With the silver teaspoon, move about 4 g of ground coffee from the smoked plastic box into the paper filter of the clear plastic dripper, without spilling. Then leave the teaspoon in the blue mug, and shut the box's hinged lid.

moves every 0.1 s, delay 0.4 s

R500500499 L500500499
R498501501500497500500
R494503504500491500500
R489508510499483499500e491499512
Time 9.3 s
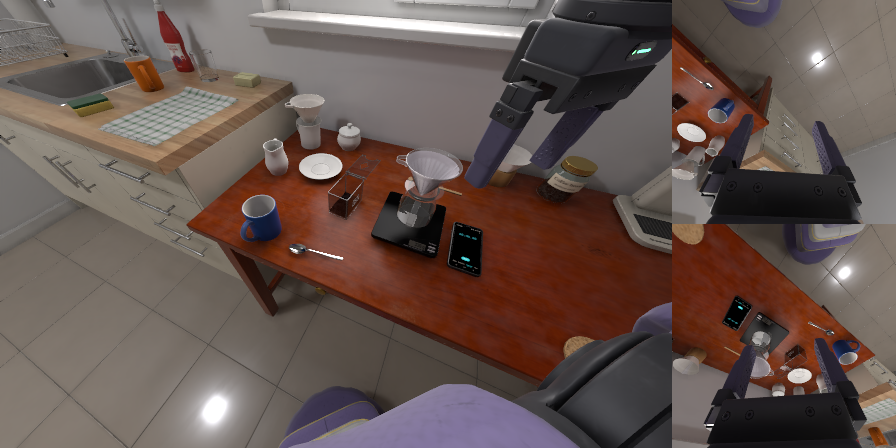C549 R538530293500600500406500466068e583509274 L414523269500600500406500466068e418490215

R483513517499475499500
R478516522498467498500
R476518526497460497500e475492521
R478520530497457496500e472494522 L501499498
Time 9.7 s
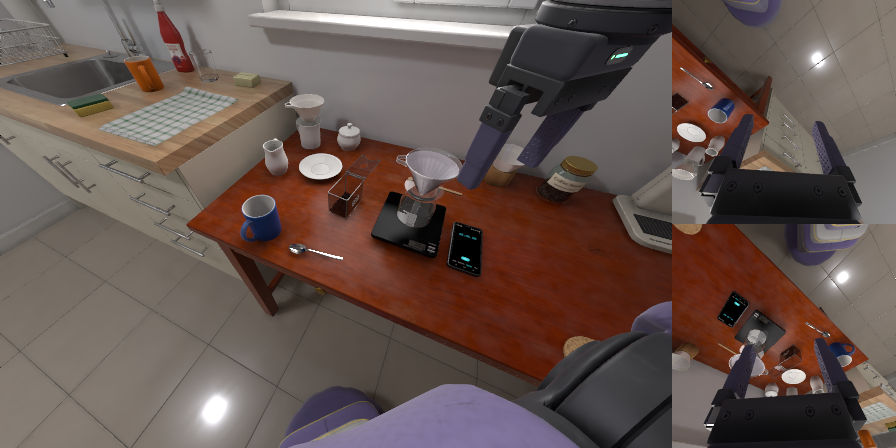C549 R536531295500600500410500456068e583509275 L414523269500600500406500466068e418490215

R481520532498456494500e469497523 L501499498
R483519536499456491500e465499523
R485517540500457489500e462502522
R485516545502458488500e460504520
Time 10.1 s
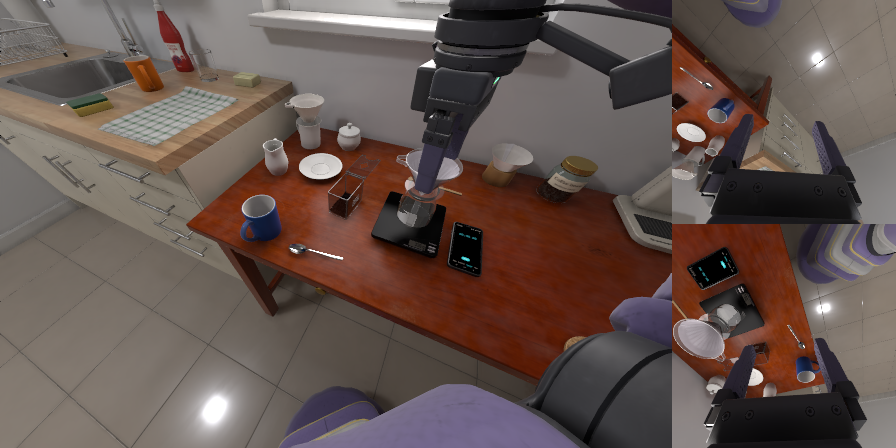C549 R527538306506600496445500416068e574507283 L414523269500600500406500466068e419490215

R485514551504458487500e459505517
R483511556507459486500e457507514
R479509559510460486500e456510511
R478506557511464487500e458514509
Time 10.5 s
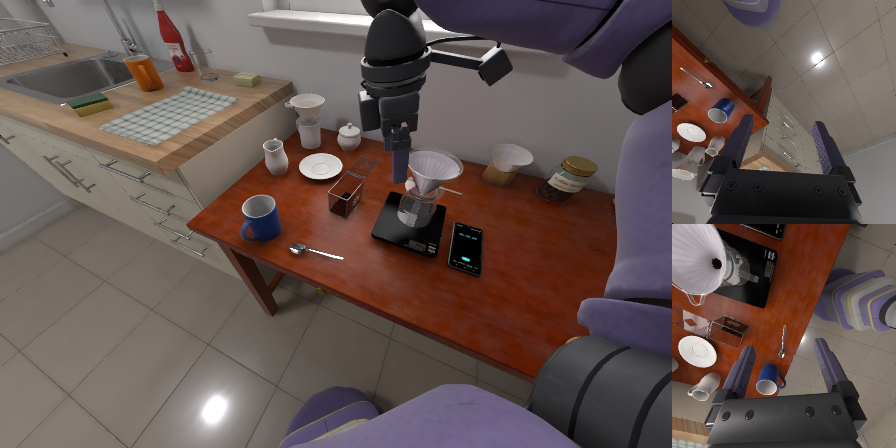C549 R519547323521598502509500400068e560506293 L414523269500600500406500466068e419490214

R479503551511469489500
R483501538510477492500
R489500525508484495500
R494499514505491498500
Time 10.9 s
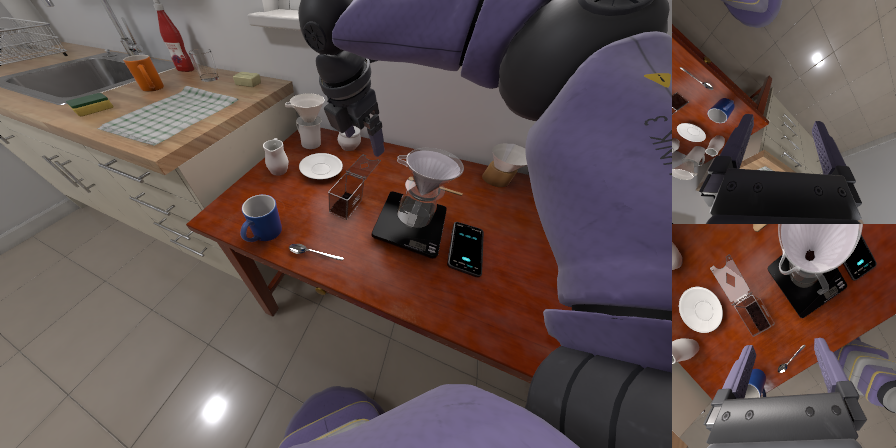C549 R510552348532590528565501424068e542509299 L414523269500600500406500466068e419490214

R499498505
hold
hold
hold
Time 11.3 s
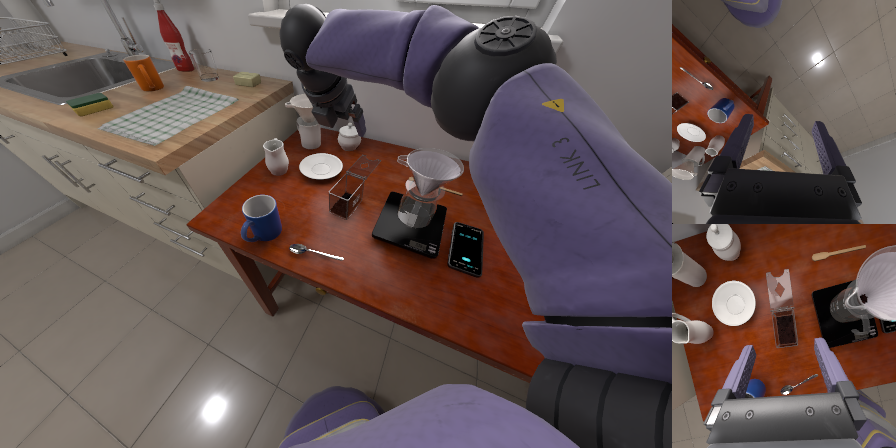C549 R503554363530583548585499447068e530515301 L414523269500600500406500466068e419490214

hold
hold
R503499497
R504499497
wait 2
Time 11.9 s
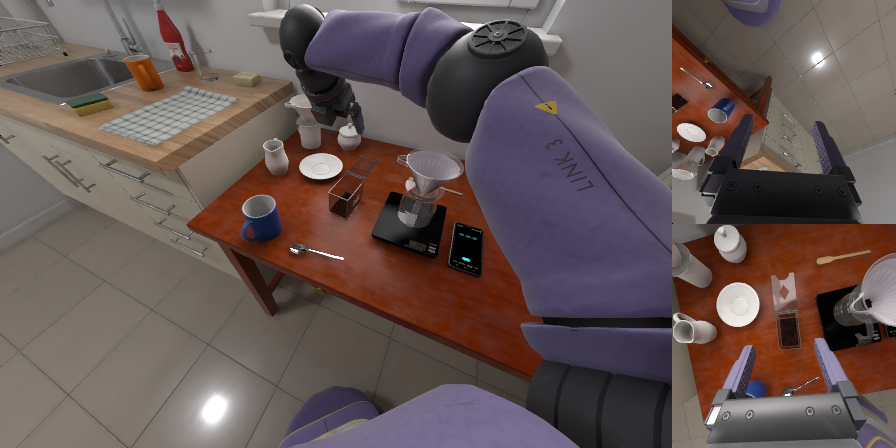C549 R503553364530582549586500448068e529515301 L414523269500600500406500466068e419490214

hold
R501503498 L501502499
R501509498e499518504 L501508499e499509505
R502515498e501529506 L501515499e498518506
R503522499499500500500e501533506 L501520500e498522506
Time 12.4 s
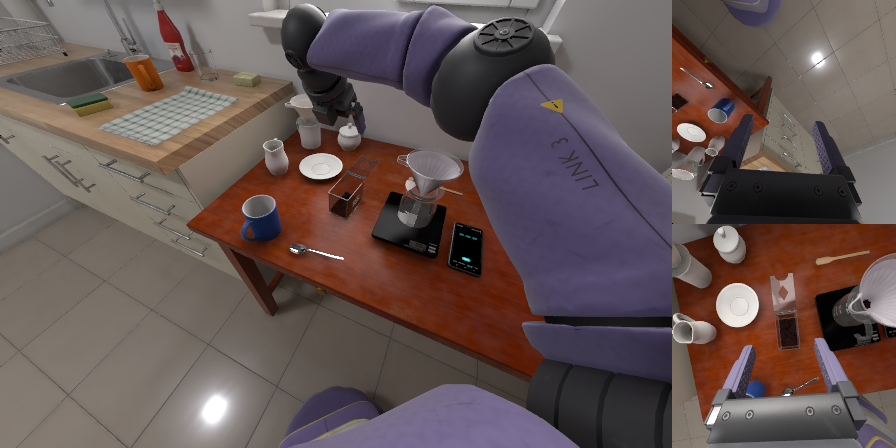C549 R504553364530582549585500448068e530515301 L414523269500600500406500466068e419490214

R502526499e500534506 L501524500500500500500e497523504
R502526498e500534506 L502525499e496524504
R501523498e500532505 L502523498e497523504
R501520498e499528505 L501520498e498522505
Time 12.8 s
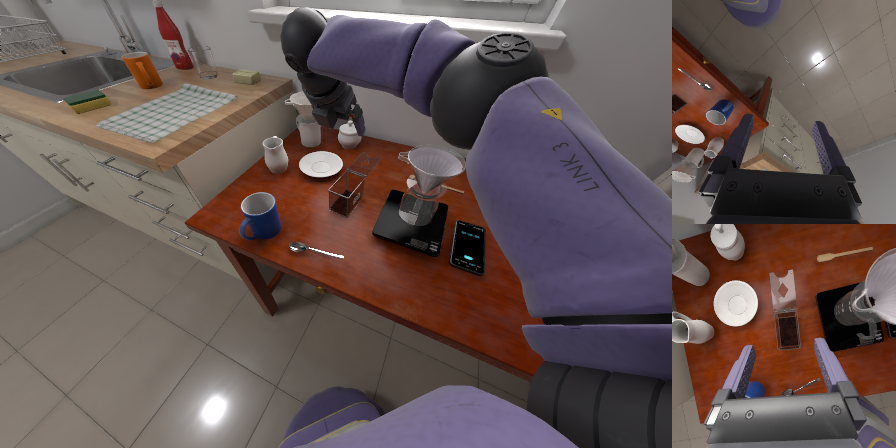C549 R504553363530582549586500448068e531517302 L414524268500600500406500466068e418490214

R502520498e499527504 L501519499e498522505
R502519499e498527504 L502519499e498521506
R501520499e498527504 L502520499e498521505
R502520498e499526504 L501519499e499520505
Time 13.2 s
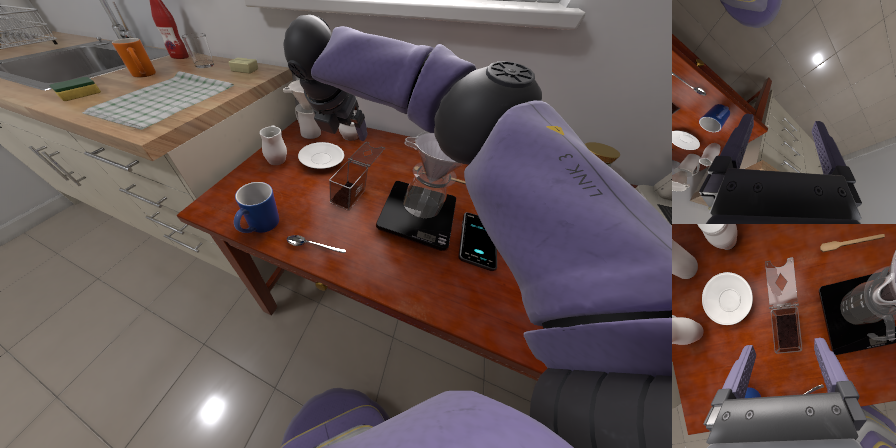C549 R504555361529582549586500448068e534522302 L415525267500600500406500466068e418492211

R502519498e499526504 L501519499e499520505
R501519498e498527504 L502519498e498521505
R501519499e498528505 L501519498e498521504
R501516498e498527505 L501516498e499519505
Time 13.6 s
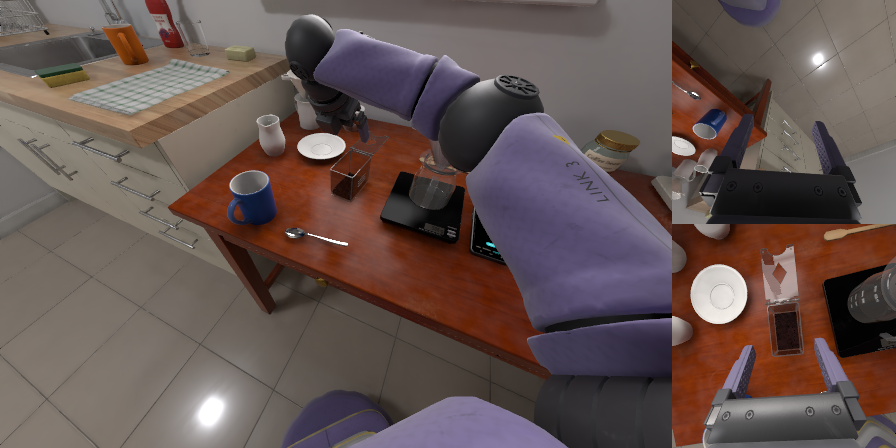C549 R505555359529582549586500448068e536524302 L416525264500600500406500466068e417492210

R502510498e497522504 L502511498e501516505
R502503498501500500500e497514502 Le501508504
hold
hold
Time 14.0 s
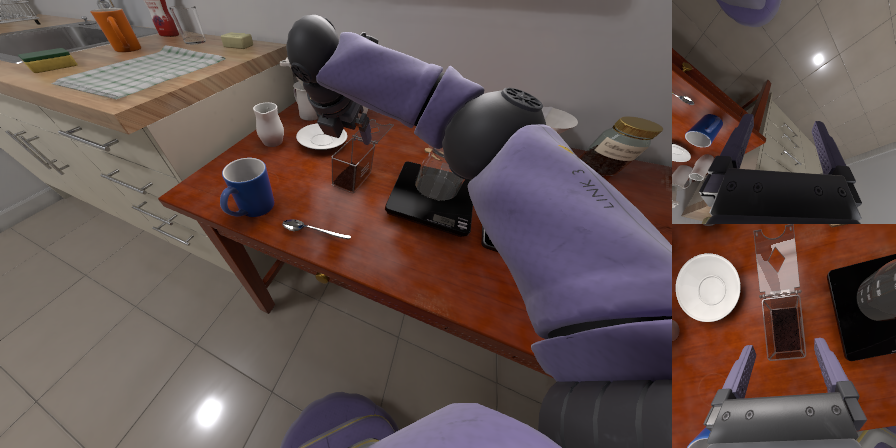C549 R506555357529582549586500448068e538527302 L416525262500600500406500466068e417493207

hold
hold
R502507501 L501500499
R502515502
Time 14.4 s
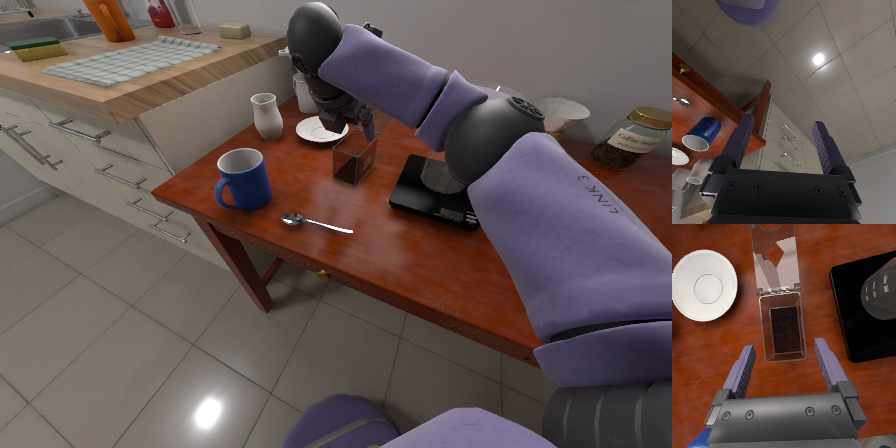C549 R507552355529582549586500448068e538528301 L417522260500600500406500466068e418492206

R503522503
R503526504
R503525502
R502520500
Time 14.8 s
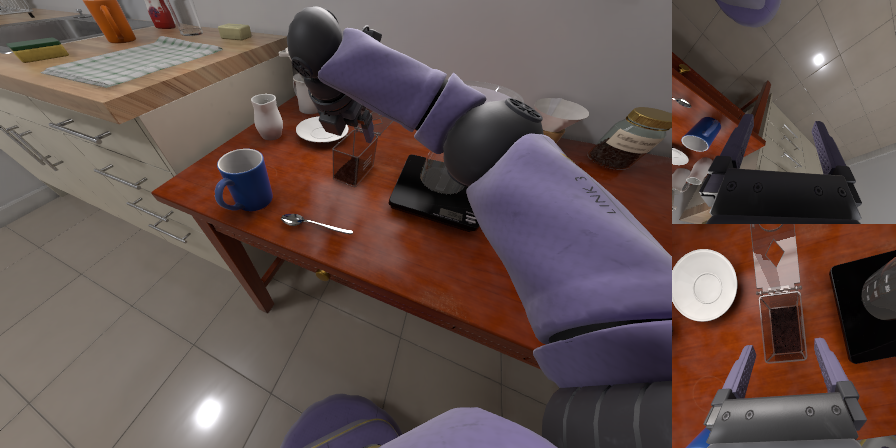C549 R507554356529582549586500448068e538529301 L417523260500600500406500466068e418492206

R501515499
R501510499
R501505499
hold
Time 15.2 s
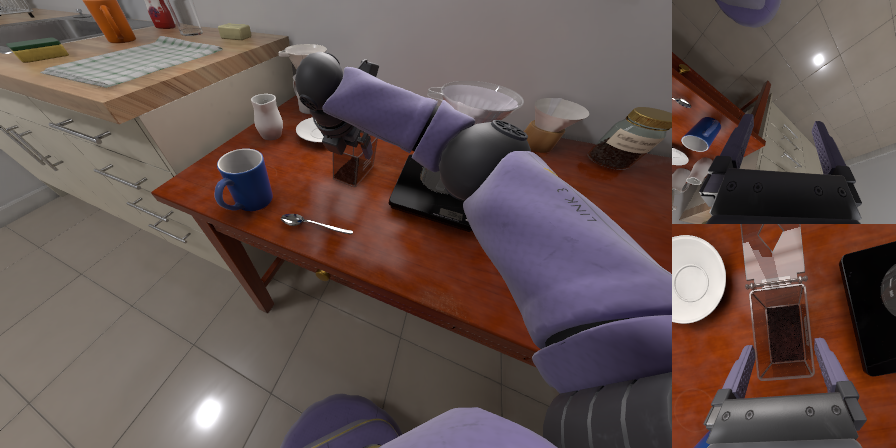C549 R508564357530582549586500448068e539534301 L417523260500600500406500466068e418492206

hold
R502499499500500500497
hold
hold
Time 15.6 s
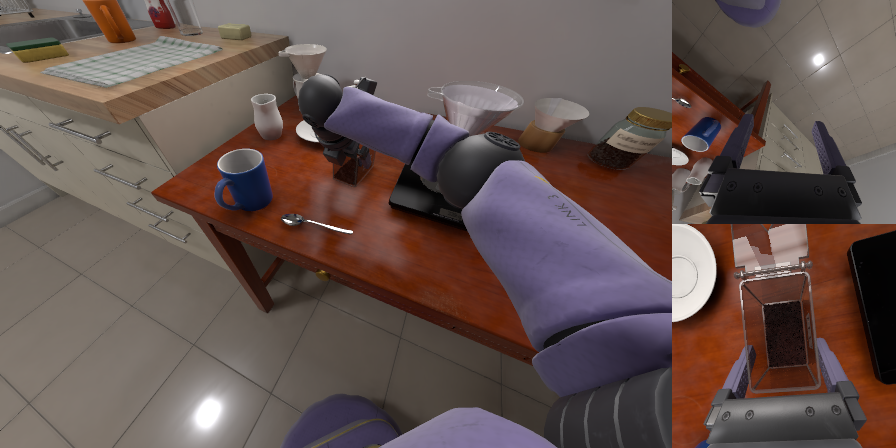C549 R508569358530582549586500448068e539537301 L417523260500600500406500466068e418492206

R501499498500500500497
hold
R501500499500500500497
R501500499
hold
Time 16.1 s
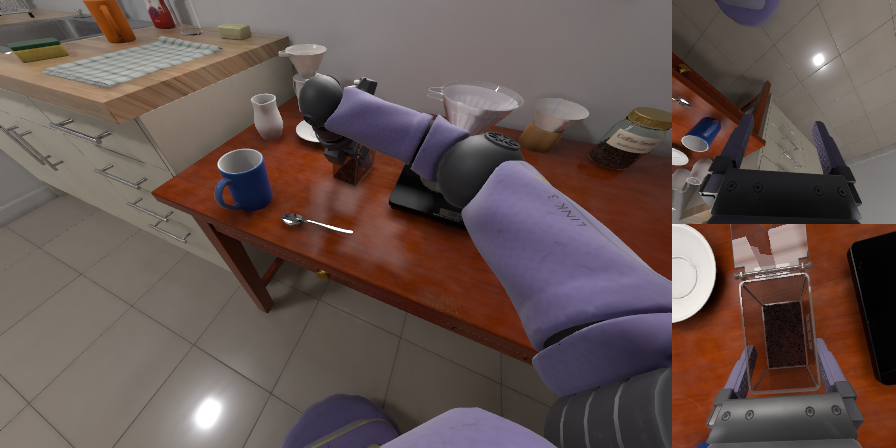C549 R508569358530582549586500448062e539537301 L417523260500600500406500466068e418492206

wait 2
R502499496
R503499492500499500500
R504499488500497500500
R505499484500496500500
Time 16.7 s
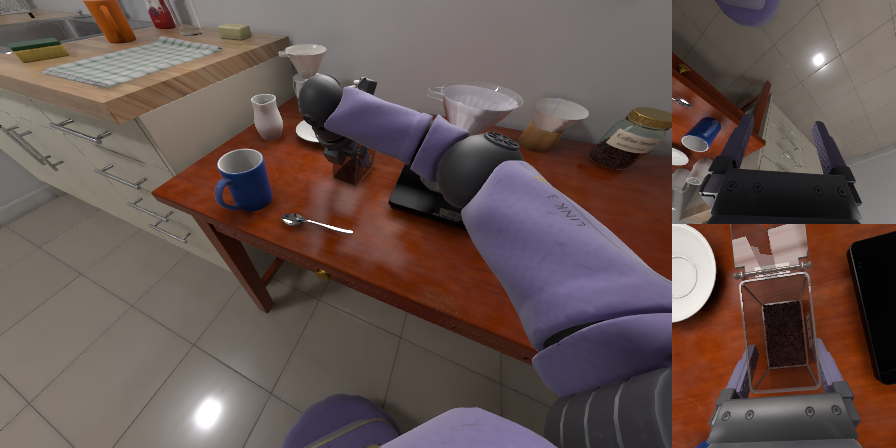C549 R508569358530582549586500448062e539537301 L417523260500600500406500466068e418492206

R506499482500496500500
R506500482500496500500
R504500486
R503500491499498500506
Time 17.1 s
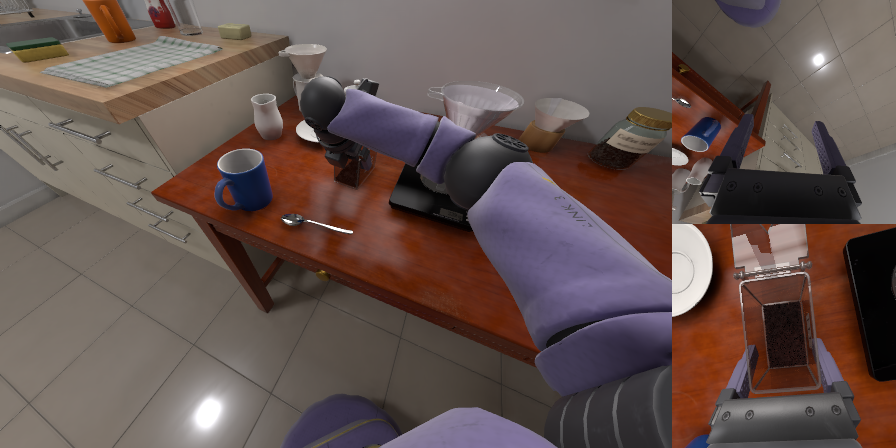C549 R508569355529582550587500450062e542537301 L417523260500600500406500466068e418492206

hold
R501500498500500500500
hold
hold
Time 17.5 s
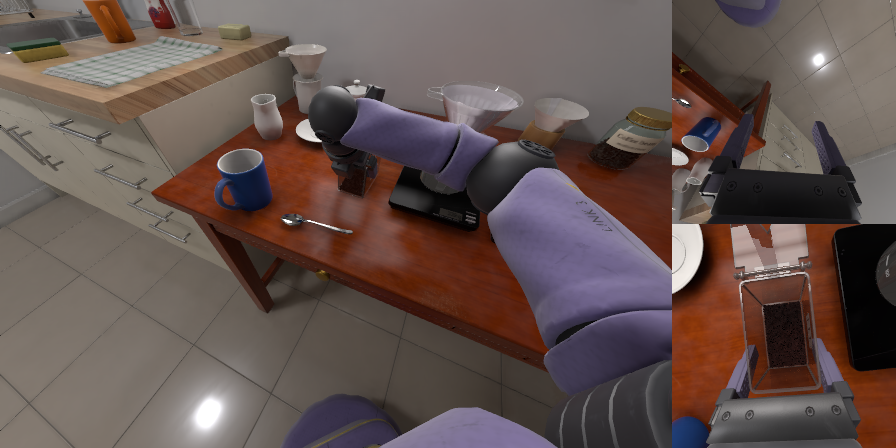C549 R510569348526582551589500455062e549538300 L417523260500600500406500466068e418492206

hold
hold
hold
R500499500
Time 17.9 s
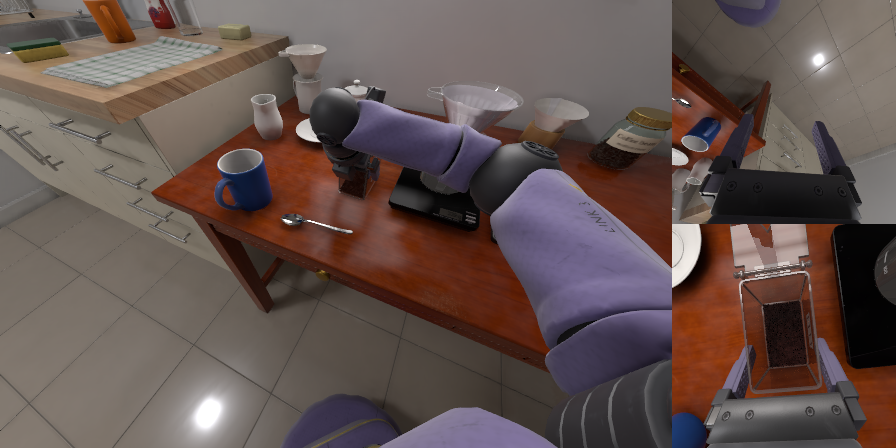C549 R510569347526582551590500456068e549538300 L417523260500600500406500466068e418492206

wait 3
R500494497
R499488494
R497480491
R496474489502500501500e496481502
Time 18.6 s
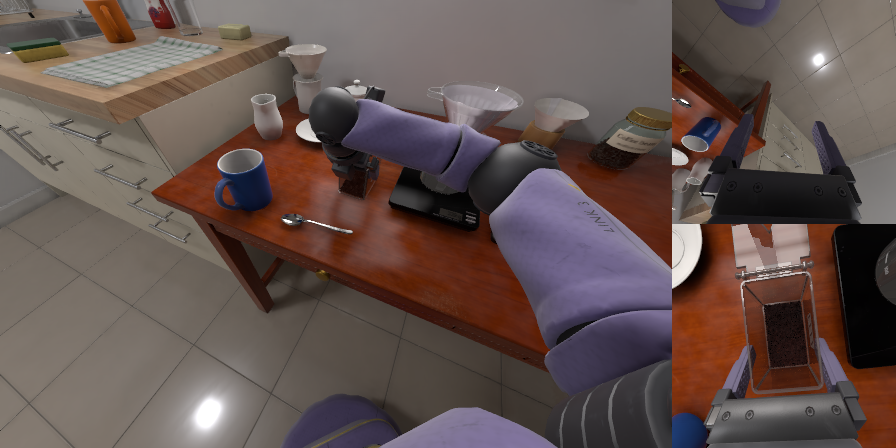C549 R510569347526582551590500456068e549538300 L417523260500600500406500466068e418492206

R494471490507499503500e502475500
R494470493513499505500e507480498
R495474498521497509500
R495479503528494512500
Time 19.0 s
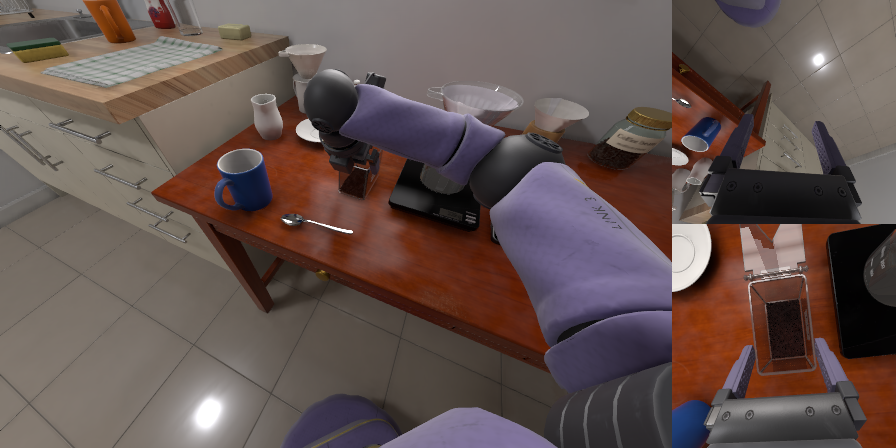C549 R509563345525582552590500456068e549536300 L417523260500600500406500466068e418492206

R494482505533491513500
R493482504536487513462
R492483500535480512500
R490485495532475509500
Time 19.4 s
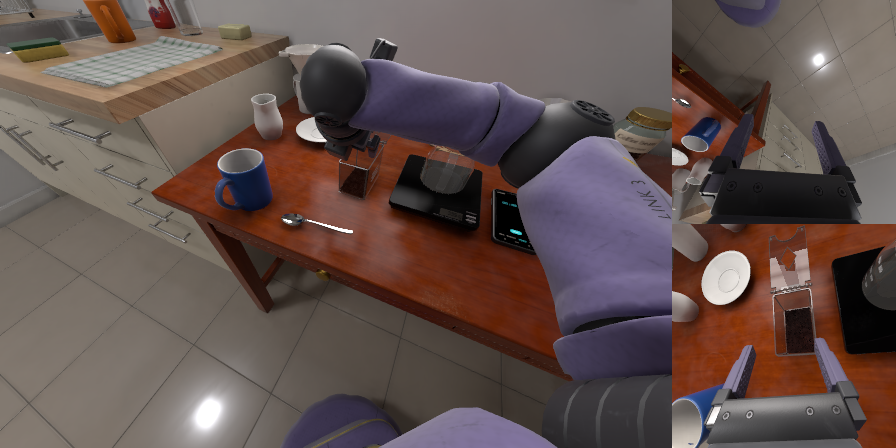C549 R506550343515568572590521462068e552528300 L417523260500600500406500466068e418492206

R489489490528471504500
R487494485525467499500
R487501479521465494500
R488510475516464488500
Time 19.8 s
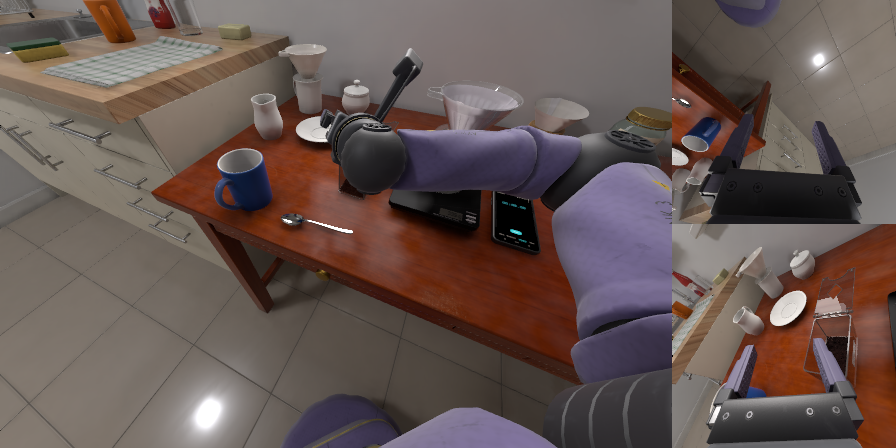C549 R502543344484522596588548504058e564533296 L417523260501600500406500466068e418492206

R491519473510464481500
R494525473505466477500
R498525478501474477500
R501522483499482479500
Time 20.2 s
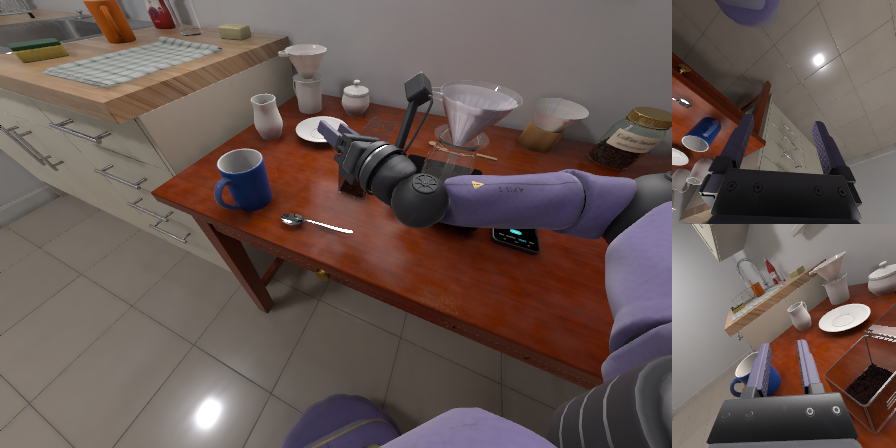C549 R496541336438492578572534560030e578538286 L417523261500600500406500466068e418492207

R502520485499484482500
R503521484499485481500
R505524483498486477500e489470508
R507524486497489476500e490474507
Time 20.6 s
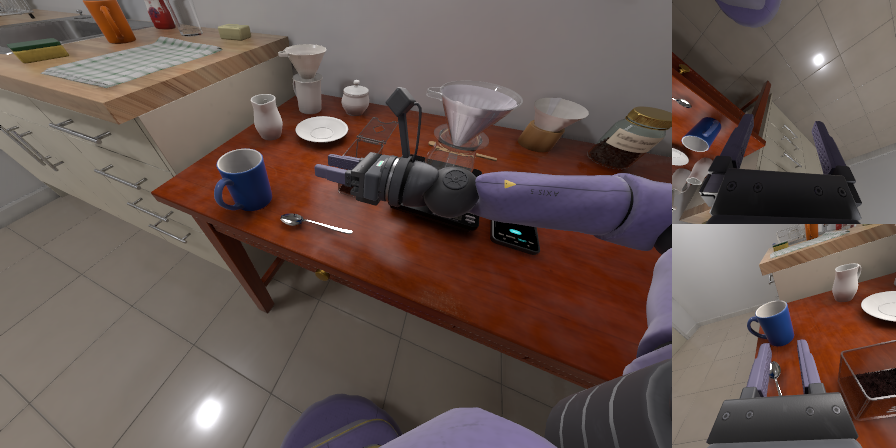C549 R493552326411514544545511588030e584536279 L417523261500600500406500466068e417492207

R507519490498493481500
R505511493499496488500
R503504496499498495500
hold
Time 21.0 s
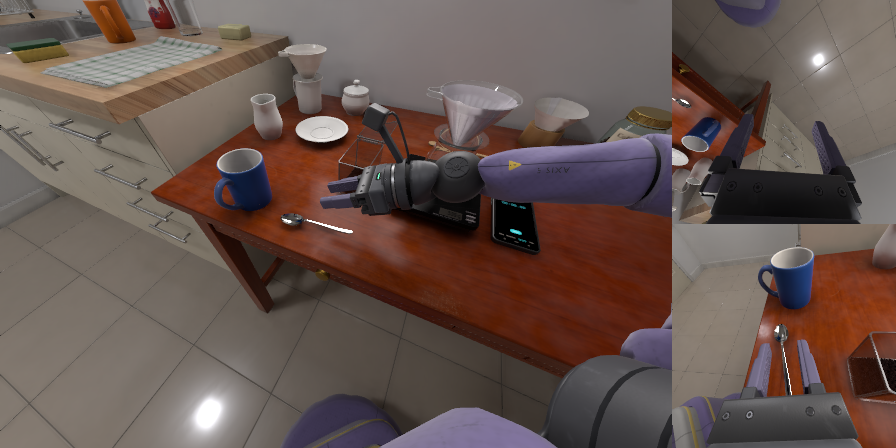C549 R495562319413543523526502596030e583525281 L417522261500600500406500466068e418492207

hold
hold
hold
R500499498
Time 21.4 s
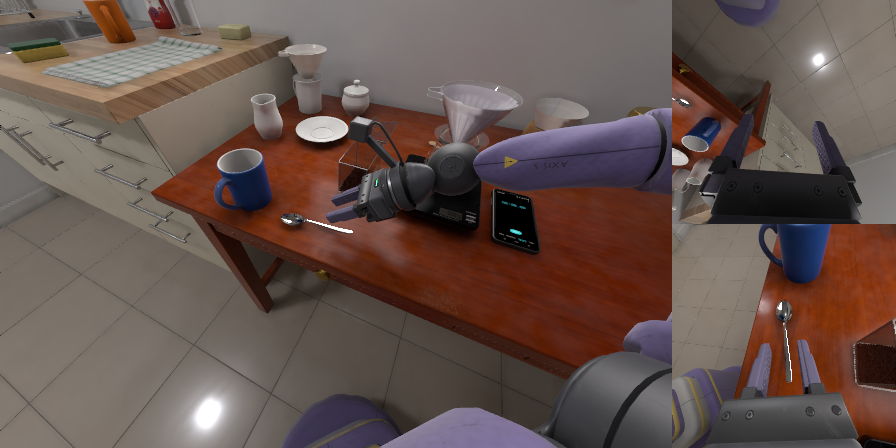C549 R497567317419556517521500598030e580519282 L417522261500600500406500466068e418492207

R499498497
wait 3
R501505499
R501512499
R501517499501501499500e497511506
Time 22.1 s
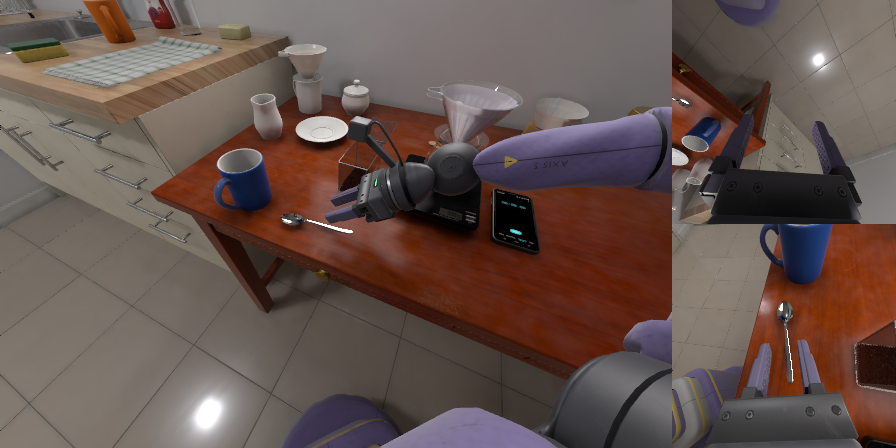C549 R497567317419556517521500598030e580519282 L417522261500600500406500466068e418492207

R501520499
R501517498500501500500
R501512498
R500508499
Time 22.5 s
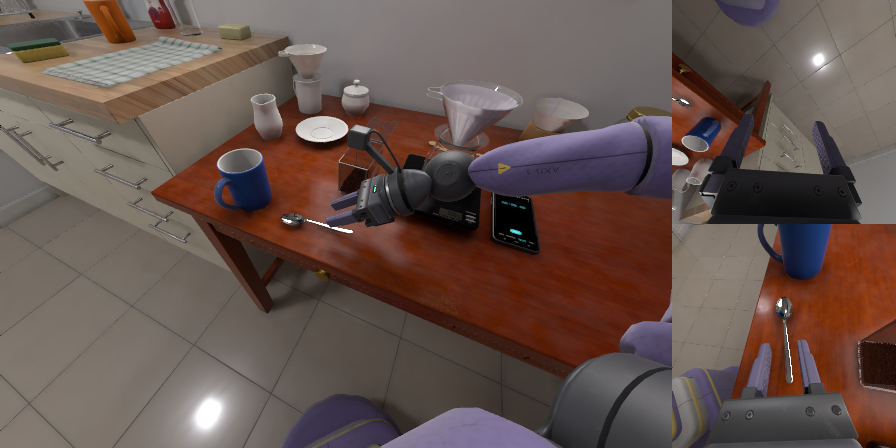C549 R497570317419556518521500598030e580520283 L417522261500600500406500466068e418492207

R500505499
hold
hold
hold
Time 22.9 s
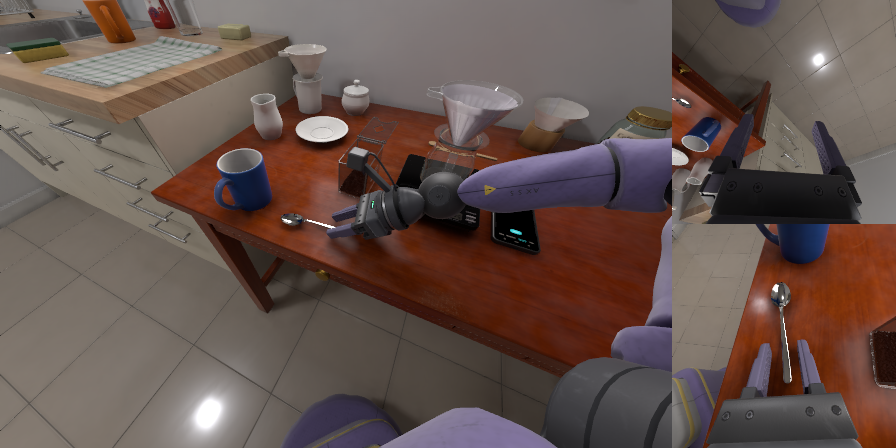C549 R497578317419556519522500597030e579524284 L417522261500600500406500466068e418492207

R500501498500500499470
hold
hold
hold
hold
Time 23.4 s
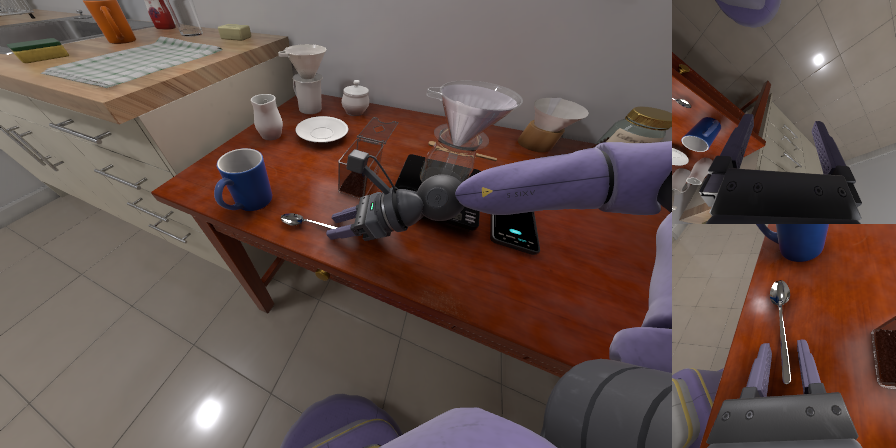C549 R497578317419556519523500597030e579525285 L417523261500600500406500466068e418492207

hold
hold
hold
R500496499500500500500e501502500
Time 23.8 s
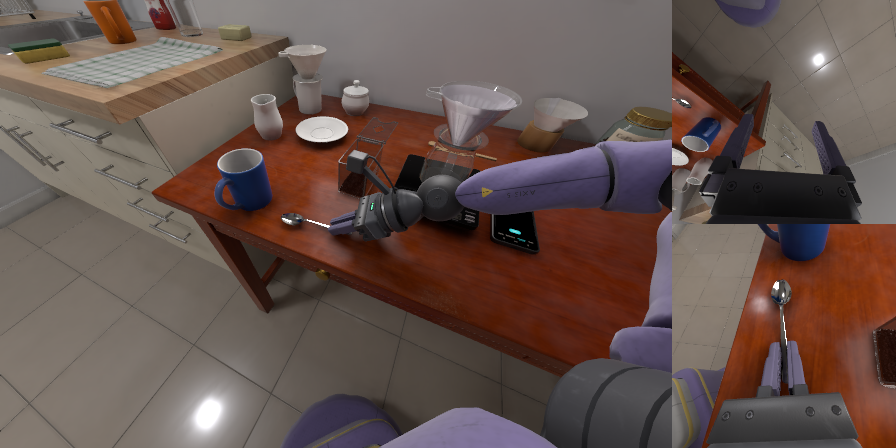C549 R497578317419556519522500597007e579525285 L417523261500600500406500466068e418492207

R501489499500501500500e501498498
R503480498499505499500e504486494
R506474495496510498500e507486490
R507475493494515497500e508492489
R508479495494519497500e507500491
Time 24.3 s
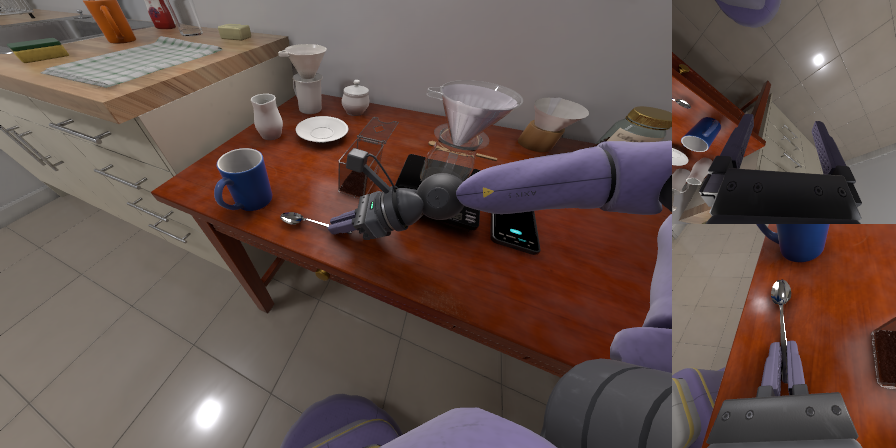C549 R497577317420556519523500597007e579525284 L417522261500600500406500466068e418492207

R508481497493521497500e507506494
R508477498492527497500e500502500
R508473500490532496500e492490507
R506471502489534495500e481479515
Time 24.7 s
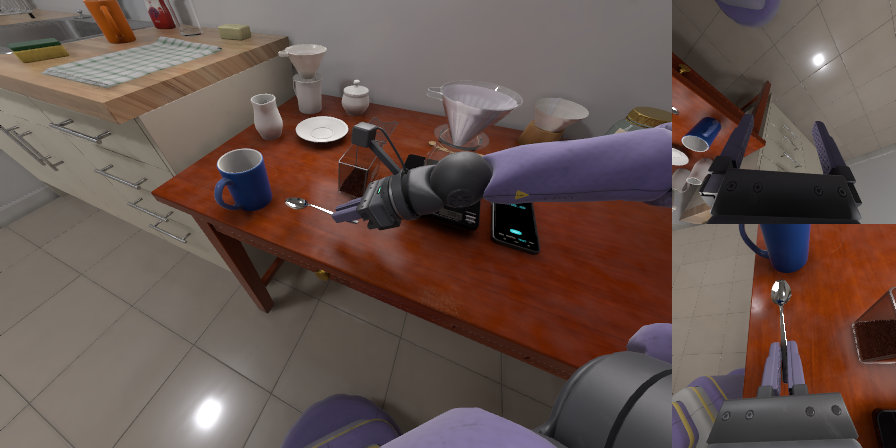C549 R499567315426561529540505592007e583521280 L417522261500600500406500466068e418492207

R504470505488535494500e472467517
R501470509488535494500e464460516
R500471513489535494500e459461513
R499476518489535495500e457468511
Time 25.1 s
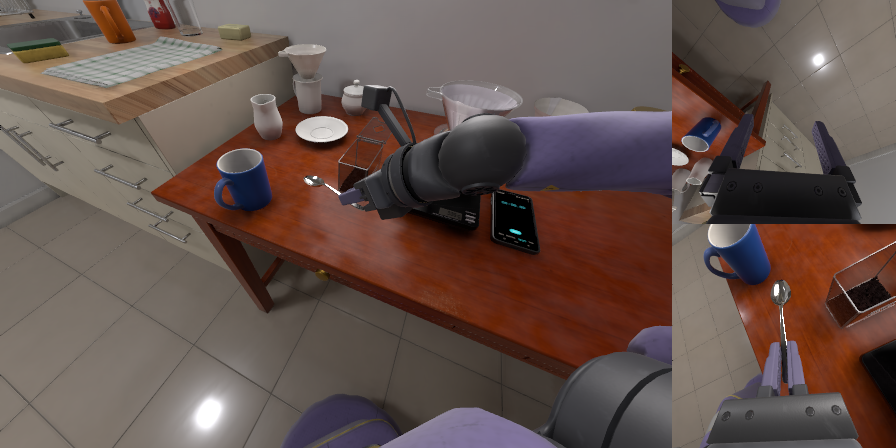C549 R503556316447570548575512565007e584521279 L417522261500600500406500466068e417492207

R500482522489534495500e456476510
R501488526489533495500
R502494528491531495500
R503498523493524496500
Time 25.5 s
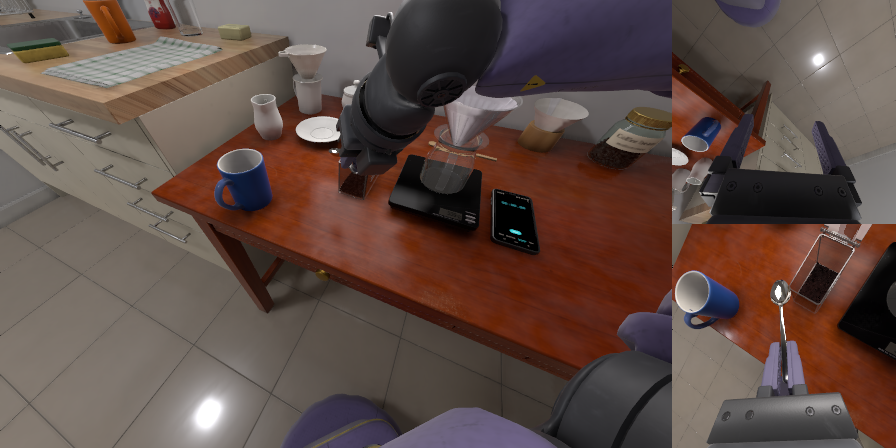C549 R504544321482582554598511515007e570506285 L417523261500600500406500466068e418492207

R503499516496515497500
R503499508498508499500
R502500502
hold
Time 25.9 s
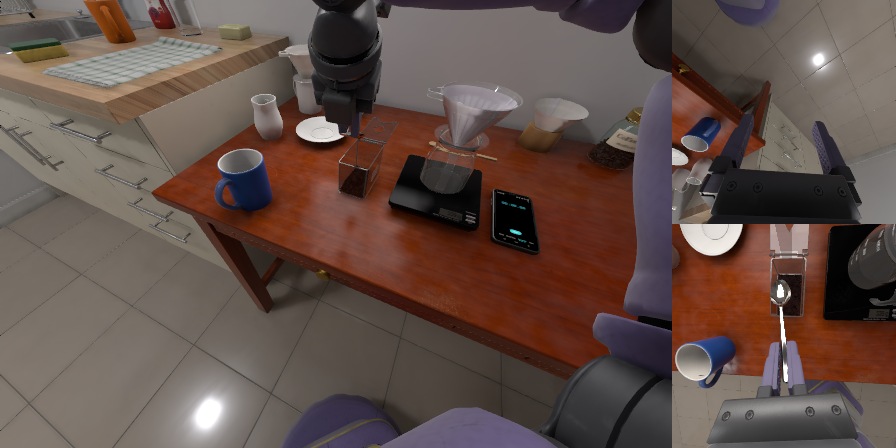C549 R504539332513590541594502466007e552498289 L417523261500600500406500466068e418492207

hold
hold
hold
hold
R502500500
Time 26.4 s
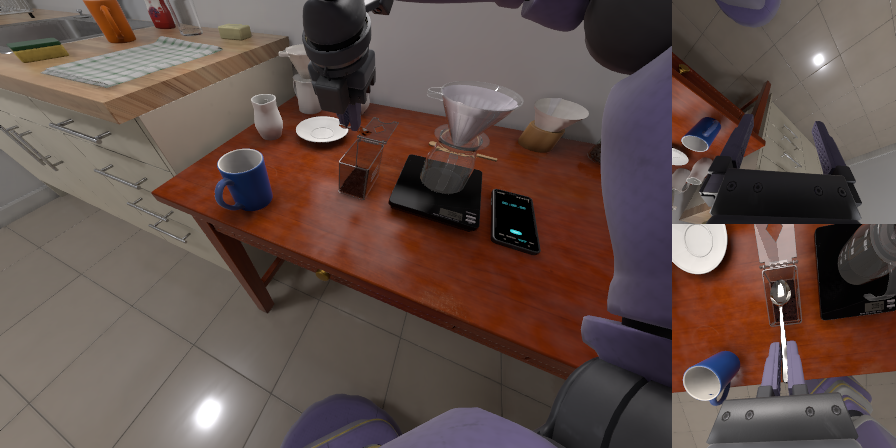C549 R505539336518591536590500456007e546499291 L417523260500600500406500466068e418492206

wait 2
R502500499
hold
R501500499499500501500
R501502499495500502500
R501504499491499504500
R502506499487499507500
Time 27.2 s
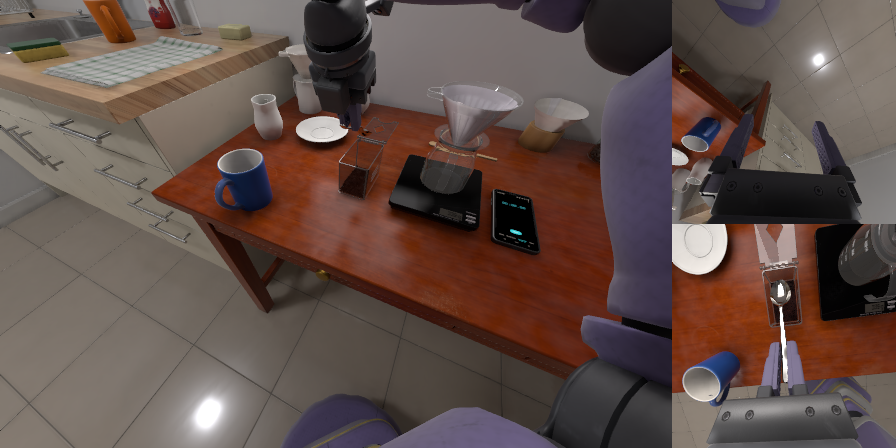C549 R505540336518591536590500456007e546499291 L417523260500600500406500466068e418492206

R503508500485500508500
R503510501485500508500
R503511501484500508500
R503512502484499508500
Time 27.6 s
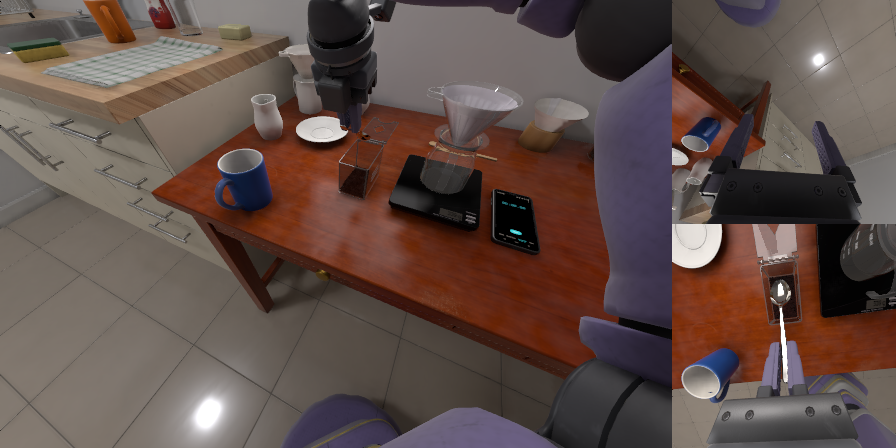C549 R505541336515594529590499457007e546500292 L417523260500600500406500466068e418492206

R503515503485499508500
R503519503486500508500
R503520502490500505500
R503517501499500500500
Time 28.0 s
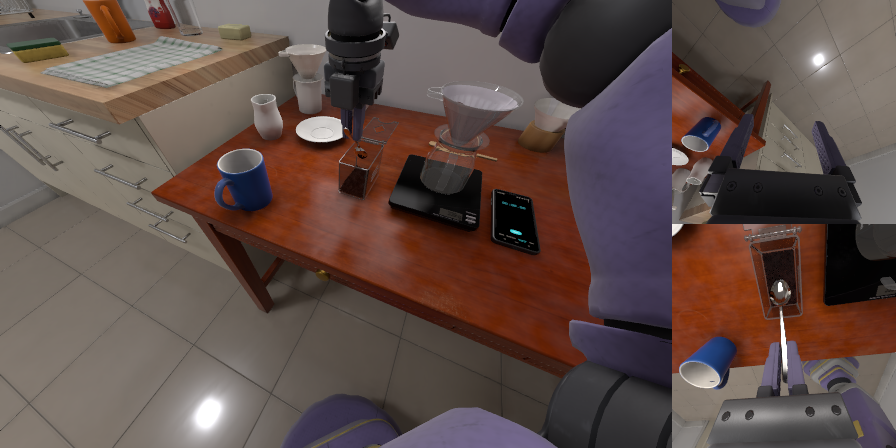C549 R506545337502600505590500457007e545506295 L417523260500600500406500466068e418492206

R503513501508500497500
R504509502513500494500
R504508504516500493500
R505509507517500492500
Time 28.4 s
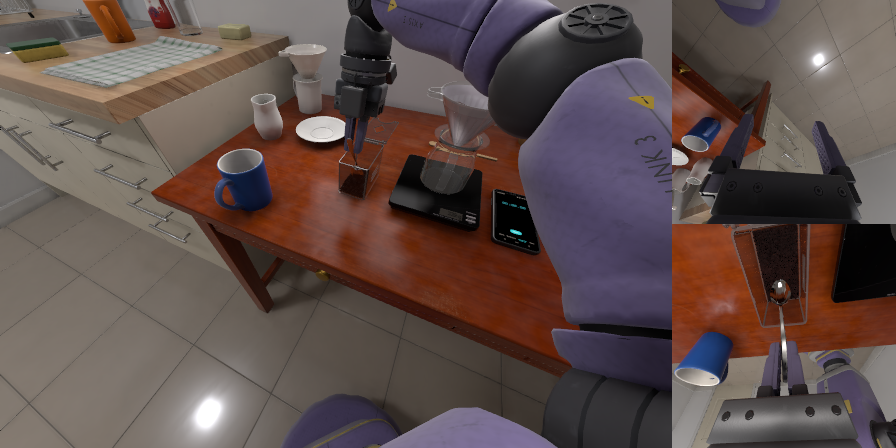C549 R506553339492598484591501458007e541514298 L417523260500600500406500466068e418492206

R505508508515501493500
R504506507512500495500
R503502503511500495500
R501497497511500495500
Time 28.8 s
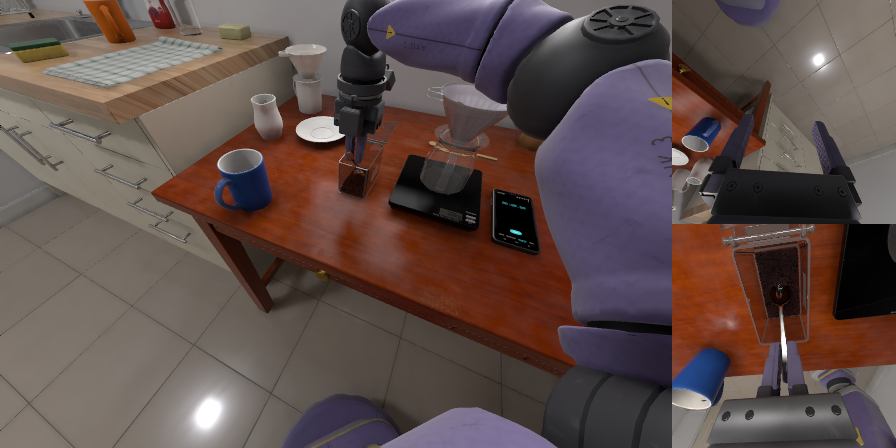C549 R507558341500600502591501458007e546513298 L417523260500600500406500466068e418492206

R499494493512500494500
R498493491514500493500e495487495
R497494491515500493500
R497496492516500492500
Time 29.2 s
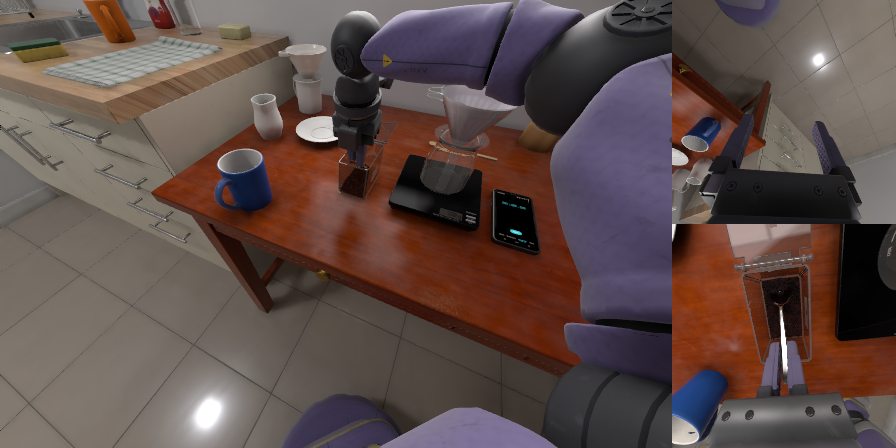C549 R509561344509597522591501458007e548511297 L417523260500600500406500466068e418492206

R498499492516500492500
R498500493516500492500e491503503
R498500494516500492500
R499500495516500493500
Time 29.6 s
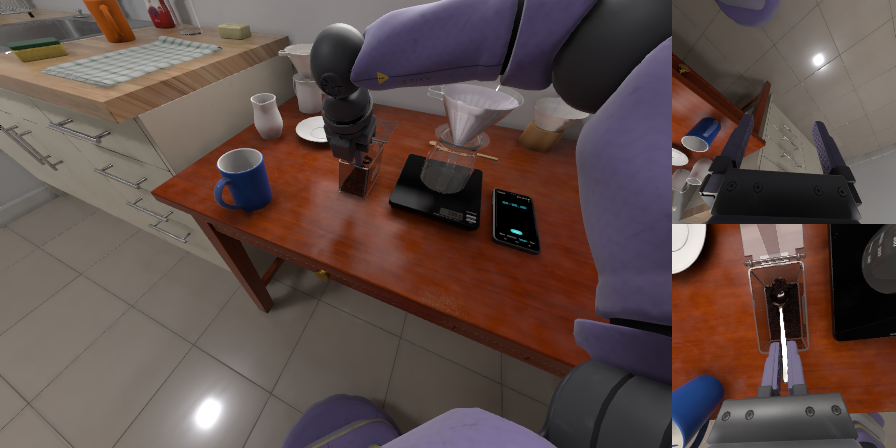C549 R508558341519589542591501458007e548505294 L417522260500600500406500466068e418492206

R499499495516500493500
R500498495516500492500
R500497496514500493500
R500497498511500495500
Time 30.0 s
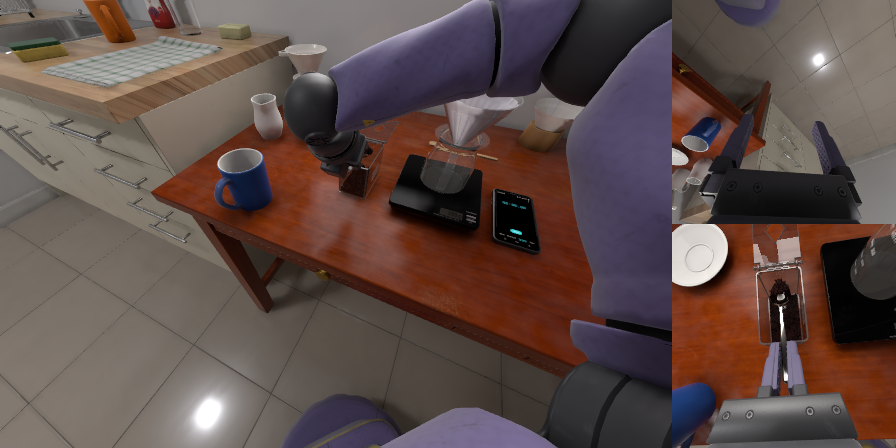C549 R506558338529572563591500458007e544505294 L417522260500600500406500466068e418492206

R501498499507501496500
R502498499504501498500
R502499499501500500500
hold
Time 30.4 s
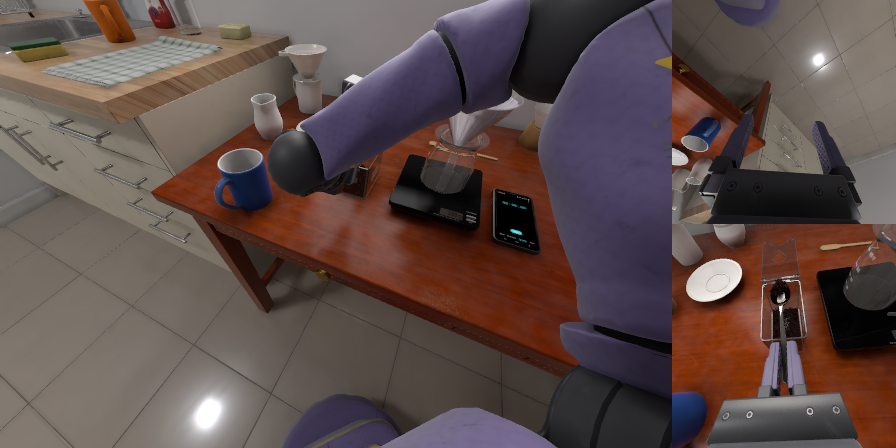C549 R506558337536552578591500458007e537504295 L417522260500600500406500466068e418492206

hold
hold
hold
hold
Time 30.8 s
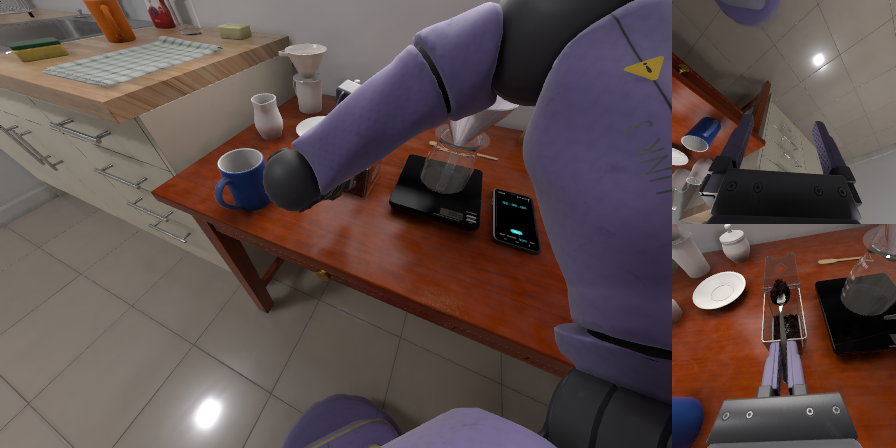C549 R506557336538545581591500458007e535505295 L417522260500600500406500466068e418492206

R504493498500498500500
R508484497500496500500
R514473495500494500500
R518465494500492500500e538488489
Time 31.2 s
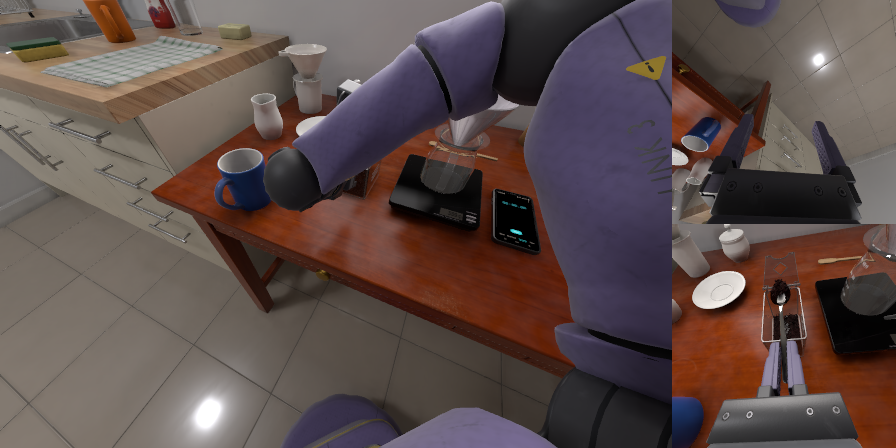C549 R506557336538545581591500458007e535505295 L417522260500600500406500466068e418492206

R520459494499491500500e547496489
R522457494499490500500e549502486
R525460493500490500500e549510485
R529465493500490500500e549519485
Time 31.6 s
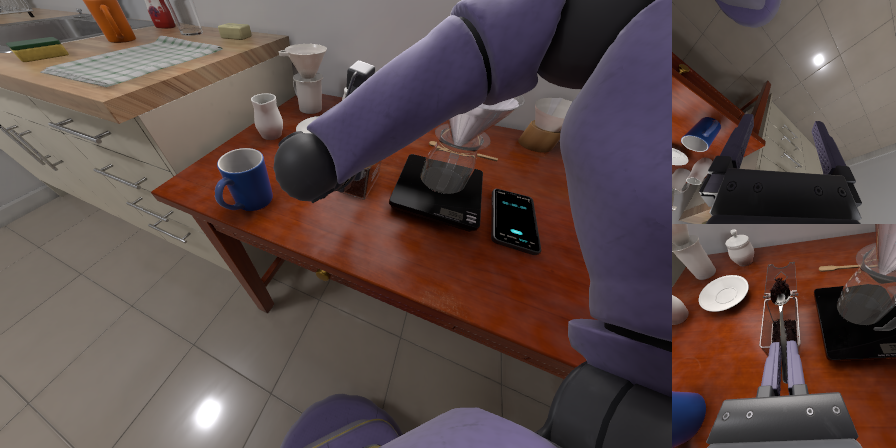C549 R509551335533545583593499463007e542500292 L417522260501600500406500466068e418492206

R536472492500491500500e548528483
R541479491500491500500e546537480
R544485491500491500500e542543476
R546488491500491500500e535542471
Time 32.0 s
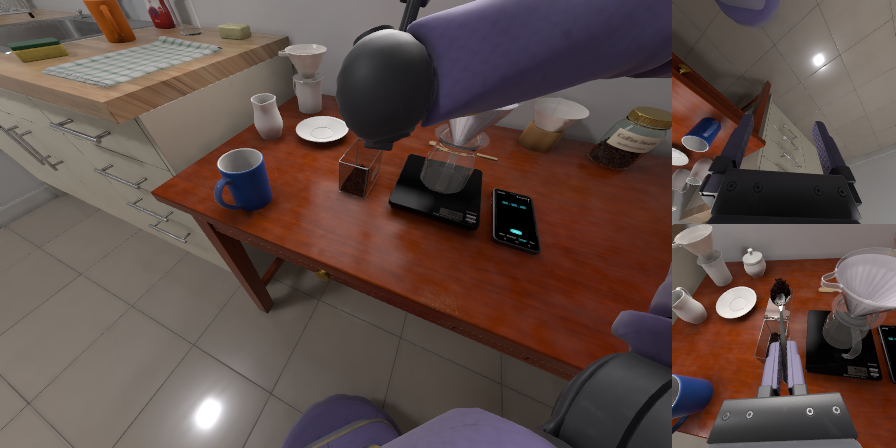C549 R518533332519547586598499478007e564501285 L417522260501600500406500466068e418492207

R546495490499491500500
R542502490499492502500
R533506493497494508500
R523508495494496515500e508521478
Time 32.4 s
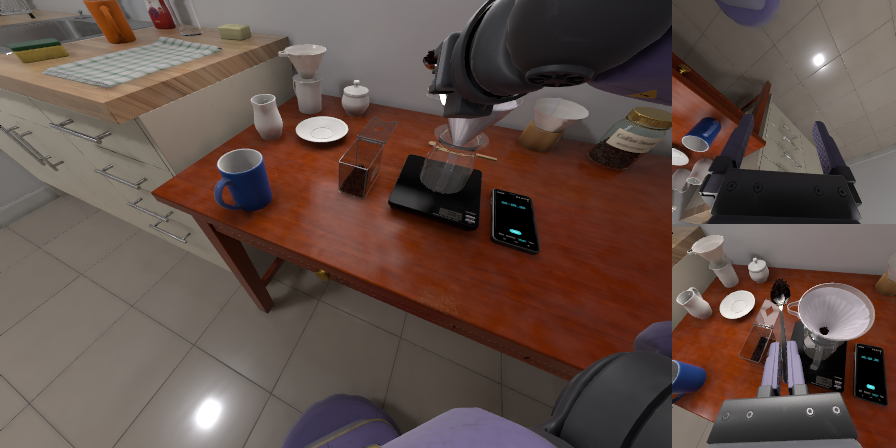C549 R535523329506547588600500493007e585516276 L417523261501600500406500466068e417492207

R512505496491498523500e504510485
R504501497489501529500
R500498499488502532500
R499497500488502534500
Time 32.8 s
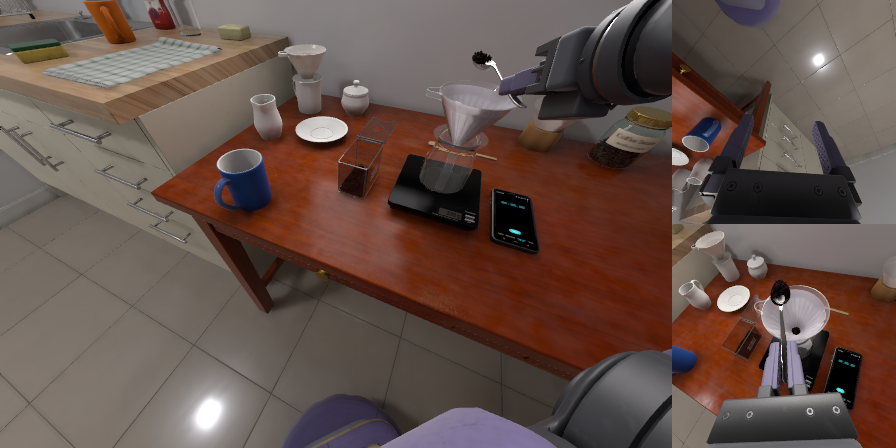C549 R553523325492549587600506506007e594534262 L417522261500600500406500466068e417492207

R499497499488504534500
R499497498488506533500
R499497499488507533500
R499497499489508533500
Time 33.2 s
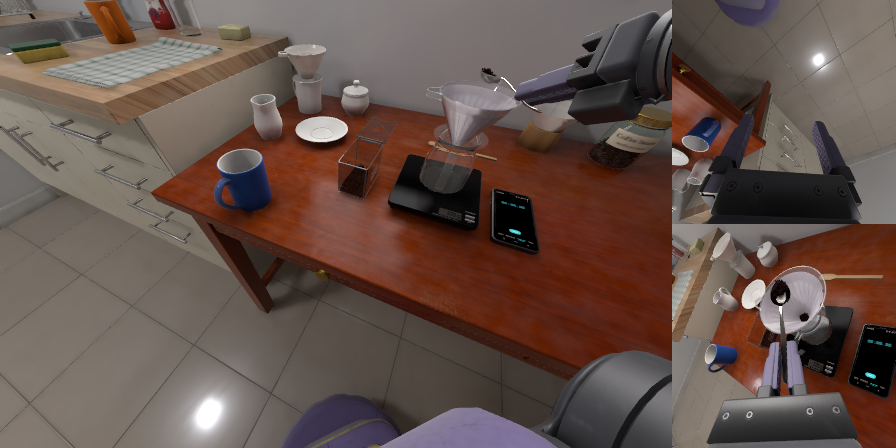C549 R556524325470554578589546502007e596538257 L417523261500600500406500466068e417492207

R500497499489509531500
R501498499490509528500
R501498499493507522500
R500498499495504514500
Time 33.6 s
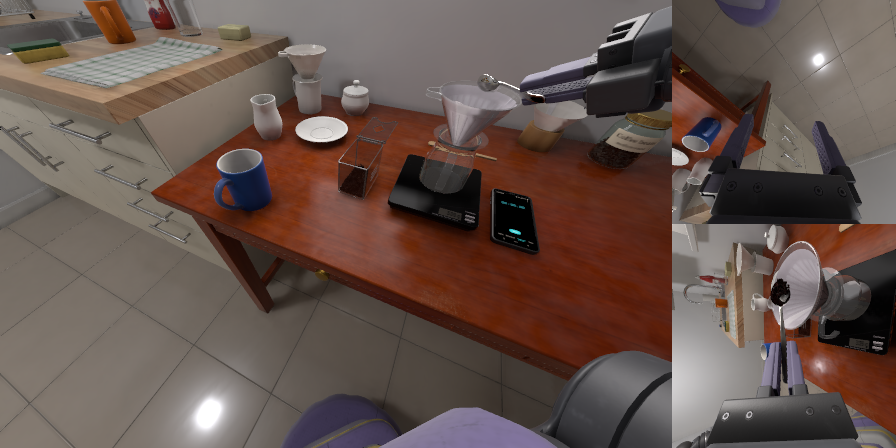C549 R555523325449546572553583484007e596541254 L417523261500600500406500466068e417492207

R500499499498501507500
R500499499500500502500
hold
hold
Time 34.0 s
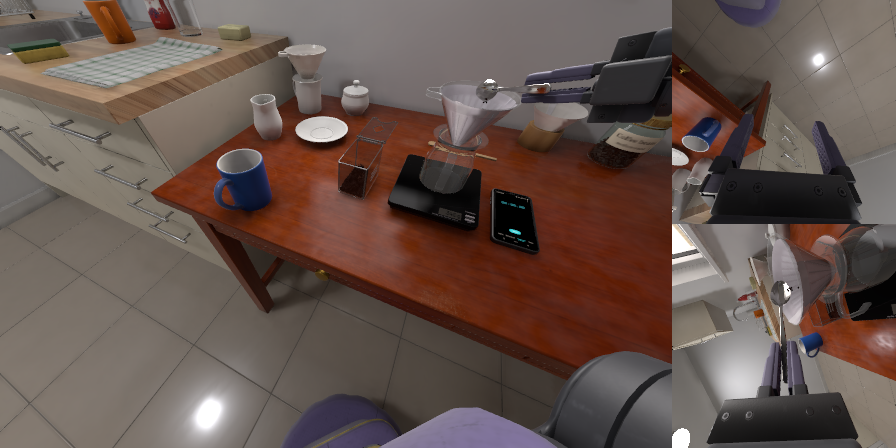C549 R556523325441533574511594466007e596544250 L417523261500600500406500466068e417492207

hold
hold
R498499498
hold
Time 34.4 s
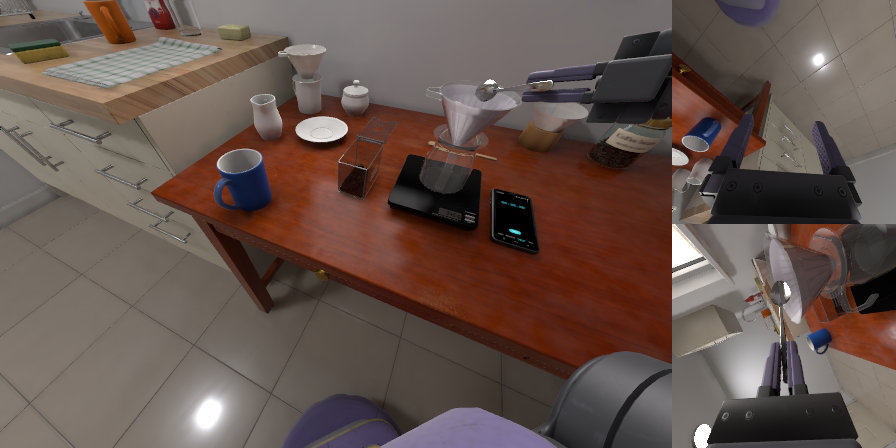C549 R556523325440531574504593464007e596544249 L417523261500600500406500466068e417492207

hold
hold
R499493498501499495500
R497487498503497490500
R491481499504495483500
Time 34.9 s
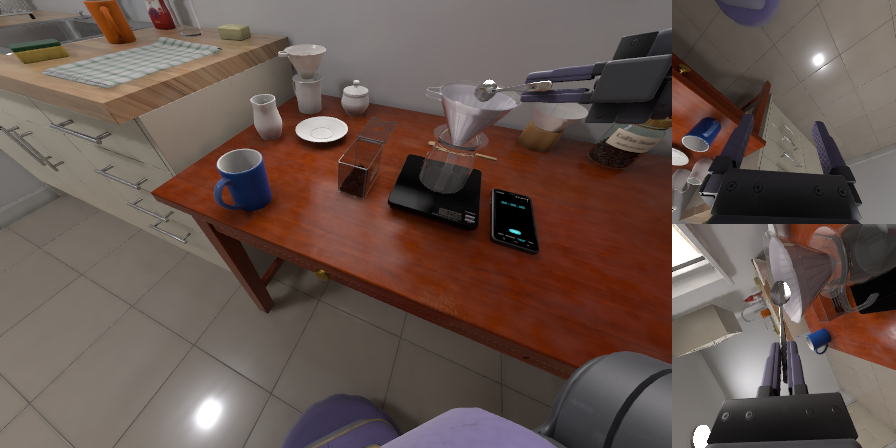C549 R555523325440531574505593464007e596544249 L417523261500600500406500466068e417492207

R484478500503494477500
R470480504499495476500
R457485507495496476500
R450489509493497476500
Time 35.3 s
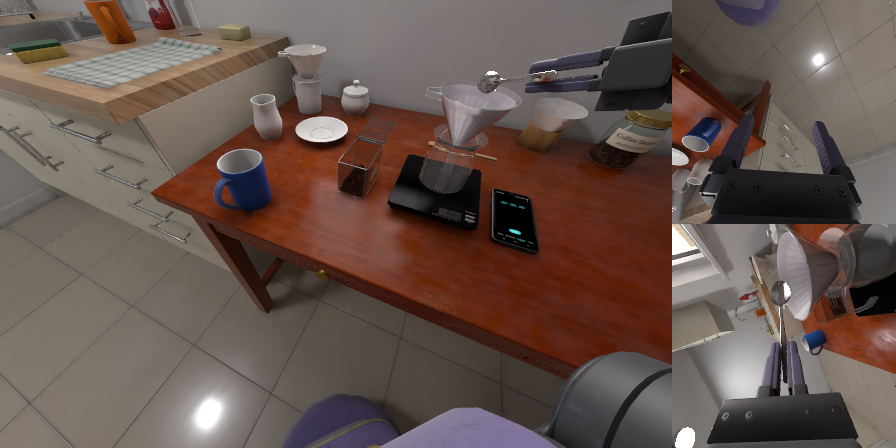C549 R554519325441536573516593467007e596542251 L417523261500600500406500466068e417492207

R448494510492498476500e462451541
R451505509491498475500e457457534
R457516507491498474500
R463531507490497474500
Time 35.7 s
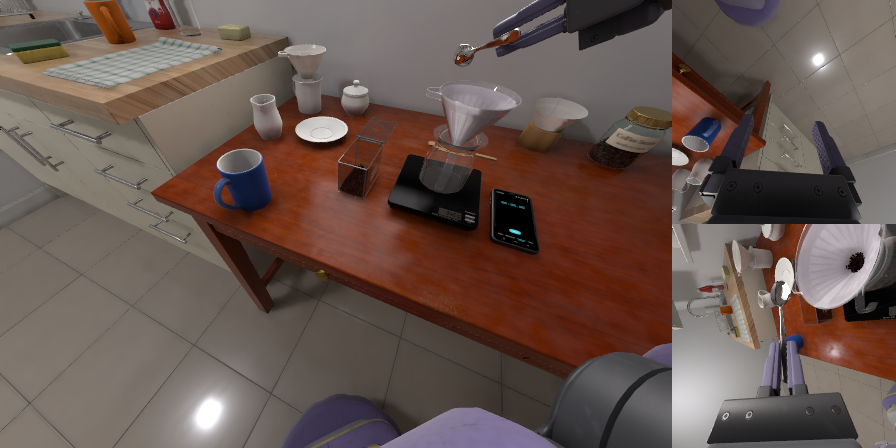C549 R540512327454559566551579466007e592526267 L417523261500600500406500466068e417492207

R468542506490497474500
R472545506490497475500
R475543505491498477500
R481534503493498482500
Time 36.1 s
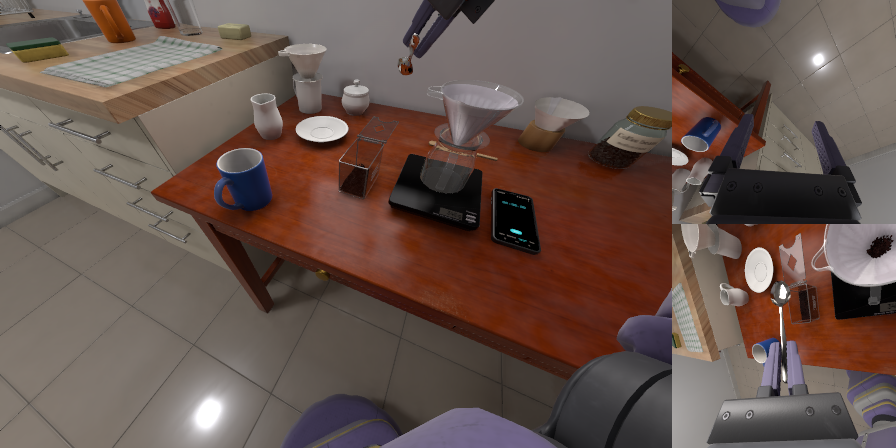C549 R519516332480582554578547458007e574508283 L417522261500600500406500466068e418492207

R488522501495498489500
R495511500498499495500
hold
hold
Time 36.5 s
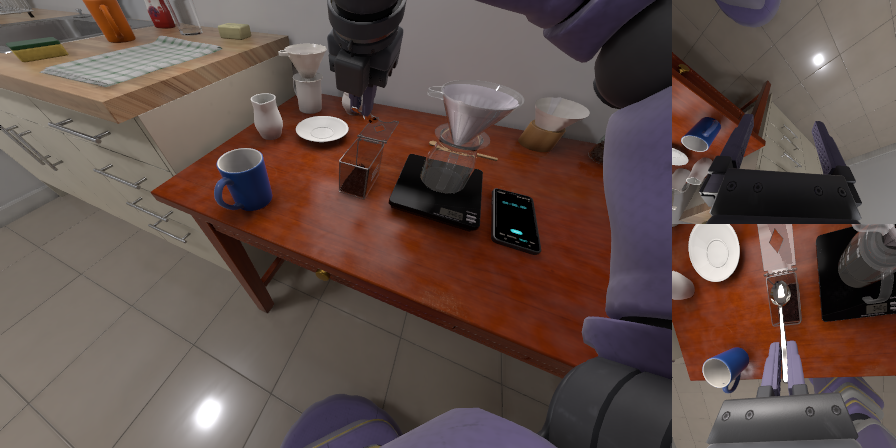C549 R507535335511590541590509457007e554505292 L417522260500600500406500466068e418492206

hold
hold
hold
R502499499
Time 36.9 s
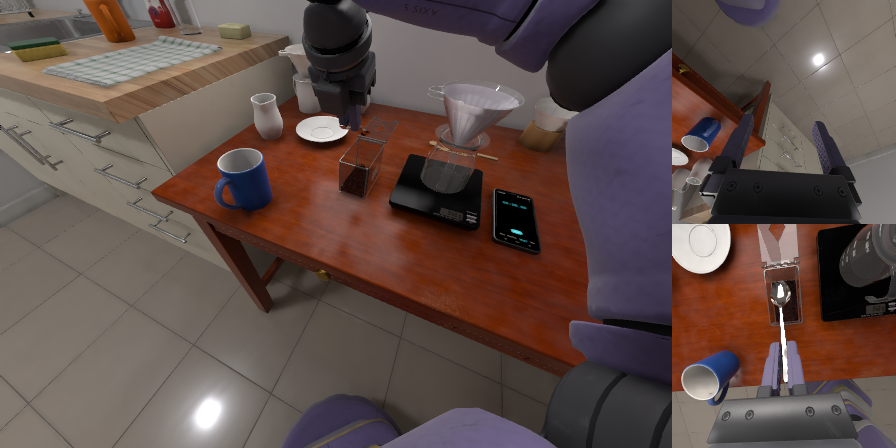C549 R505539335518590539591500458007e547506295 L417522260500600500406500466068e418492206

R503500500
hold
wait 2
R501500499496499502500
R501502499492499503500
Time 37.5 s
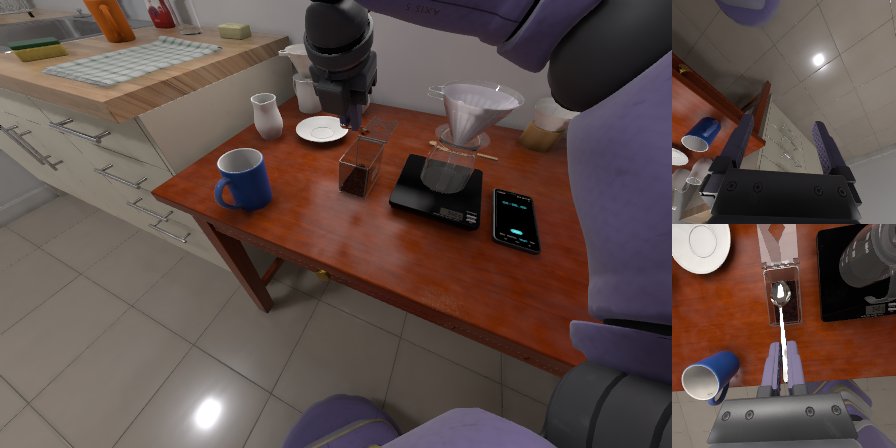C549 R505539335517590539591501458007e548506295 L417522260500600500406500466068e418492206

R501505500488498505500
R501507501485497507500
R502508501484496507500
R502509502484496507500
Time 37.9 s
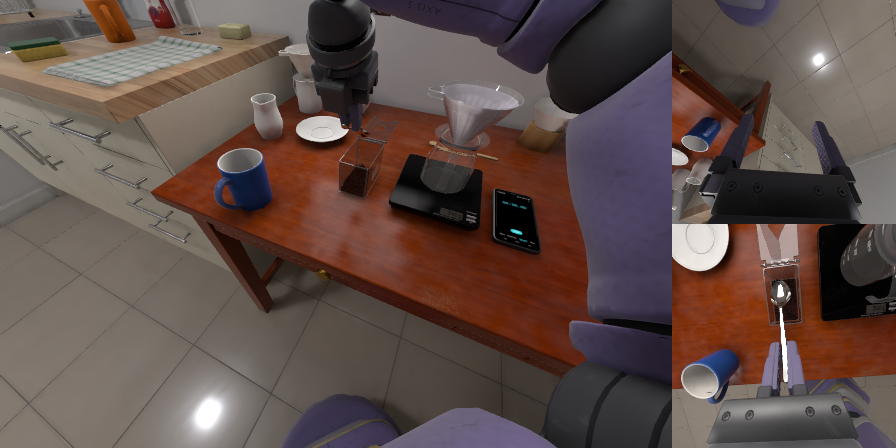C549 R505540336515592535591500459007e548507295 L417522260500600500406500466068e418492206

R502510503484496507500
R502512503484496507500
R501516504484497506500
R501520504485497505500
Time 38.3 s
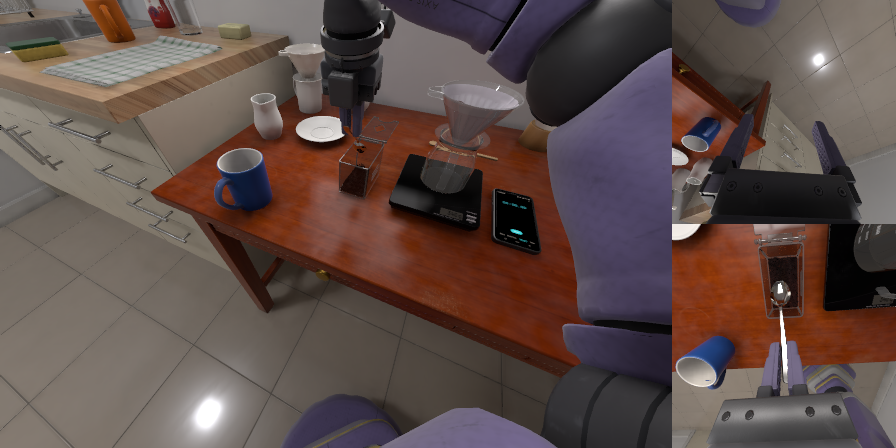C549 R505543337505599513593500463007e547510296 L417522260500600500406500466068e418492206

R501520502
R502516501502499500500
R505512501510499497500
R505509502515500495500
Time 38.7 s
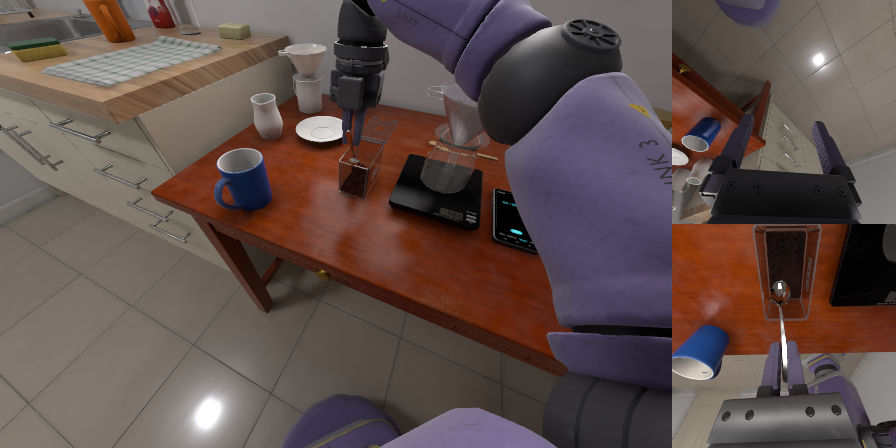C549 R505550339495599487595501468007e540515299 L417522260500600500406500466068e418492206

R506508505518500495500
R506508507518500495500
R506508507515500496500
R505506506512500496500
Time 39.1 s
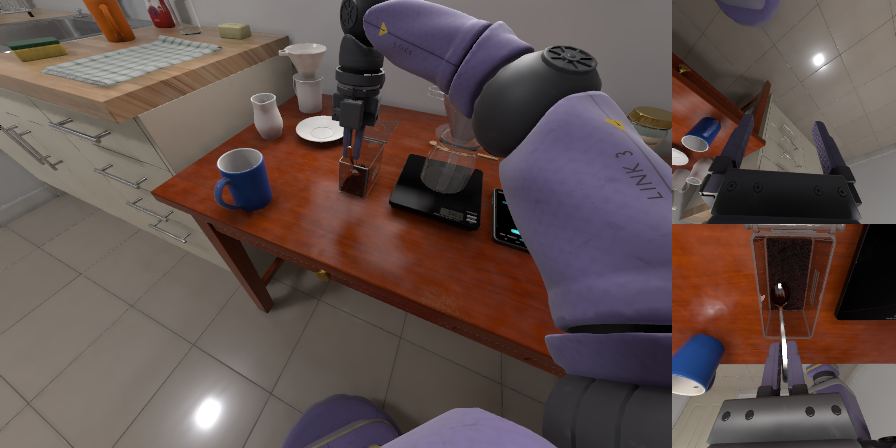C549 R506557340497600493595501470007e541518300 L417522260500600500406500466068e418492206

R502500500511500496500
R500495495512500496500
R499493492514500496500e504491497
R498494491516500495500
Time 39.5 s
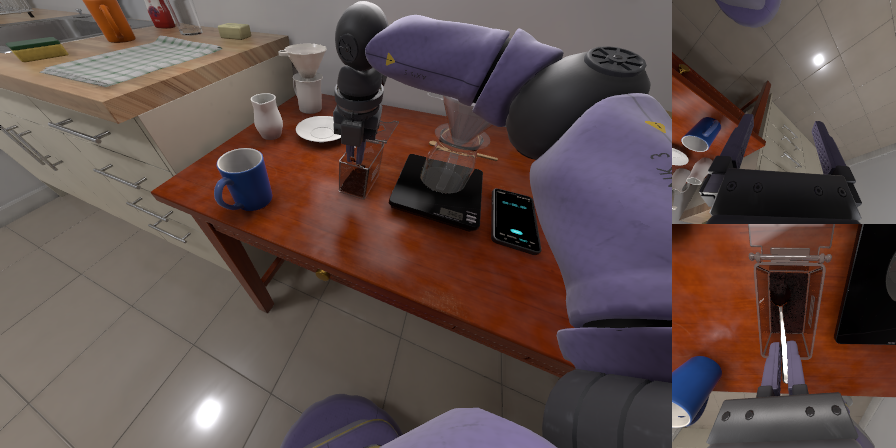C549 R508560344504598518596501470007e549519299 L417522260500600500406500466068e418492206

R498495491517500495500
R498497491517500494500
R499499492517501494500
R499500493517502494500
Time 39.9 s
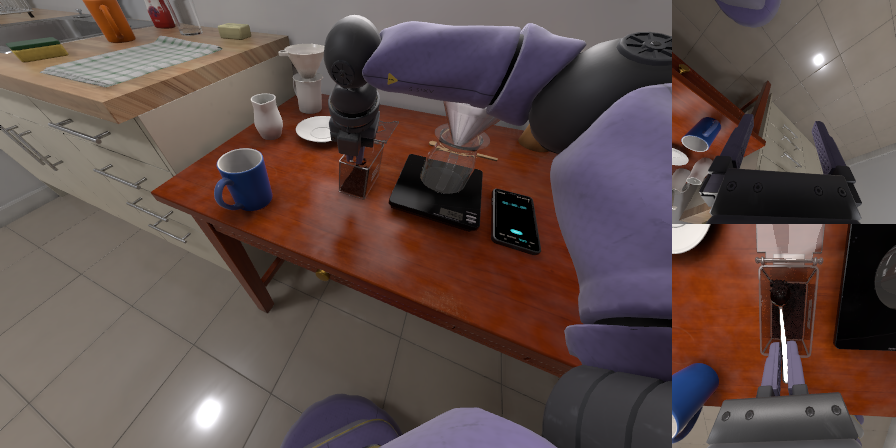C549 R508559342511592537596501470007e552516298 L417522260500600500406500466068e418492206

R499500494517502494500
R499500494517502494500
R499499495517503494500
R500497496516503494500
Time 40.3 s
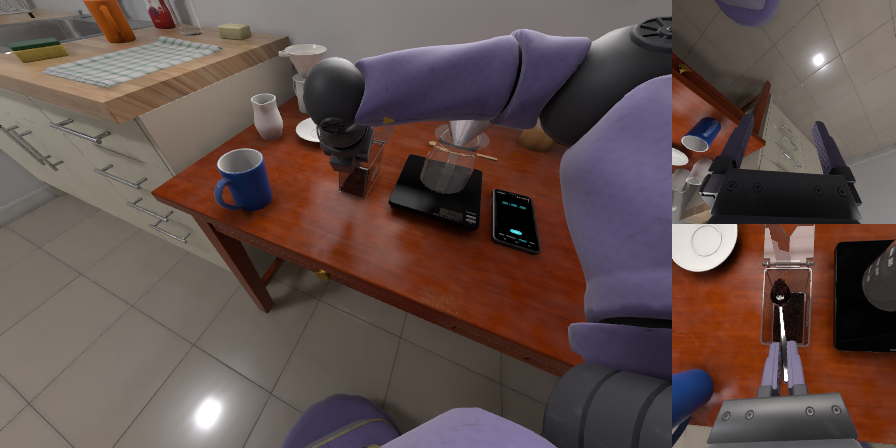C549 R507558339519577561595500470007e553514297 L417523260500600500406500466068e418492206

R500497497513502495500
R500497498509502496500
R501498498505501498500
hold
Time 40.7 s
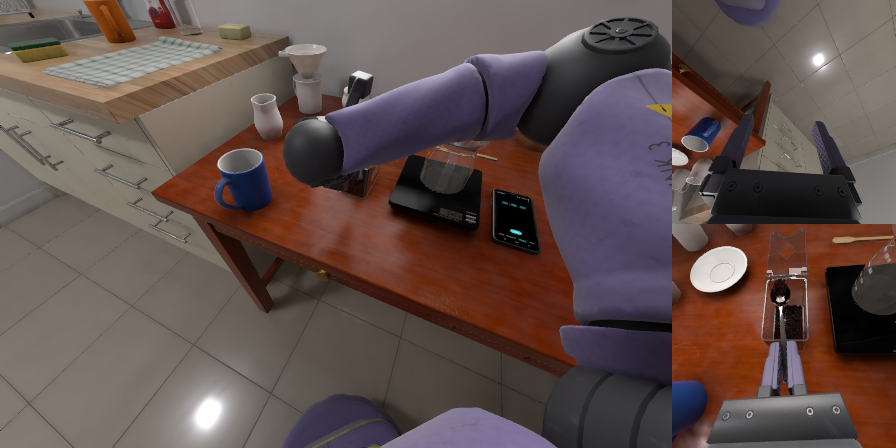C549 R506558337528557578594500466007e547514298 L417523260500600500406500466068e418492206

hold
hold
hold
hold
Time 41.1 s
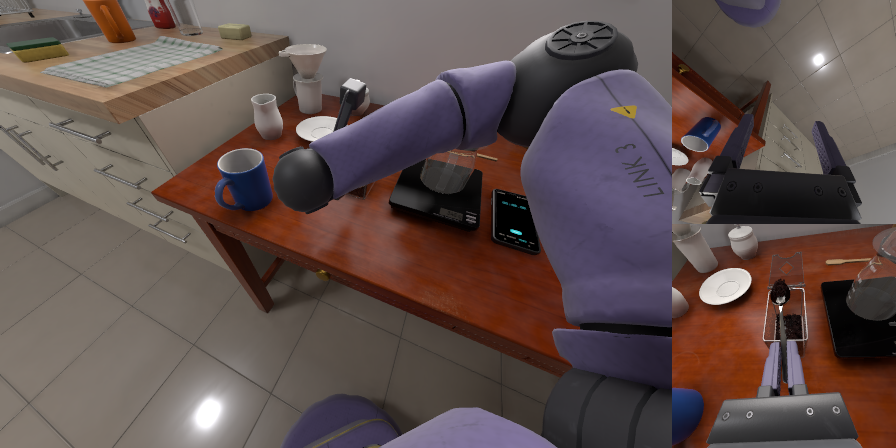C549 R506557336532545583593499464007e543515299 L417523260500600500406500466068e418492206

R504493499500499500500
R508484498500497500500
R514473495500495500500
R518464494500493501500e531481486
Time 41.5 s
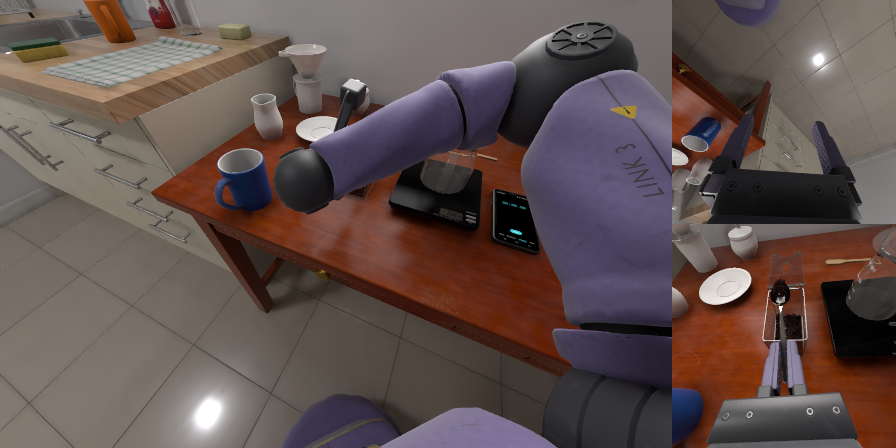C549 R506557336532546583593499464007e543515299 L417523260500600500406500466068e418492206

R520458494499492501500
R522457494499492500500
R525460494500492500500
R529465493500492500500
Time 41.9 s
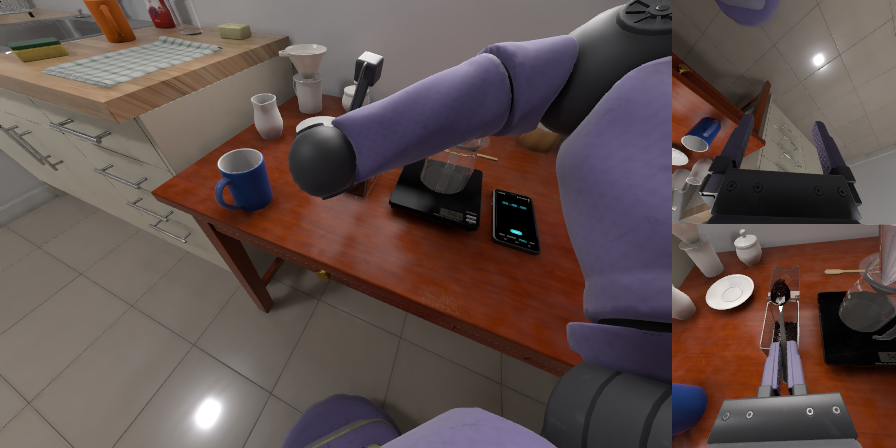C549 R510548335527546585595500470007e549512297 L417523260501600500406500466068e418492206

R536473491500492500500
R541480490500492500500
R543486490500492500500
R544489490500492500500
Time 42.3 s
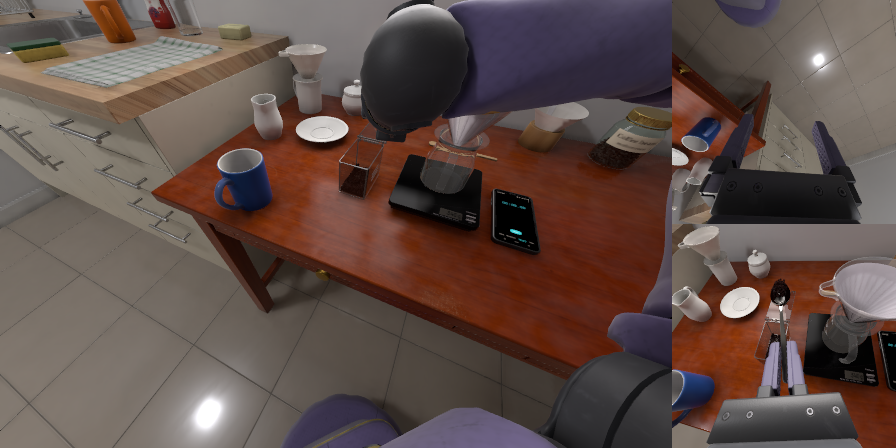C549 R520530333515547587599500483007e566506287 L417523260501600500406500466068e418492207

R545495490499492500500
R543502490499493501500
R533507492497495507500e513532473 Le500499504
R523509494494497515500e508521477
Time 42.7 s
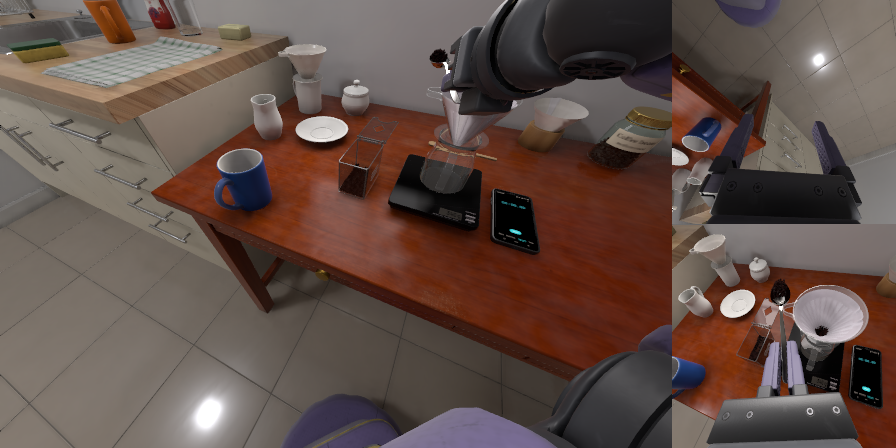C549 R538522328503548588600501496007e585516275 L417522261501600500406500466068e417492207

R512506496491499523500e505511484
R503501498489501529500e502505493
R500498499488502532500
R500497499488503534500
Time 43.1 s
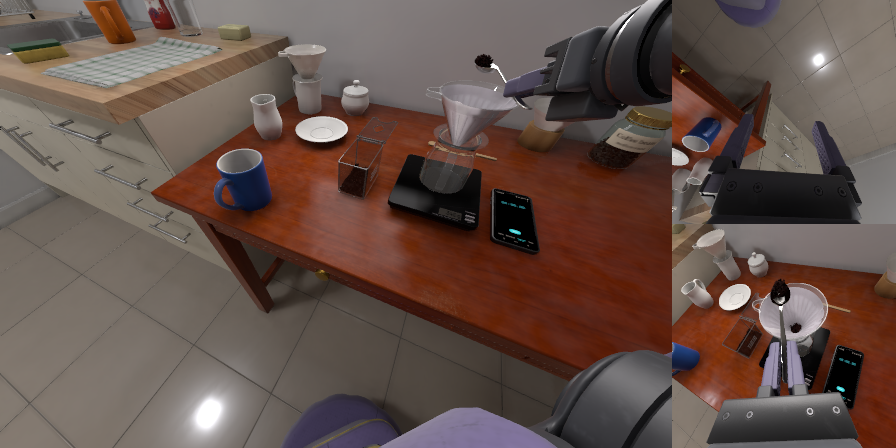C549 R554524325490551586599509506007e594534262 L417522261500600500406500466068e417492207

R500497499488504534500
R499497499489506533500
R499497499489508533500e500509495
R499497499489509533500
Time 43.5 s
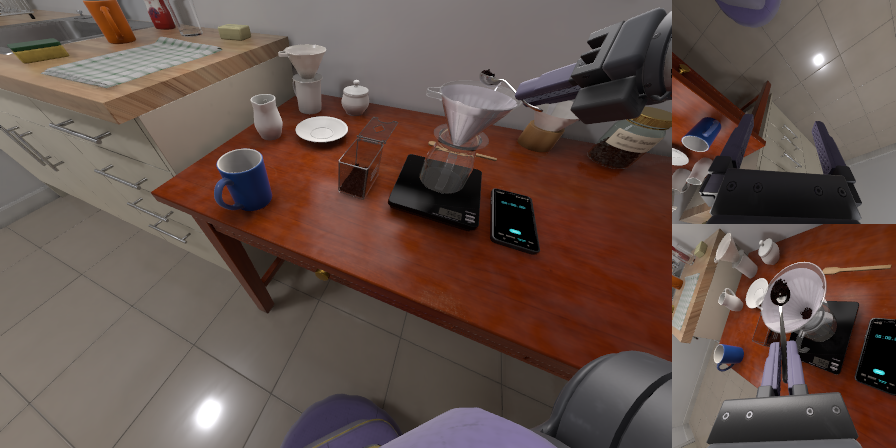C549 R556524324467554577585553500007e596538257 L417523261500600500406500466068e417492207

R499497499489509531500
R500498499490508528500
R501498499493506522500
R501498499495504514500
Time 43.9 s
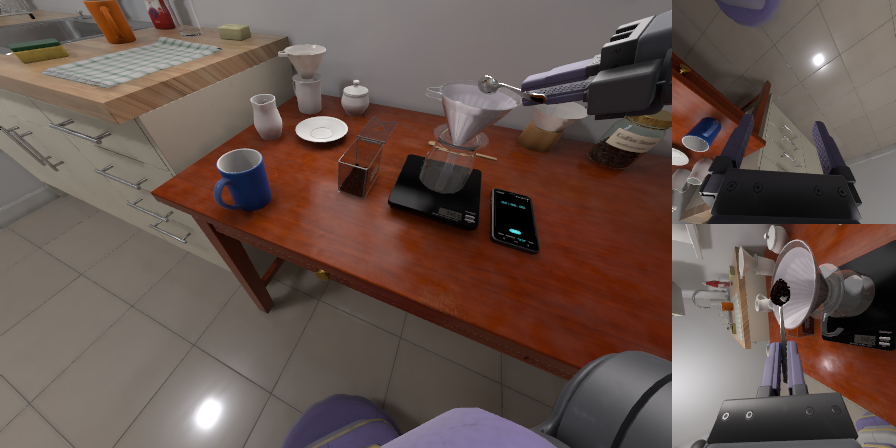C549 R555523325448544573546587480007e596541254 L417522261500600500406500466068e417492207

R500499499498502507500
hold
hold
hold
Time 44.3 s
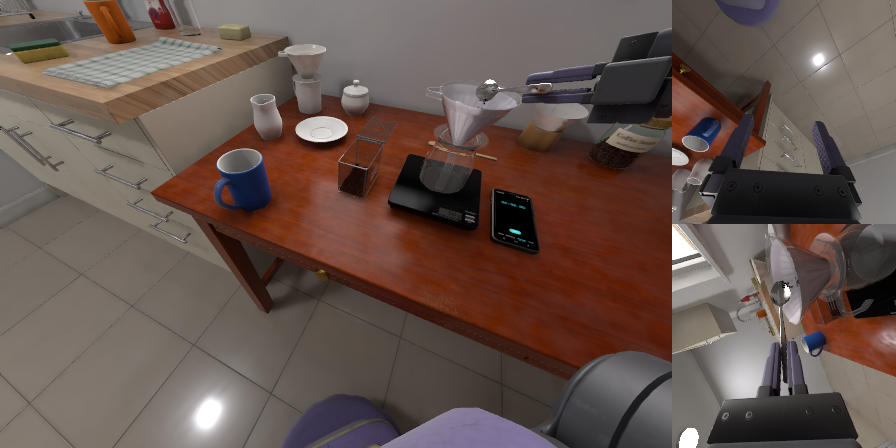C549 R556523325441532574508593465007e596545250 L417522261500600500406500466068e417492207

hold
hold
R499498498
hold
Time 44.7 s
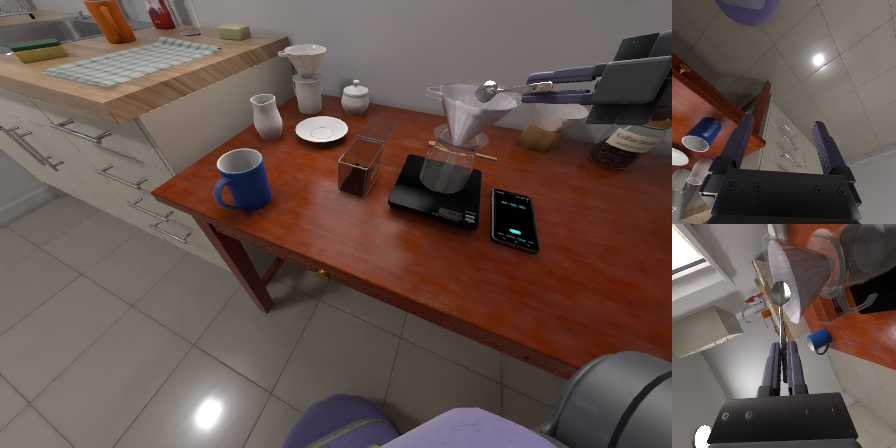C549 R556523325440531574504593464007e596545249 L417522261500600500406500466068e417492207

R499499499
hold
hold
R499493498501499495500
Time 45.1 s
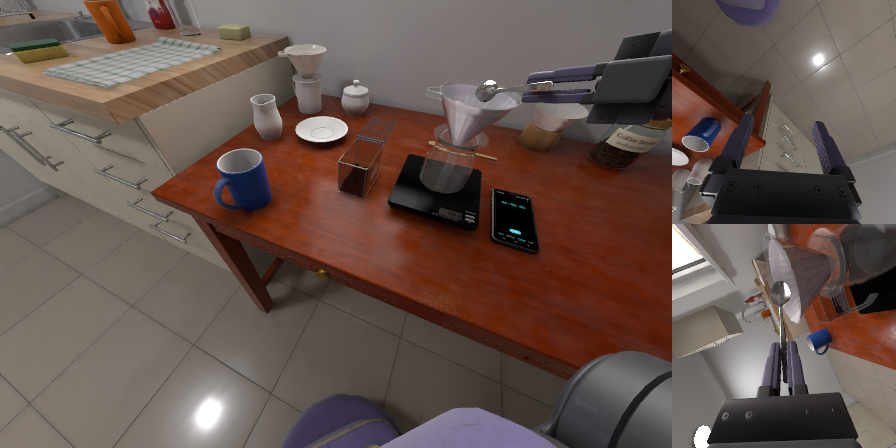C549 R556523325440531574504593464007e596545249 L417522261500600500406500466068e417492207

R498487497503497489500
R492482499504495483500
R483478501503494478500
R469481504499494475500
R458485507495496475500
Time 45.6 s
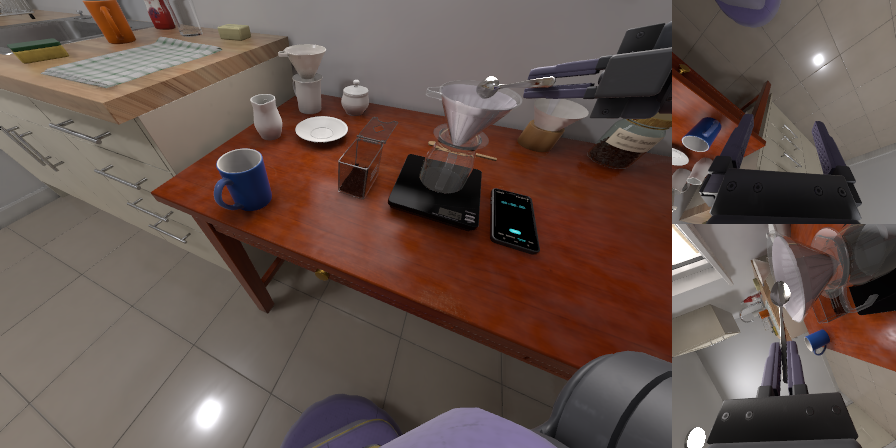C549 R555521325441534574510593465007e596544250 L417522261500600500406500466068e417492207

R450489510492497476500
R448494510491497476500
R451505509491497475500e457458535
R456516508491498475500
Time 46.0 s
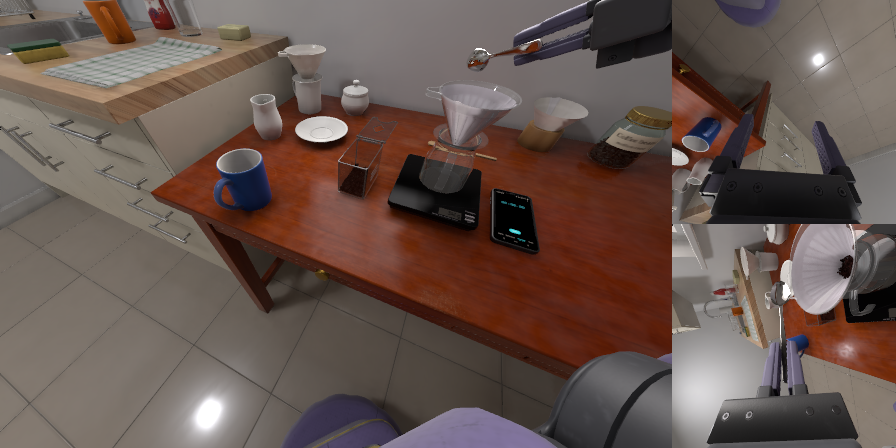C549 R545513326450553569544584468007e594532262 L417522261500600500406500466068e417492207

R463530507491498474500
R468542507490497474500
R472546506489497475500
R475544505490498476500
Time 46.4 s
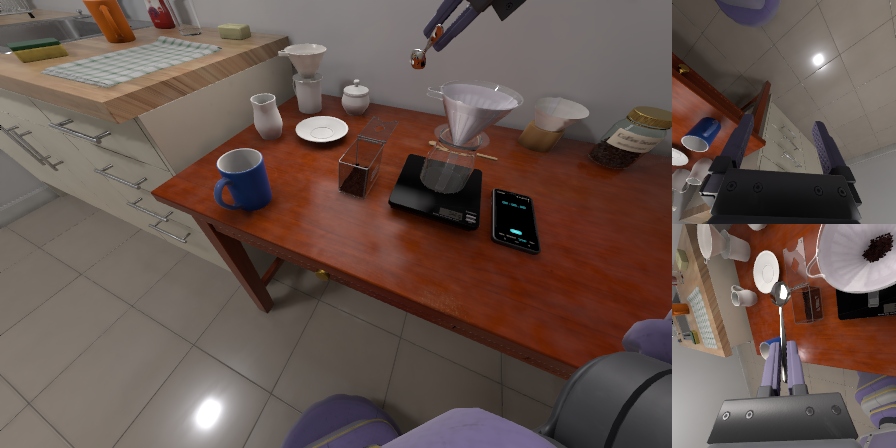C549 R524513331473577557572556460007e579511280 L417522261500600500406500466068e418492207

R481534503493498482500
R488522502496498489500
R496511500498499495500
hold
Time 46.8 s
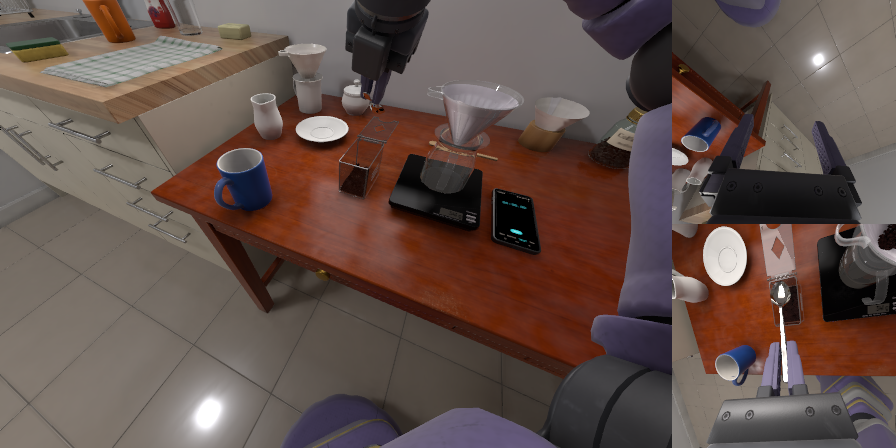C549 R510531335505590543589517457007e559505291 L417522260500600500406500466068e418492207

hold
hold
hold
hold
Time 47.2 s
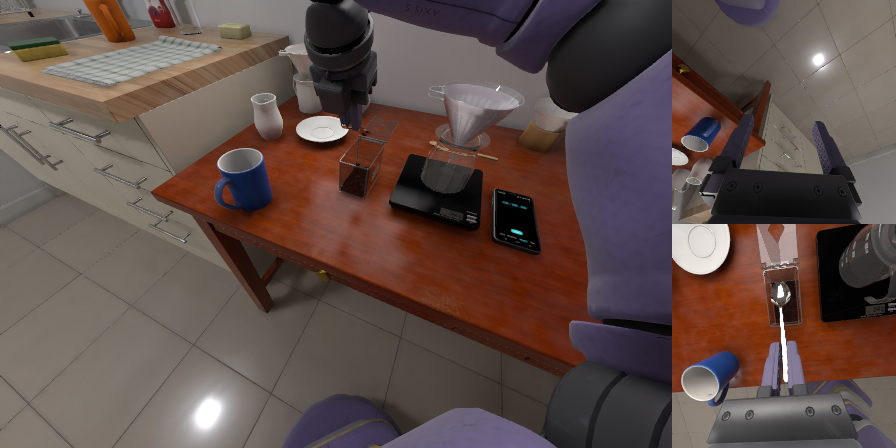C549 R505539336518591538591500458007e548506295 L417522260500600500406500466068e418492206

R502500500
hold
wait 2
R502501499497501502500
R502503499493502504500
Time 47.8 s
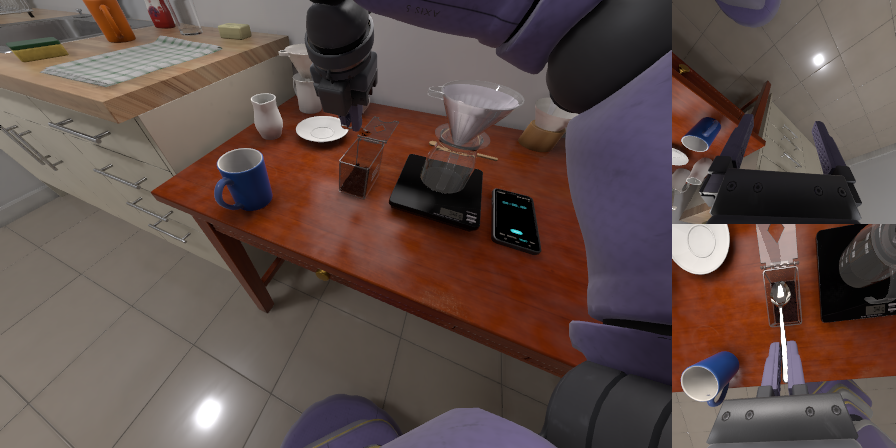C549 R505540336518591538591500458007e548507295 L417522260500600500406500466068e418492206

R502505500489503506500
R502507500486503508500
R503508501485503509500
R504509501485504509500
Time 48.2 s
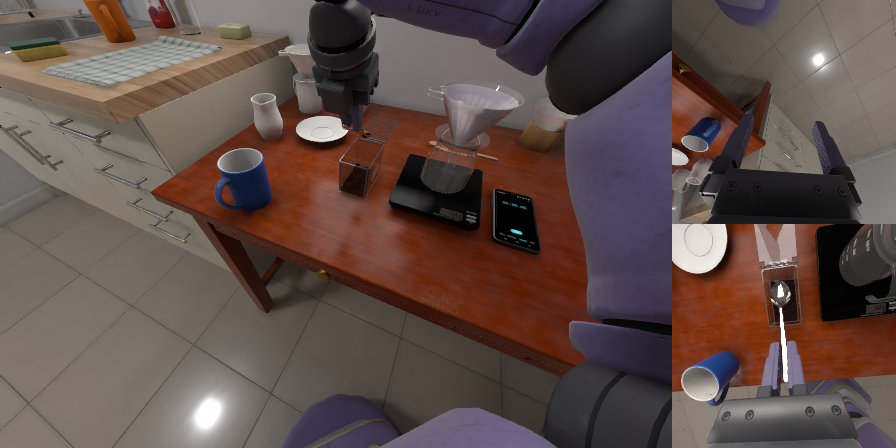C549 R505540336516592535590501457007e548507295 L417522260500600500406500466068e418492206

R504510502485504509500
R505512502485504509500
R505517502485504509500
R505521502488503508500
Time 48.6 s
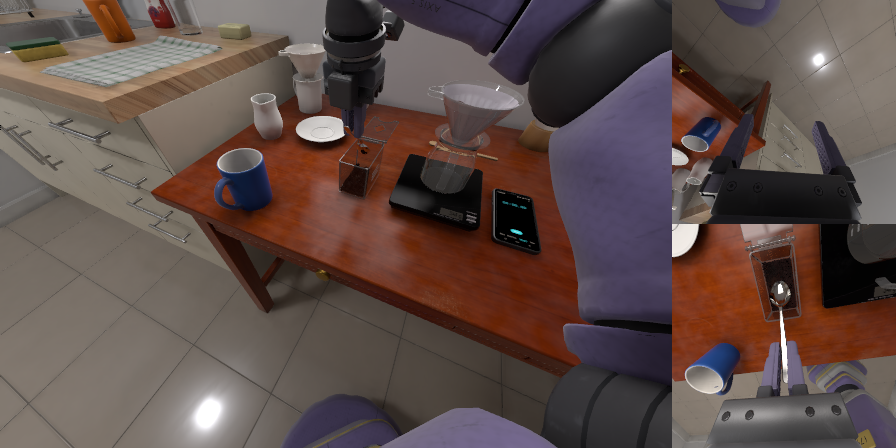C549 R506543337506599513588502452007e547510296 L417522260500600500406500466068e418492206

R504519502495502503500
R503514501503501498500
R502511501510501493500
R502509503514500491500
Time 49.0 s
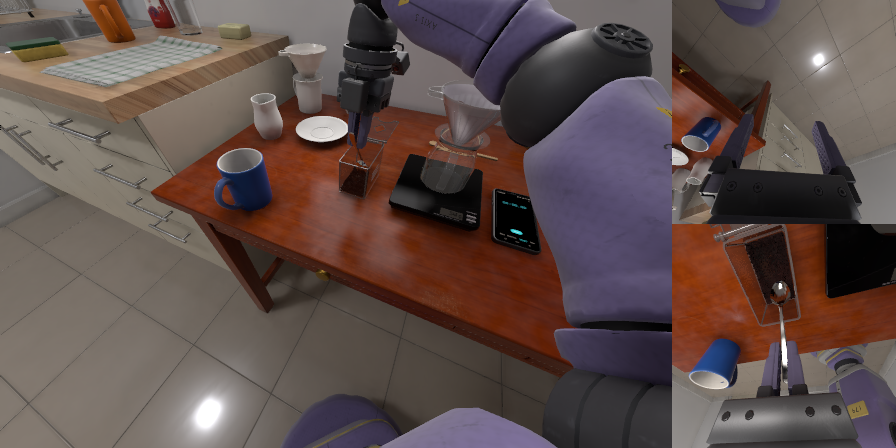C549 R508550338492599490584502446007e545515298 L417522260500600500406500466068e418492206

R503508506515500490500
R505508509515500490500
R505507508513500492500
R503505505511500494500
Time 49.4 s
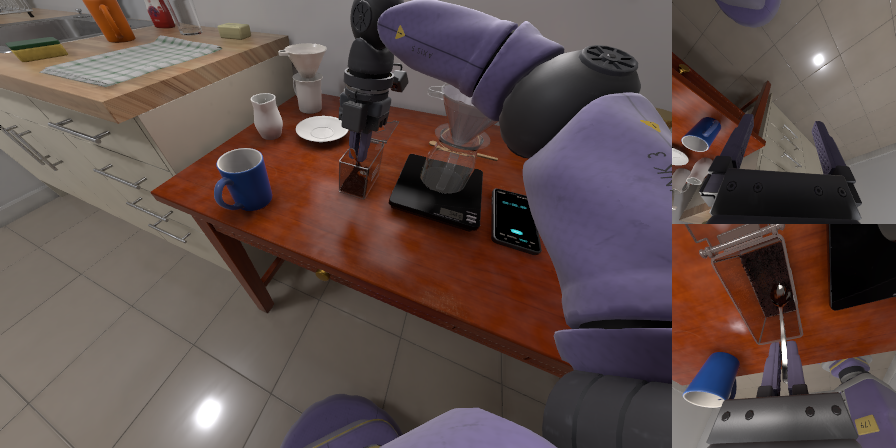C549 R509557340497600498584501445007e547518299 L417522260500600500406500466068e418492206

R501499500510500494500e496495500
R498495496510500493500
R497493493512500491500
R496494491514500490500
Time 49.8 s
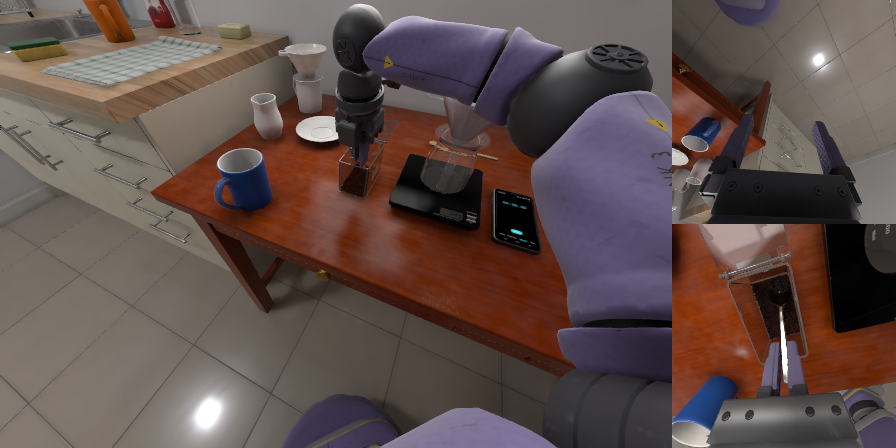C549 R510561344511598518584501445007e549518299 L417522260500600500406500466068e418492206

R496496492515500490500
R497498493515500490500
R498499493515499490500
R497499493515498491500
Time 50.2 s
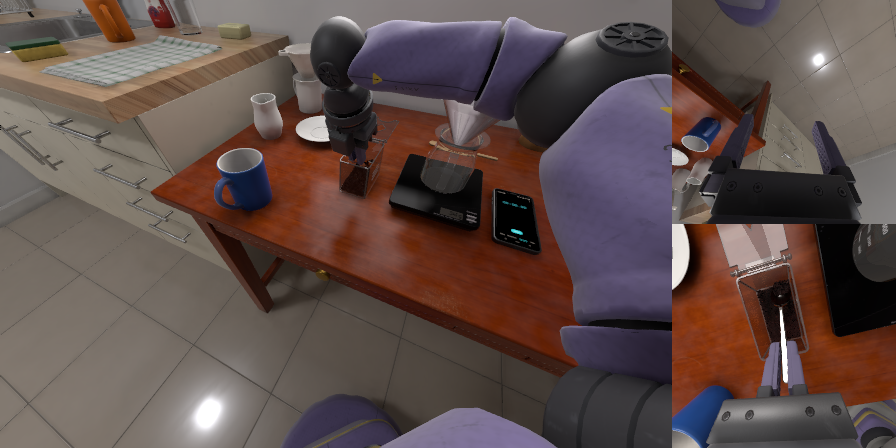C549 R509559342522591535584501446007e548515298 L417522260500600500406500466068e418492206

R498500494515498491500
R499500494514498490500
R499498495515498490500
R499497496515497491500
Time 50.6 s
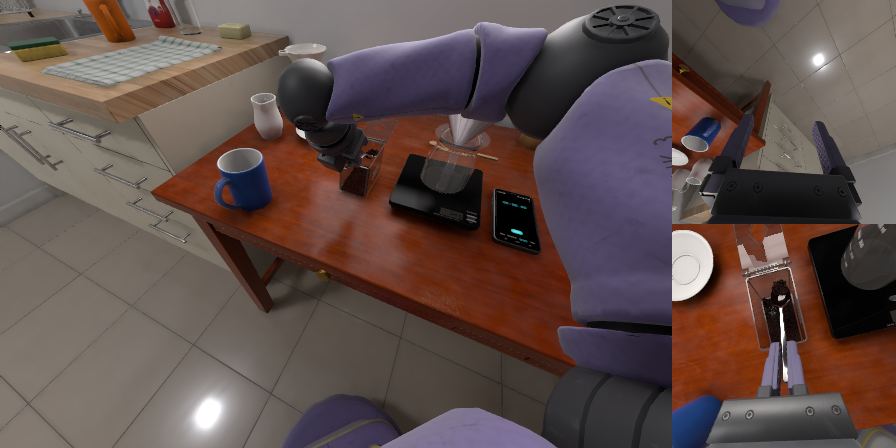C549 R507558339535575556585500447007e545513298 L417522260500600500406500466068e418492206

R500497497512498493500
R501498498508499495500
R501499499504499497500
hold
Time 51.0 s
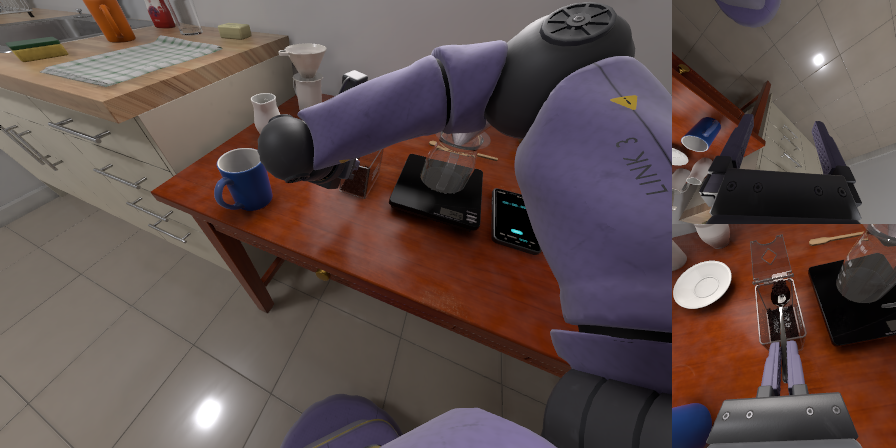C549 R506558337542554573587500450007e540513298 L417522260500600500406500466068e418492206

R502499499
hold
hold
hold
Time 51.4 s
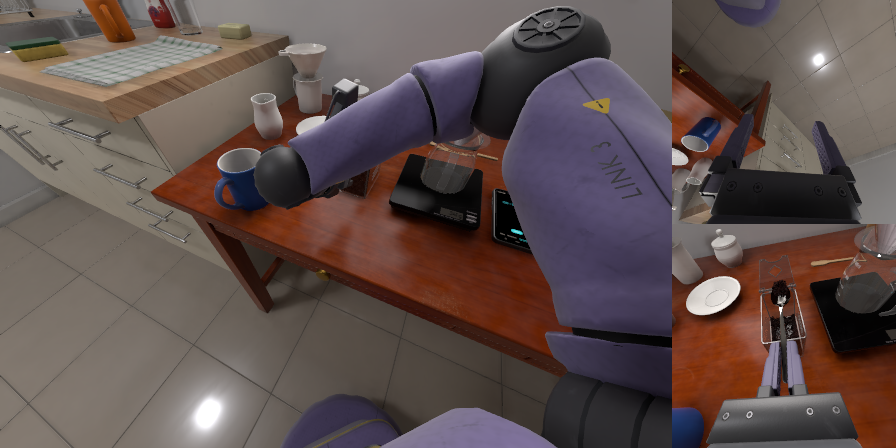C549 R506557337544543579588499452007e536513298 L417522260500600500406500466068e418492206

R504493498500498501500
R508485496500496501500
R514474494500493500500e523482492
R519465494500491500500
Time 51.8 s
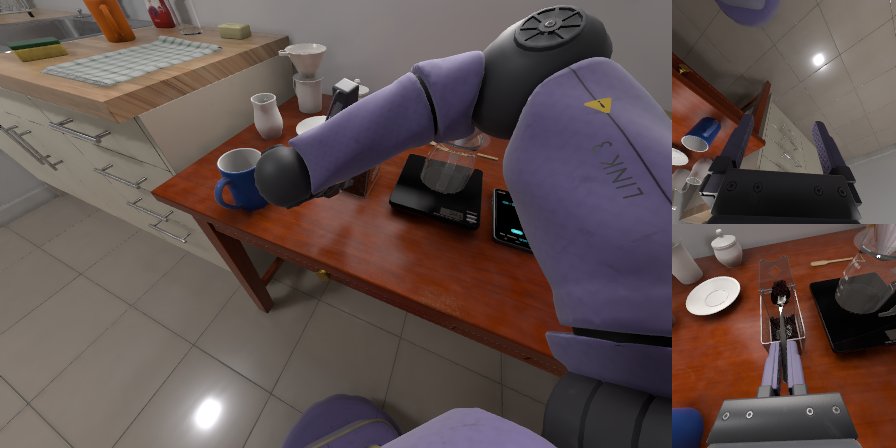C549 R506557337544544579588499452007e536513298 L417522260500600500406500466068e418492206

R522459493500489500500
R523458493500489500500
R525460492500489500500
R529465492500489500500
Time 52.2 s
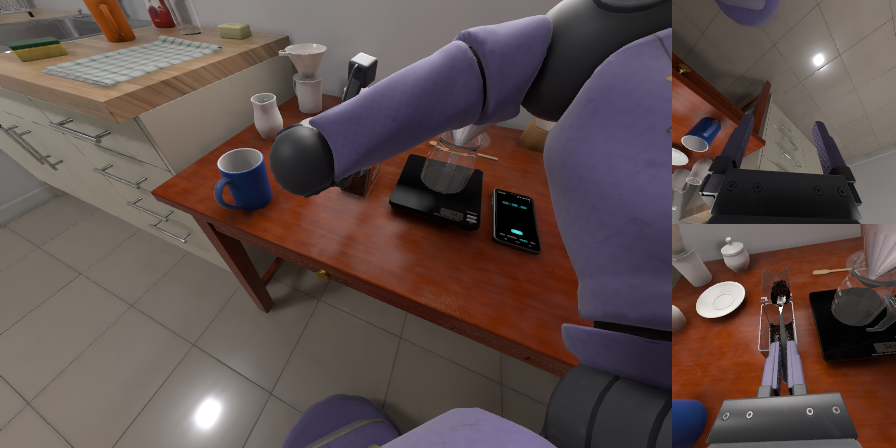C549 R510549335536544582591500460007e543508296 L417522260501600500406500466068e418492206

R535473491499489500500e549520477
R540479490500489500500e548535477
R543484490500490500500e543544476
R545488491500490500500
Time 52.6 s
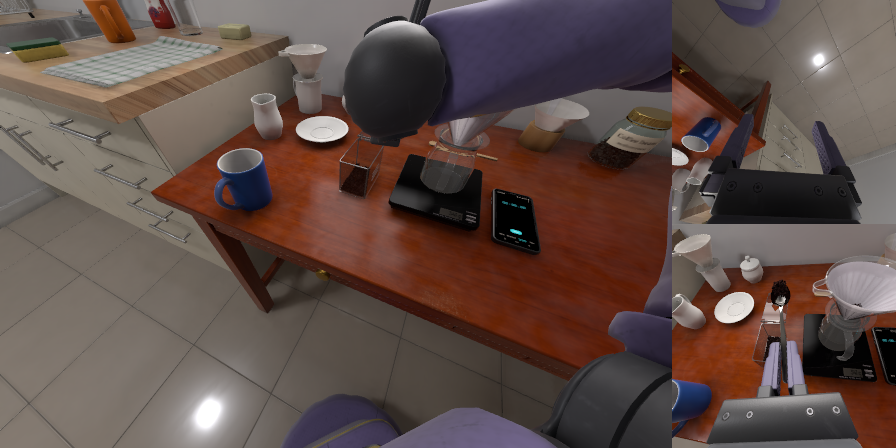C549 R520531332521545587597500476007e563503287 L417522260501600500406500466068e418492207

R545496491500490500500
R542502491499491502500
R534506492497493508500
R523508494495495514500
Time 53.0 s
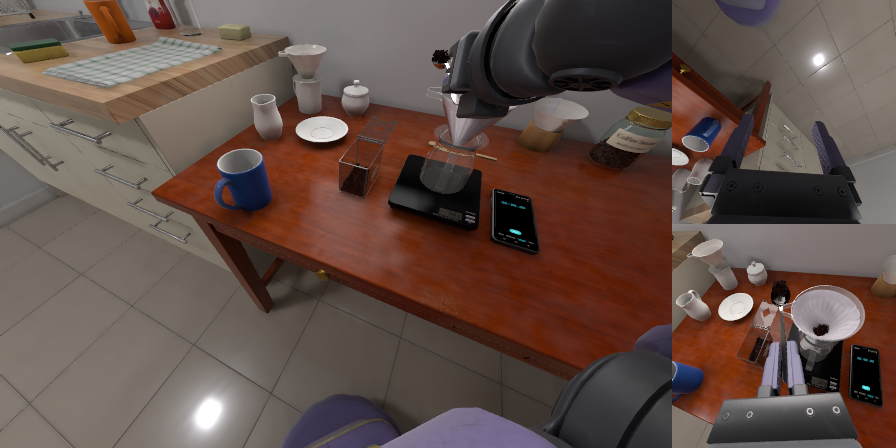C549 R538522328506546589600500494007e585517276 L417523261501600500406500466068e417492207

R511505497492498522500
R503501498489500529500e502502492
R500498499487502533500
R500497499487503534500
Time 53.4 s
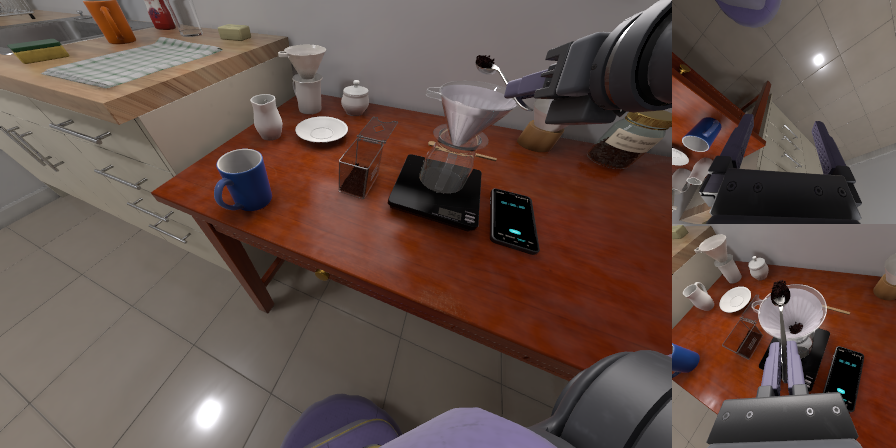C549 R554524325490548587599509507007e595536261 L417523261500600500406500466068e417492207

R500497499488504534500
R499497499489505533500
R499497499489507533500
R499498499489509533500
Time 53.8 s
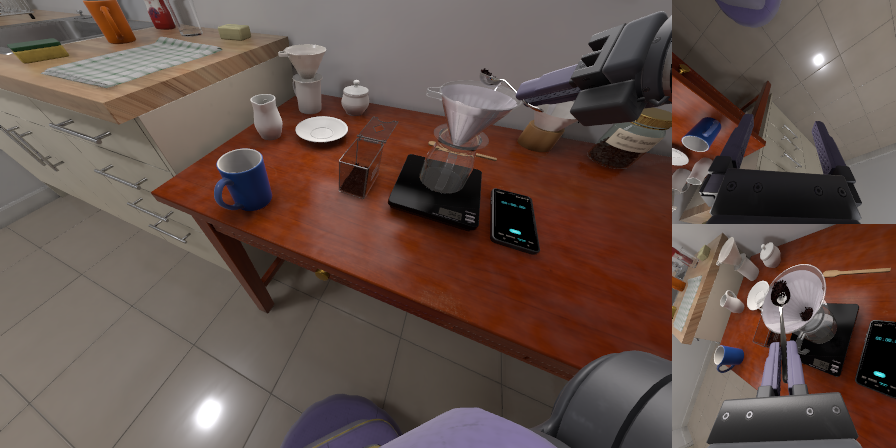C549 R556524324467552579585553501007e596539256 L417522261500600500406500466068e417492207

R499498499489509531500
R500497499490508528500e499509496
R501498499492506522500
R501498499495504514500
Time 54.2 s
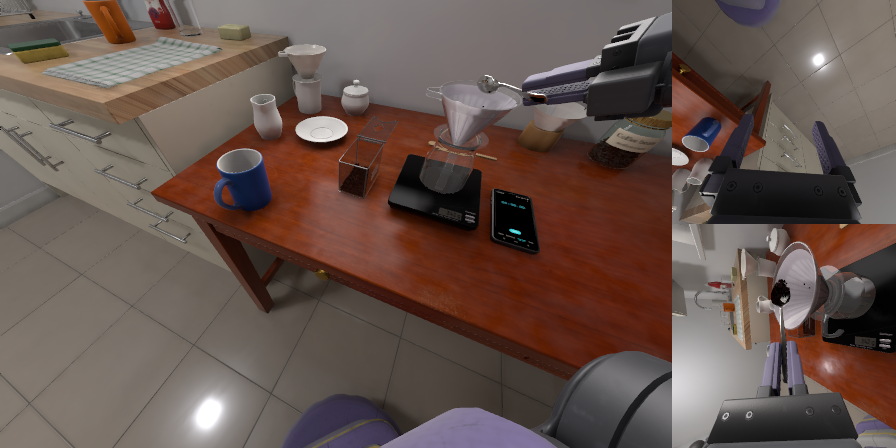C549 R556523325449543574546587482007e596542253 L417522261500600500406500466068e417492207

R500498499498502507500
hold
hold
hold
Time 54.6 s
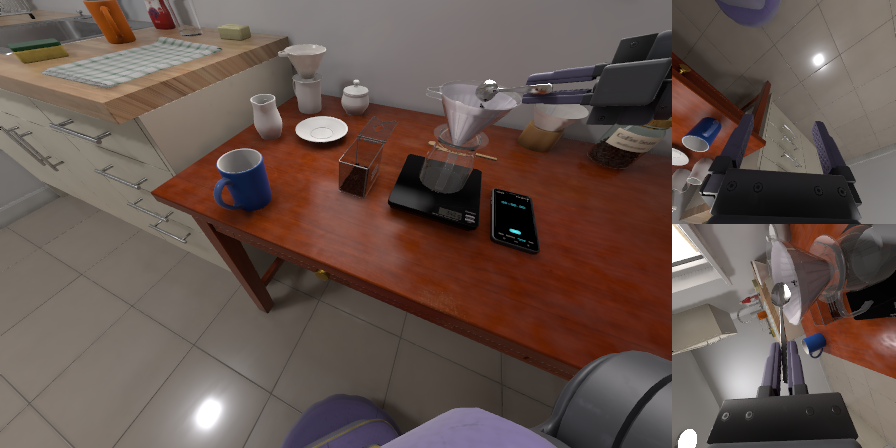C549 R556523325442532575508594466007e596546250 L417522261500600500406500466068e417492207

hold
R499499498
hold
R499499498
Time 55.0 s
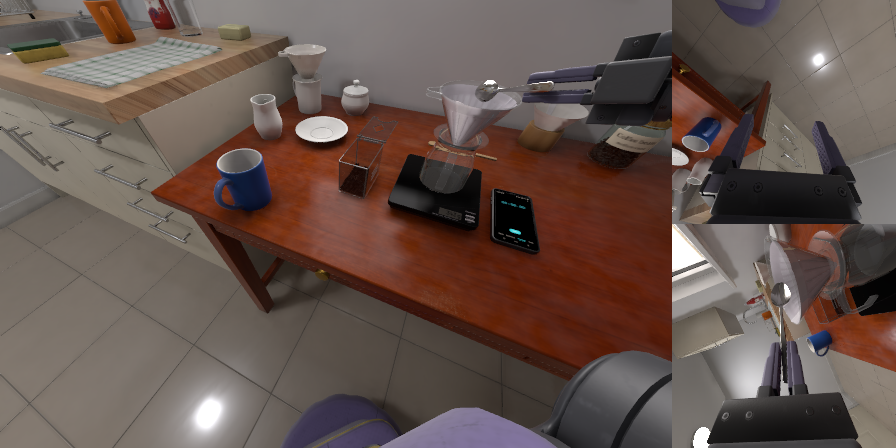C549 R556523325442531575504593465007e596546249 L417522261500600500406500466068e417492207

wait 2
R500494498502499495500
R498488498503497490500
R492482498503495487500
R485479497503495485500
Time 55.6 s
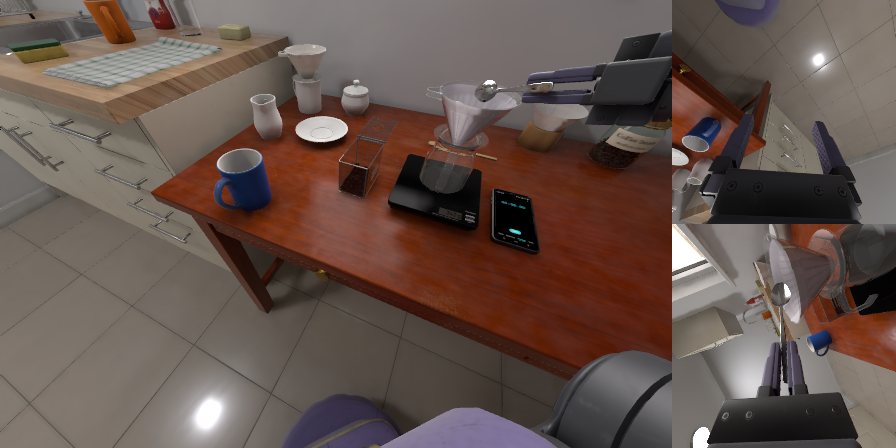C549 R556523324442531575504594465007e596546249 L417522261500600500406500466068e417492207

R471483497500496489500
R459489497495496495500
R452496497492497499500
R449502497491498501500
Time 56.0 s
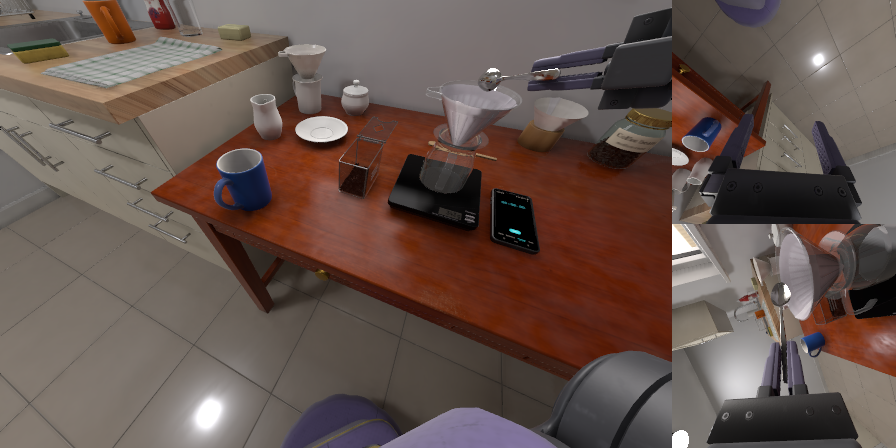C549 R554518324443536574518593468007e596542253 L417522261500600500406500466068e417492207

R449506497490498502500
R449507498490498502500
R449508499490498502500e479475526
R448509499490498503500e475474525
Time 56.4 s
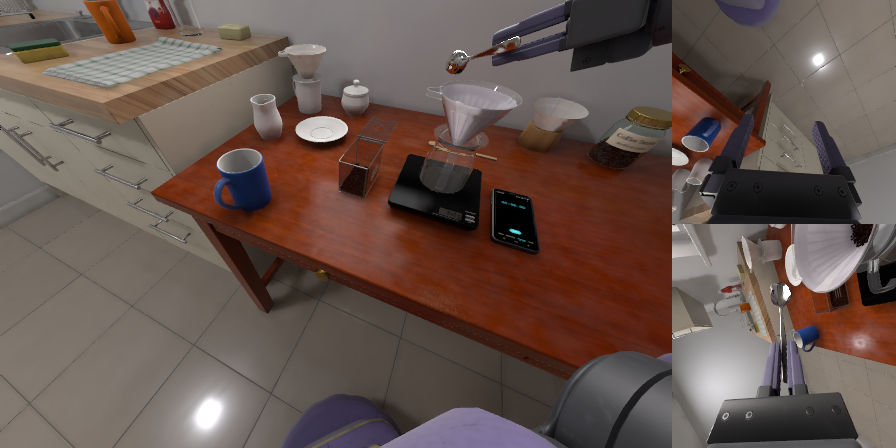C549 R538513324443546568529589464007e594530263 L417522261500600500406500466068e417492207

R449509499490498503500
R450509499490498502500
R450509500490498502500
R449510500490498502500
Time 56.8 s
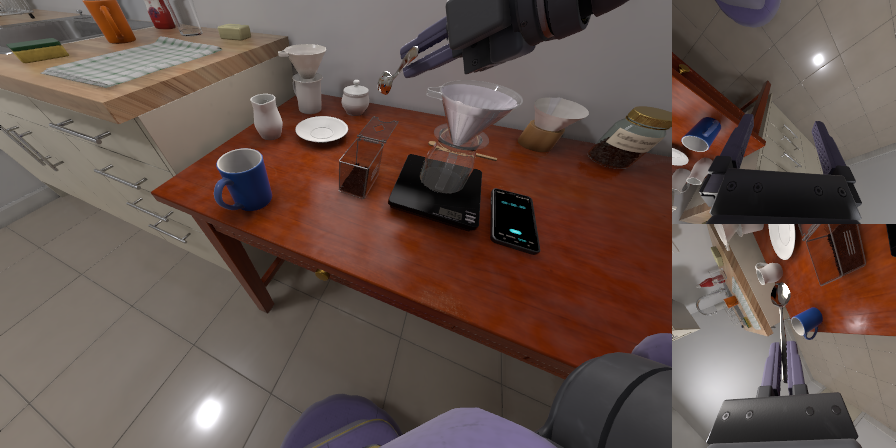C549 R515517323441555559529583452007e586520275 L417522261500600500406500466068e417492207

R450510500490498503500
R450510501490499503500e457491517
R452510502490499502500
R457509502491499502500
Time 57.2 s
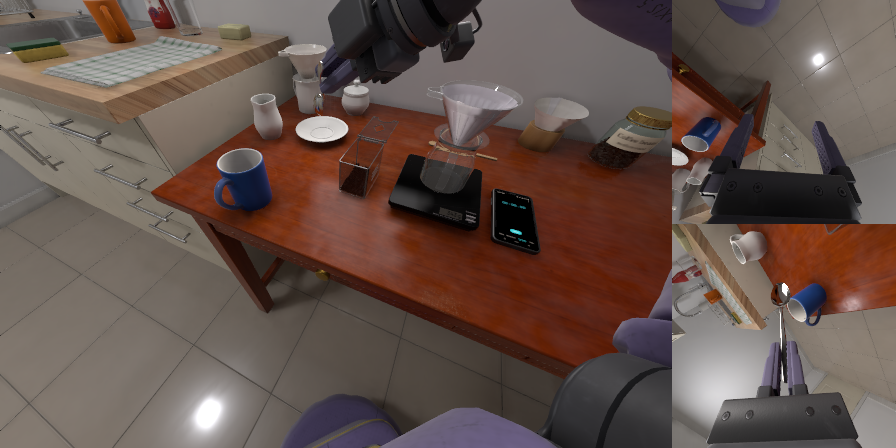C549 R492521324438562548528575440007e572511286 L417522261500600500406500466068e418492207

R468507501493499502500
R480504500496499502500
R491501500
hold
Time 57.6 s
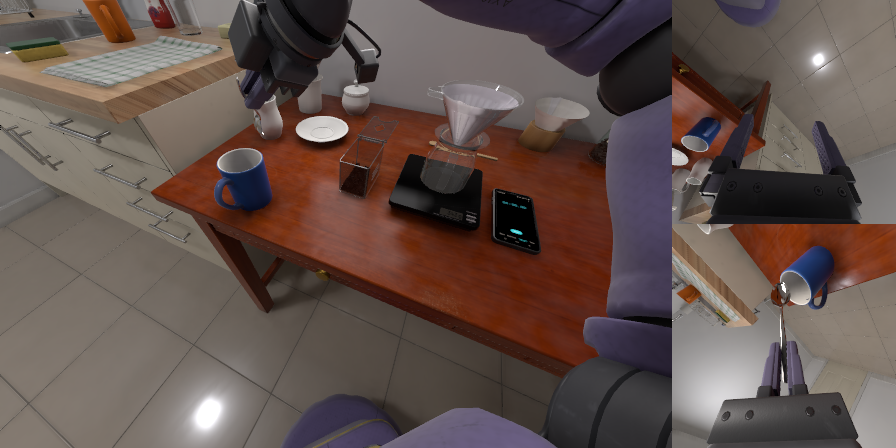C549 R470526325435567536528565429007e554506293 L417522260500600500406500466068e418492207

hold
hold
hold
hold
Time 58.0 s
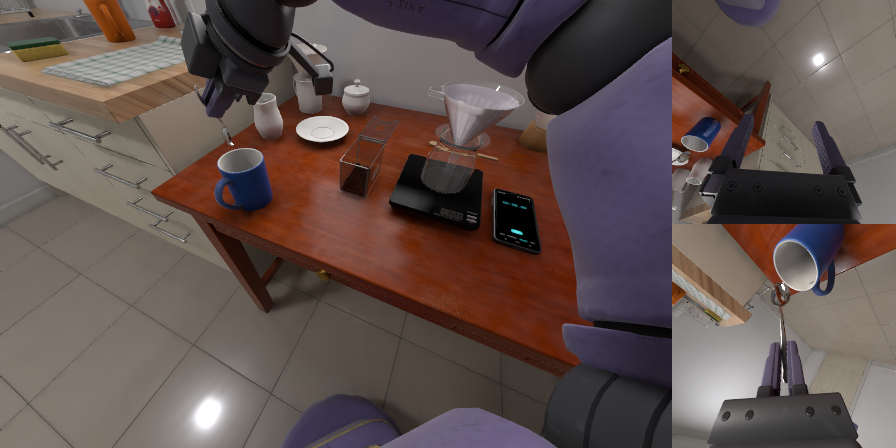C549 R459528325433568530528560425007e544507296 L417522260500600500406500466068e418492206

R503499500
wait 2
R502500499
hold
R501500499499500500500
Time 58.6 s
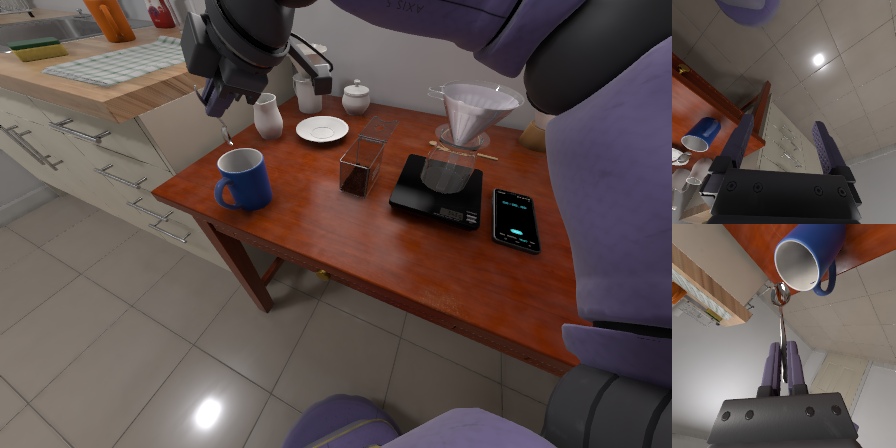C549 R459528325433568530528561425007e545507296 L417522260500600500406500466068e418492206

R500505502498500499500
R499511505496500499500
R498519508493500498500
R497526510491500497500
R497529511491500497500
R498528510492501497500
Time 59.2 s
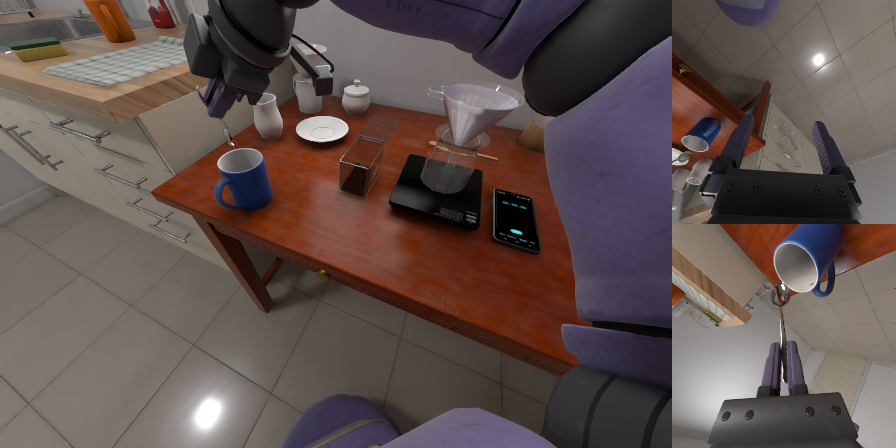C549 R459529326434569529528559425007e544508296 L417522260500600500406500466068e418492207

R498525508492501497500
R499522506493500497500
R500518505495500498500
R500514504496500499500
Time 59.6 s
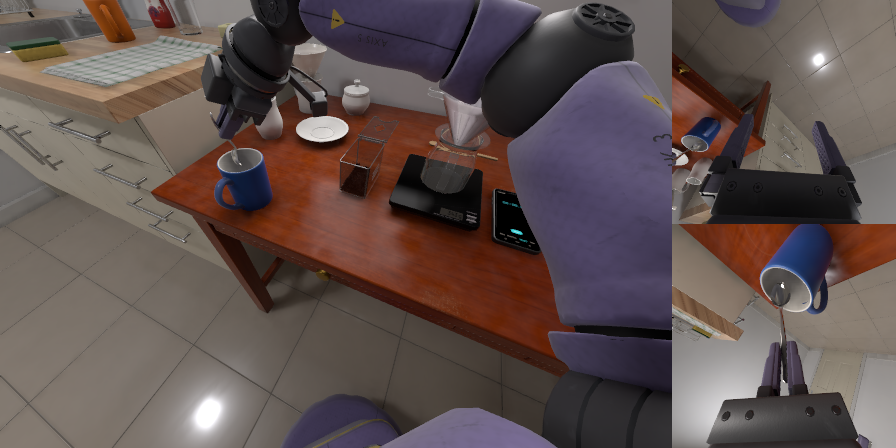C549 R457540330436575520531548418007e539514299 L417522260500600500406500466068e418492206

R500510501497500499500
R501506500498500499512
hold
hold
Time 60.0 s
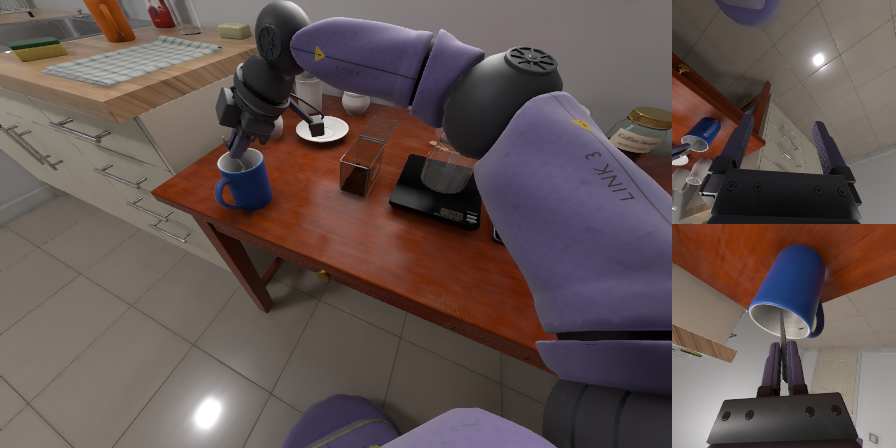C549 R456551334440579512532537413007e534519300 L417522260500600500406500466068e418492206

hold
hold
hold
hold
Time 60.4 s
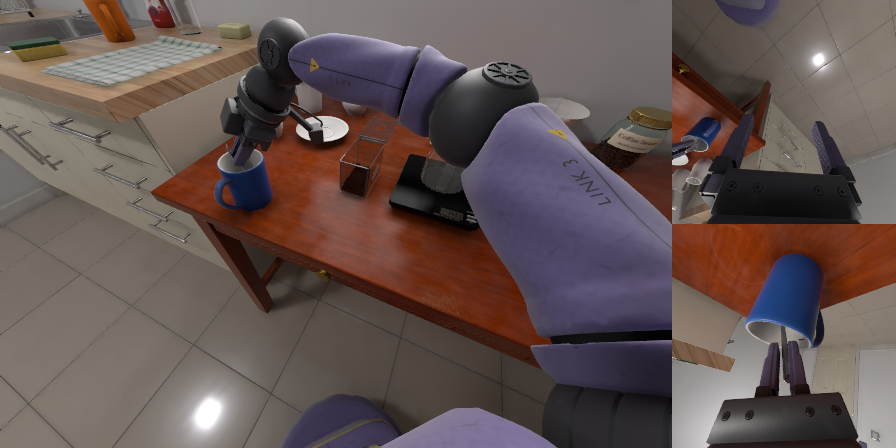C549 R456554335441580509533534412017e532521300 L417522260500600500406500466068e418492206

hold
R501500498
hold
hold
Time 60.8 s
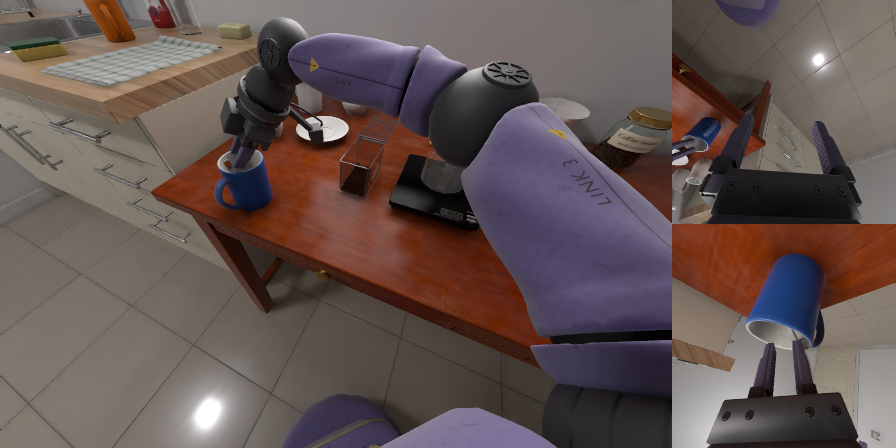C549 R456554335441580509533534412019e532521300 L417522260500600500406500466068e418492206

hold
R504495498
R506490498
R509484497
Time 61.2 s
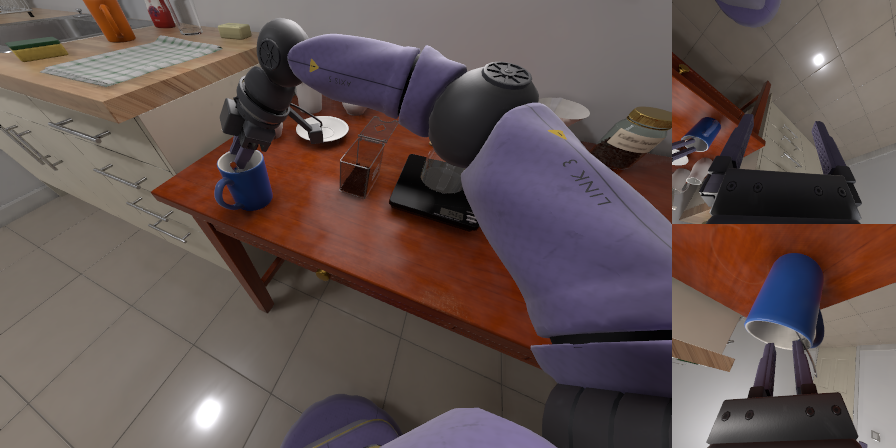C549 R456554335441580509533534412019e532521300 L417522260500600500406500466068e418492206

R512478497
R515472498500500499500
R518471501501499497540
R525479508505498492540
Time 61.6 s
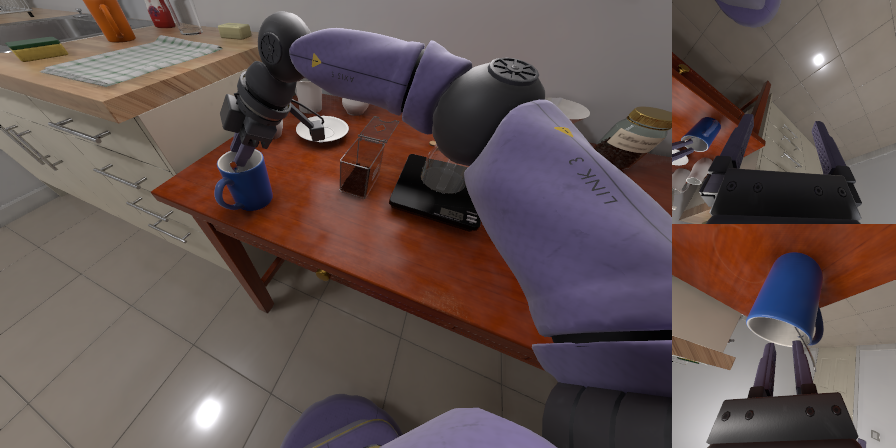C549 R457552335441580509533534412019e533520300 L417522260500600500406500466068e418492206

R533489516509496486540
R541501525513494479538
R548511532516492474500
R551514535517492472500
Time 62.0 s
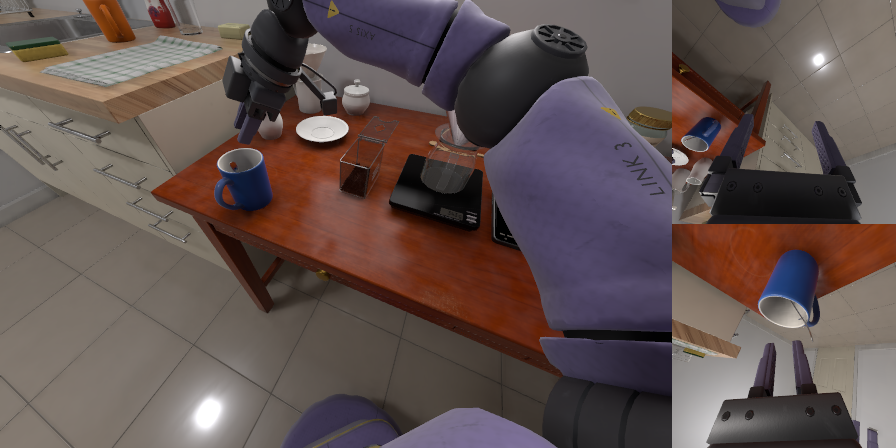C549 R463541335443581509534534412019e536515299 L417522260500600500406500466068e418492206

R551514536518492472500
R551513536518492471500
R552512535518493471500
R551512535518492471500
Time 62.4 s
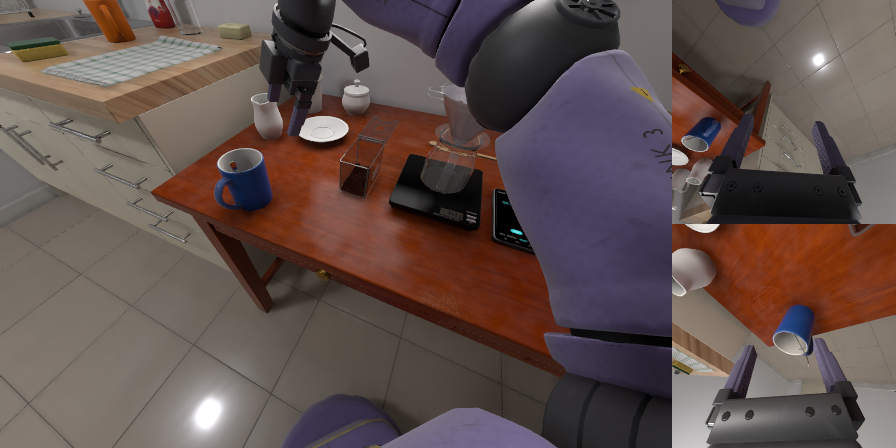C549 R480540346467592521552536423068e535511298 L417522260500600500406500466068e418492206

R550511535518492472500
R548510534517492473500
R544509531516493474500e502510503
R533506523512495480500
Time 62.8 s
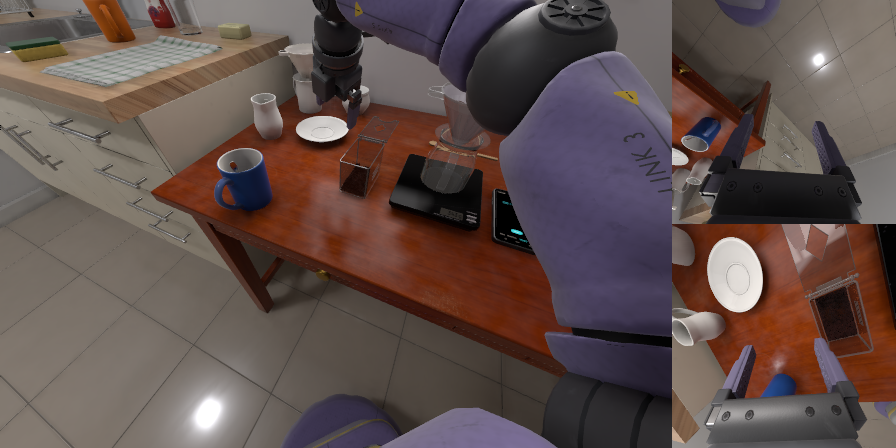C549 R502546362503590544574527439068e537512298 L417522260500600500406500466068e418492206

R521503513508496487500
R511502505
R504501500502499498500
hold
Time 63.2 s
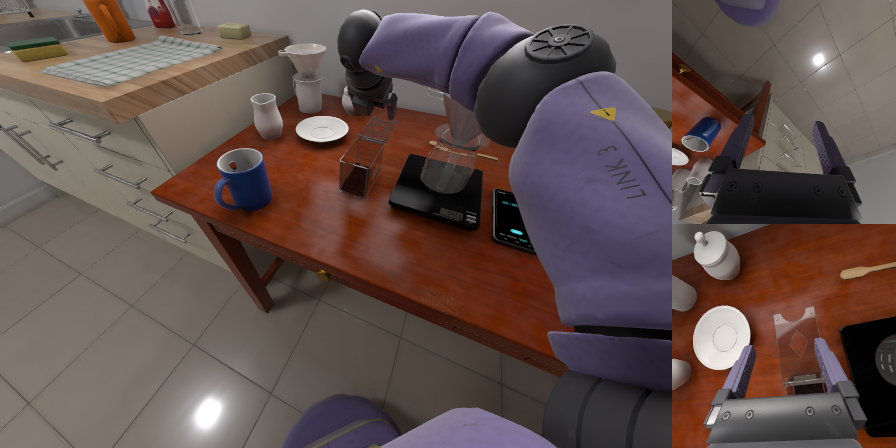C549 R522551377530569565588507453068e540516299 L417522260500600500406500466068e418492206

hold
hold
hold
hold
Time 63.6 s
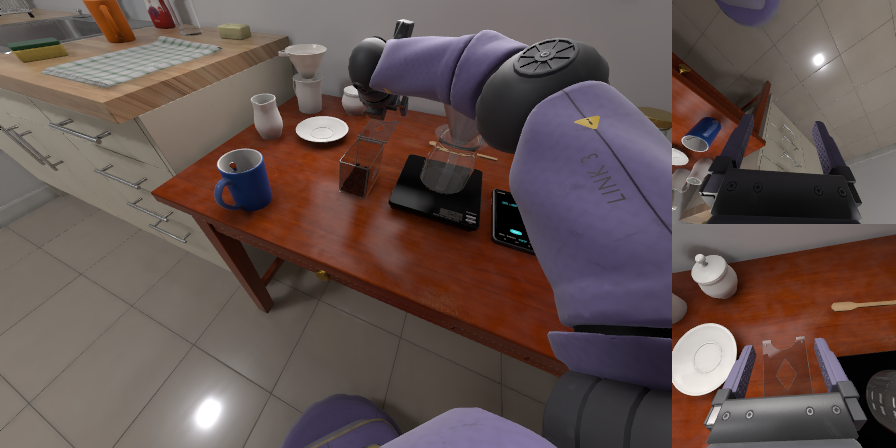C549 R528552382535561571590499456068e541517299 L417523260500600500406500466068e418492206

R500500498
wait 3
R503503502
R505508506
R506513509
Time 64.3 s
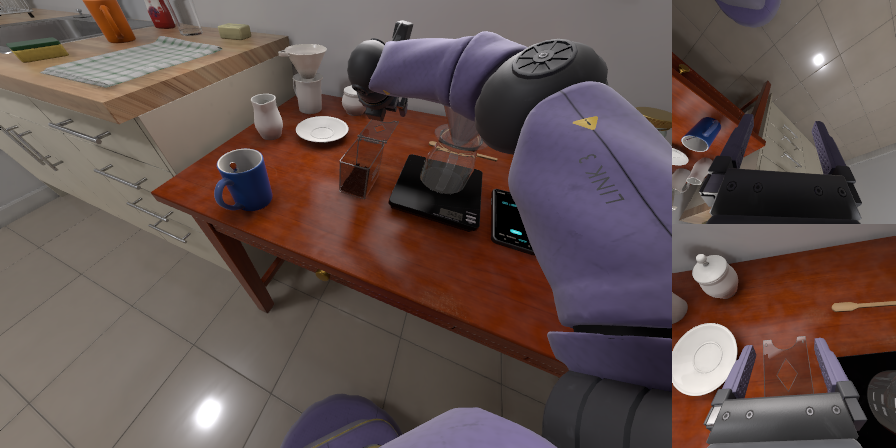C549 R527552382535560572590499456068e541517299 L417523260500600500406500466068e418492206

R506515511501499501500
R504513507
R502508500
R501503497
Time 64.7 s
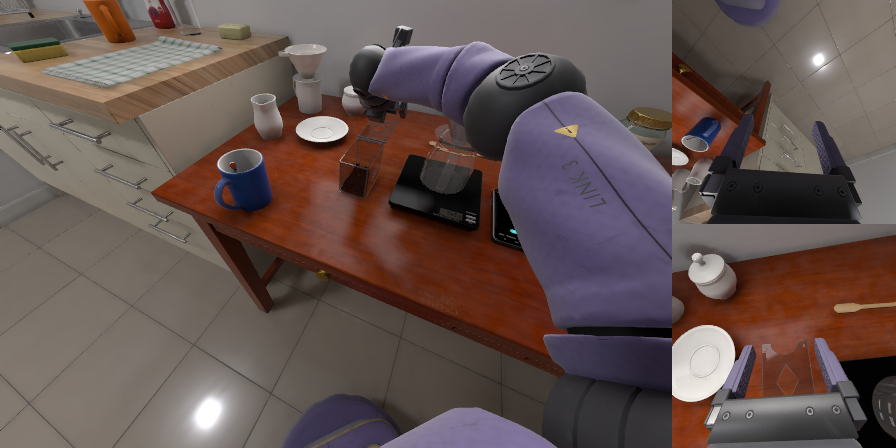C549 R529555384535560572590499457068e539519300 L417523260500600500406500466068e418492206

hold
hold
R501499497500500500497
hold
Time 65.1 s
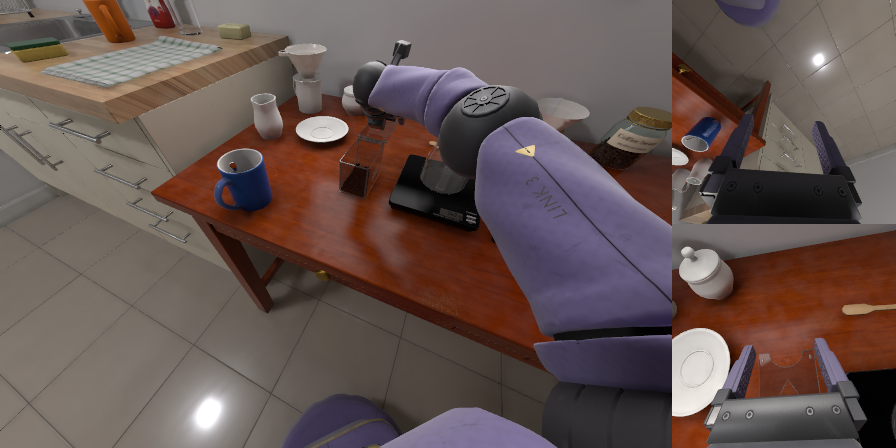C549 R530560388534560572590500457068e536525301 L417523260500600500406500466068e418492206

hold
R502499496
R502499496500500500497
hold
R501499496500500500497
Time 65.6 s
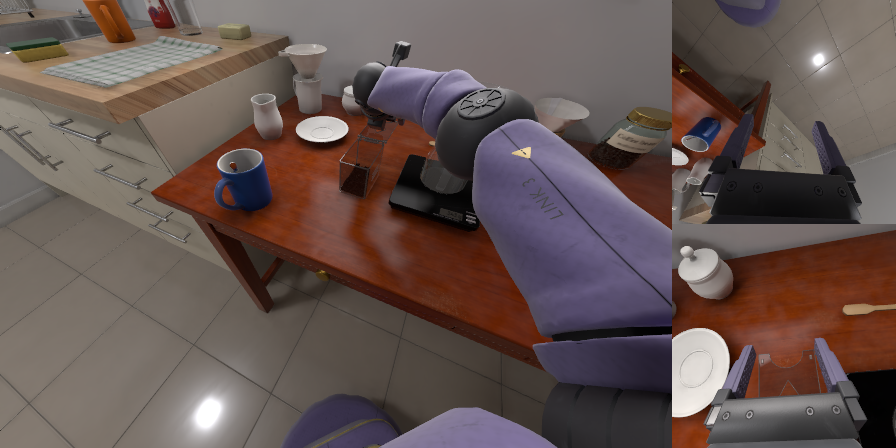C549 R530560388534560572590500457068e535526301 L417523260500600500406500466068e418492206

hold
hold
R501499496500500500496
R501499496500500500509
hold
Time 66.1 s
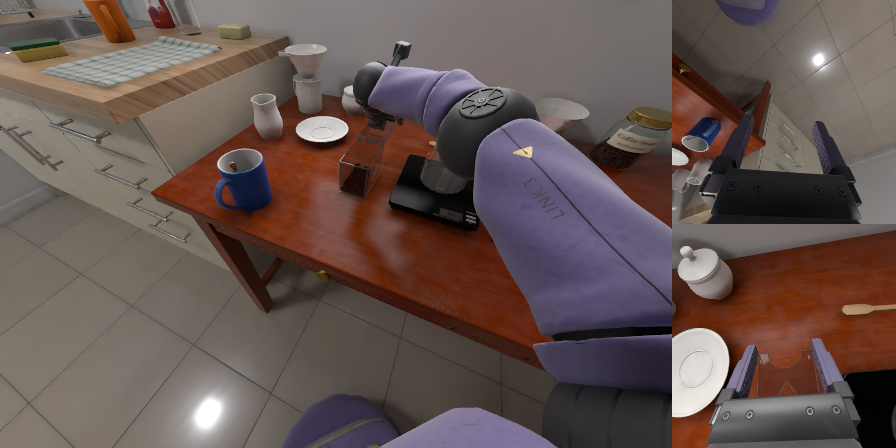C549 R530560388534560572590500457061e535526301 L417523260500600500406500466068e418492206

hold
R501500497500500500509
R501500497500500500509
R501499496500500500509
hold
R502499496500500500509
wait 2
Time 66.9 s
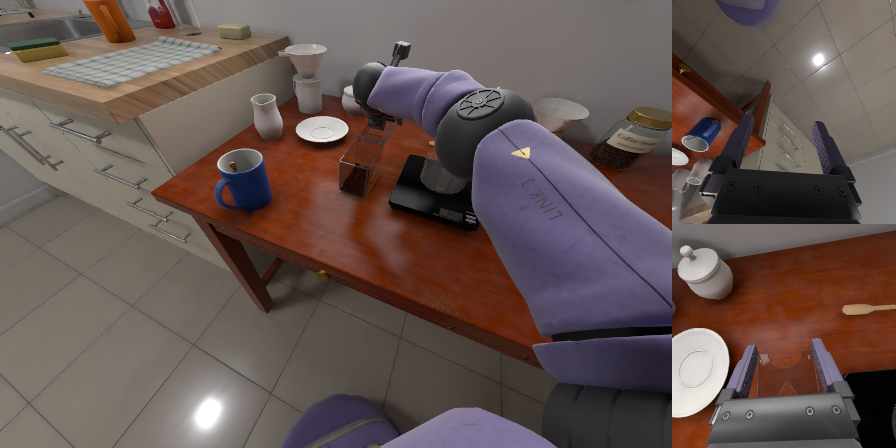C549 R530560388534560572590500457062e535526301 L417523260500600500406500466068e418492206

hold
hold
R501499495
hold
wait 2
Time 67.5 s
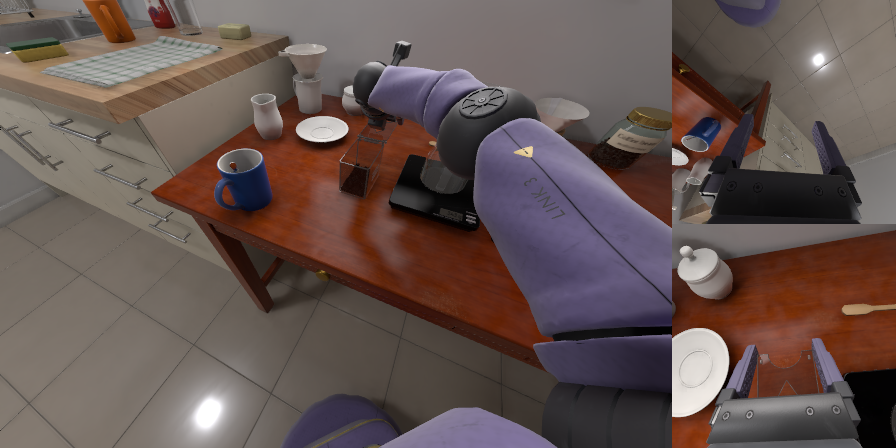C549 R530560388534560572590500457062e535526301 L417523260500600500406500466068e418492206

R501496496
R501491496501500500500
R500485495502500500509
R500480493502501499509
R499476491502501499509
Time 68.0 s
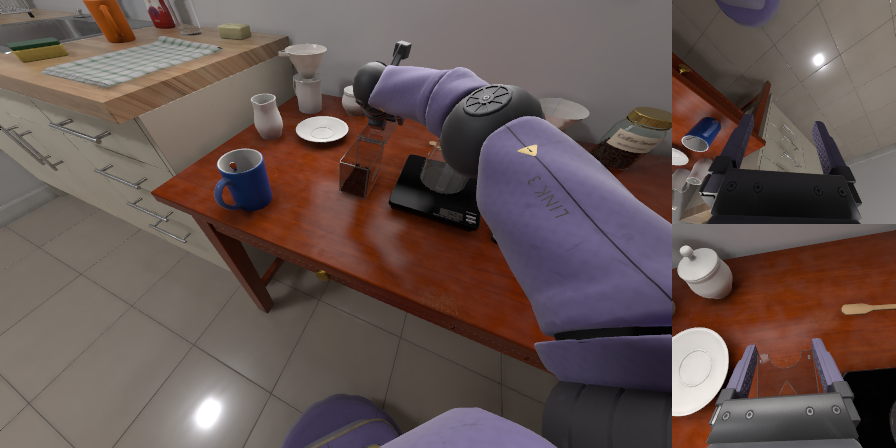C549 R530560387534560572590500457062e536525301 L417523260500600500406500466068e418492206

R498475488502500499500
R496475485503500499500
R495476484503500499500e508489496
R493479482502500499500
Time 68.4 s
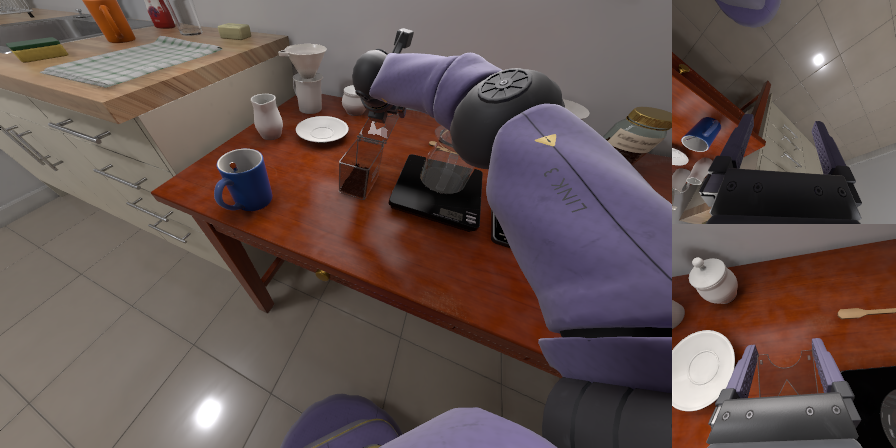C549 R529554386535559573590500457062e538521300 L417523260500600500406500466068e418492206

R492482480502500499500
R491484478503500499500
R491487476503500499500
R490491475502500499500
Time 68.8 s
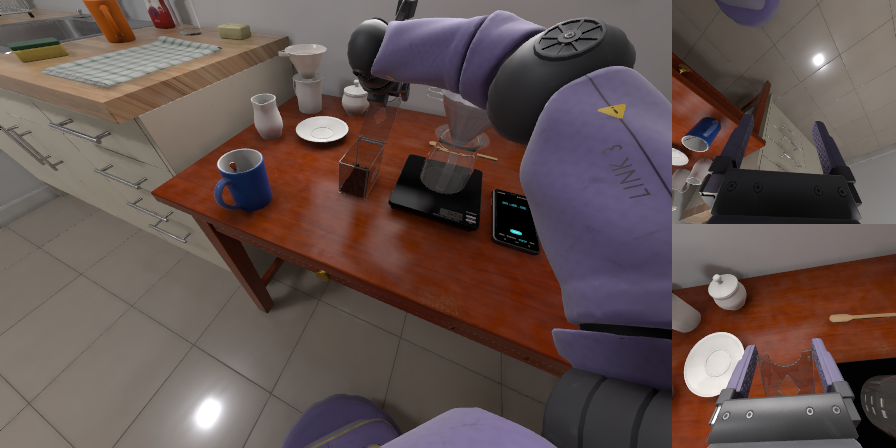C549 R527543381536555576590500457062e543514298 L417523260500600500406500466068e418492206

R489494474502501499500
R489497475504501498500
R489500475506500497500
R489504475508500496500
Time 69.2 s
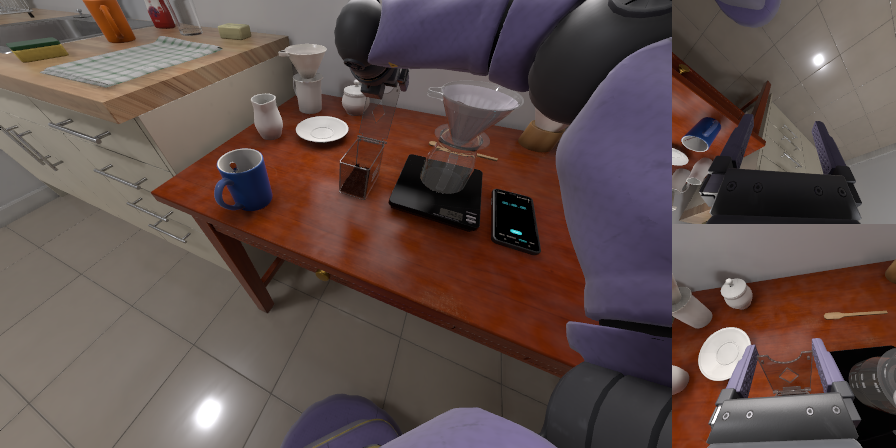C549 R523536372537551578590501457062e547508296 L417523260500600500406500466068e418492206

R490507476509500496500
R492510479508500496500
R493511483507501496500
R494511486506501497500
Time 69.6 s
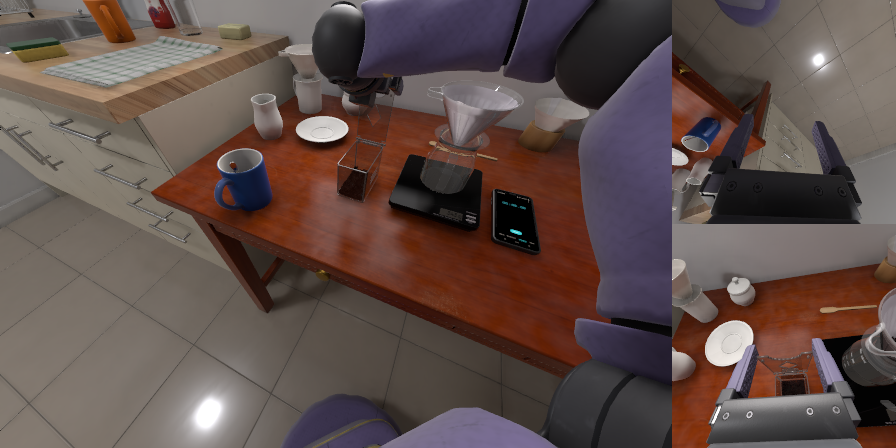C549 R518535361538544581590500457062e548505294 L417523260500600500406500466068e418492206

R495511488505500498500
R496511489506500498500
R497511490506500498500e486503502
R498509492504500498500e487501501
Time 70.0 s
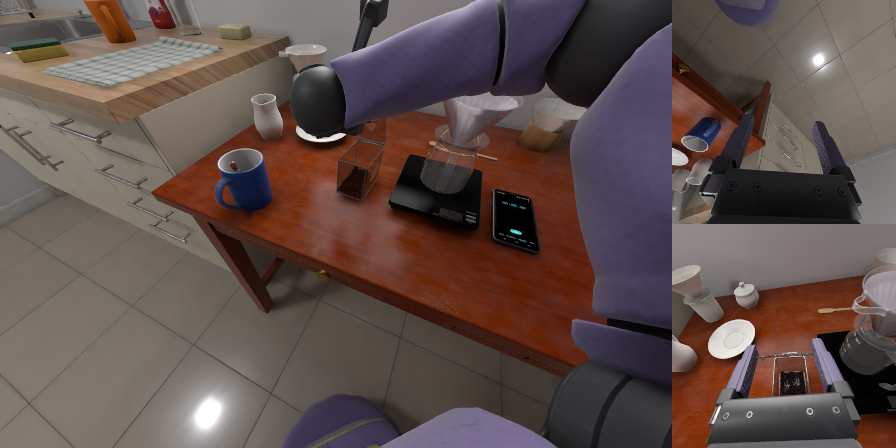C549 R513538352541530586590500457062e545505295 L417523261500600500406500466068e418492207

R499506494503500498510
R500503497
R501501499
hold
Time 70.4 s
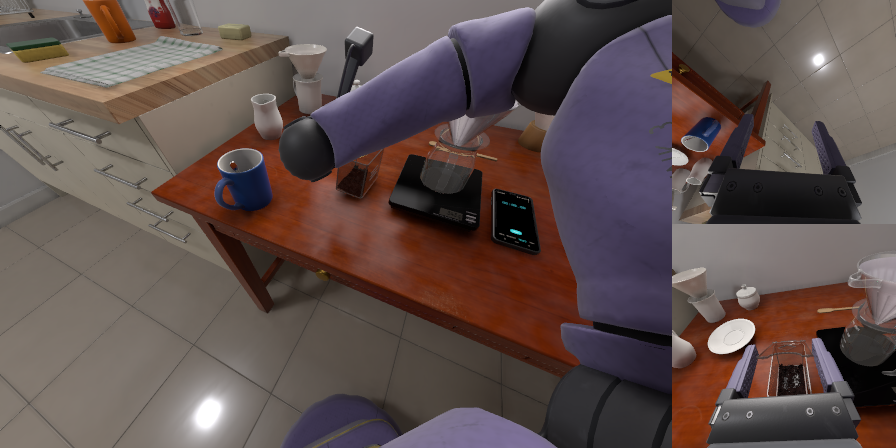C549 R511543347542521588590501457062e540507296 L417522260500600500406500466068e418492207

hold
hold
hold
hold
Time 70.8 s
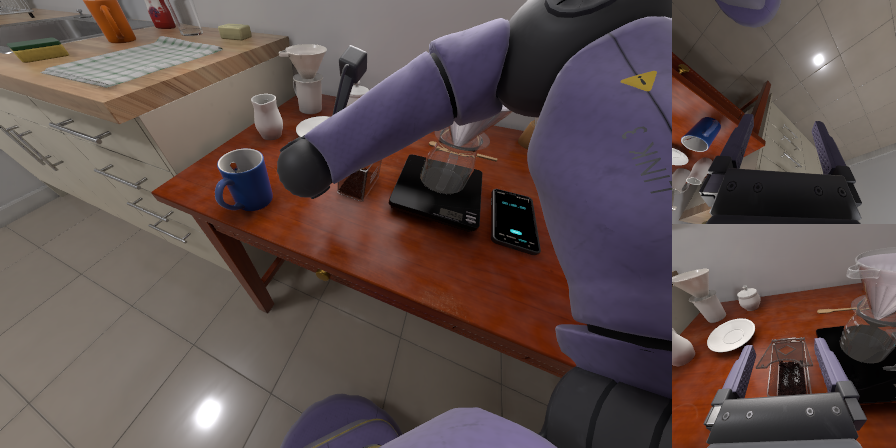C549 R510545346542517589590500457068e538507296 L417523260500600500406500466068e418492207

R502499501
R502500502
hold
hold
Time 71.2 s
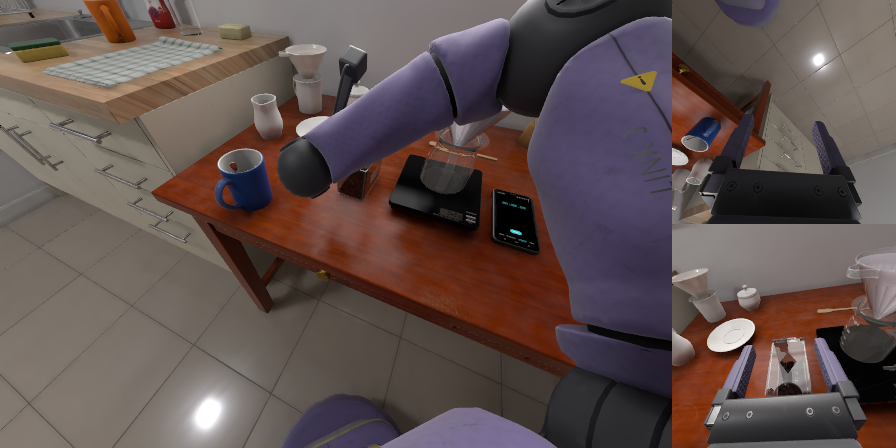C549 R510545346542517589590500457068e538507296 L417523260500600500406500466068e418492206

hold
R500501498498500501462
R499503496496501502500
R499506495495501503500
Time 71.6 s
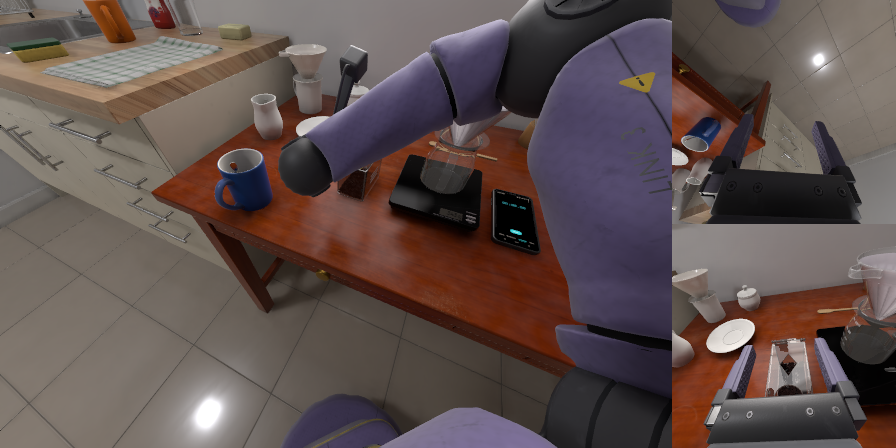C549 R510545347542517589590500457068e538507296 L417523260500600500406500466068e418492206

R499508494493501504500
R499509494492502504500
R498509494492502504500
R498510495494501504500
R500511496496501503500
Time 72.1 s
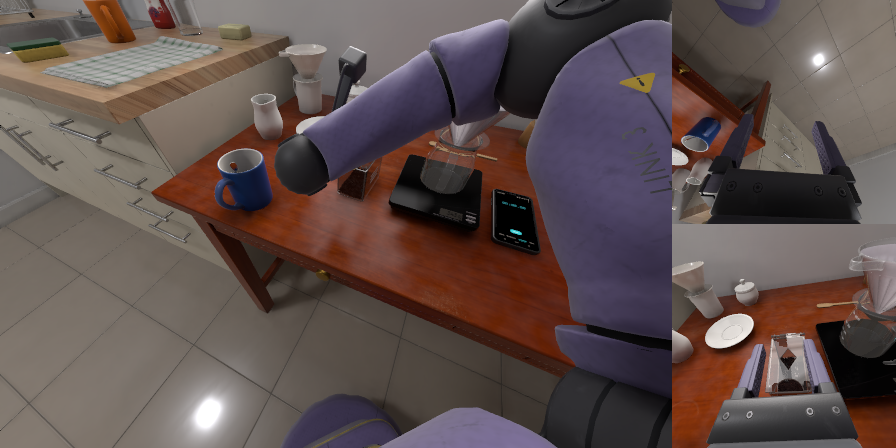C549 R510547346543523587590500456036e538508296 L417523260500600500406500466068e418492206

R501512497497501501500
R501512499
R501510499
R501508499
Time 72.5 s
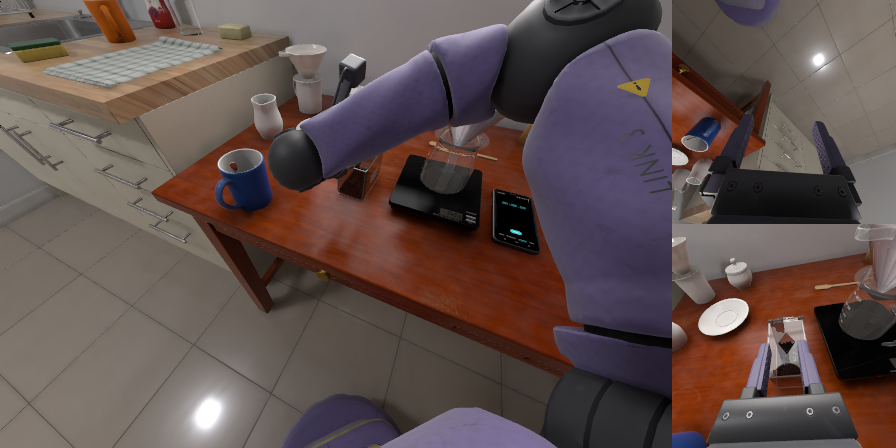C549 R508551343543535583589500454030e538509297 L417523260500600500406500466068e418492207

R501507499
R502507499
R502509499
R501508500
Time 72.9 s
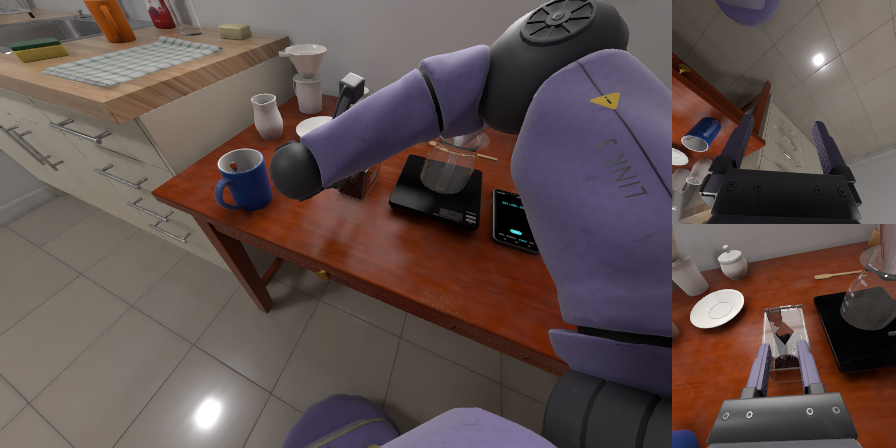C549 R508556343543538582588500453030e537512298 L417523260500600500406500466068e418492206

R501507500
hold
hold
R502506501
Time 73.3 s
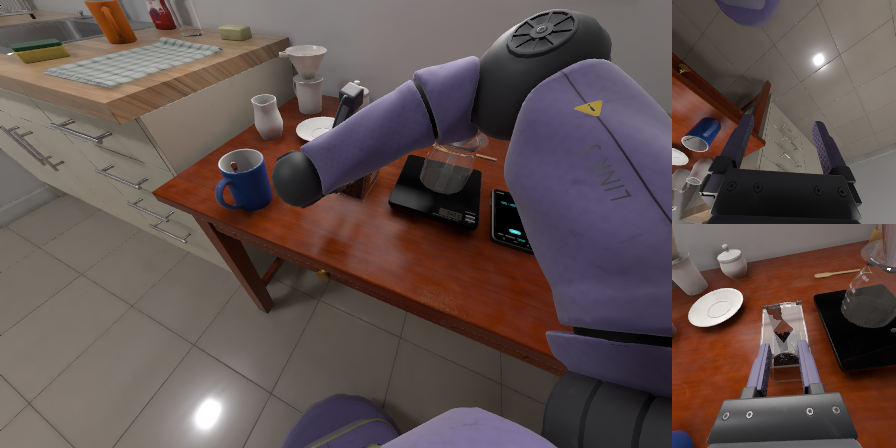C549 R508558343544536582588500453030e537513299 L417523261500600500406500466068e418492207

R503504502
R506503506
R508501509
R507494508
R504484503500500501538
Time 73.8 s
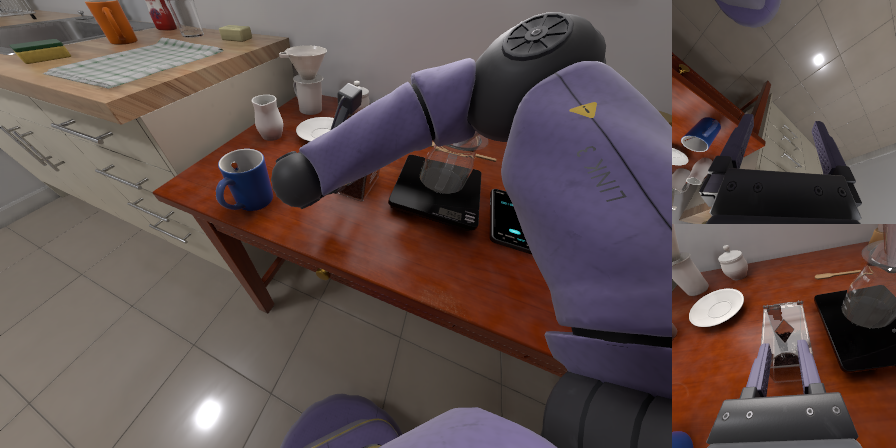C549 R508558344544536583588500453030e536514300 L417523261501600500406500466068e418492208

R498470492e500482493
R493463483
R493467483
R494476487
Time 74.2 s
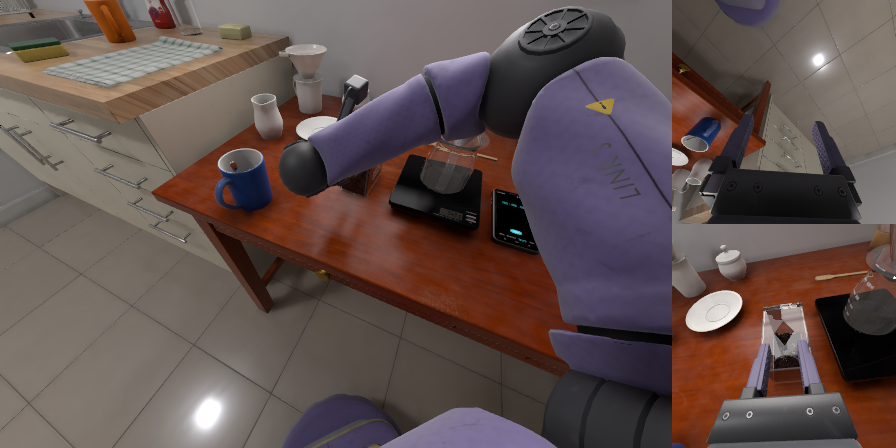C549 R510556346544538582588500453030e539513298 L417523261500600500406500466068e418492207

R497487492
hold
hold
hold
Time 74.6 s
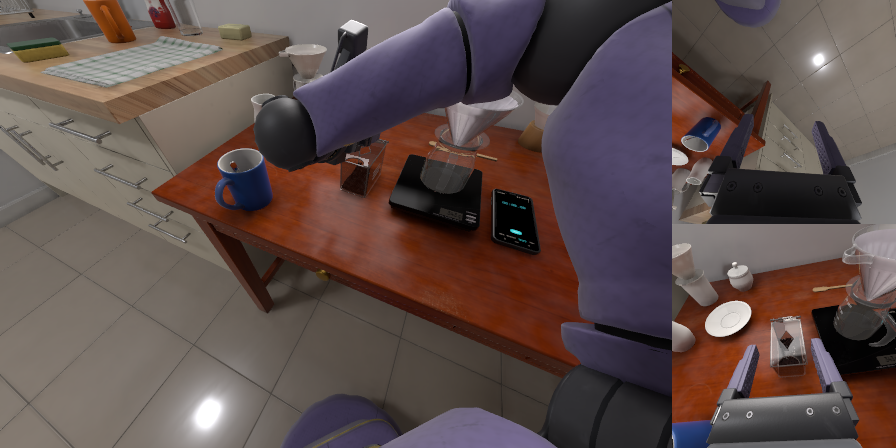C549 R507542341543537582588501453067e539505295 L417522260500600500406500466068e418492207

hold
hold
hold
hold
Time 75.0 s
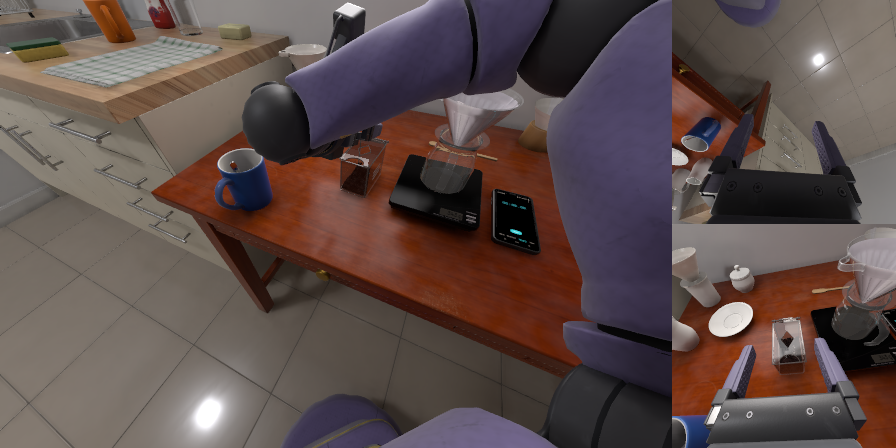C549 R507540339543537582588501453068e539503294 L417523260500600500406500466068e418492207

hold
hold
hold
hold
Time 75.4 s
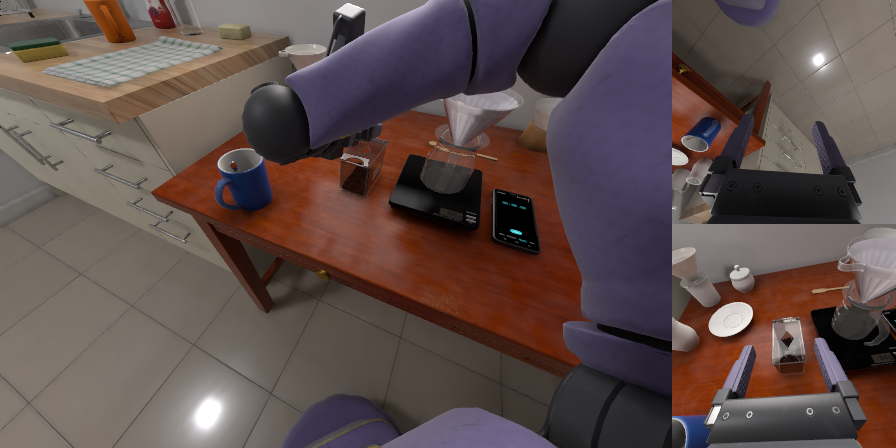C549 R507540339543537582588501453068e539503294 L417523260500600500406500466068e418492206

hold
hold
hold
hold
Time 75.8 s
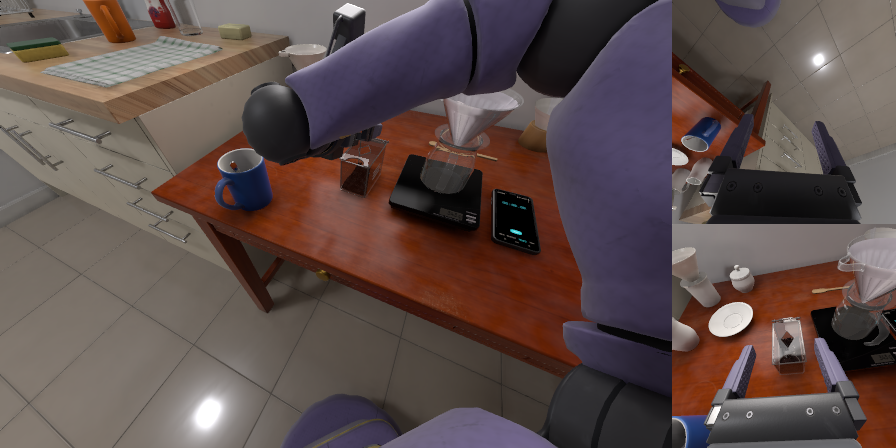C549 R507540339543537582588501453068e539503294 L417523260500600500406500466068e418492206

done
